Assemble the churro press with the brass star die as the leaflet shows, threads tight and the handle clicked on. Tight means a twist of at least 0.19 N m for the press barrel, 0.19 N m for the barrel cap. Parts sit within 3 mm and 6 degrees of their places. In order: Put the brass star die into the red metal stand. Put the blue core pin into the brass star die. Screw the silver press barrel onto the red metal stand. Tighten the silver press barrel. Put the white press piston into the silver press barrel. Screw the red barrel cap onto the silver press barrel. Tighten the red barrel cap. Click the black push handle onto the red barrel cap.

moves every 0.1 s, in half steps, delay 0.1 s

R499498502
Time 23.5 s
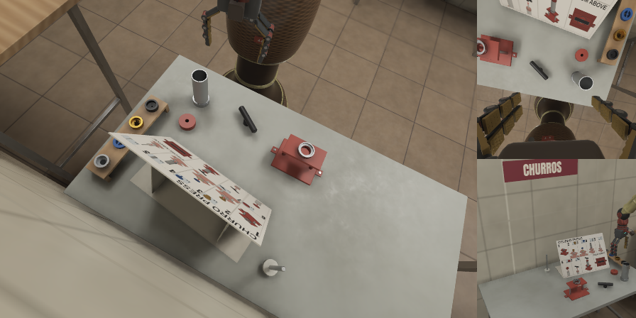C568 R513631382500600501403500526132e541490453

B502503500
R500496502 B509511500
B518522500
B526531500
B532539500
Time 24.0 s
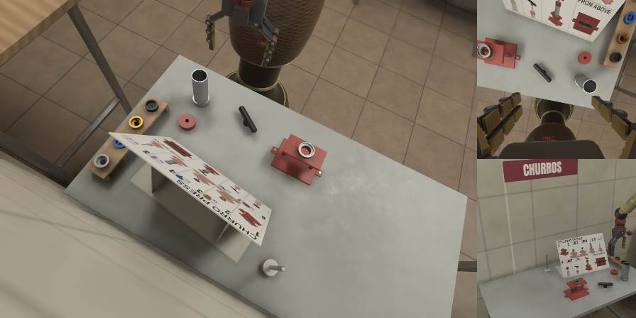C568 R518631374501600501403500526132e547490444

B536544500
B537546500
B537545501
B534541501
B528534500
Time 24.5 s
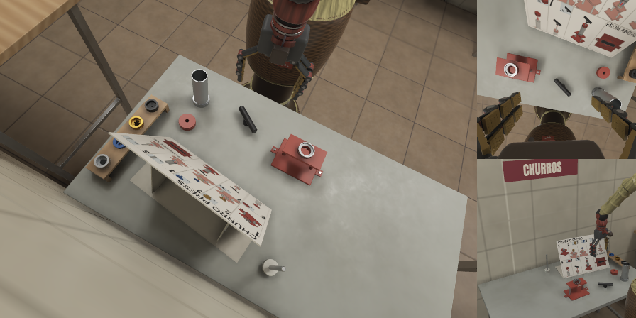C568 R537631349500600501403500526132e564490420

B520525500
B511514500
hold
hold
hold
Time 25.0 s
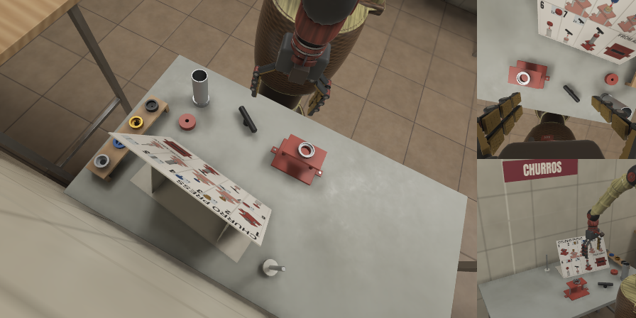C568 R541631343500600501403500526132e570489414

hold
hold
hold
hold
hold
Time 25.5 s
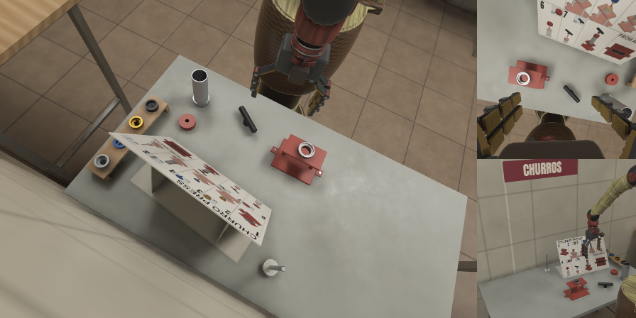C568 R542631342500600501403500526132e570490413

hold
hold
R474490504498506500460
R445482510498514500460
R409484516498522500460
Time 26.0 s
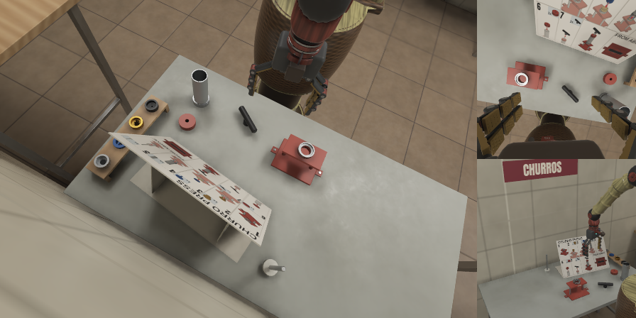C568 R536630343500600500405500530132e568489414

R384496521500526500500
R371504522500528502460
R369508522500528502460
R371512522500526502460
R371514522500524502460
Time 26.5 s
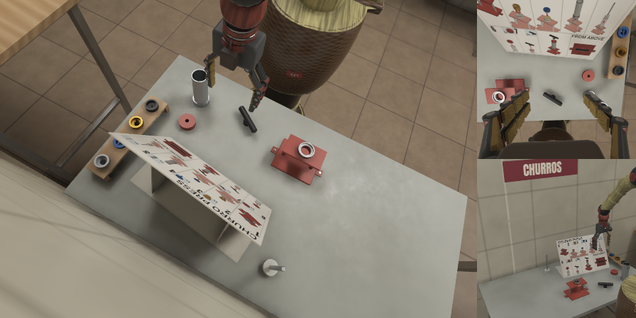C568 R504631348501600500415501552098e553494412

R373518521501524504466
R373520521501522504500
R375524521501522504500
R375526519501520504500
R377532518500518502500
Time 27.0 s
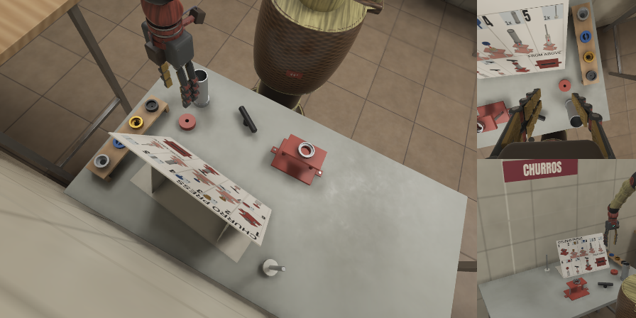C568 R470637353501600500427501569064e534504407

R379536518500516502500
R383544519501516504500
R389552519499514504500
R405570515499512504500
R427588512499510504500
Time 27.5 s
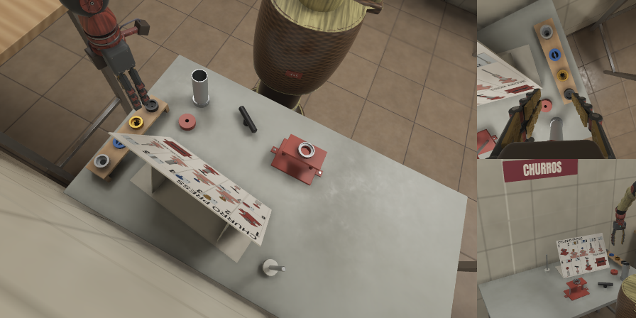C568 R440651357501600500437501578064e513521405

R460596506
R488590503
R504570501
R506548499
R503522497
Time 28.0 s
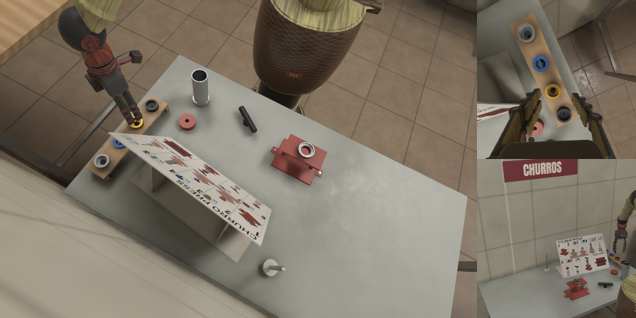C568 R435672358500600500439500579065e504535401

R504506501500500500500
hold
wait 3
R504496501
R504494501
hold
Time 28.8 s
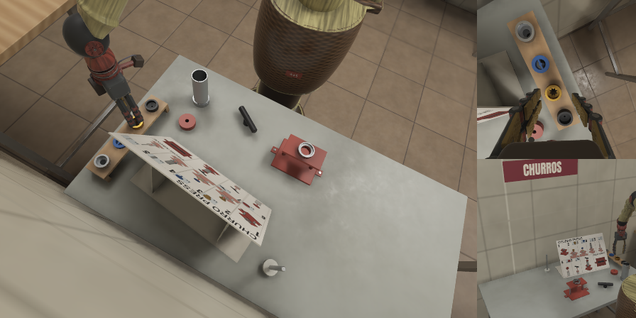C568 R435673358500600500439500579064e504536401

R504494501
hold
R502496501
R504502501
R508518498
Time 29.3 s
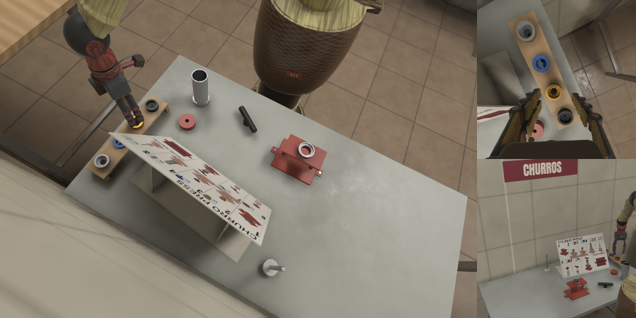C568 R435673358500600500439500579064e504536401

R512532497
R511538495
R508532498500500500474
R504528501
R502520501
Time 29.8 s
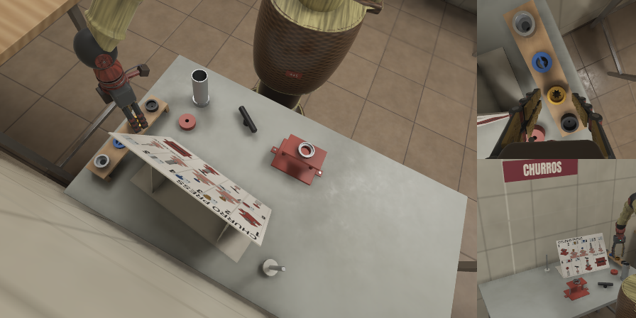C568 R437682357501600501439500579064e502541399

hold
hold
hold
hold
hold
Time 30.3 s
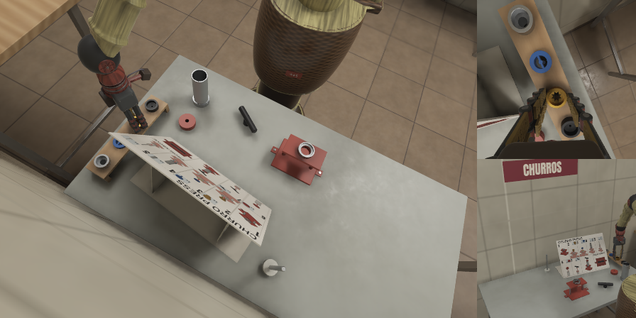C568 R437684357500600500439500579043e502542398

hold
R502480501
R502462501
R500446502
R502438501
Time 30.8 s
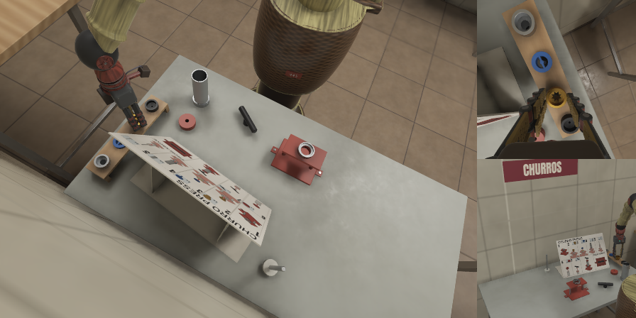C568 R437678357500600500439500579043e504538400

R502426501500496500500
R504412501500490500500
R518398498500486500500
R538392495500482500500
R573408486500476500500
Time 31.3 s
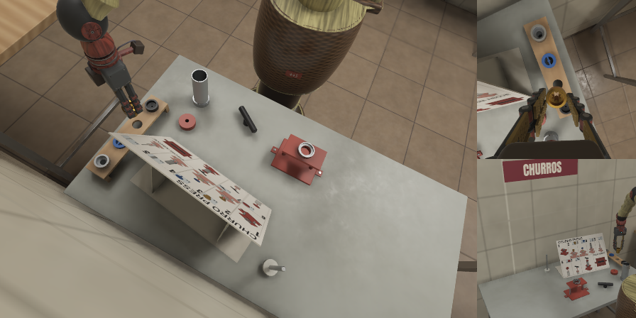C568 R440656356500600500432500573043e512523403

R604438480502472500500
R624464476502468500500
R628474475501466498500
R628482475500466498500
R628488477500464498500
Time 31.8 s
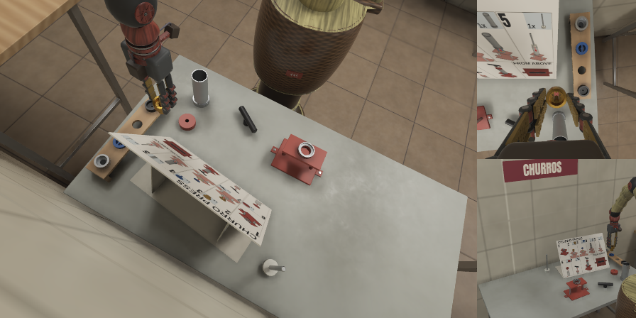C568 R470646350499600500414499551043e532508404

R630492476500462498500
R632496474501462498500
R630498474501462498500
R630502474500460498500
R630502474500458498500
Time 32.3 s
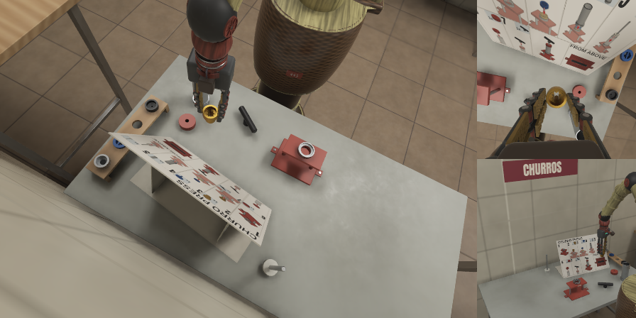C568 R504646343499600500402499518043e549501403

R630504474500458498500
R630506476500458498500
R628508475500456498500
R628510475500454498500
R628512475500454498500
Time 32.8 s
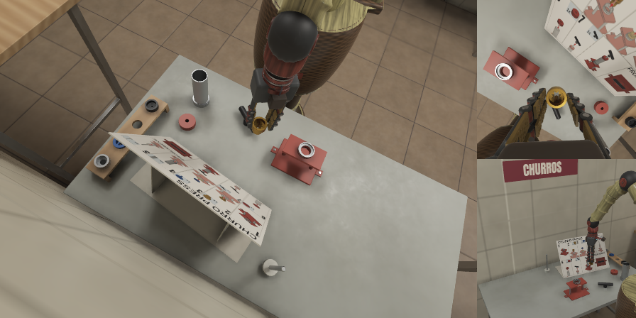C568 R537648336499600500402499479043e564499400

R628514477500454498500
R624514476500456498500
R610514479499462496500
R592516481499470496500
R567516488500478498500
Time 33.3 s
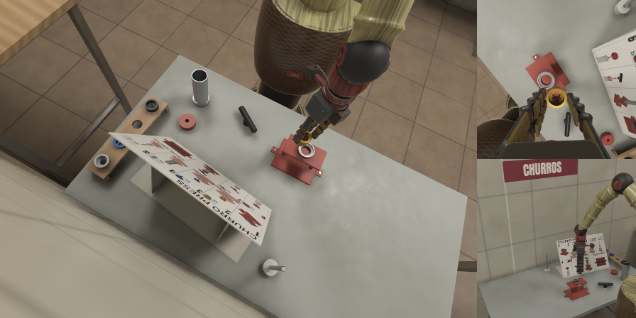C568 R567653330499600500416499446043e577500395

R545514491500486498500
R522506497
R506500500
hold
hold
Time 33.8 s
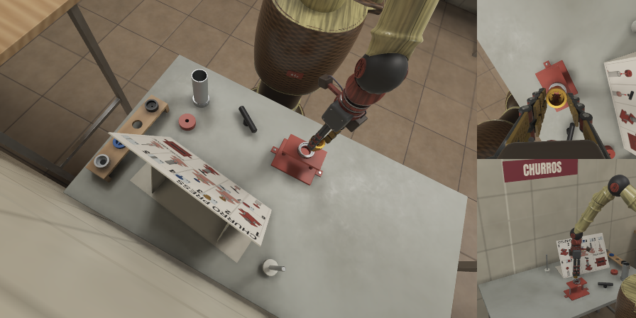C568 R573655328500600500420500441043e579502393

hold
hold
R497496503
R495496503
hold
hold
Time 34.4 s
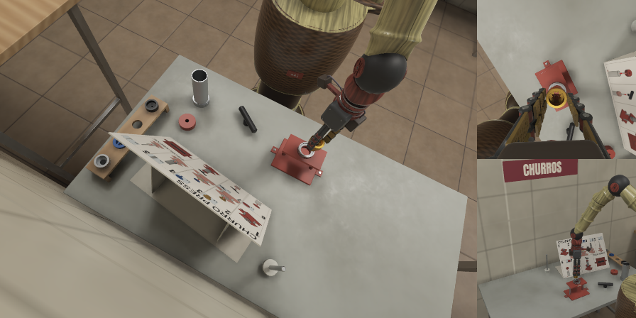C568 R573655328500600500420500441043e579502393

hold
R494508508
R489522513
R488532511
R495534505
R499534502
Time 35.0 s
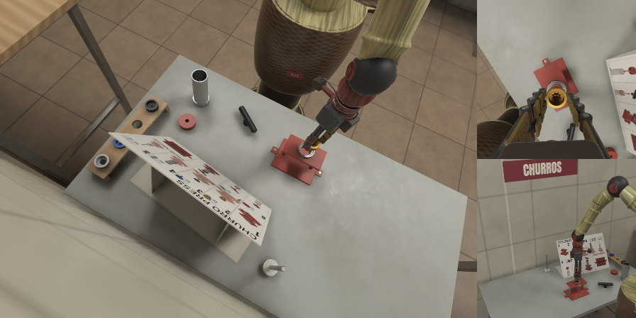C568 R571661330500600500419500441043e578505389

R501532504
R498522500
R499514502498502500500
R499506502498516500500
R499502502500530500500
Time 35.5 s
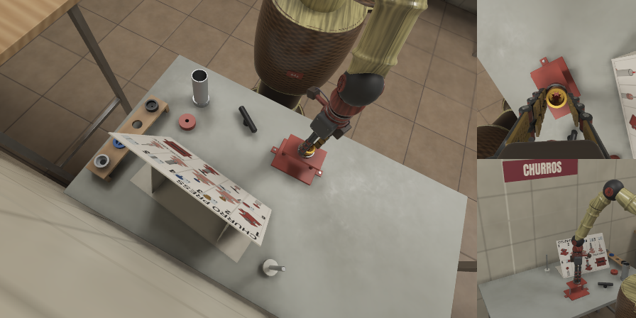C568 R571668330500600500418500442043e577509385

R499498502500538500500
R499498502500540498500
R499496504500540498500
R499496502500540500500
R500498502500540500500
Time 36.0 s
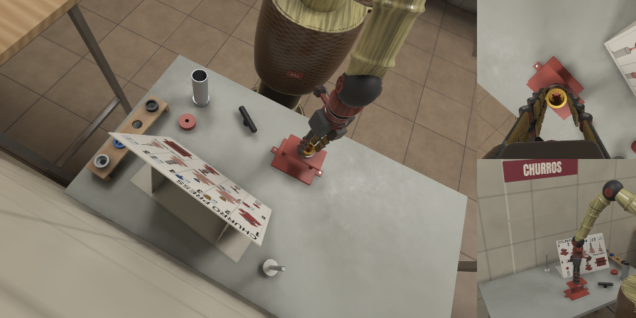C568 R571669330500600500403500474043e577509385

R500498502500540500500
R499498502500538500500
R499496502500536500500
R499500502500524498500
R499502502
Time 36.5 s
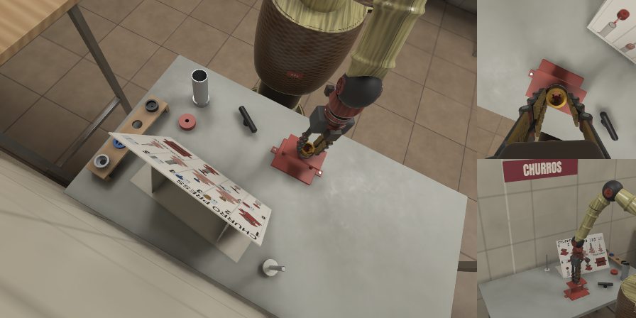C568 R572669330500600500400500508043e577510384

R499502502
hold
hold
R499500502500500500515
hold
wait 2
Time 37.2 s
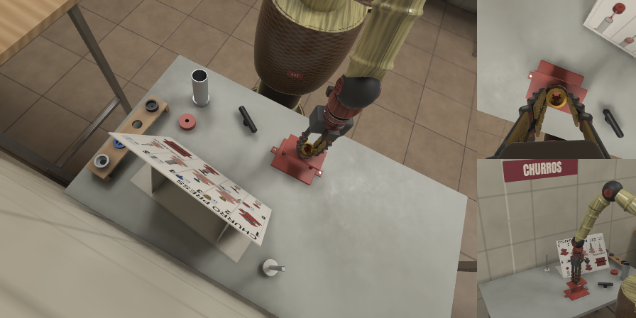C568 R572670330500600500400500510043e577510384

hold
hold
hold
hold
hold
hold
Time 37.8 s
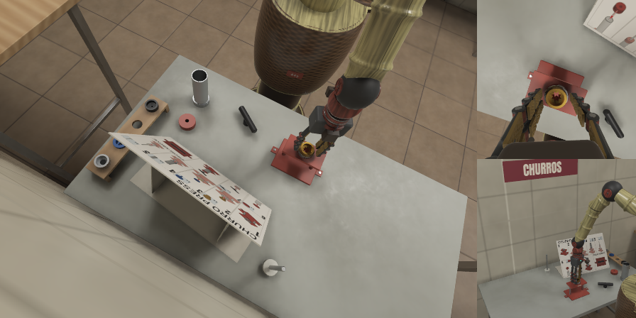C568 R571670330500600500400500510058e577510384

R499478502
R499456502500500500506
R488432503500498500500
R477420506
R450410504500500500500
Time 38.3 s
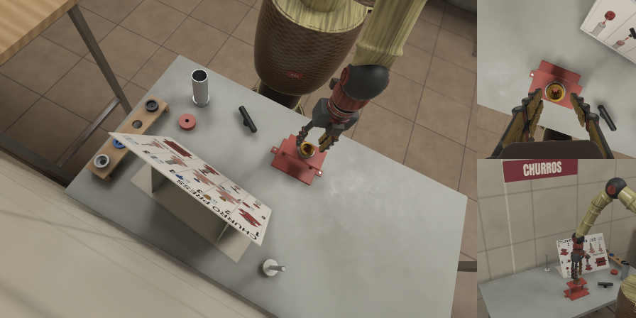C568 R569658330500600500400500509061e577503392

R423408507500504500500
R403412508500508500500
R393420510500510500500
R387430509502512501500
R385436510502512501500
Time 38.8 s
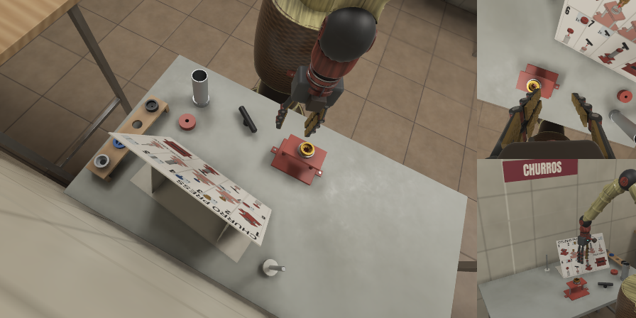C568 R546637332501600499401501516064e569495405

R381442509500512502500
R379446509500510502500
R377452512500510502500
R375454510501510504500
R375458510501510504500
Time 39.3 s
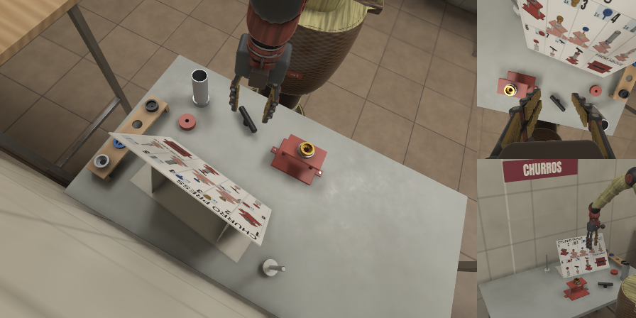C568 R514624334501600499403501525064e559494408

R375460510502508501500
R375464510502508501500
R373466511500506502500
R373470511501506504500
R373472513501506504500
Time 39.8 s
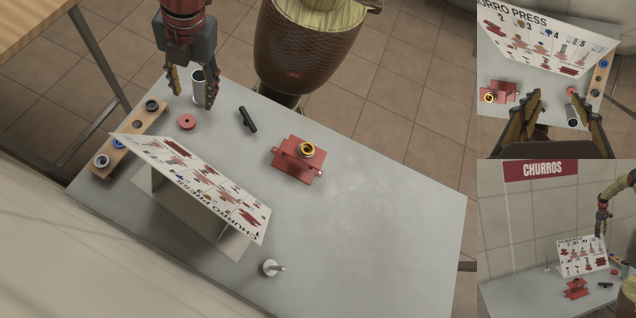C568 R481615336501600500405501531064e544498406

R375476510
R375480510499504502500
R375486510499506502500
R375490510500508502500
R375500510500510502500
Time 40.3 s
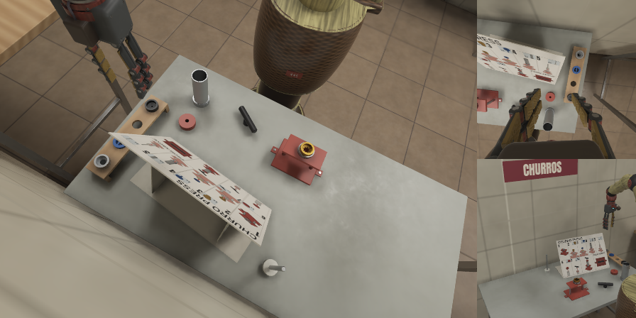C568 R447611339501600500407501536064e525509403

R381516509500512502500
R407552509499510504500
R440586507499506504500
R474610504
R494620501
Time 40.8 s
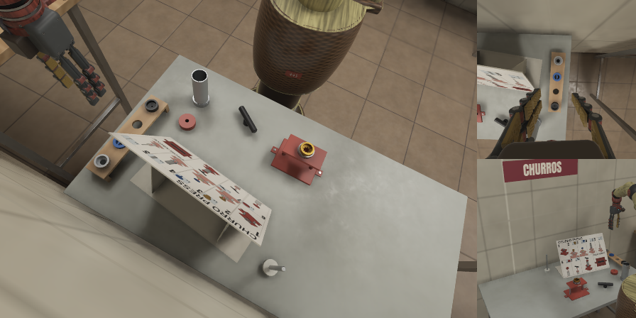C568 R426627340501600500409501542064e509527398

R504626501
R504628501
R504628499
R504624499
R504610499
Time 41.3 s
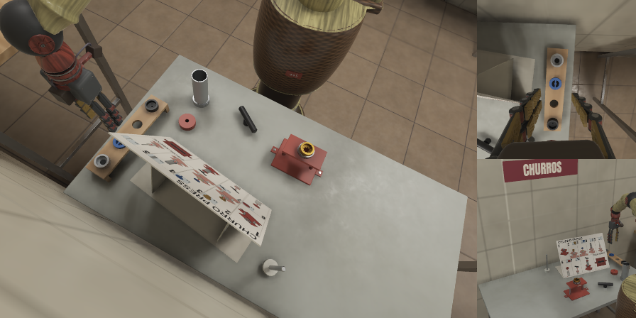C568 R425661340501600501409500542064e503543394

R506594500
R506570500
R504546501
R502520501
hold
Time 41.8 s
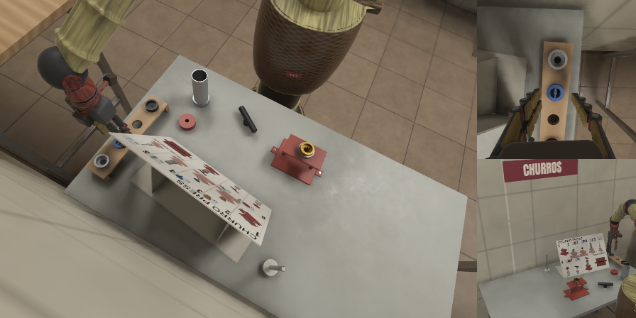C568 R426678340500600500409500542064e500552392

hold
R504496501500502500500
hold
hold
hold
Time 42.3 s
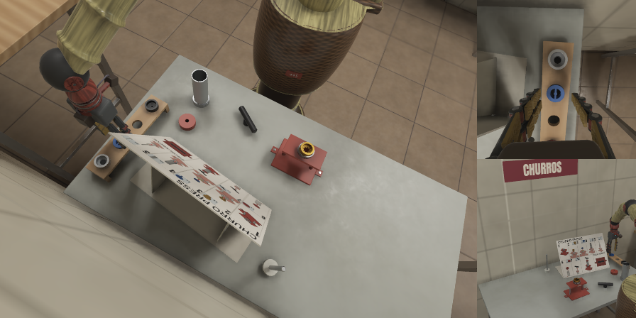C568 R426678340500600500410500543064e500552392

hold
R505496503
R507494502
hold
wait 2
R502512501
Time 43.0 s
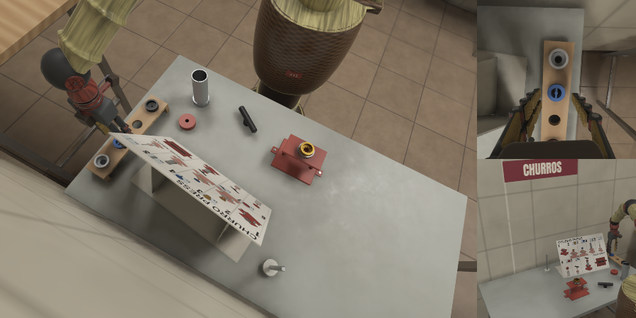C568 R426678340500600500410500543064e500552392

R502528500500500500475
R504534499
R502528500
R502514501
R503502503
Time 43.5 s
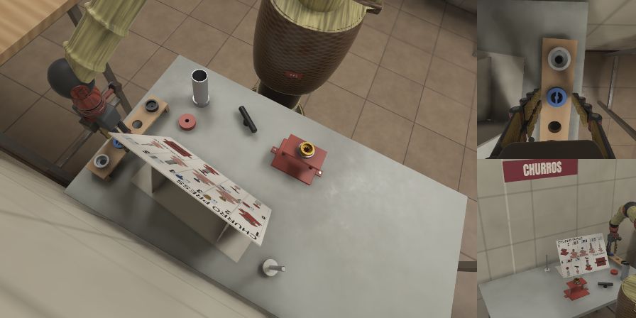C568 R426685340500600501410500543061e499557391

hold
hold
hold
hold
R502478501
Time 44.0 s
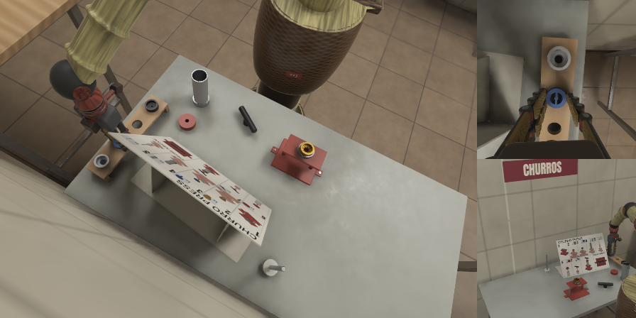C568 R426685340500600500410500543042e499557391

R502458501
R502442501
R505436503500498500500
R502426501500494500500
R502410501500488500500
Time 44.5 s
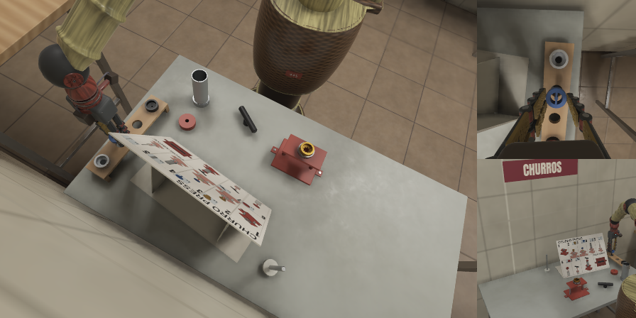C568 R426672340500600500409500541042e501548393

R502390501500482500500
R502372501502478500500
R502362501502476500500
R505366503501476498500
R511368501500476498500
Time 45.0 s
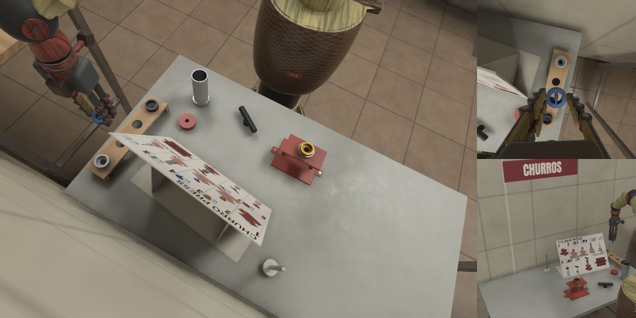C568 R427640340499600500403499523042e508531397

R521372501500476500500
R557394498502472500500
R596424495502468500500
R622460493502464500500
R630482493500462500500
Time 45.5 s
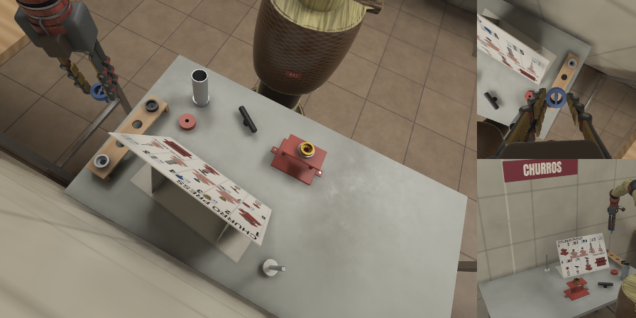C568 R444618339499600500400499496042e523512401

R632502492501462498500
R630510493501462498500
R630518493501460498500
R630520494500460498500
R630524494500458498500
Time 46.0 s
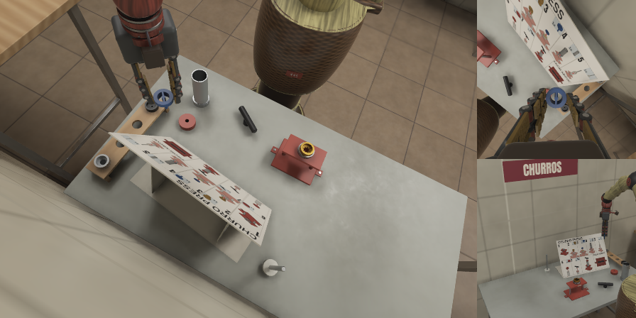C568 R478621336499600500408499461042e542501405

R630528493500458498500
R630532493501456498500
R628534493501456498500
R626536493500454498500
R626536492500454498500
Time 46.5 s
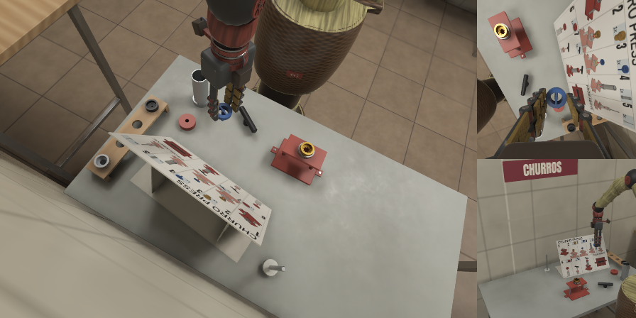C568 R511630334499600500431500428042e556497405

R626538493500452498500
R624540494500452498500
R622542494500452498500
R622544493500450498500
R622546493500450498500
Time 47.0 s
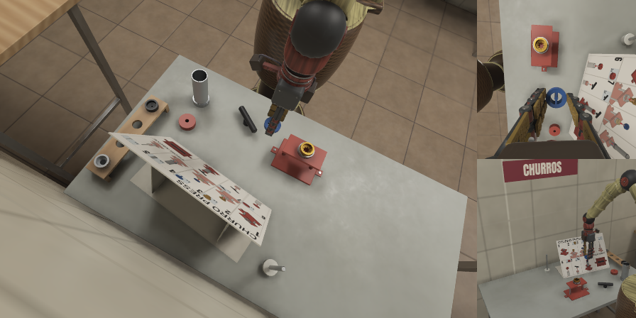C568 R544642332499600501468500405042e568497402

R617546492500452498500
R604544495499460496500
R587540495499470496500
R563534497499480496500
R541524498498488499500
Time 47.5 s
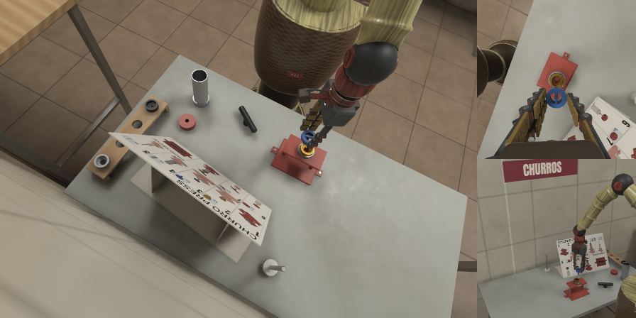C568 R570654330499600501501501400042e578501395

R518510498
R504502501
hold
hold
hold
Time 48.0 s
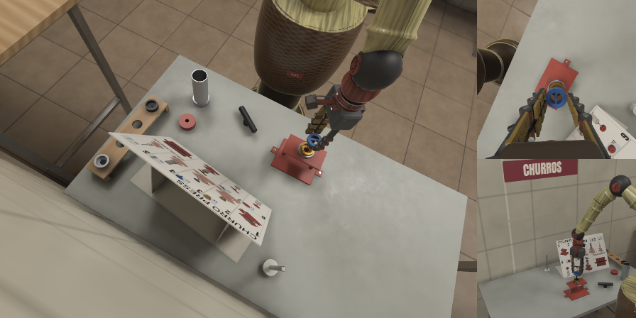C568 R572655330500600500503500400042e579502394

hold
hold
R497498503
hold
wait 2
R498510500
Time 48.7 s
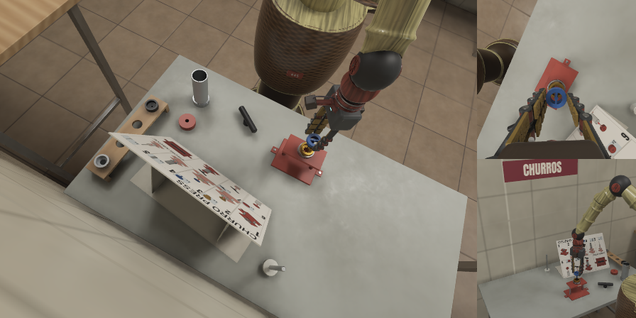C568 R572656330500600500503500400042e578502394

R498522500
R499532502
R499532502
R499528502
R499520502500502500500
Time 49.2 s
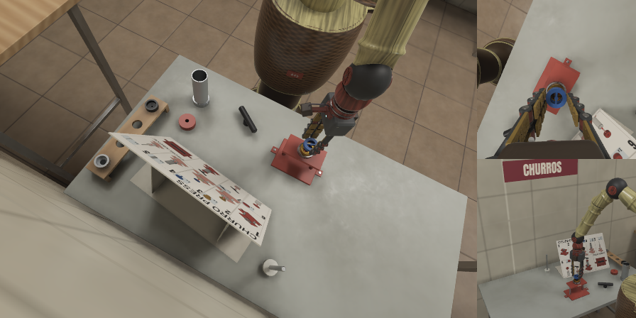C568 R572664330500600500503500400042e578507389

R499510502500516500500
R499504502500530500500
R499500502500538500500
R499498502500540498500
R499500502500540498500
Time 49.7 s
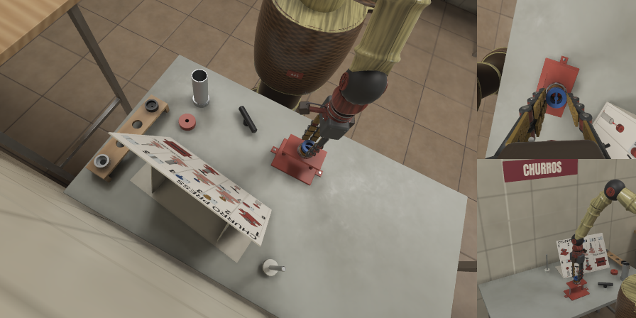C568 R572666330500600500477500403042e578508387

R499500502500536500500
R499502502500522500500
R499502502
R499502502500502500500
hold
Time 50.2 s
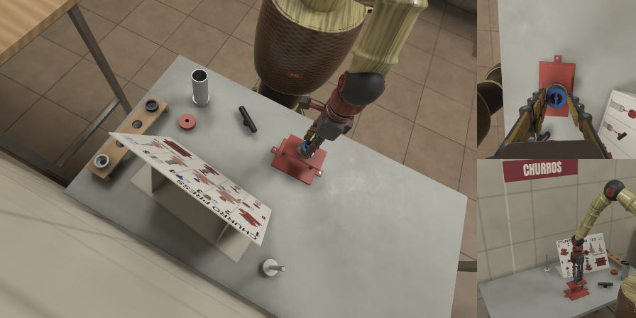C568 R571667330500600500460500408042e577509387

hold
R499496502498500500516
hold
hold
hold
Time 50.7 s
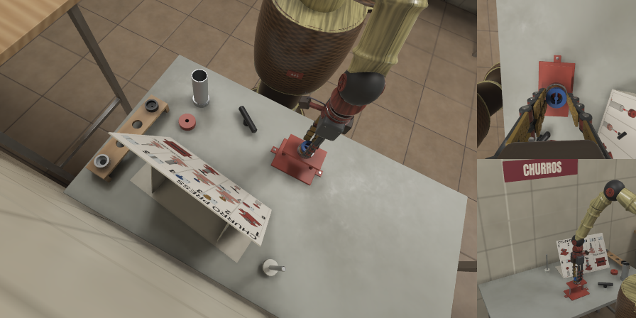C568 R571667330500600500460500408042e578509387

hold
hold
hold
hold
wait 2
R499478502
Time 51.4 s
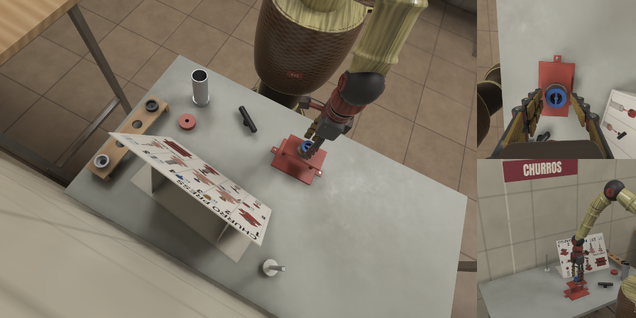C568 R571667330500600500460500408058e578509387

R499456504500498500514
R492434508500494500500
R482426517500490500500
R456422531500490500500
R430426550502492500500
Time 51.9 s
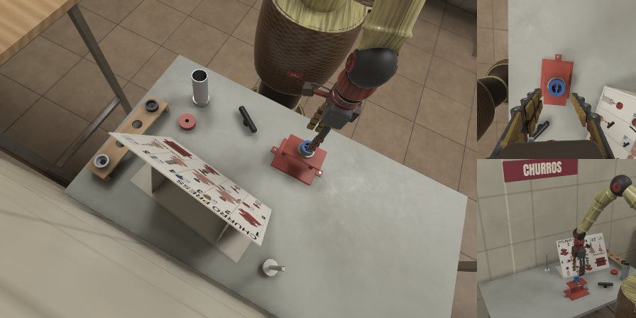C568 R567651333500600499466499406068e577499399

R411442563
R402460570
R398480573
R398490573502502501500
R397500575502504501500
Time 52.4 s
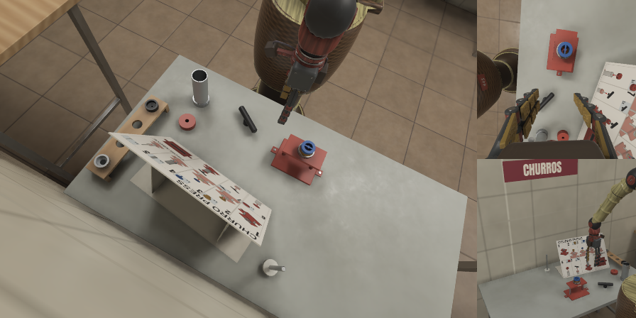C568 R543642350501600499467500406072e569493414

R395506575502506501500
R395510575501506504500
R397514575501506504500
R399518574
R399522574502504501500
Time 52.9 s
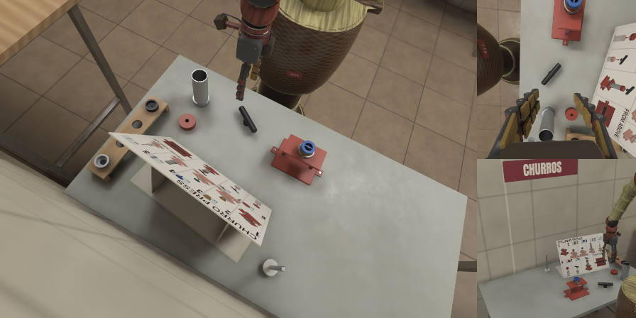C568 R516645369501600499463499407072e558494420

R400526572503504503500
R404528569503504503500
R417530564503504503500
R429528553501504504500
R450526539501506504500
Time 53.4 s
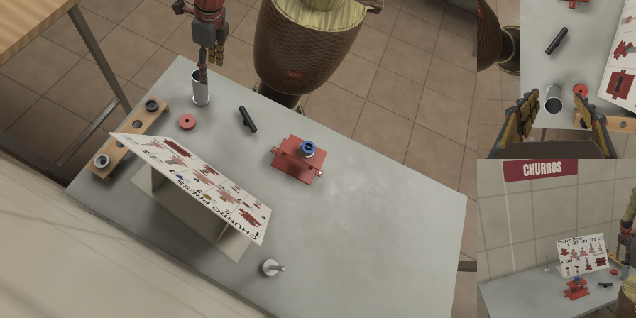C568 R493653386501600499460500408072e543499422

R469520524500508502500
R486510512
R495502505
hold
hold
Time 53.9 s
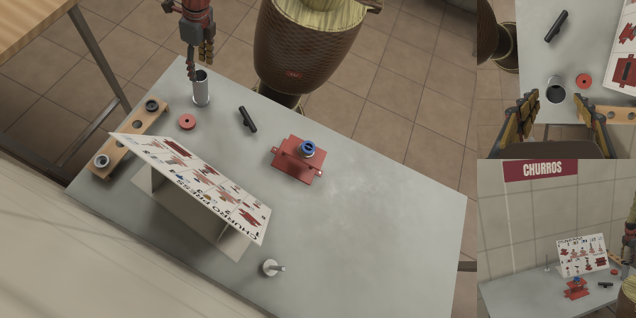C568 R488656389500600499457500410072e539501422

hold
hold
R504498501
hold
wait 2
R500516502502500500500
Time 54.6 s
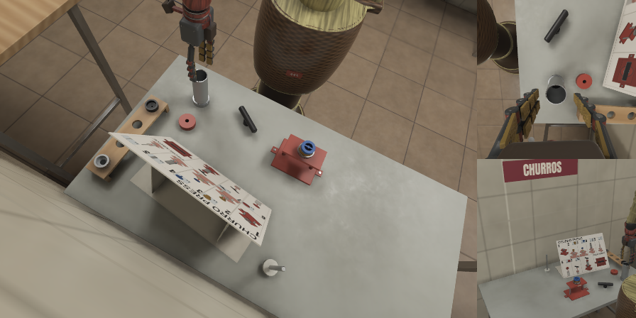C568 R488656389500600500457500410072e539501422

R501536504
R500552502
R500554502
R502554501
R502552501498500500470
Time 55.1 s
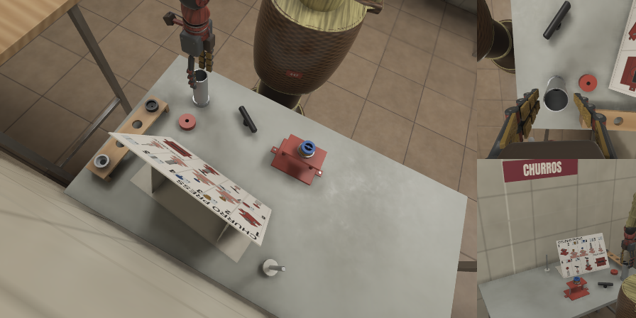C568 R488668389501600501457501410072e532509417

R504544501
R502530501
R502514501
hold
hold
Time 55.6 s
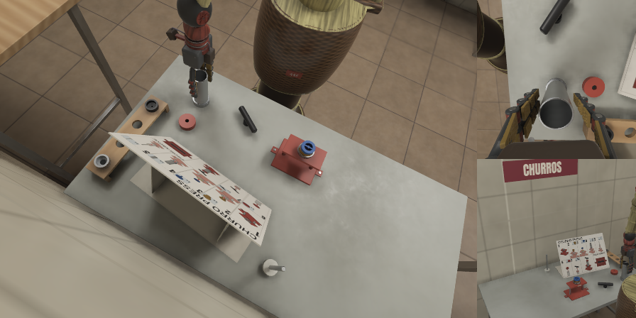C568 R488677389501600500457500410065e527514415

hold
hold
hold
R500484502
R504468499500498500500
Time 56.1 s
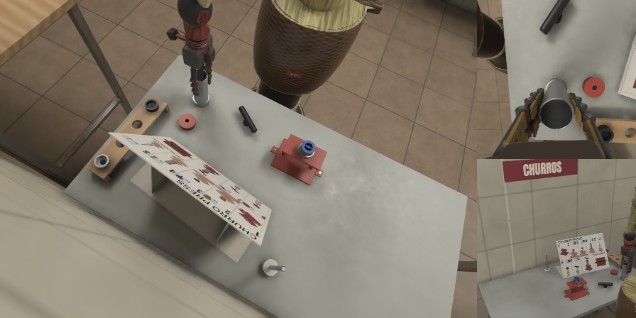C568 R488677389501600500457500410050e528513415

R521450486500486502500
R545438472500474502500
R569432456500460500500
R583430442500450498500
R589434437500444498500
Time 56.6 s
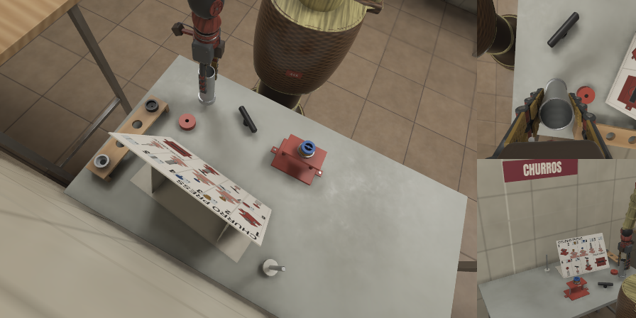C568 R498664382500600501478501402050e543503415

R591438436500444498500
R594440438500444498500
R595442435500442498500
R597444435500440498500
R597446433498442499500
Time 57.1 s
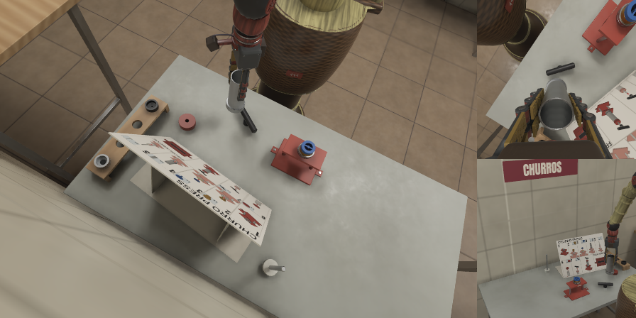C568 R522649365499600502529502404050e561495415

R599448432497442497500
R599450432499442496500
R599454432500442498500
R598458430500442498500
R601466432499442496500
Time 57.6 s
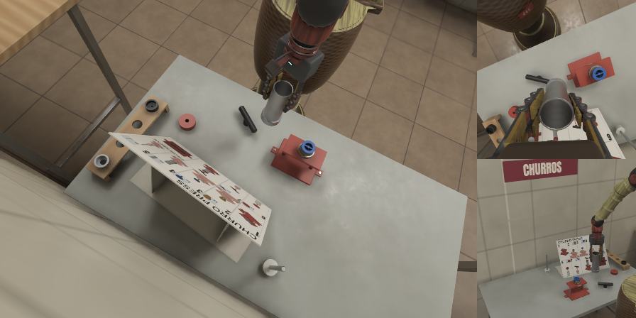C568 R548637347499600501574502432050e573491414

R596474431499446496500
R586490442498454499500
R570506450498464499500
R546520468499478496500
R523524484499490496500
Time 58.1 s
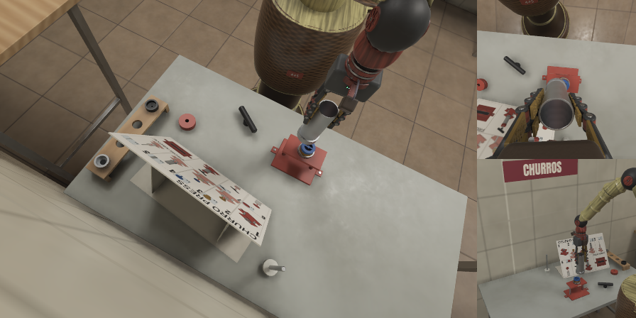C568 R570636331499600501595501468050e579494406

R505514495
hold
R499496504
hold
R500498502
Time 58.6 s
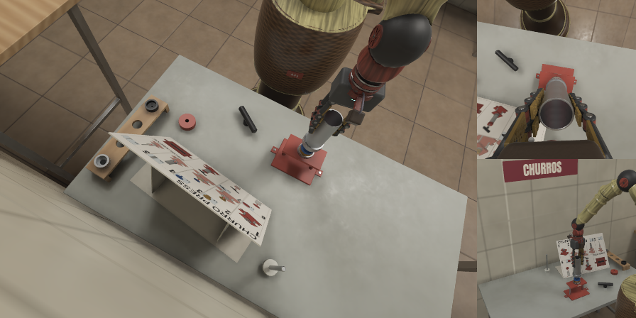C568 R572639330500600501595500470050e579495404

R500506500
R498518500
R499528502
R499532502
R499526502
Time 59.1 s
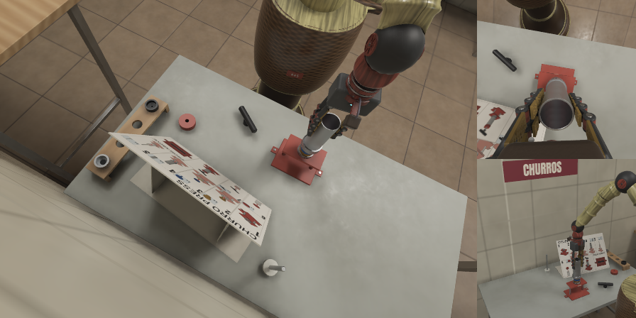C568 R572645330500600501595500470050e579498400

R499516502498502500500
R499506502498516500500
R499500504500530500500
R499498502500538500500
R498498500500540500500
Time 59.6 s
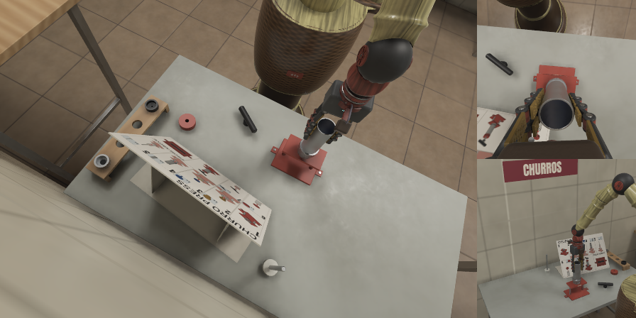C568 R572649330500600501590500456050e579500398

R499498502500540500500
R499496502500536500500
R499496502500522500500
R500498502500512500500
R500498502500518500500
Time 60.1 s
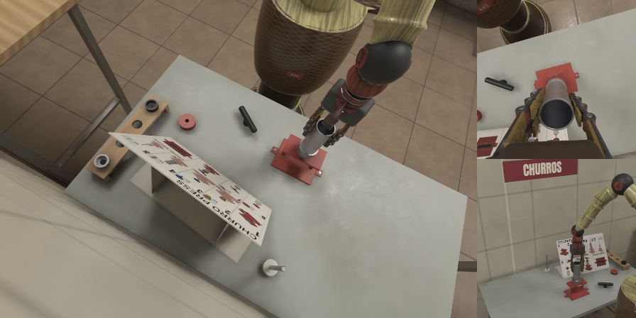C568 R572650330500600501574501433050e579500397

R499498502500530500500
R499496502500538500500
R499496502500540500500
R499496502498540500500
R499496502500540500500
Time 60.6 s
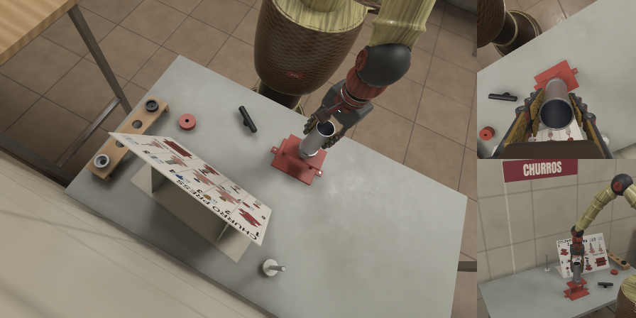C568 R572651330500600501551501414050e579500397

R499496502500538500500
R498496500500538500500
R498496500500540500500
R499496502500538500500
R499498502500522500500
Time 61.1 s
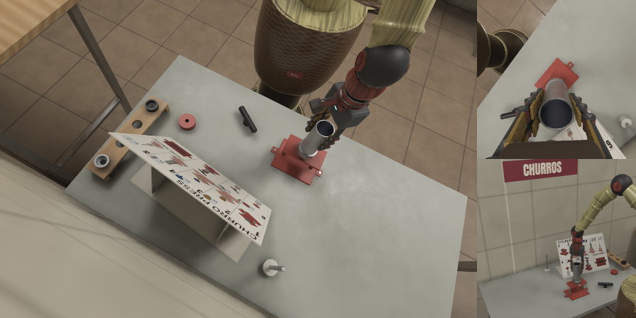C568 R572652329500600501516501401050e579501396

R499500502
R499502502
R499502502
hold
Re500492482
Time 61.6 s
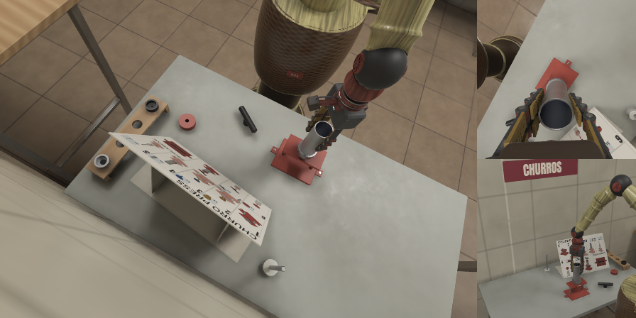C568 R572653330500600501510501401050e579501395

hold
hold
R499498502500528500500
R499498502500556500500
R499498502500584500500
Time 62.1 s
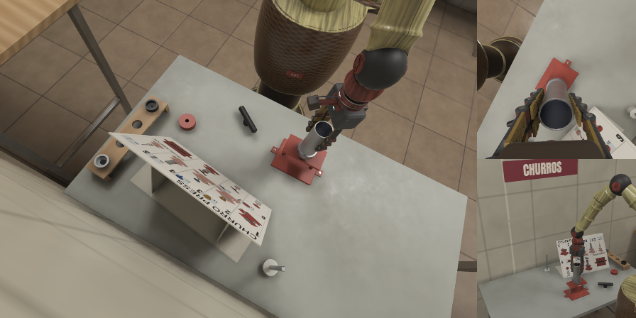C568 R572653329500600501497501400050e579501394

R499498502498604500500
R499498502498614500500
R499498504498616500500
R499498504498616500500
R501498504498616500500
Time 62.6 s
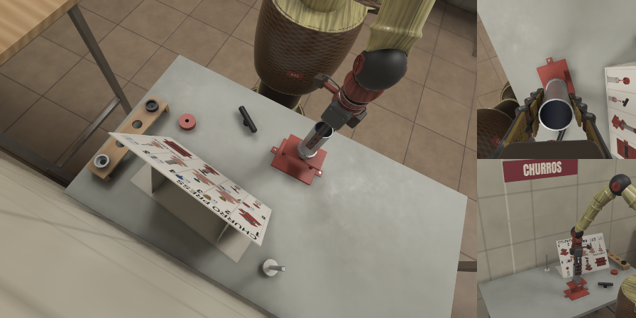C568 R572653329500600501416501446050e579501394

R501496504498616500500
R501496504498616500500
R501496504500616500500
R501496504500616500500
R503496503500616500500
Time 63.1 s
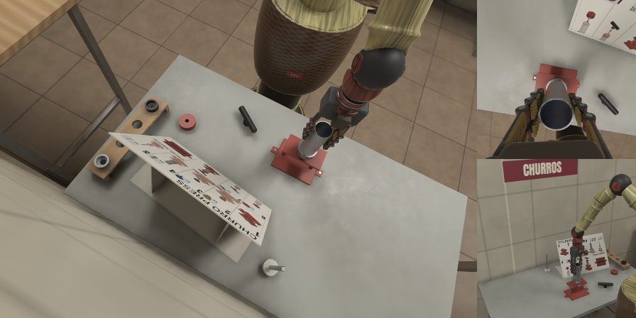C568 R571653329500600501412500547050e578501394

R503496503500616500500
R503496503500616500500
R502496501500616500500
R502496501500616500500
R502496501500616498500
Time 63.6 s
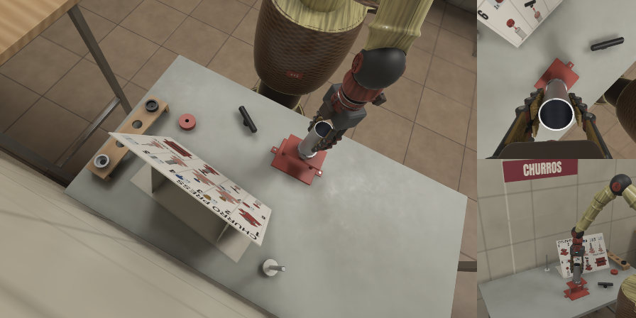C568 R571653330499600501499499600050e579501394

R502496501500616498500
R502496500500616498500
R502496500500616500500
R502498500500614498512
R502498500498596499500
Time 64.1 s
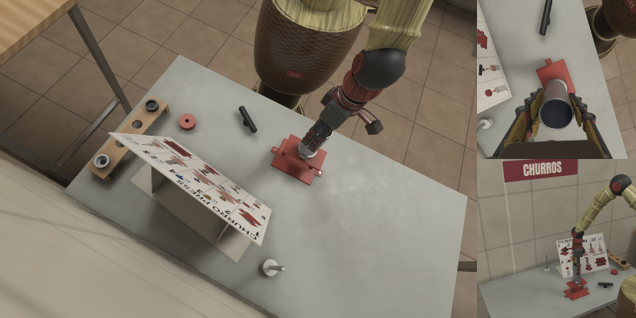C568 R572653330500600502587499550050e579501394

R502498500498572500500
R502498500500538500500
hold
R500496502498502500500
Re499496486
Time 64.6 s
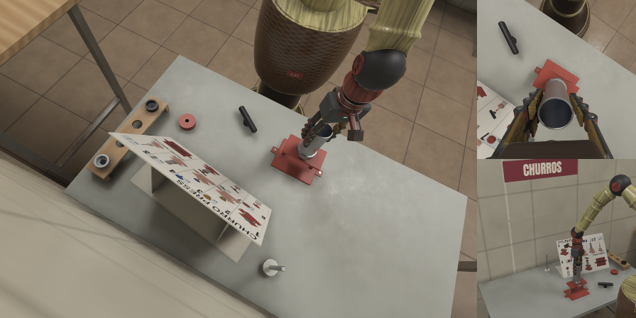C568 R572654329500600501600500508061e579501394

R497496505
R497498503
hold
hold
hold
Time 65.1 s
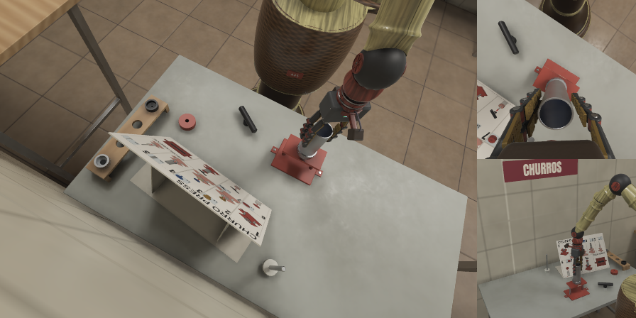C568 R572653330500600501600500508062e579501394

hold
hold
R497496503
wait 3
R499498502500474500500
R499498502500444500500
R499496502500416500500
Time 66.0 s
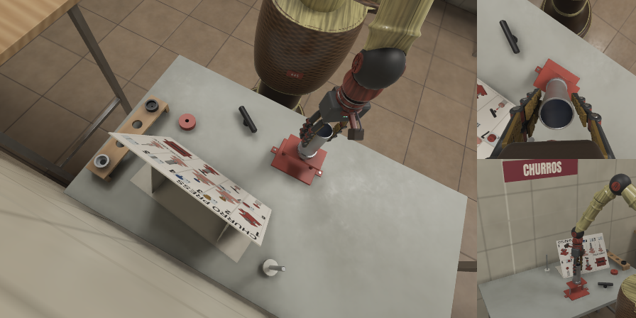C568 R572653330500600501598500520062e578501394

R499496502500398500500
R497496503500388500500
R497498505500386500500
R499496502500386500500
R499496502502386500500
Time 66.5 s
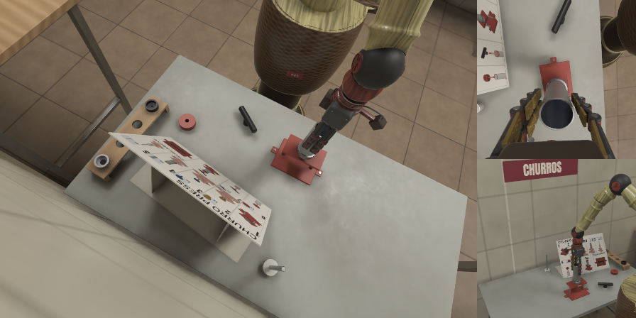C568 R571653330500600501540500592062e578501394

R499496502500386500500
R499498502500386500500
R499498502500384500500
R499496502500384500500
R499496502500386500500
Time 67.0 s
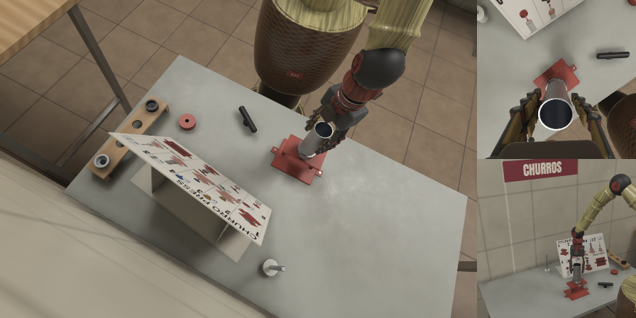C568 R571653330500600501440499580062e578501394

R499496502500386500500
R499498502500386500500
R499498502500386500500
R499498502500386500500
R499496502500386500500
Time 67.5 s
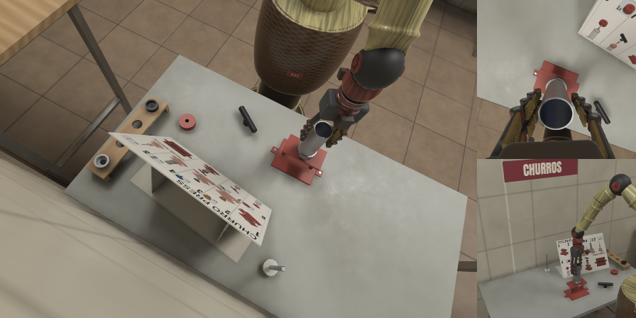C568 R571653330500600501401500488062e578501394

R499496502500386500500
R499496502500386500500
R499498502500386500500
R499498502500386500500
R499496502500386500500
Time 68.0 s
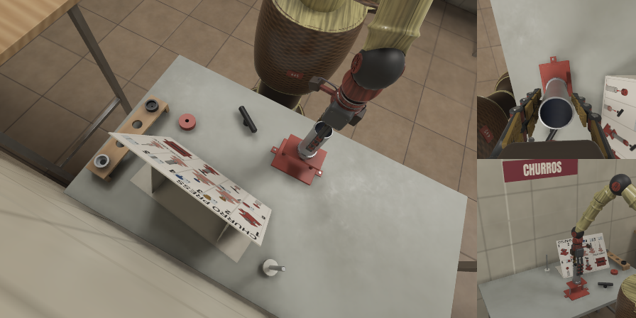C568 R571653330500600501461501408062e578501394

R499496502498386500500
R499496502498386500500
R499498504500384500479
R500496502500384500500
R499496502500390500500
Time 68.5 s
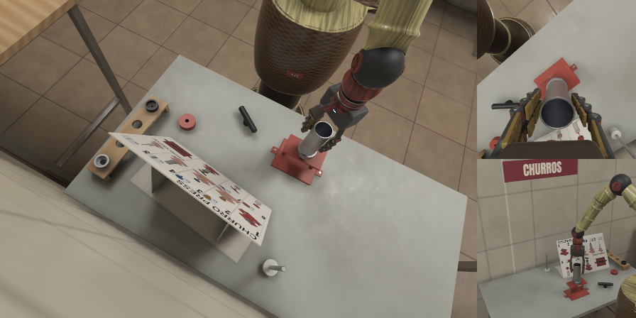C568 R571653330500600501561501421062e578501394

R499496502500408500500
R499498502500434500500
R499498502500486500500
R497498505500538500500
R497498505500580500500
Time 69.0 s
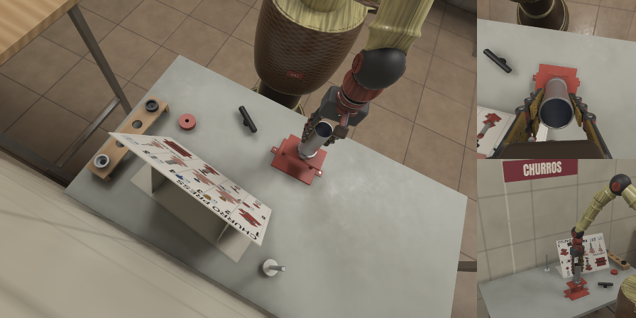C568 R572653329500600501592500461051e578501394

R497498505500606500500
R497498505500616498500
R497498505500616498500
R497498505500616498500
R499498504500618500500
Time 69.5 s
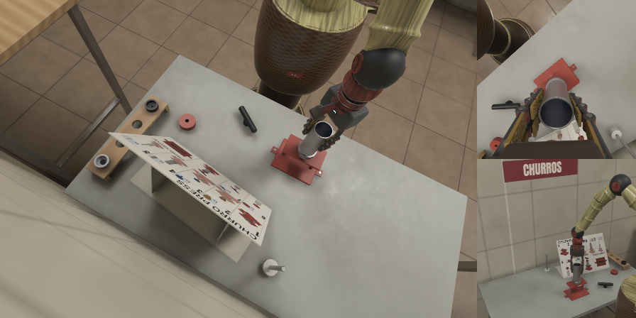C568 R571653330500600501522501402050e578501394

R499498504500618500500
R499498504500616500500
R499498502500616500500
R499498502500616500500
R499498502500614500500
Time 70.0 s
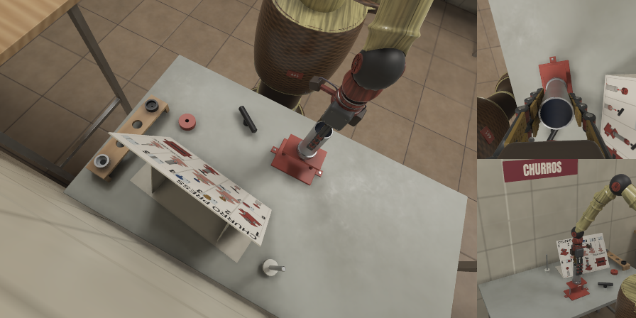C568 R571653330500600501425501434050e578501394

R499498502498614500500
R499498502498614500500
R499498502500614500500
R497498503500614500500
R497498503500614500500
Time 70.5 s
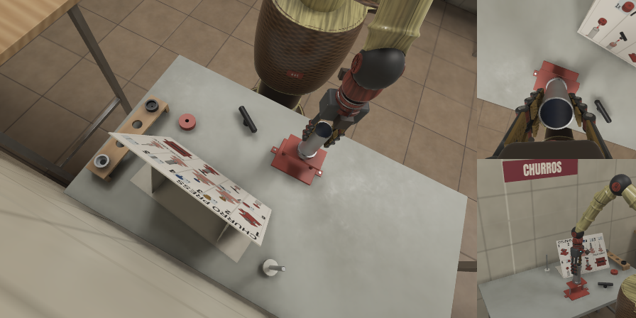C568 R572653330500600501405500531050e578501394

R497498503500614500500
R497498503500614500500
R497498503500616500500
R497498503500616500500
R497498503500614502500
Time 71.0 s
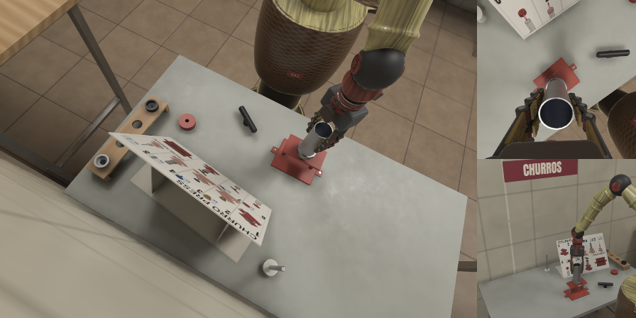C568 R572654330501600501480499598050e578501394

R497498503500614502500
R497498503500614500500
R497498503500614500500
R495498503500614500500
R495498503500610500512
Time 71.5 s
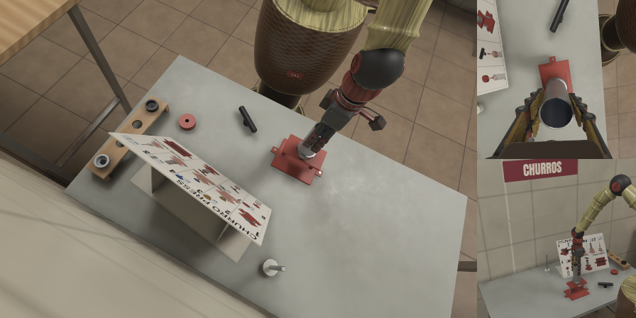C568 R572654330501600500575499566050e578501394

R497498503500594500500
R497498505502570500500
R497498505502538500500
R497496503500514500500
hold
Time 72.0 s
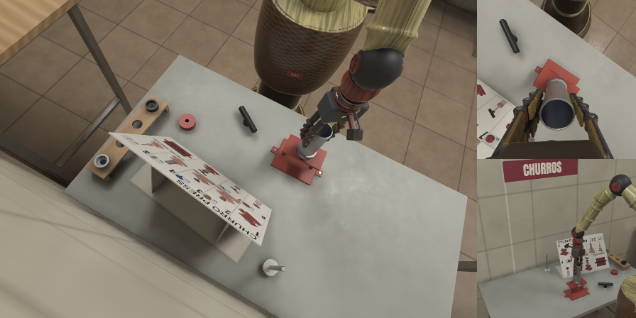C568 R571654330501600501600499508062e578501394

hold
hold
hold
R499498502500474500500
R500498502500444500500
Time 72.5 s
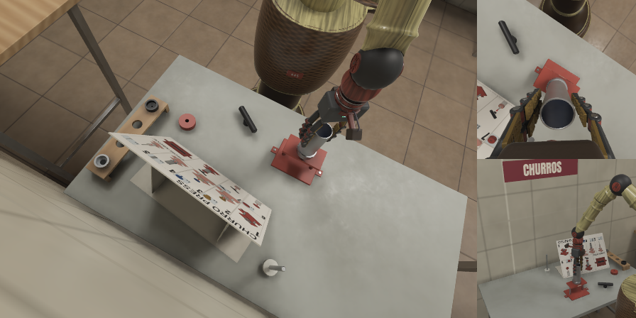C568 R571654330500600501599499515062e578501394

R500498502500416500500
R500496502500398500500
R499496504500388500500
R499496504500386500500
R499496502500386500500
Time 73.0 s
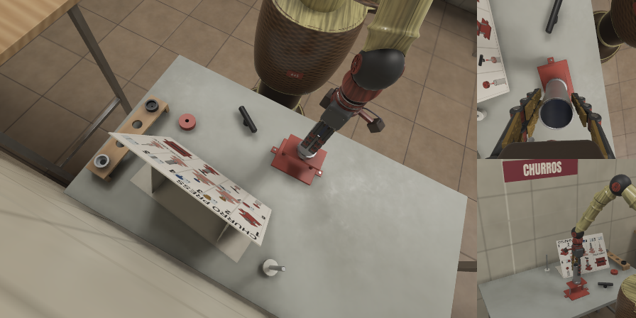C568 R572654330500600501549499587062e578501394

R500496502500386500500
R500498502500386500500
R499498502500386500500
R499498502500386500500
R499496502500386500500
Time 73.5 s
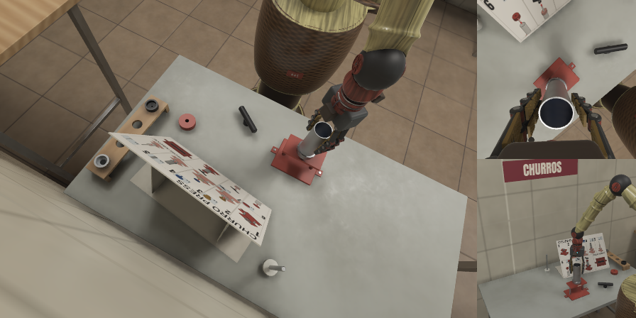C568 R572654330500600501449499586062e579501394

R499496502500386500500
R499496502500386500500
R499498502500388500500
R499498502500388500500
R499498502500386500500
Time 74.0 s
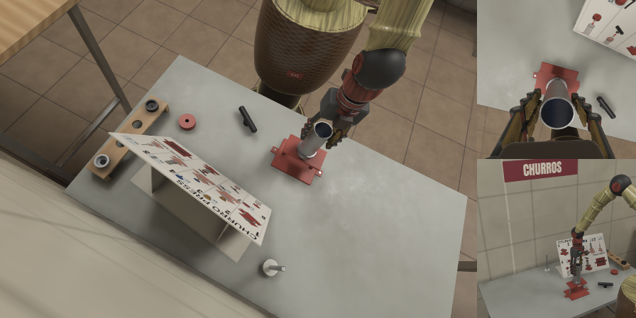C568 R572654330500600501400500499062e579501394

R499496502500386500500
R499496502500386500500
R499496502500386500500
R499498502500386500500
R499498502500386500500
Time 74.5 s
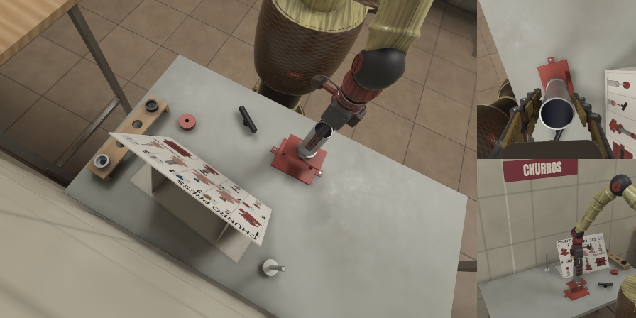C568 R572654330500600501451501413062e578501394

R499496502500386500500
R499496502500386500500
R499496502500386500500
R499498502500386500479
R499498502500386500500
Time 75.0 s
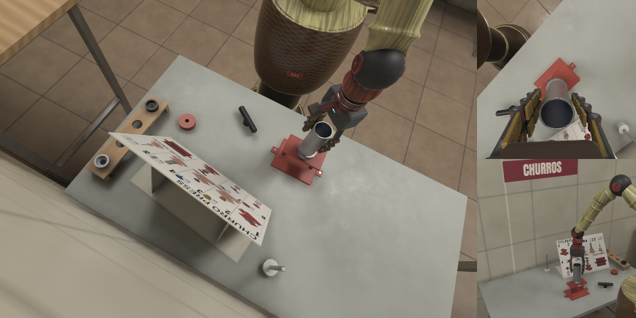C568 R572654330500600501551501414062e578501394

R499496502500390498500
R499496502500408498500
R499496502498434500500
R499498502498486500500
R499498504500538500500
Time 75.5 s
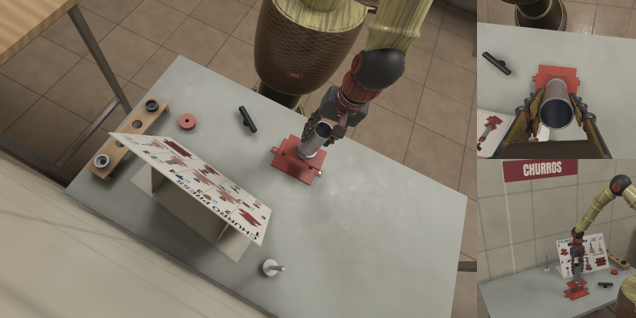C568 R572654330500600500593500463051e578501395

R499498502500580500500
R499498502500604500500
R499498504500614500500
R499498504500614498500
R499498504500614498500
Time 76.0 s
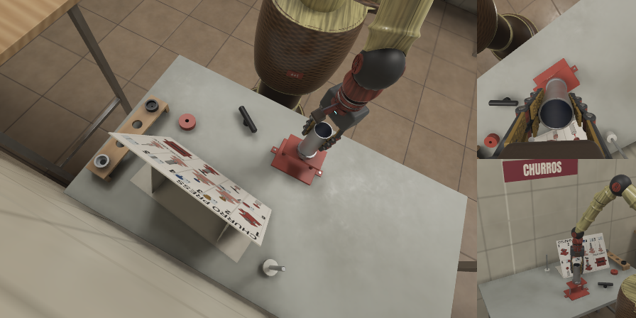C568 R572654330500600501529501404050e579501395

R499498504500614498500
R499498504500614500500
R499498504500616500500
R499496504500616500500
R499496504500614500500
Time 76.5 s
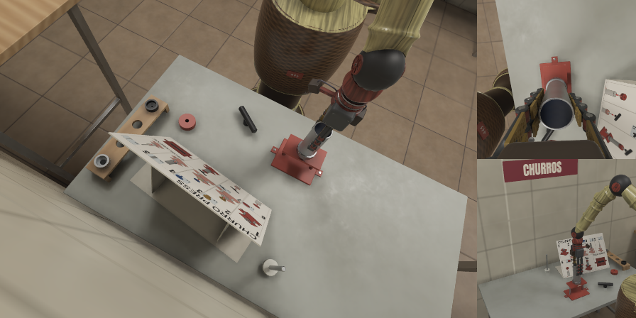C568 R572654330500600501431501427050e579502394

R499496504500614500500
R499496504498614500500
R501496504498614500500
R501496504500614500500
R501496504500614500500
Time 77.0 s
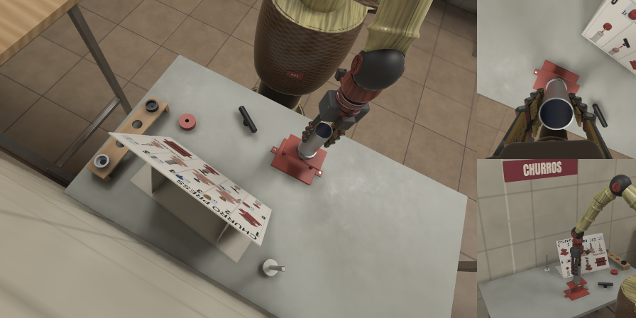C568 R572654330500600501403500523050e579502395

R501496504500614500500
R501496504500614500500
R501496504500614500500
R501496504500616500500
R501496504500616500500
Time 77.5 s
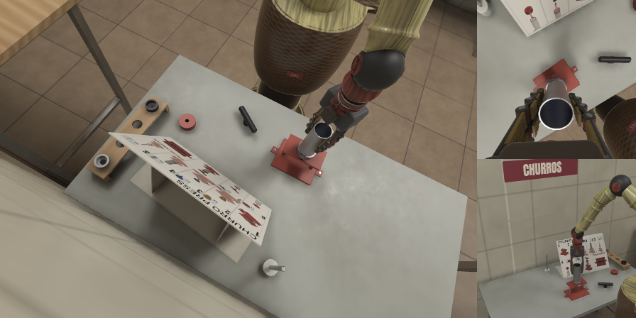C568 R572654330500600501472499596050e579502395

R500496502500614498500
R500496502500614498500
R500496502500614500500
R500496502500614500500
R500496502500614500500
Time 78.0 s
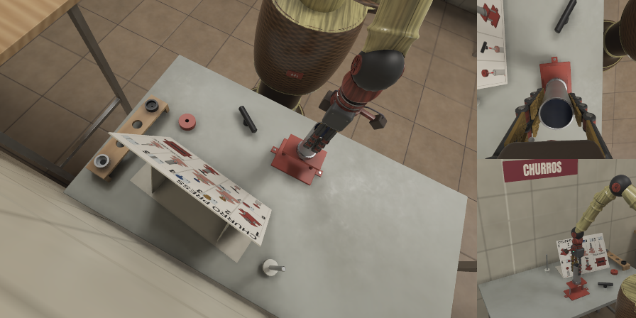C568 R572654330500600501569499573050e579502394

R499496502498612500512
R499496502498594500500
R499496502500570500500
R499496502500538500500
hold
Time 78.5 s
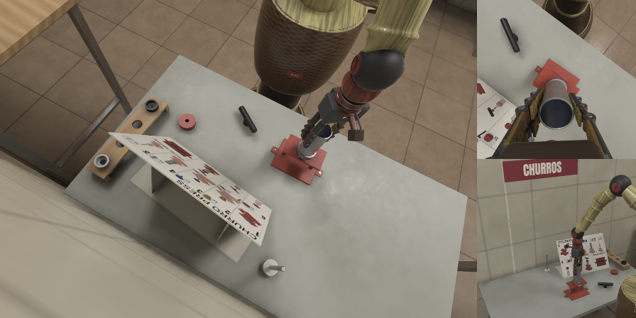C568 R572654330500600501600500507054e578502394

hold
R499496502500500500500
hold
hold
R500498502500474500500
R499498502500446500500
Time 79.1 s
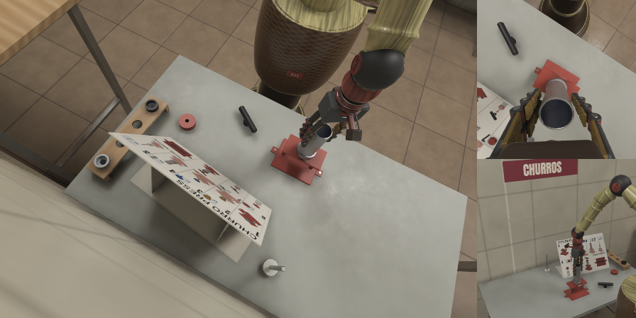C568 R572654330500600501600500508062e578502394

R499498502500418500500
R499496502500400500500
R499496502500390500500
R499496502500388498500
R499496502500388498500
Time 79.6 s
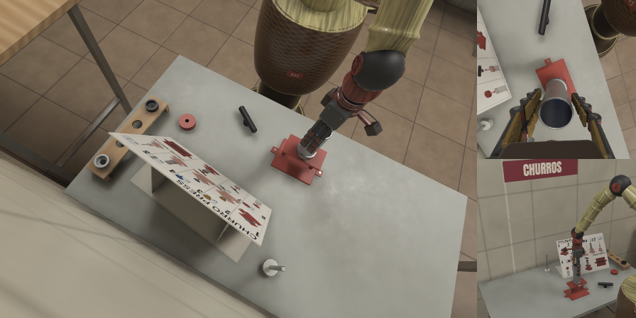C568 R572654330500600501560499580062e578502394

R497496503500388500500
R499498502500388500500
R499498502500388500500
R499498502500388500500
R499496502500388500500
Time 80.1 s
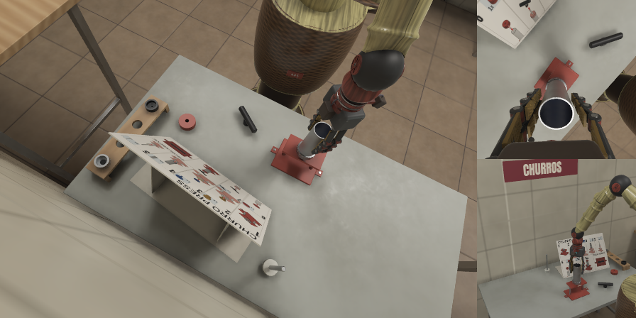C568 R572654330500600501463499593062e578502394

R499496502500388500500
R499496502500388500500
R499498502500388500500
R499498502500388500500
R499496502500388500500
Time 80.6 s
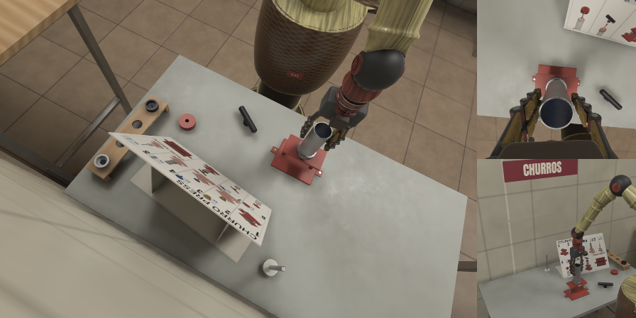C568 R572654330500600501401500516062e579502394

R499496502500388500479
R499496502500388500500
R499498502500392500500
R499498502500410500500
R499496502500436500500
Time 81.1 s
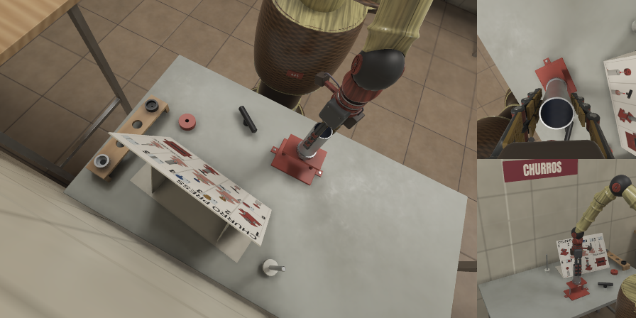C568 R572654330500600501433500426052e578502394

R499496502500488500500
R499496502500540500500
R499496502500584498500
R499498502500608498500
R500498502500616500500
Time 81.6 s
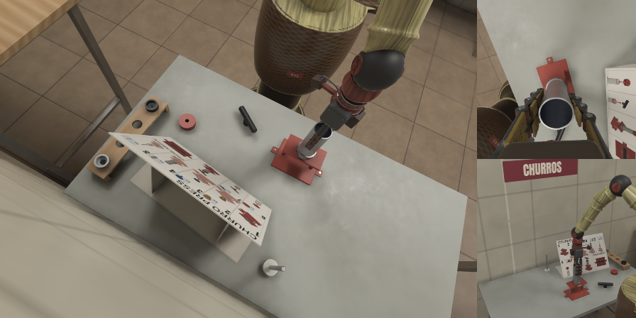C568 R571654330500600501418500443050e578502395

R500498502500618500500
R499498502500618500500
R499498502500618500500
R499498502500620500500
R499498502498620500500
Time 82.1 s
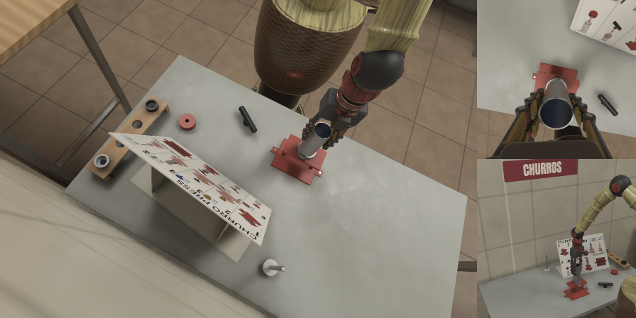C568 R572654330500600501411499546050e578502394

R499498502498618500500
R499498502500618500500
R499498502500618500500
R499498502500620500500
R499498502500620500500
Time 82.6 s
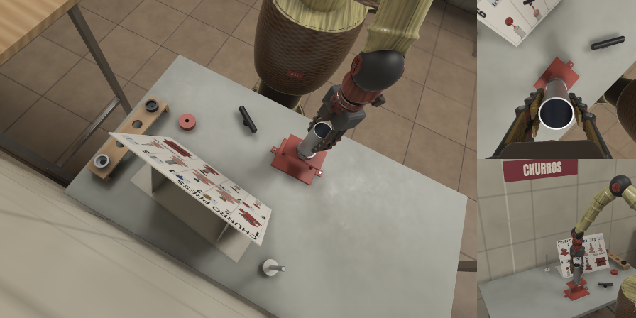C568 R572654330500600501499499600050e578502394

R499498502500616500500
R499498502500598500500
R497498503500578500500
R499498502498558500500
R499498502496542501500
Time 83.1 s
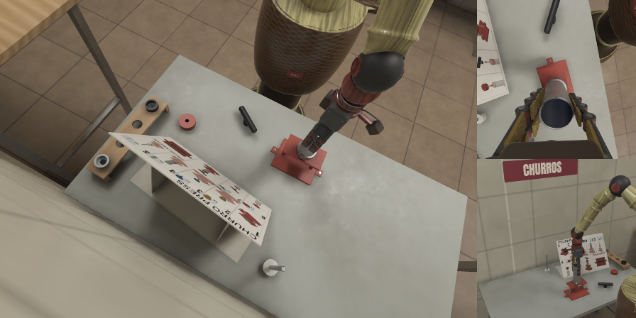C568 R572655330501600502576498566051e578502394

R497496505500534500500
R497496505500534500500
R499496504500532500500
R499496502500526500500
R499496502500518500500
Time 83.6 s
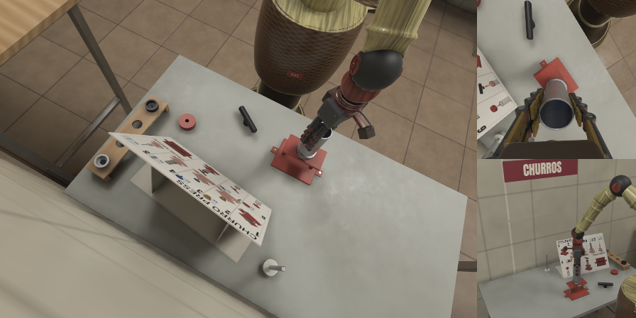C568 R572655330500600501590499543051e578502394

hold
hold
R499496502500504500511
hold
hold
hold
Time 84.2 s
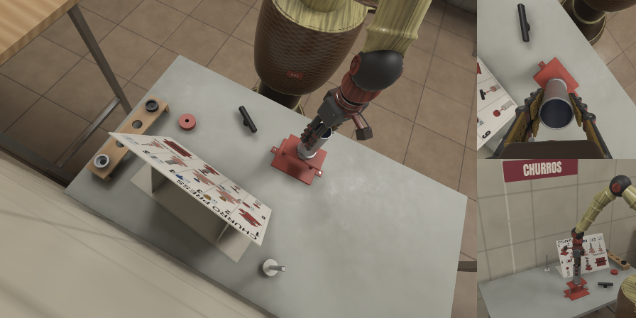C568 R572654330500600501593499538052e578502394

hold
hold
R499498502
hold
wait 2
R499468502
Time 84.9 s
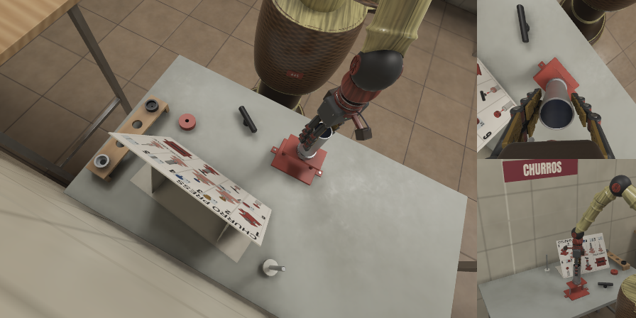C568 R572655330500600501593499537062e578502394

R499436502
R499408502
R499400502500496500474
R497404497500484500500
R492412483502468500500
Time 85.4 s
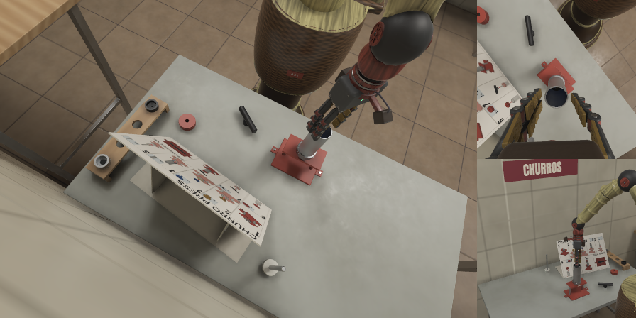C568 R572634329500600500591500541062e580493407

R484416459502454500500
R473416433502446500500
R465430410502444500500
R460448397500444500500
R459468391500444500500
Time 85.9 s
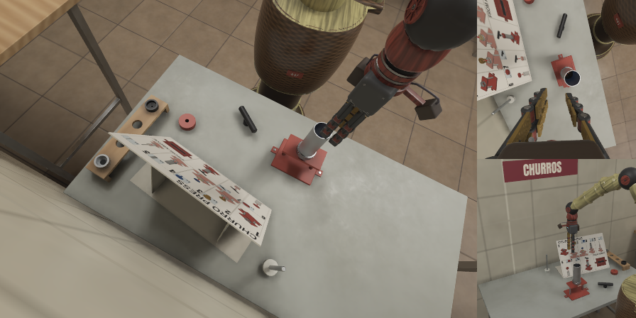C568 R565615310501600501563499578036e577494401

R458480389498444500500
R458490387498442500500
R456498387498442500500
R456508387498442500500
R458518387498442500500
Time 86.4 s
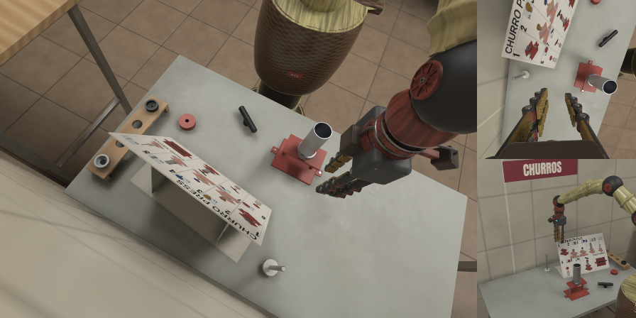C568 R554613280501600502515498599036e571509377

R458526389496442501500
R459534395496442501500
R463540408498446500500
R468544419498452500500
R473556431496452501500
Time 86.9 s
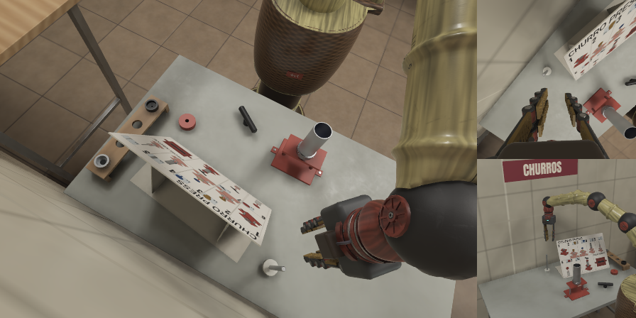C568 R544623253500600503466498594036e565536355

R478578444496448501500
R485594463498448500500
R492594483498458500500
R498578499496472499500
R500556506496486499500
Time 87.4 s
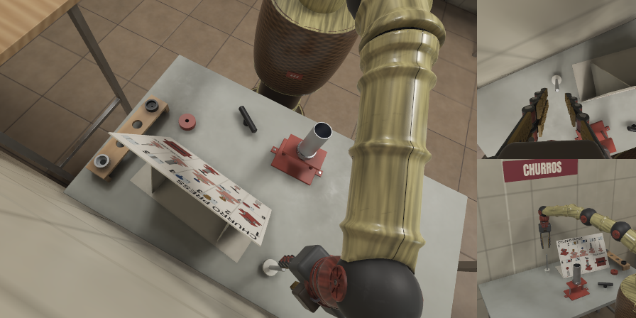C568 R541645244500600502432499574036e562557346

R500534506498494500500
hold
hold
R499496504
hold
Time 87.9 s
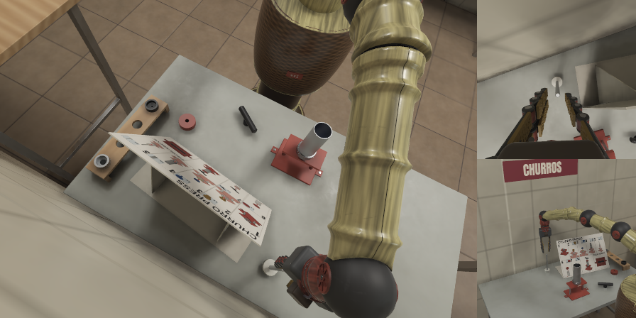C568 R541650244500600501430499572036e562559345

hold
Re498518492
R500496506
hold
R500496506
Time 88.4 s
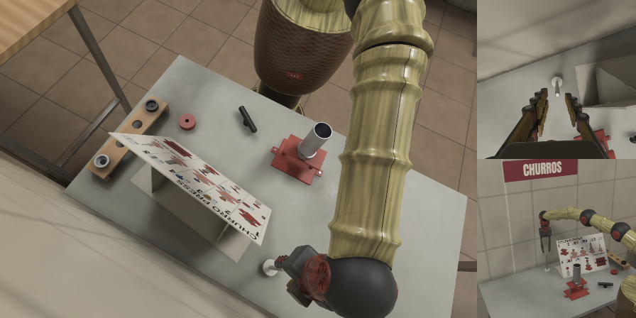C568 R541650244500600501431499572036e562558345

hold
hold
R500520510
R501544514
R501562512
R499562504498500500472
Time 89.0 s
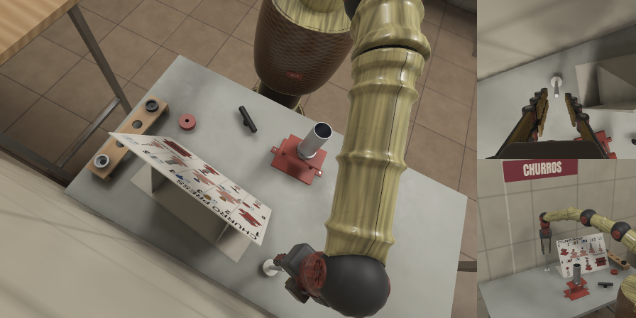C568 R541656246500600501431499572036e562560345

R499554504
R499540504
R499518504
hold
hold
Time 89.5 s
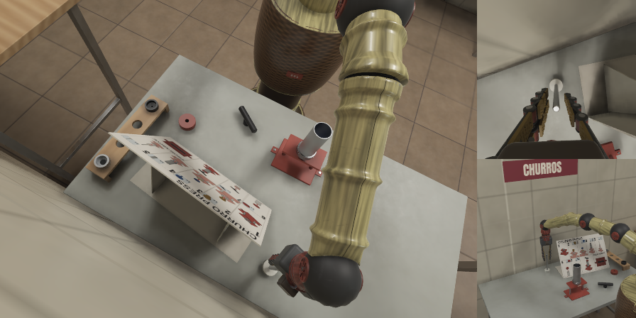C568 R541668245500600501431499572026e562565344

hold
hold
hold
R499484504
R500466506500498500497
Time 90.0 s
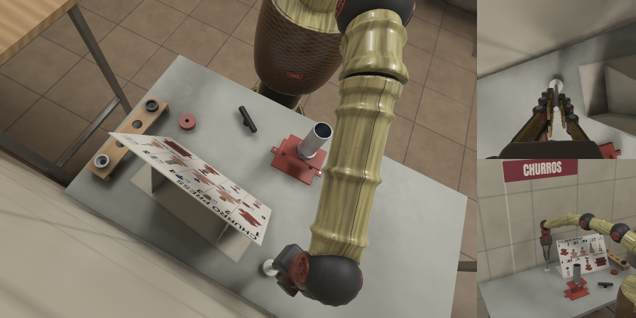C568 R541667246500600501431499572010e562565344

R499438504500484500500
R499414504500466500500
R502390508500450500500
R503374514500440500500
R507372527500436500500
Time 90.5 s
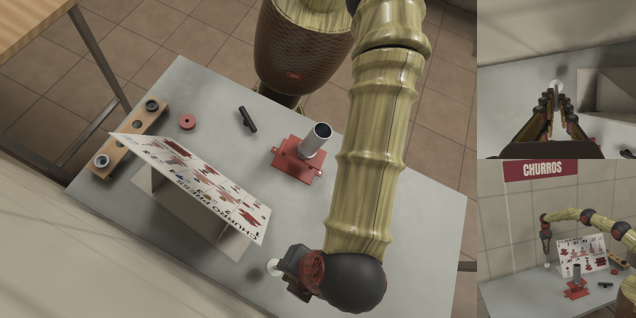C568 R541648246500600501414499550010e563551348

R513378544500434500500
R520386563502434500500
R525394576502434500500
R530410589502434500500
R535422599502434500500
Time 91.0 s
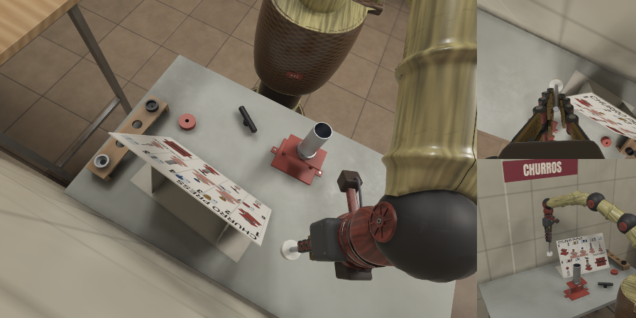C568 R546619260500600500400500493010e567522364

R537434608502432500500
R538444612502432500500
R539454616502432500500
R540460618502432500500
R540470620504432499500
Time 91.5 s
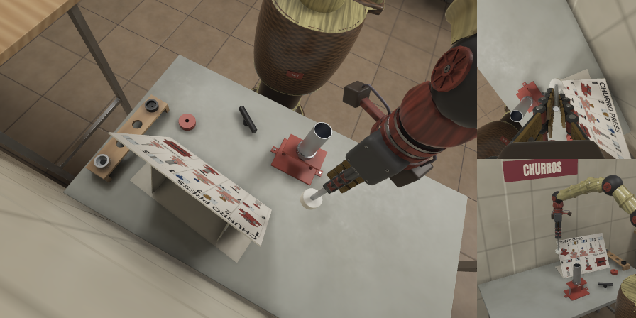C568 R556605288500600499423499436010e574498390

R540478622504432499500
R540488622504432499500
R540496620502432500500
R537506606502442500500
R530516589502456500500
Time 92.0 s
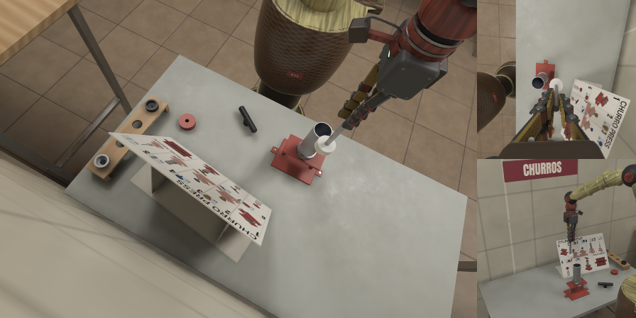C568 R567601319500600499474499403010e580486416

R519522559504476499500
R511524534504490499500
R504514516
R500504508
hold
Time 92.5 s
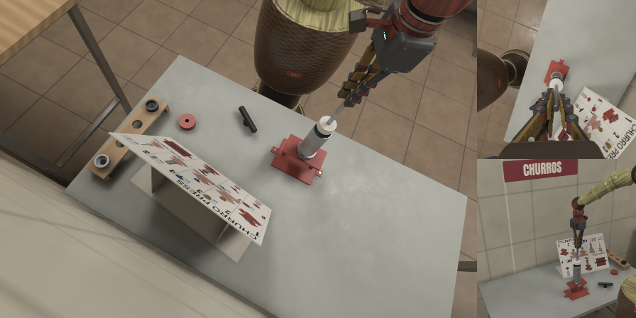C568 R572607330500600501490501401010e581485421

hold
R499502502
R498508500
R498510500
R498506500500504500500
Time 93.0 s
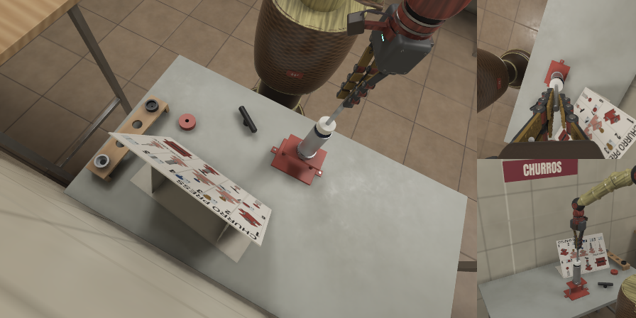C568 R572608330500600501490501401010e581486420

R499502502500516500500
R499500504500530500500
R499498504500538500500
R499498502500540500500
R499498502500540500500
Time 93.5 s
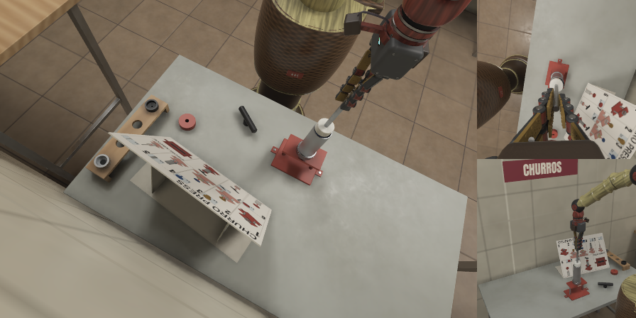C568 R572610330500600501468501405010e581486419

R497498503500540500500
R497498505500540500500
R499498504500540500500
R499498504500540500500
R499498502500536500500
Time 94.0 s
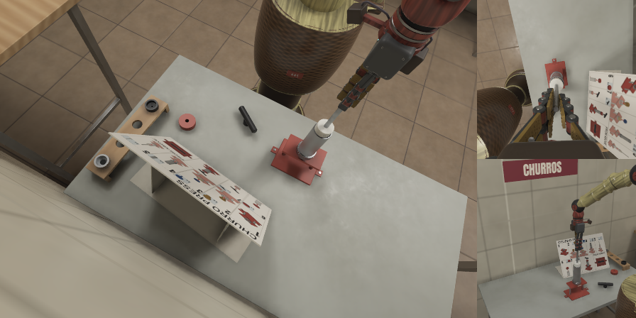C568 R571610330500600501436501423010e581486419

R499500502500524500500
R499502502
hold
hold
hold
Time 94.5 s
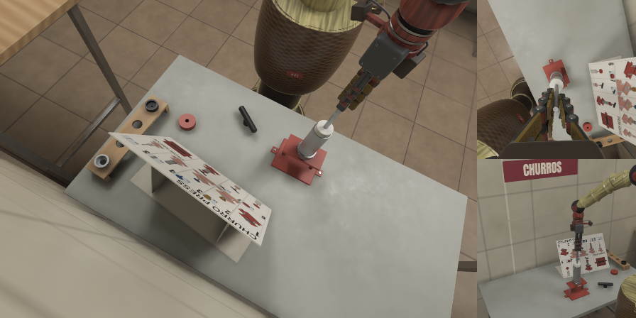C568 R571611330500600501425501433010e581486419

hold
R499496502
R498496500
hold
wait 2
R499524502
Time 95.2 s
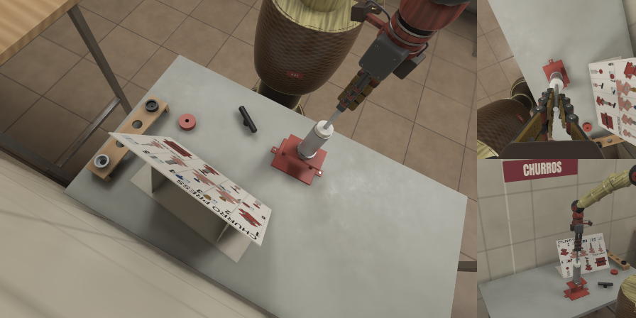C568 R571611329500600501425501433010e581486418

R499554502e494512460
R499578502e493520448
R499582502e493524448
R499574504e495526454
R499556504e495522462
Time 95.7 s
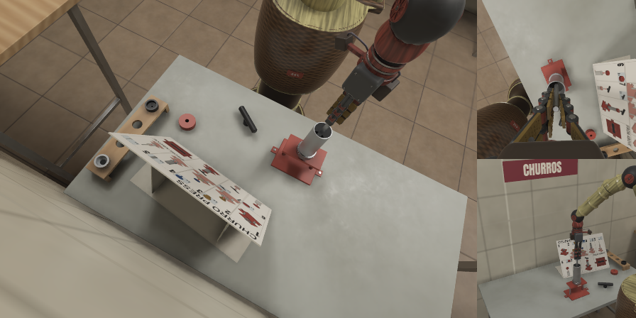C568 R571630329500600502425501433010e580491408

R499536504e497518470
R499522504e497512478
R499508502e499508486
Re498506490
hold
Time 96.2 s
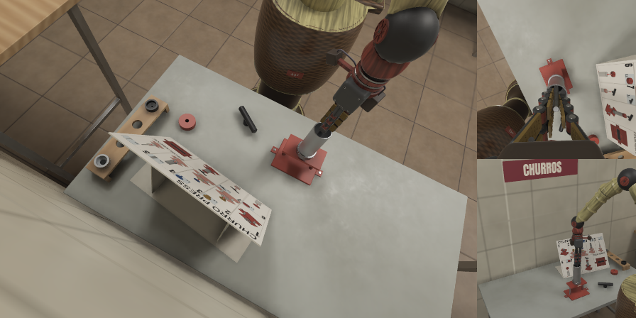C568 R571636329500600501425501433010e579493404

hold
R499500502500500500522
hold
hold
hold
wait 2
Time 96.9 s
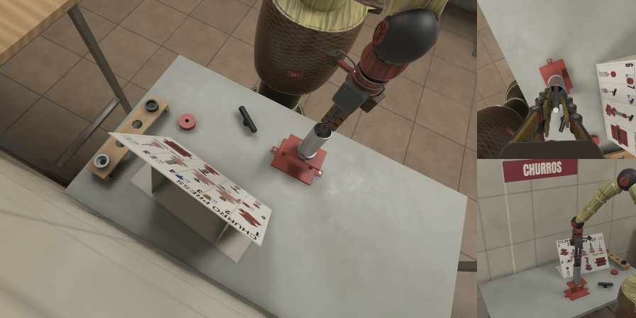C568 R571637329500600501425501433027e579493404

hold
hold
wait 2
R499476502
R499452504
R499428504
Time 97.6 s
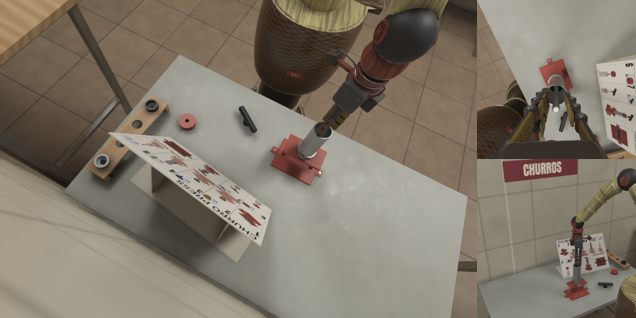C568 R571634329500600501425501433032e580492407

R499416504500498498540
R499410502500488500540
R494410501500476500540
R478412510500468500540
R453420518502468500540
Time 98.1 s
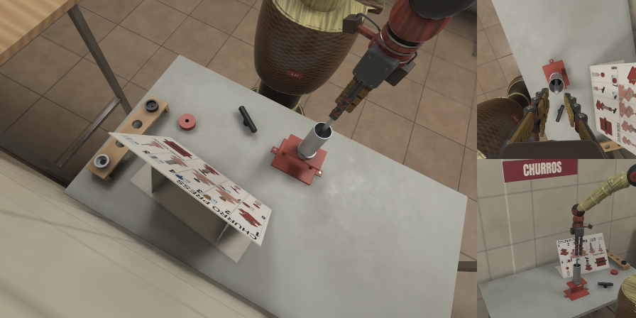C568 R571612330500600500434500425033e581485420

R421470530502474500540
R398528538500480500538
R391566541500482500500
R395574541500480502500
R399580541500480502500
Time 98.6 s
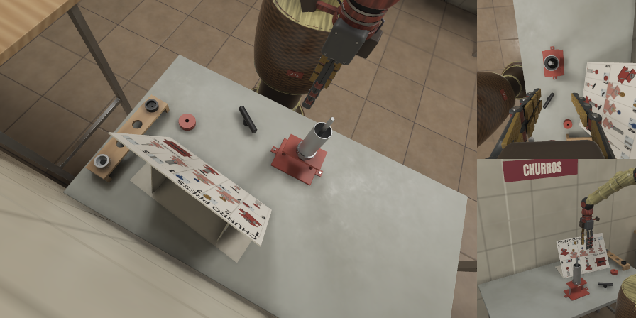C568 R549614338501600500452501412072e574486420

R401582541500480502500
R402584539500480502500
R402586539499478504500
R404588538499478504500
R404588538499478502500
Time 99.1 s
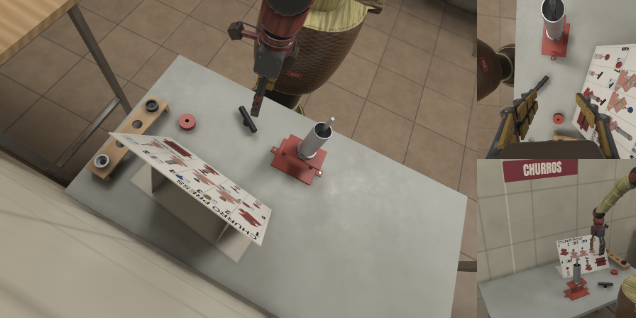C568 R523636347501600500470501405080e559494411

R406590538500478502500
R408592537501476504500
R410592537499476504500
R410592535499476502500
R412592536500474502500
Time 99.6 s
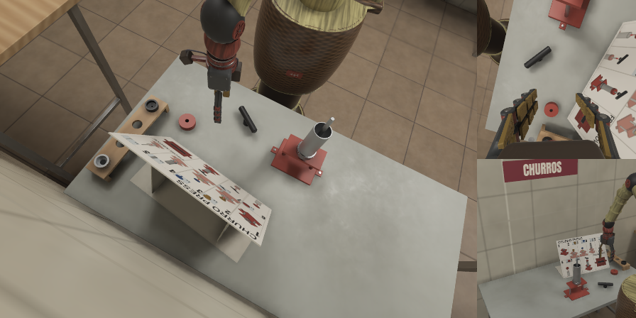C568 R499660356502600500491501400080e538508403

R416592533501474504500
R425586531499480504500
R439574528499486504500
R456556521
R472540513499502502500
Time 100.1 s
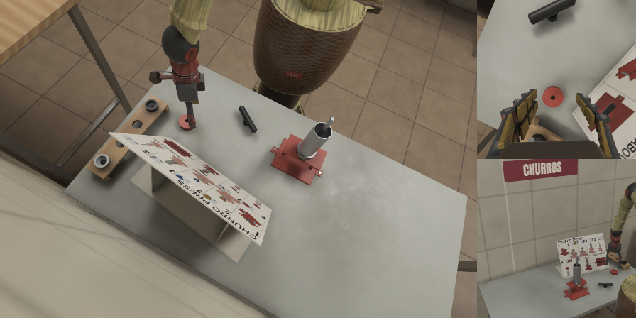C568 R479682364502600501509501400080e521524399

R487520507
hold
R502498501
R502498501500500502500
R502498501
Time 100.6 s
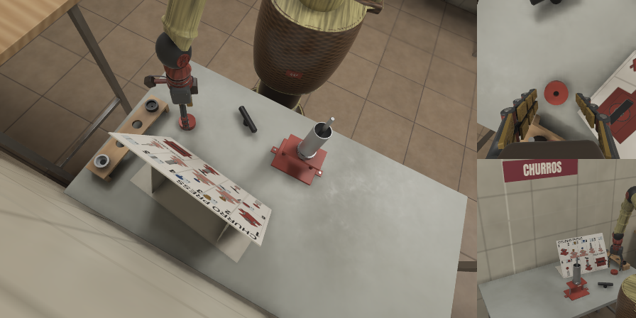C568 R477686365501600500508500400080e519527399

hold
hold
hold
R504496501
R506496500
hold
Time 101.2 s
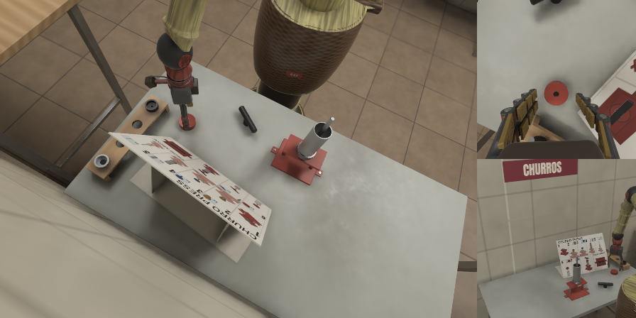C568 R477686365501600500508500400080e520527399

hold
hold
R500510502
R499524502
R499530502
R500526500500500500469
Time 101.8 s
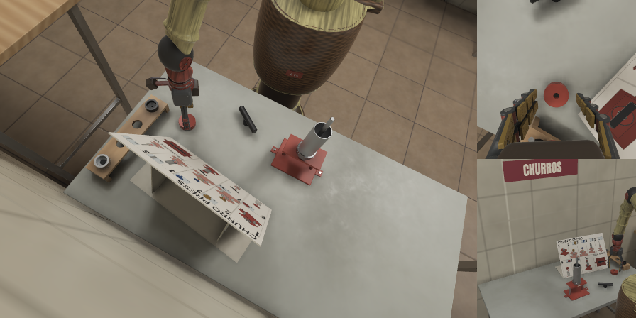C568 R477690365501600501508500400080e518530398

R502524501
R502522501
R502512501
hold
hold
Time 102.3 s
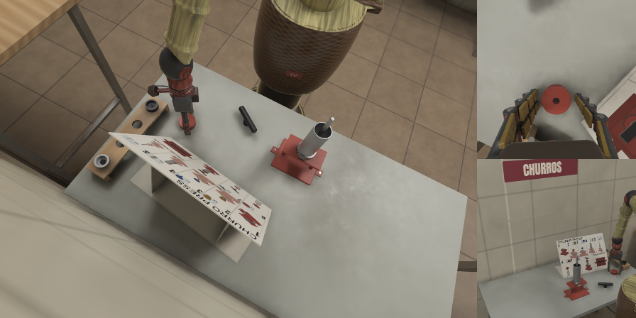C568 R477696365501600501508501400068e516534396

hold
hold
hold
R500482502
R502466501
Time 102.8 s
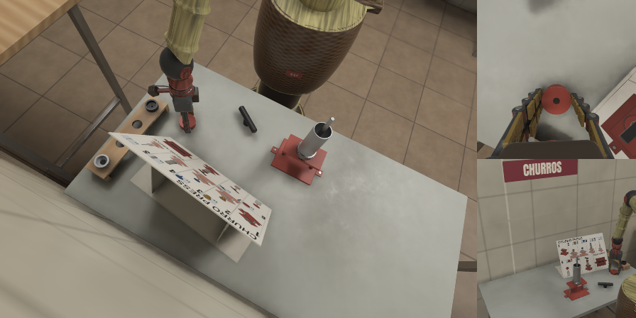C568 R477696365501600501508501400057e516533397

R508440500500496500500
R518422498500492500500
R532400488500486500500
R550390484500480500500
R563388478500476500500
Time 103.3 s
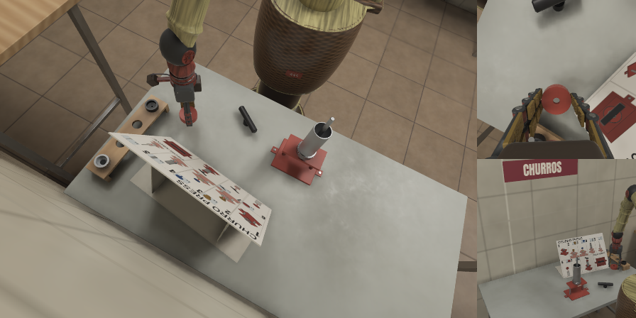C568 R481677363500600500515500401057e528517401

R570392476501474498500
R578398474501474498500
R582404472501472498500
R587408470500470498500
R589410468500468498500
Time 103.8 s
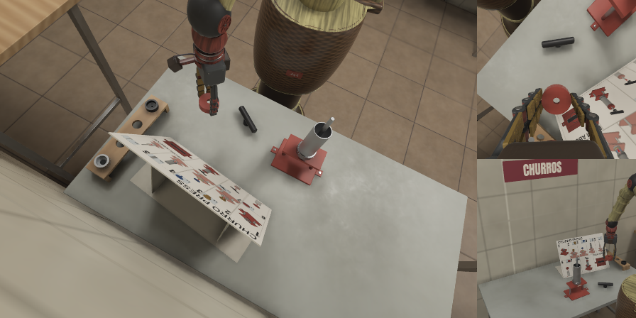C568 R500651356499600500538501408057e548500408

R593412469501468498500
R597416466501466498500
R599422465500464498500
R600424465500464498500
R602428464501464496500
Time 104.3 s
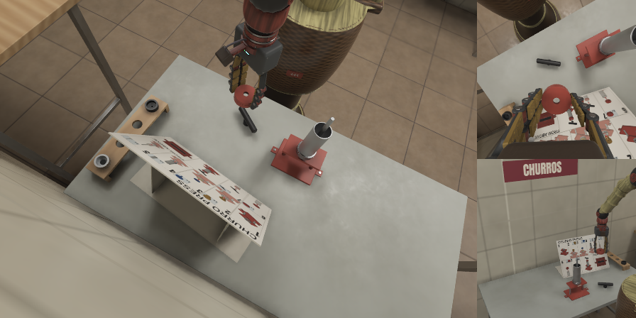C568 R525629347499600500564501423057e566490417

R604432464501462496500
R606438461500460498500
R610444460500460498500
R614458460500460498500
R612476460499460496500
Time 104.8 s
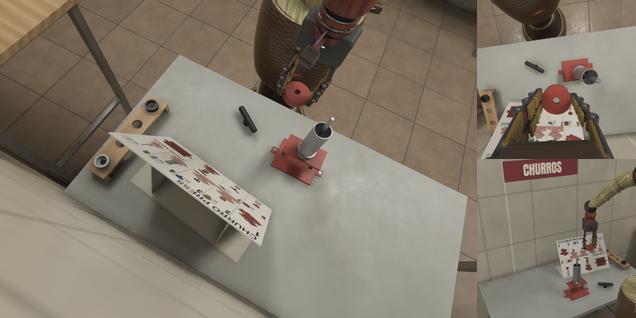C568 R553614337499600501587501450057e577486421

R595506466501466496500
R572532474501476496500
R541544484500486498500
R517538494498494499500
R503522503
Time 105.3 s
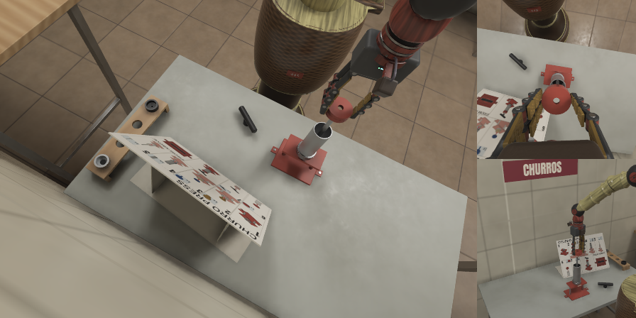C568 R572619329499600502596501471057e581488414

hold
hold
hold
R500498500
hold
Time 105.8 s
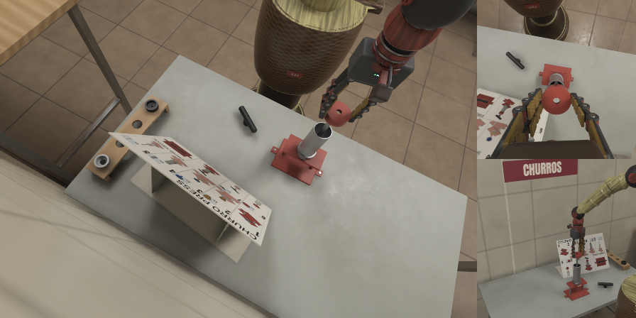C568 R572621330500600501596500471057e581489414

R496498501
hold
hold
hold
R499504502
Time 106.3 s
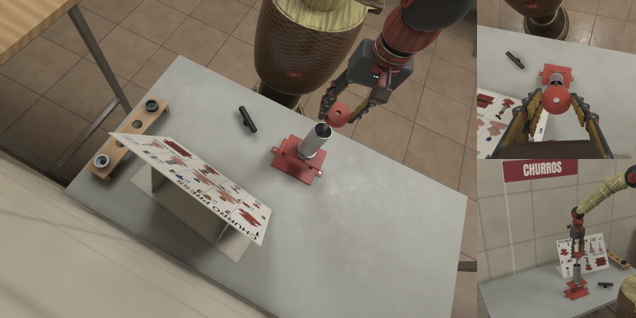C568 R572621329500600501596500471057e581489413

R497512503
R497516505
R499514504
R499512504
R499508502500502500500
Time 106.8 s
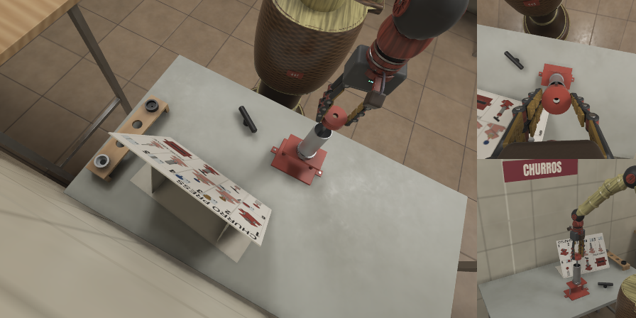C568 R572625330500600501596500471057e580490411

R499504502500516500500
R499502502500528500500
R499508502500522500500
R499518502
R499526502
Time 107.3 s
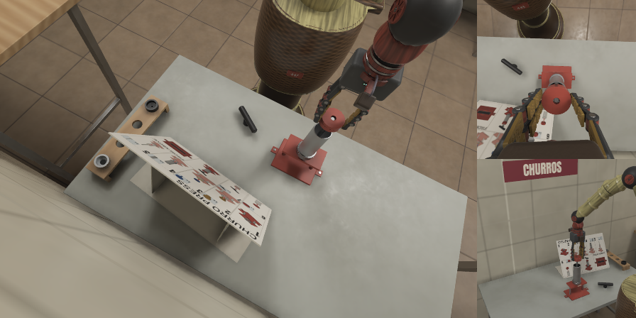C568 R572629330500600501591501458057e580491409

R499530502
R499530502
R499528502
R499520502
R499512502498504500500
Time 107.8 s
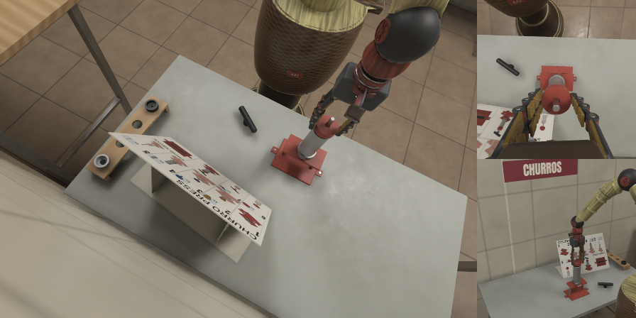C568 R572637329500600502591501458057e580494404

R499506502498518500500
R499502502498532499500
R499500502500538498500
R499500502500538500500
R500500502500540500500
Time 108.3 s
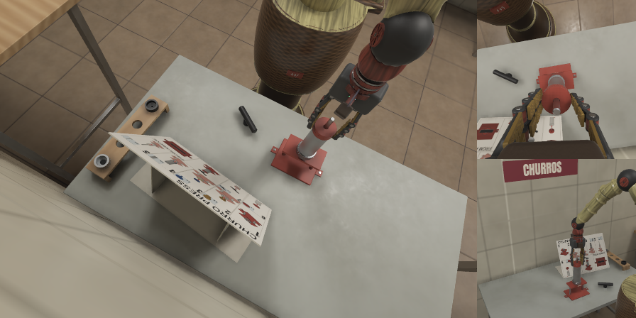C568 R572638329500600501576500436057e579494404

R500500502500540500500
R500502502500540500500
R499502504500540500500
R499502502498540500500
R499500502498536500500
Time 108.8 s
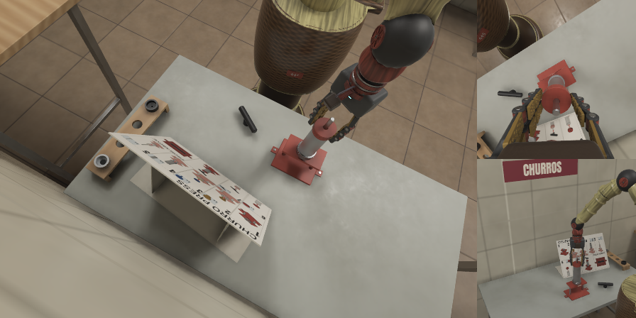C568 R572639329500600501548501412057e579495403

R499500502500524500500
R499500502
R499502502
R499504502
hold
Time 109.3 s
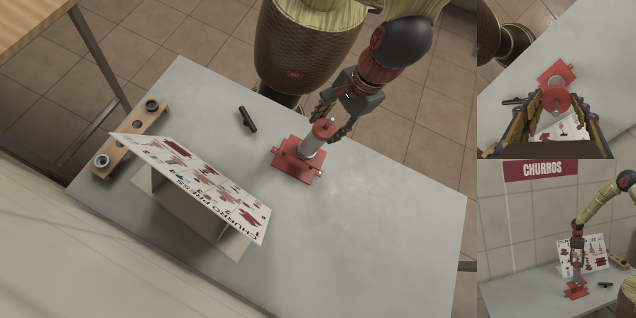C568 R572640330500600501538501408057e579495403

hold
R500504502
R501506504
hold
hold
R500506502500524498500
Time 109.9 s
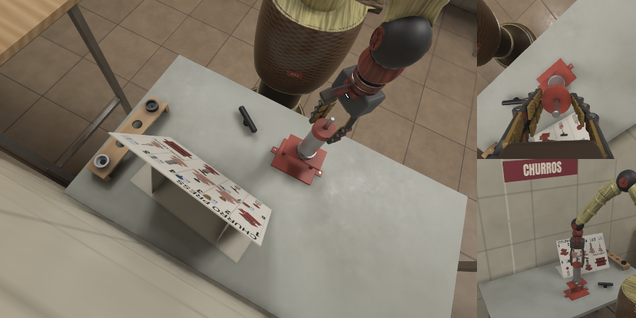C568 R572640330500600501538501408057e580495402

R500506502500552498500
R500506502500582498500
R499506502500602498500
R499504502500612498500
R499504502500614500500
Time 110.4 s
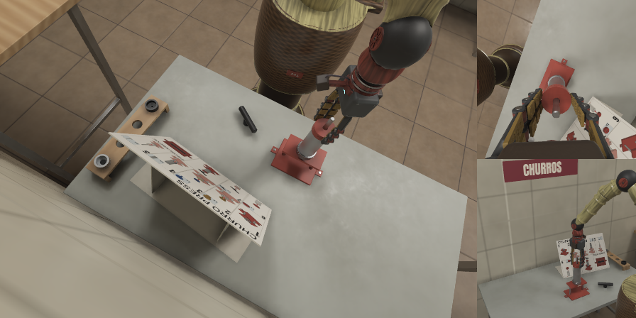C568 R572640329500600501475501403057e579495402

R498504500500614500500
R499504502498614500500
R499504502498614500500
R499504502498614500500
R499502502498614500500
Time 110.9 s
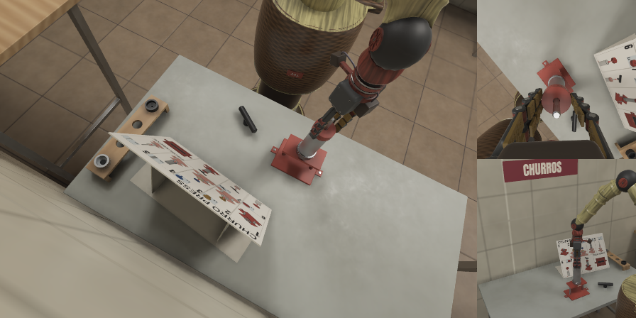C568 R572640329500600501404500472057e579495402

R499502502498614500500
R499502502498614500500
R499502502498614500500
R499502502500614500500
R500502502500614500500
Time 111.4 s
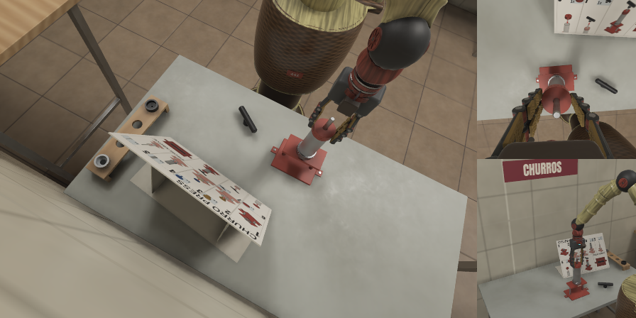C568 R571640329500600501427500569057e579495402

R500502502500614500500
R500500502500614500500
R500500500500614500500
R500500500500614500500
R500500500500614500500
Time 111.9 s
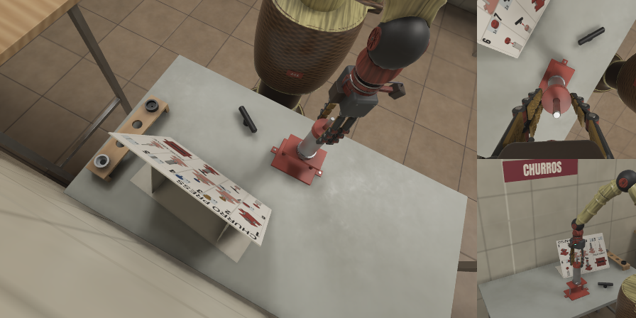C568 R571640330500600501522499597057e579495402

R500500500500614500500
R500500500500614500500
R500500500500610500512
R500498500500594500500
R500498500500570500500
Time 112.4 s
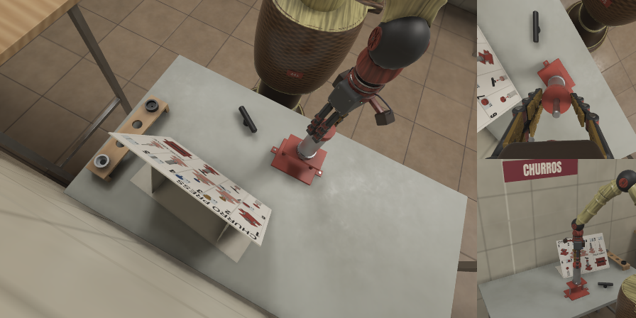C568 R572640330500600501594500533057e579495402

R498498500500538500500
R498498500500514500500
hold
hold
R498498500
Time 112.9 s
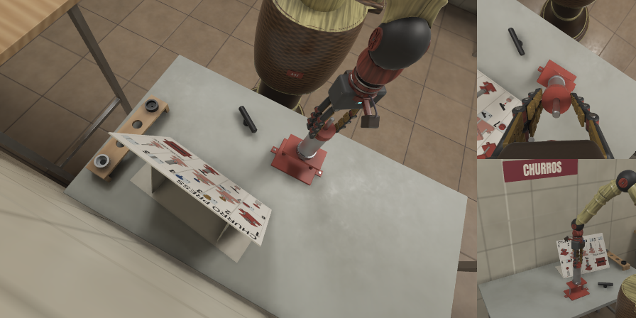C568 R572640329500600501600500509061e579496402

hold
hold
hold
hold
R499496504
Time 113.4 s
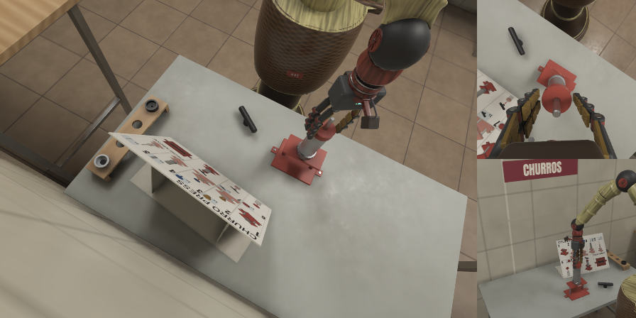C568 R572640329500600501600500509069e579495402

hold
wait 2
R499496502500474500500
R499496502500446500500
R499498502500418500500
R499498502500398498500
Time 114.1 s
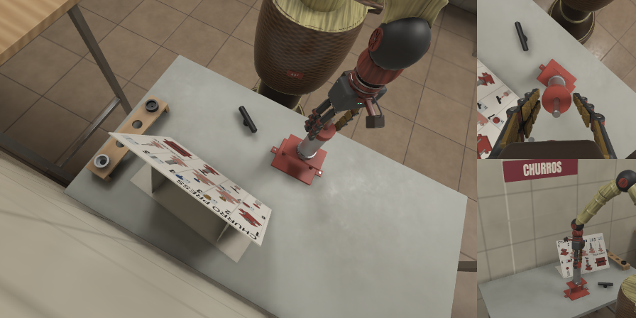C568 R572640330500600501594500534069e579495403

R499496504500388498500
R499496504500386500500
R499496502500386500500
R499498502500386500500
R499498502500386500500
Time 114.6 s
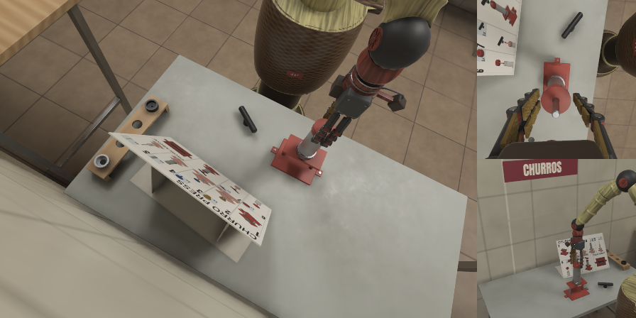C568 R572640330500600501519499598069e579495403

R499498502500386500500
R499496502500386500500
R497496503500386500500
R499496502500386500500
R499496502500386500500
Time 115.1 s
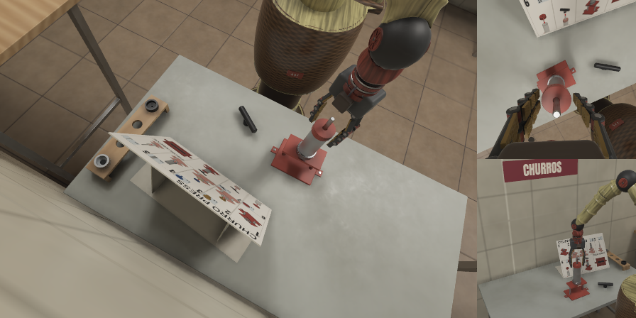C568 R572640330500600501425499566069e579495403

R499498502500386500500
R499498502500386500500
R499498502500386500500
R499496502500386500500
R499496502500386500500
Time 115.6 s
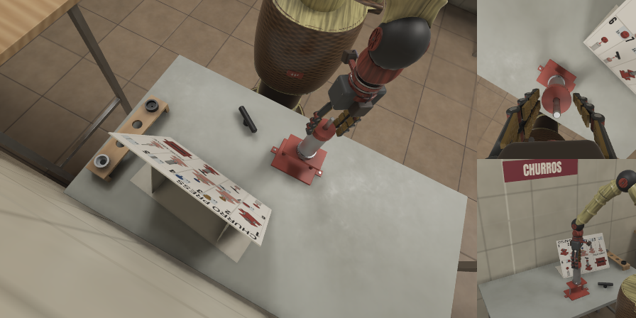C568 R572640330500600501405500467069e579495403

R499496502500386500500
R499496502500386500500
R499498502500386500500
R499498502500386500500
R499498502500386500500
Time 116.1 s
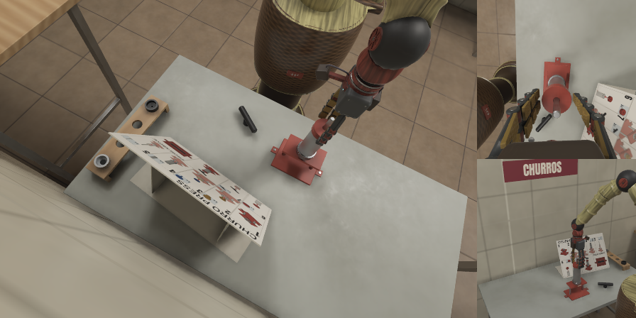C568 R572640330500600501481501402069e579495403

R499496502500386500500
R499496504500386500480
R499496502500386500500
R499496502500390498500
R499498502500408498500
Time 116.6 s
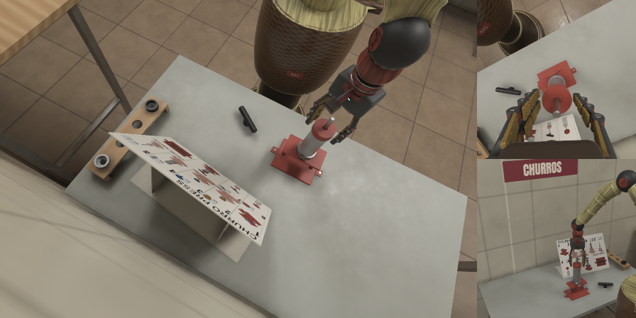C568 R572640330500600501576501434069e579495403

R499498502500434500500
R499496504500486500500
R499496504500538500500
R499496504500582500500
R499496504500604500500
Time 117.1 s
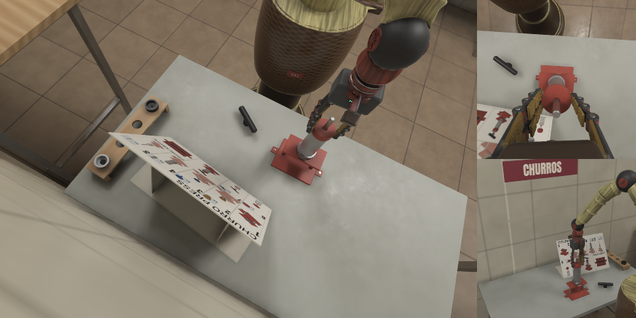C568 R572640329500600501586500448057e579495403

R499496504500614500490
R499496504500614500500
R499496504500614500500
R499496504500616500500
R499496504500616500500
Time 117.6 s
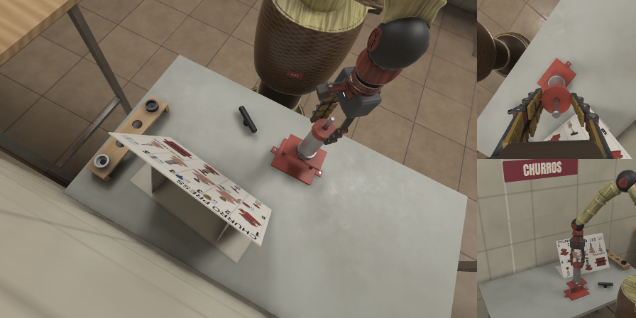C568 R572640330500600501500501400057e579495403

R499496504500614500500
R499496502500614500500
R499496502500614500500
R499496502500614500500
R499496502500614500500
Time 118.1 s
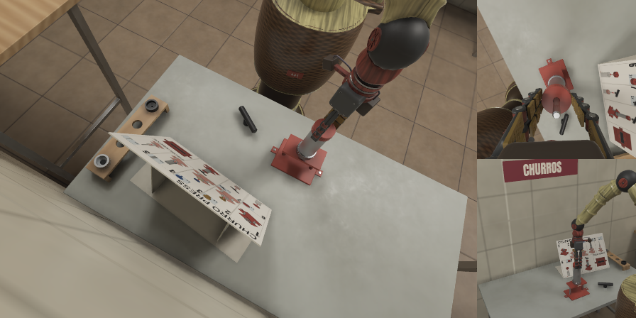C568 R572640330500600501413501451057e579495403

R499496502500616500500
R499496502500616500500
R499496502500614500500
R499496502500614500500
R499496502500614500500
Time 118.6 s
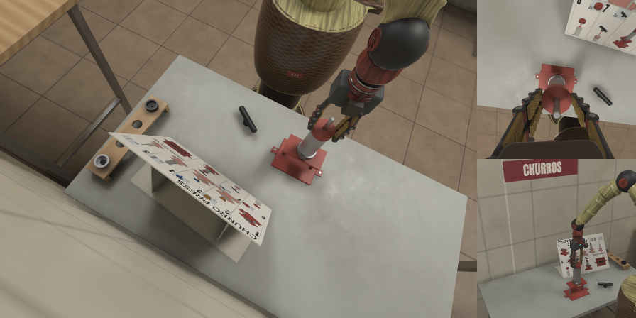C568 R572640330500600501414500551057e579496403

R499496504500614500500
R499496504500614500500
R499496504500614500500
R499496504500614500500
R499496504500616500500
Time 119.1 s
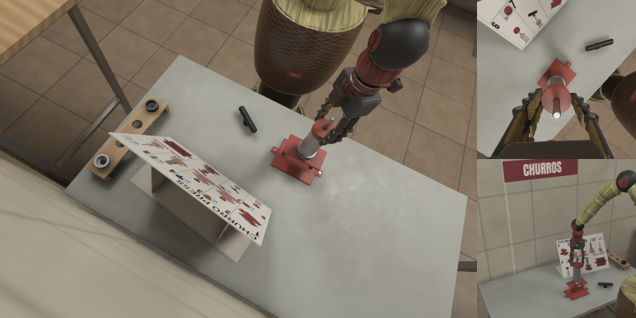C568 R572640330500600501501499600057e579496403

R499496504500616500500
R499496504500614500500
R499496504500614500500
R499496504500610500512
R499496504500594500500
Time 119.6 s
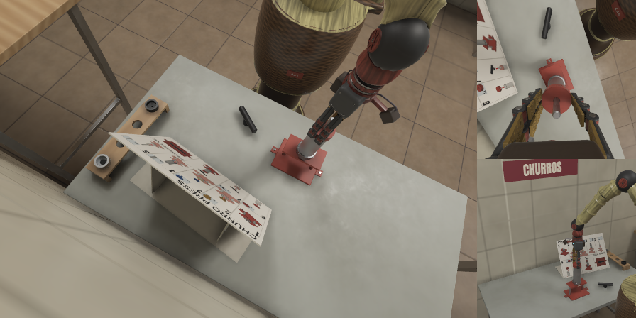C568 R572641329500600501587500549057e579496403

R499496504500570500500
R499496504500540500500
hold
hold
hold
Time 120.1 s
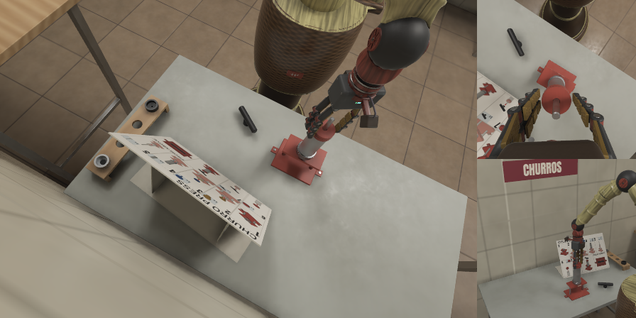C568 R572640330500600501600500507069e579496403

hold
hold
R499496502500474500500
R499496502500446500500
R499496502500416500500
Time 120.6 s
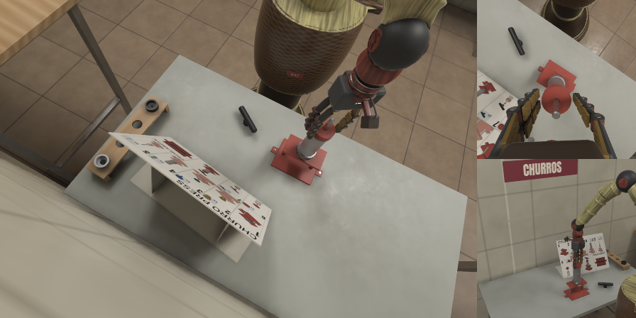C568 R572640330500600501598500520069e579496403

R499498502500396500500
R498498500500388498500
R498496500500386498500
R497496503500386500500
R499496502500386500500
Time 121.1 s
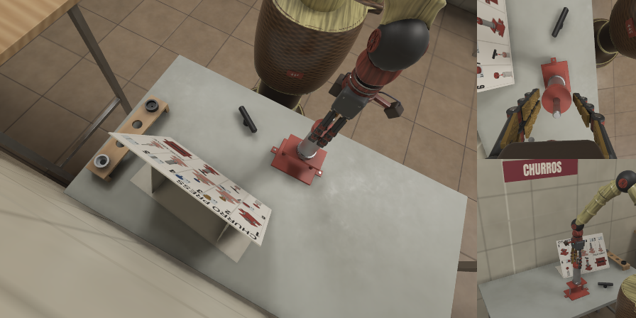C568 R572640329500600501540499592069e579496403

R499498502500386500500
R499496502500386500500
R499496502500386500500
R499496502500386500500
R499498502500386500500
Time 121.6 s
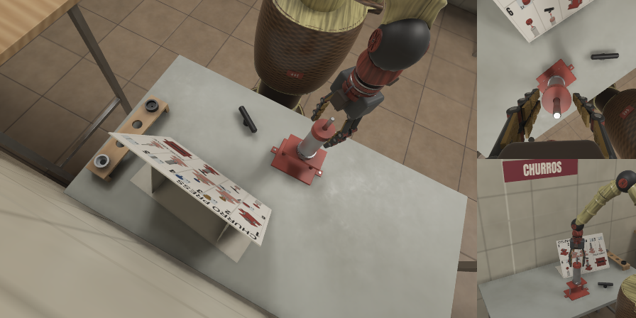C568 R572640329500600501440499580069e579496403

R499498502500386500500
R499496502500386500500
R499496502500386500500
R499496502500386500500
R499498502500386500500
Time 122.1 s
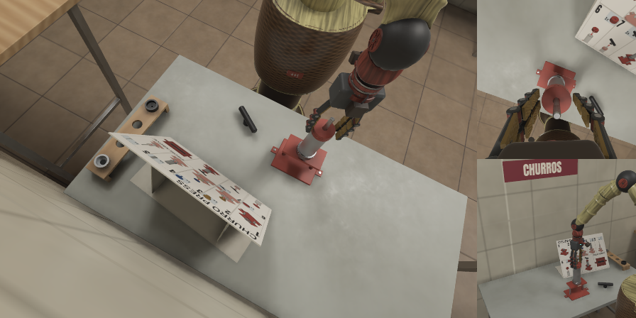C568 R572640329500600501401500488069e579496403

R499498502500386500500
R499498502500386500500
R499496502500386500500
R499496502500386500500
R499496502500386500500
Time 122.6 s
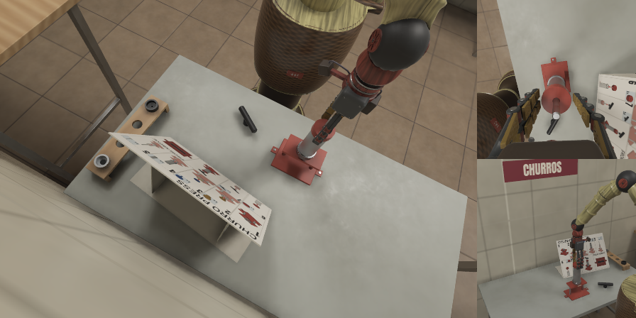C568 R572641329500600501461501408069e579496403

R499496502500386500500
R499496502500386500500
R499496502500386500480
R499498502500386500500
R499498502500388498500
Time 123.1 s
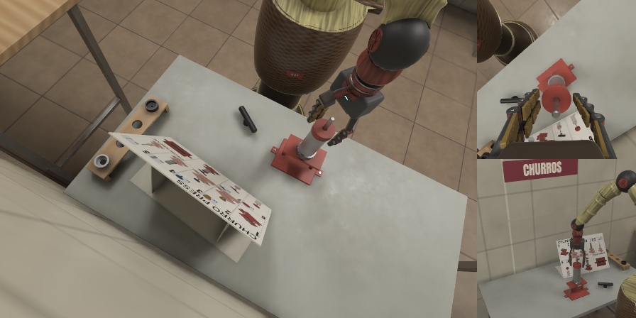C568 R571640329500600501560501420069e579496403

R499498502500406498500
R499496502500434500500
R499496502500488500500
R499496504500540500500
R499496504500580500500
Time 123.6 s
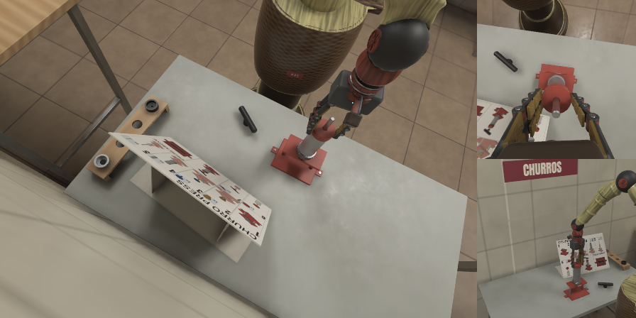C568 R572641329500600501592500460058e579496403

R499496504500602500500
R499496504500614500500
R499496502500616500500
R499496502500614500500
R500496502500614500500
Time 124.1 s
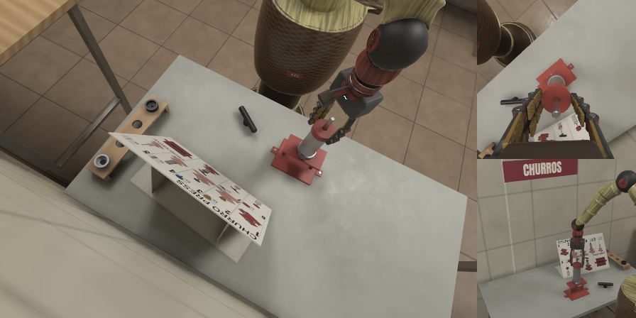C568 R571641329500600501520501402057e579496403

R500496502500614500500
R500496502500614500500
R500496502500614500500
R500496500500614500500
R500496500500614498500
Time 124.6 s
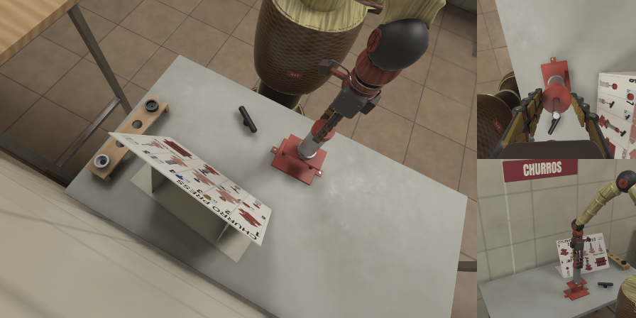C568 R571641330500600501425500434057e579496403

R500496500498616499500
R498496500498616500500
R498496500500614500500
R498496500500614500500
R498496500498614500500
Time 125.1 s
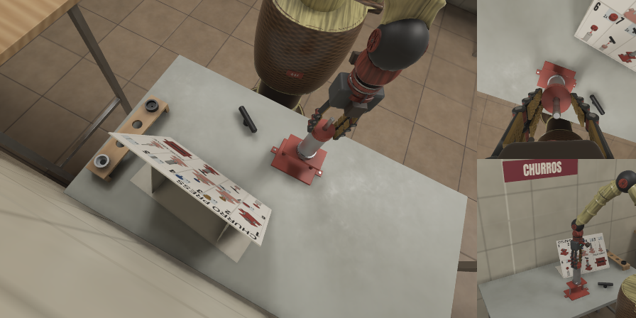C568 R572641330500600501405500532057e579496402

R498496500498614500500
R498496500498614500500
R496496501500614500500
R496496501500614500500
R496496501498616500500
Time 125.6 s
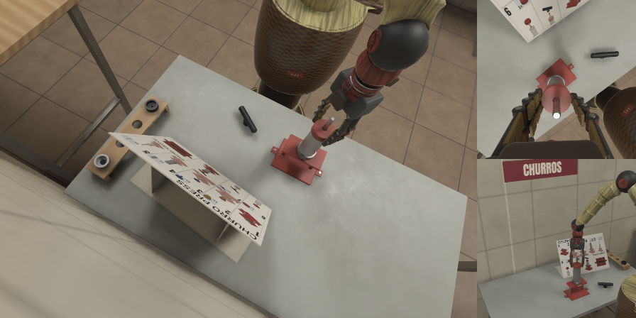C568 R572641330500600501480499598057e579496402

R496496501500616500500
R496496501500614500500
R496496501500614502500
R497496503500614500500
R497496503500610500512
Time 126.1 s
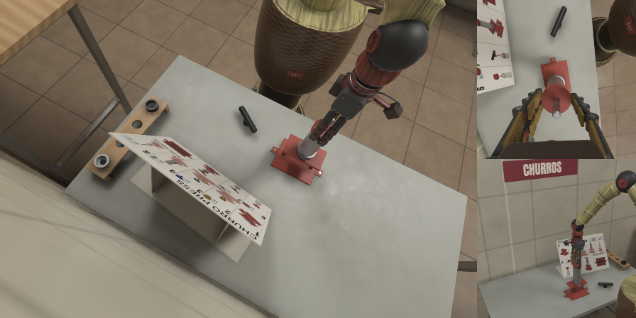C568 R572641329500600501575499566057e579496402

R497496503500594500500
R497496503500570500500
R497496503500538500500
R497496503500514500500
hold
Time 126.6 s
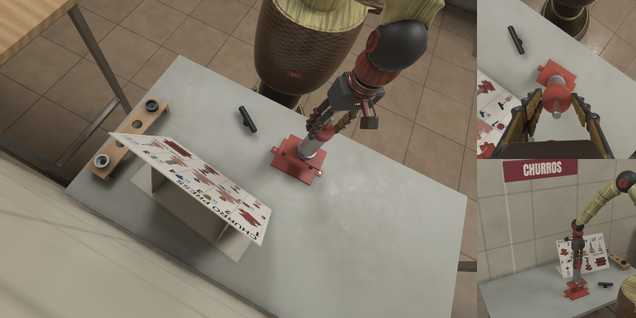C568 R571641329500600501600499508065e579496403

hold
hold
hold
hold
R499496504500474500500
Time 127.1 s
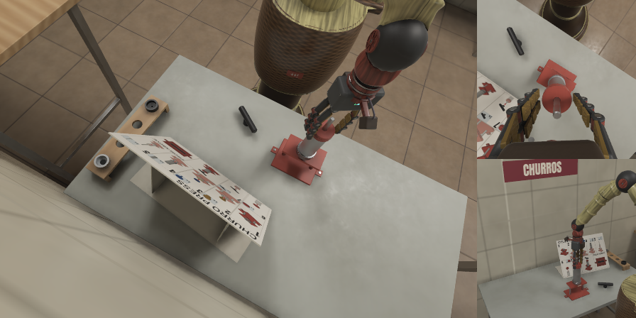C568 R571641329500600501600500508069e579496402

R499496504500444500500
R500496502500416500500
R500498502500396500500
R499498502500386500500
R499496504500386500500
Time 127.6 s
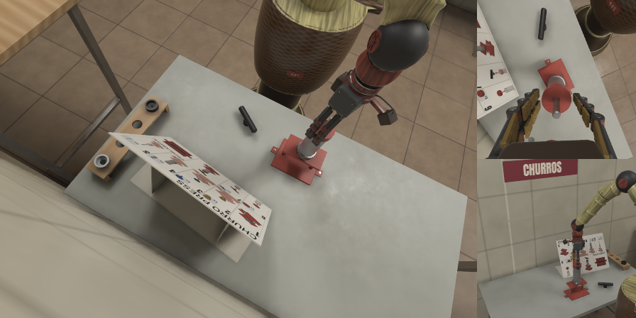C568 R572641329500600501566499575069e579496402

R499496504500386500500
R499496502500384500500
R499498502500384500500
R499496502500386500500
R499496502500386500500
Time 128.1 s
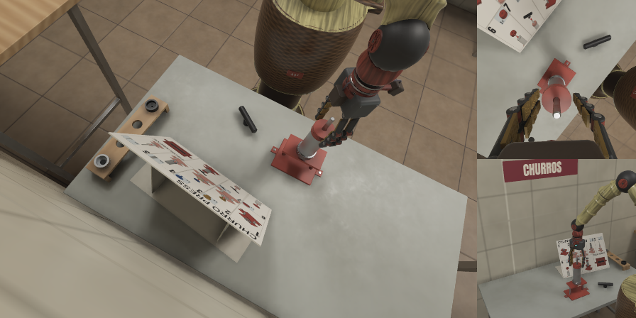C568 R572641330500600501467499594069e579496403

R499496502500384500500
R497498503500384500500
R497498503500386500500
R499498502500386500500
R499496502500384500480
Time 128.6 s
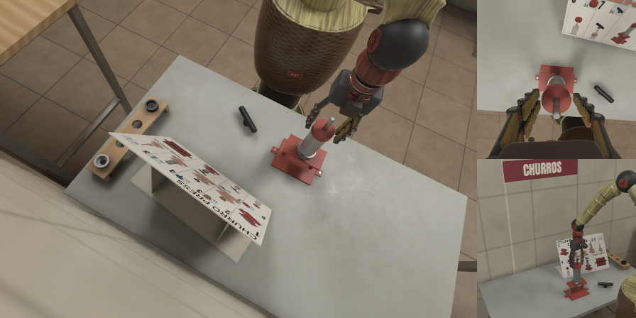C568 R572641330500600501402500518069e579496403

R499496502500384500500
R499496502500388500500
R499498502500406500500
R499498502500434500500
R499496502500486500500
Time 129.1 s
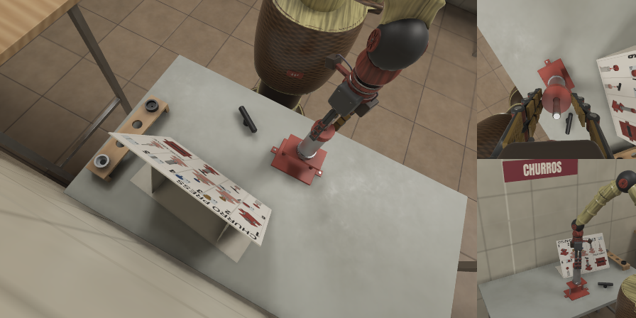C568 R572641330500600501425500434058e579496403

R500498502500536500500
R500498502500576500500
R499498502500600500500
R499498502500608500500
R499498502500608500500
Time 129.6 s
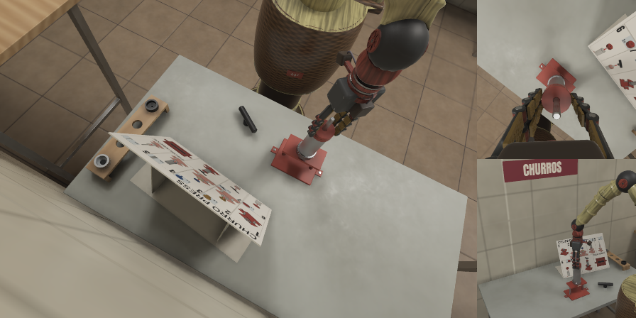C568 R572641330500600501400500494057e579496403

R499498502500608500500
R499498502500610500500
R499498502500610500500
R499498502500610500500
R499498502500608500500
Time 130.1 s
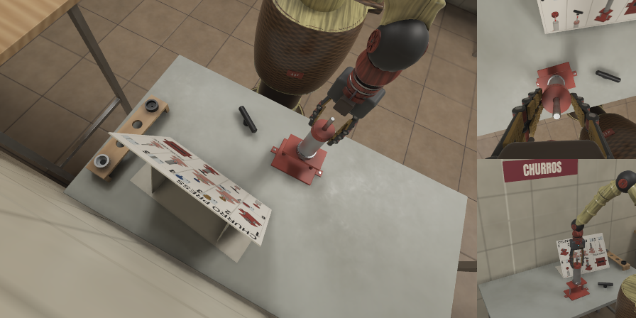C568 R572641330500600501442499581057e579496402

R499498502500608500500
R499498502500608500490
R499498502500610500500
R499498502500610500500
R499498502500608500500
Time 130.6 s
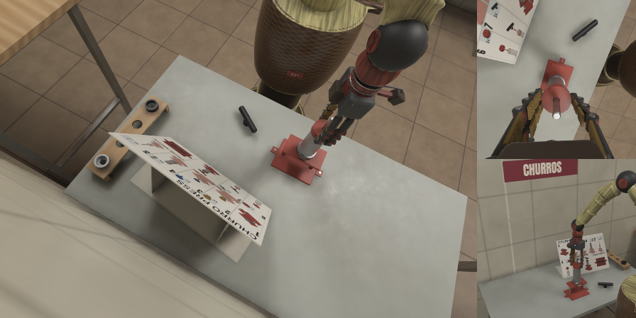C568 R572641330500600501535499594058e579496403

R499496502500592500500
R497496505500574500500
R497496505498556500500
R497496505500544500500
R497496505502536500500
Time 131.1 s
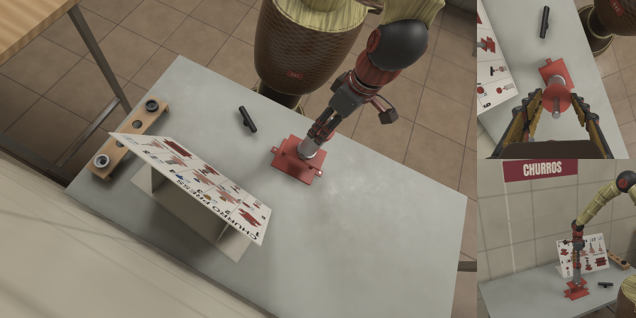C568 R572641329500600501581499558058e579496403

R499496504500534500500
R499496502499532502500
R499496502500528500500
R499498502500518500500
R497498503500510500500
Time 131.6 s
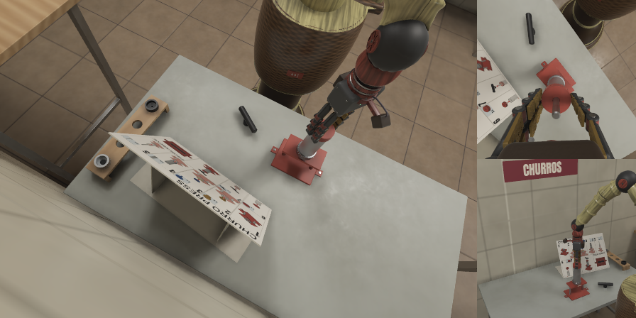C568 R572641329501600501592499539057e579496403

R497498505
hold
R497498505500504500512
hold
hold
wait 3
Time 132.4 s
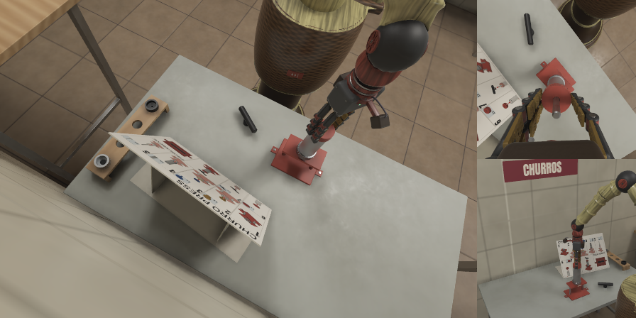C568 R572641330501600501593499538062e579496402

hold
hold
hold
hold
R499466502
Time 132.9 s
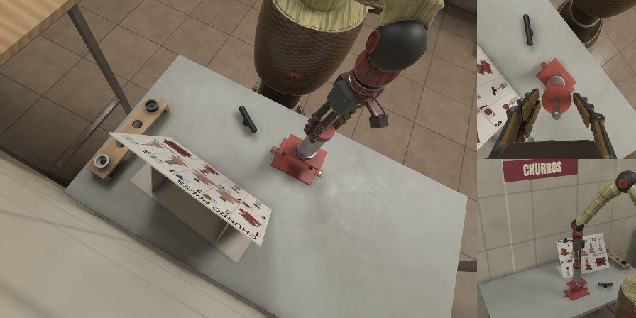C568 R572641330500600501593499537069e579496402

R499438504500498500477
R499418504498488500500
R498418507500476500500
R492404508500466500500
R482404517502460500500
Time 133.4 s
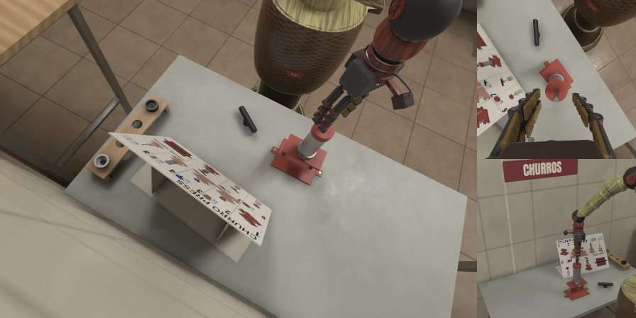C568 R571622330500600500586500551060e580489415

R456450540502464500500
R431514562502474500500
R422560569502486500500
R427576563500498502500
R434586560500508502500
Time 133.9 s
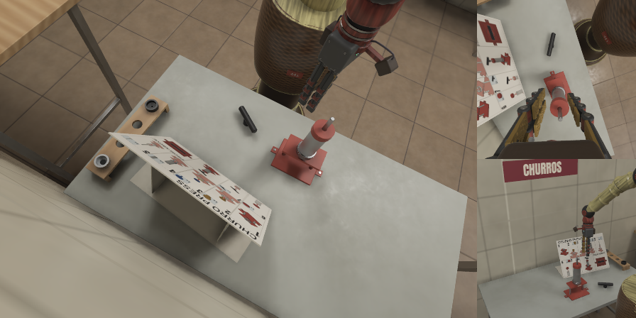C568 R556625343501600500575499566046e576488421

R438590559500516502500
R440594556500520502500
R443596553500520502500
R444598549500520502500
R448600548500518502500
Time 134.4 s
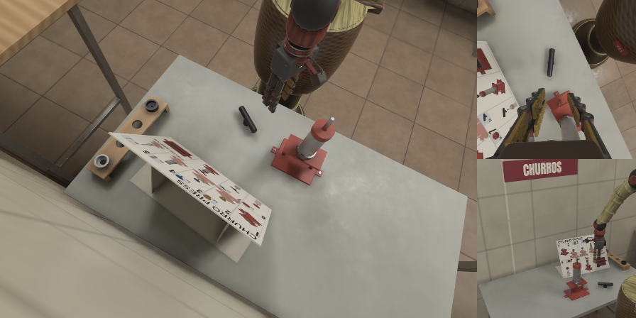C568 R541650357501600501584498554046e566495412

R453602545500516502500
R458602539499516502500
R466594531499514502500
R477580524499510502500
R487560514
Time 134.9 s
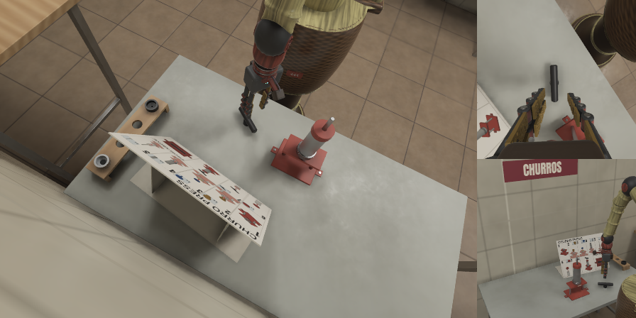C568 R531675366502600501590498543046e552509400

R494542510
R497520505499502502500
R501506504
hold
hold
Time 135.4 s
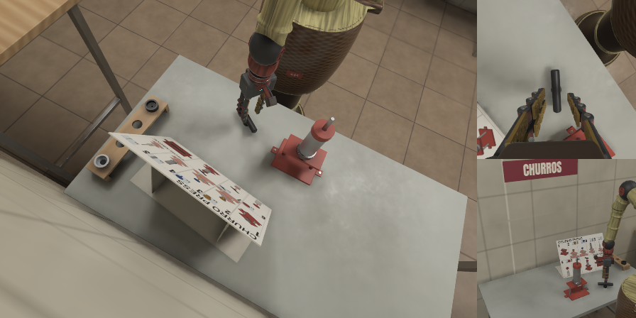C568 R530681367501600500591499542046e550513397

R500498502
hold
hold
R502498500
hold
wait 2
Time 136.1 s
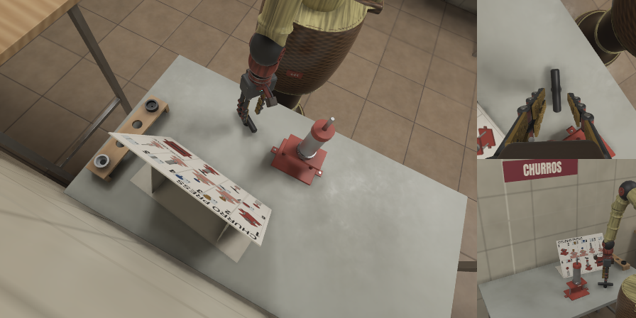C568 R530682366500600500591499542046e550514397

R499512504
R497526505500498500500
R497534505
R499530502500500500466
R501528504500500500500
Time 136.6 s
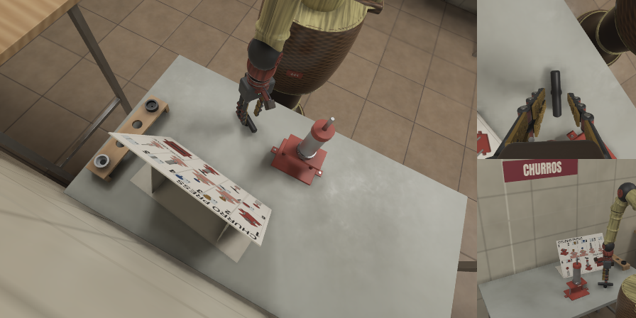C568 R530687367501600501591499542046e547519394

R503524503
R500514500
hold
hold
hold
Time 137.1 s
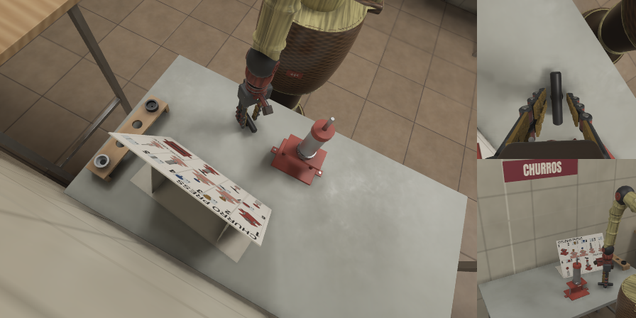C568 R530692367501600501591499542035e546522392

hold
hold
R500484502
R500466502
R500442502
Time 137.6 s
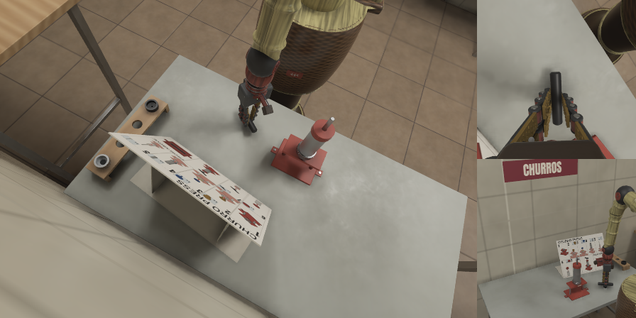C568 R530690367501600501591499542020e547519393

R502422501500498500500
R502398501500496500500
R504380499500494500500
R508372498502492500500
R513374493502490500500
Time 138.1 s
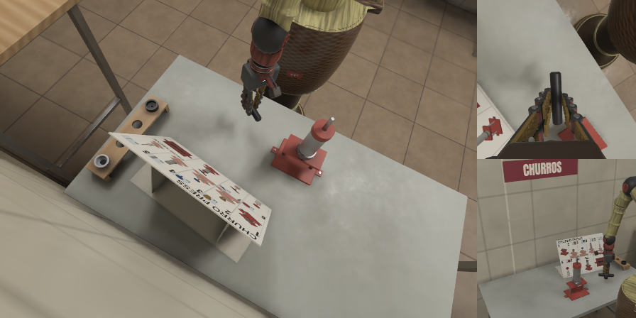C568 R530666367500600500589500545020e558501409

R519376485502488500500
R525378477501486498500
R536382470501484498500
R544388462501480498500
R554396454501476498500
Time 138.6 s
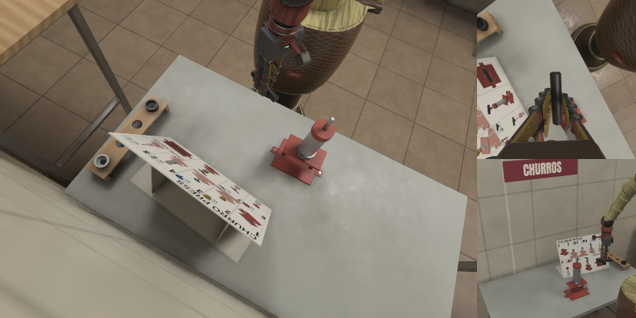C568 R537635361499600500583500556020e572488426

R563406445501472498500
R573420437501470498500
R579434429501470498500
R585454425500468498500
R586472423500468498500
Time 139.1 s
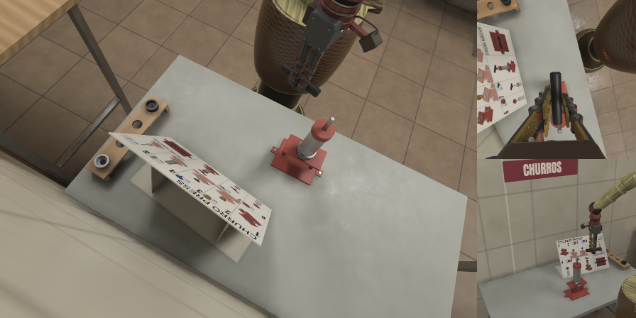C568 R555614345499600501566499575020e579485427

R580494431500474498500
R566512442499480496500
R543526465497486497500
R522528482498492499500
R507518496
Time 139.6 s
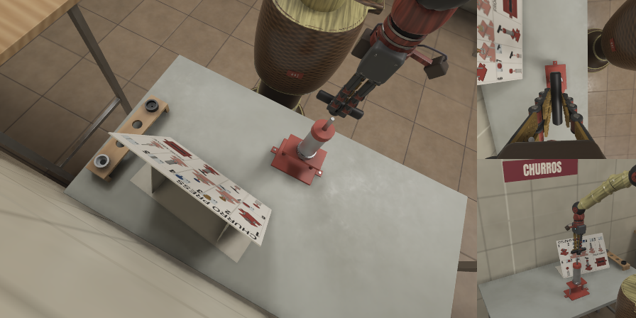C568 R571616330499600501550499587020e581488416

R502504500
hold
hold
R499502502
R499508502
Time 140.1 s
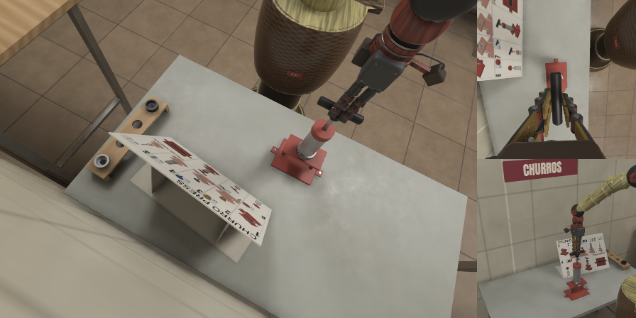C568 R572617329500600501549500587020e581488415

R499508502
R499506502
R499506502
R499508502
R499510502
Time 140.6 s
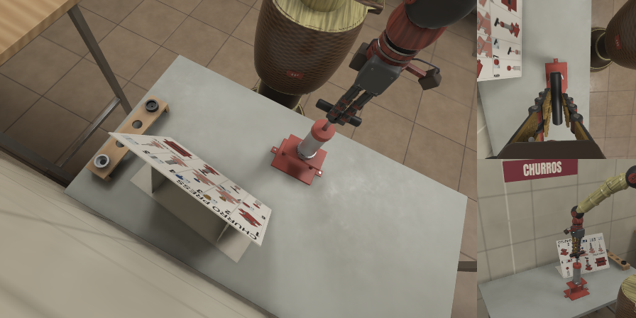C568 R572620329500600501549499587020e581489414

R499512502
R499512504
R499510504
R499506502
R499502502
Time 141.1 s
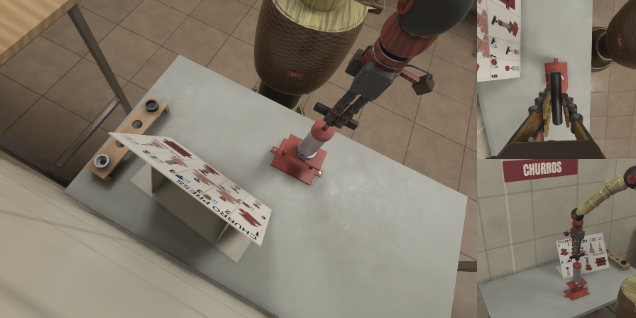C568 R572624329500600501549499587020e581490412

hold
hold
R499510502
R499516502
R500522502
R501528504
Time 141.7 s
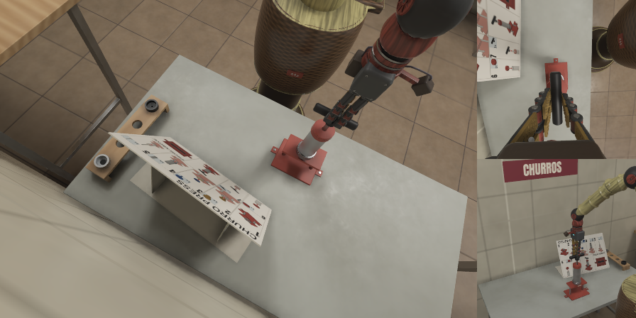C568 R572624329500600501549500587020e580490411

R501528504
hold
hold
R501514504
R501502504
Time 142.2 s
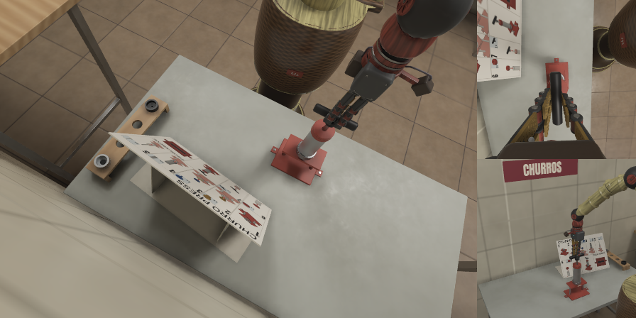C568 R572624329499600500549500587020e581491411

R501490504
R501476506
R500466506
R500462506
R499476504
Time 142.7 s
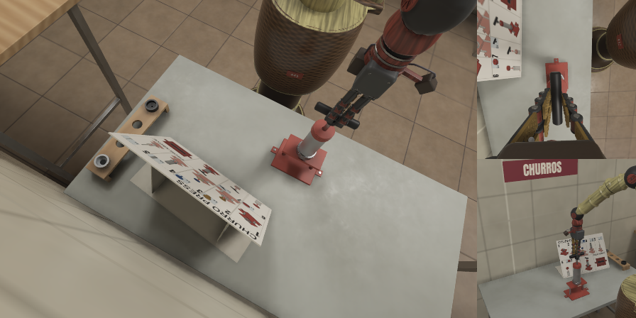C568 R572620329499600500549500587020e581489415

hold
hold
R499510502501500498500
R499524504
R499526504
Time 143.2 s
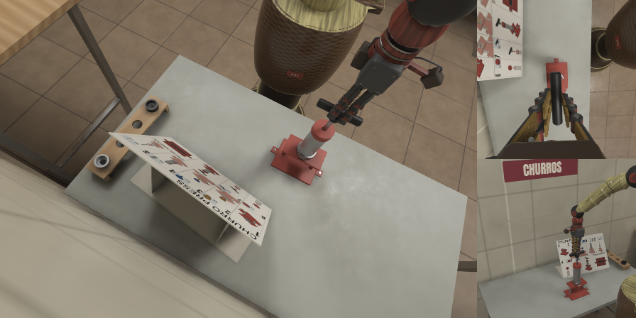C568 R572621329500600500549500587020e581489414

R501516504502500500525
R501506504
hold
hold
hold
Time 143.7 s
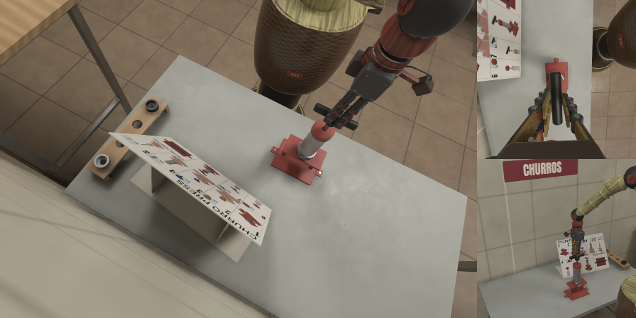C568 R572624329499600501549500587026e581490412

R496498501
Re497492486
hold
hold
hold
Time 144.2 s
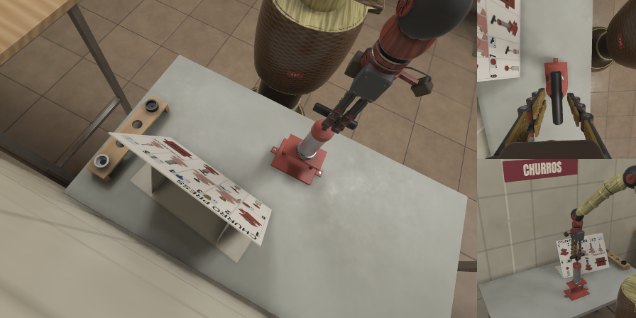C568 R572624329500600501549499587045e580490411

hold
hold
R497496503
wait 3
R499472504
R500442506
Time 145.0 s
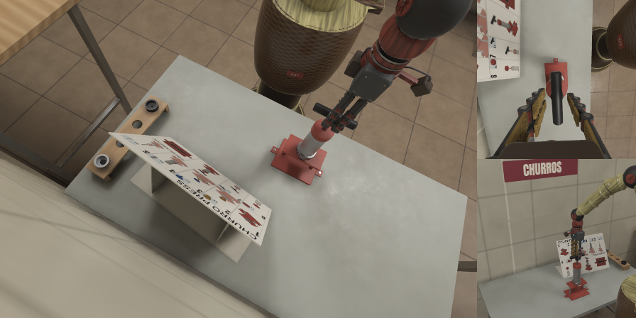C568 R572624329500600501549499587045e581489412

R500414510
R501402520
R502410533
R502426543
R502448541
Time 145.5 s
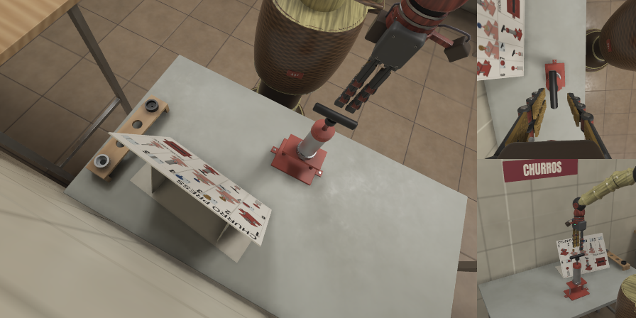C568 R573603334500600500549500587045e582483428

R502464533
R500482518
hold
hold
hold
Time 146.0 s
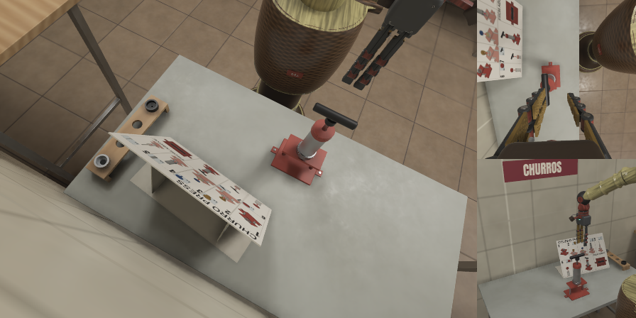C568 R573596339500600501549499587045e583482433

hold
hold
hold
hold
hold
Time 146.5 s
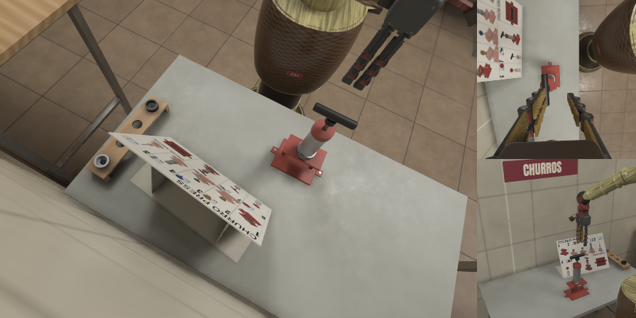C568 R573596339500600501549499587045e583482433

hold
hold
hold
hold
hold
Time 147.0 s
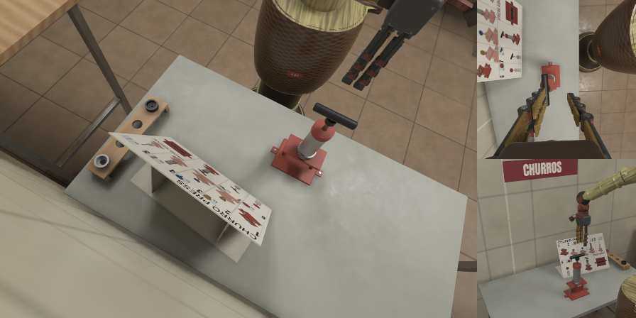C568 R573596339500600501549499587045e583482433

hold
hold
hold
hold
hold
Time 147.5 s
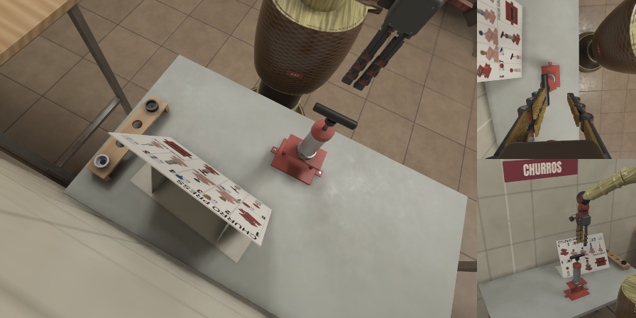C568 R573596339500600501549499587045e583482433

done
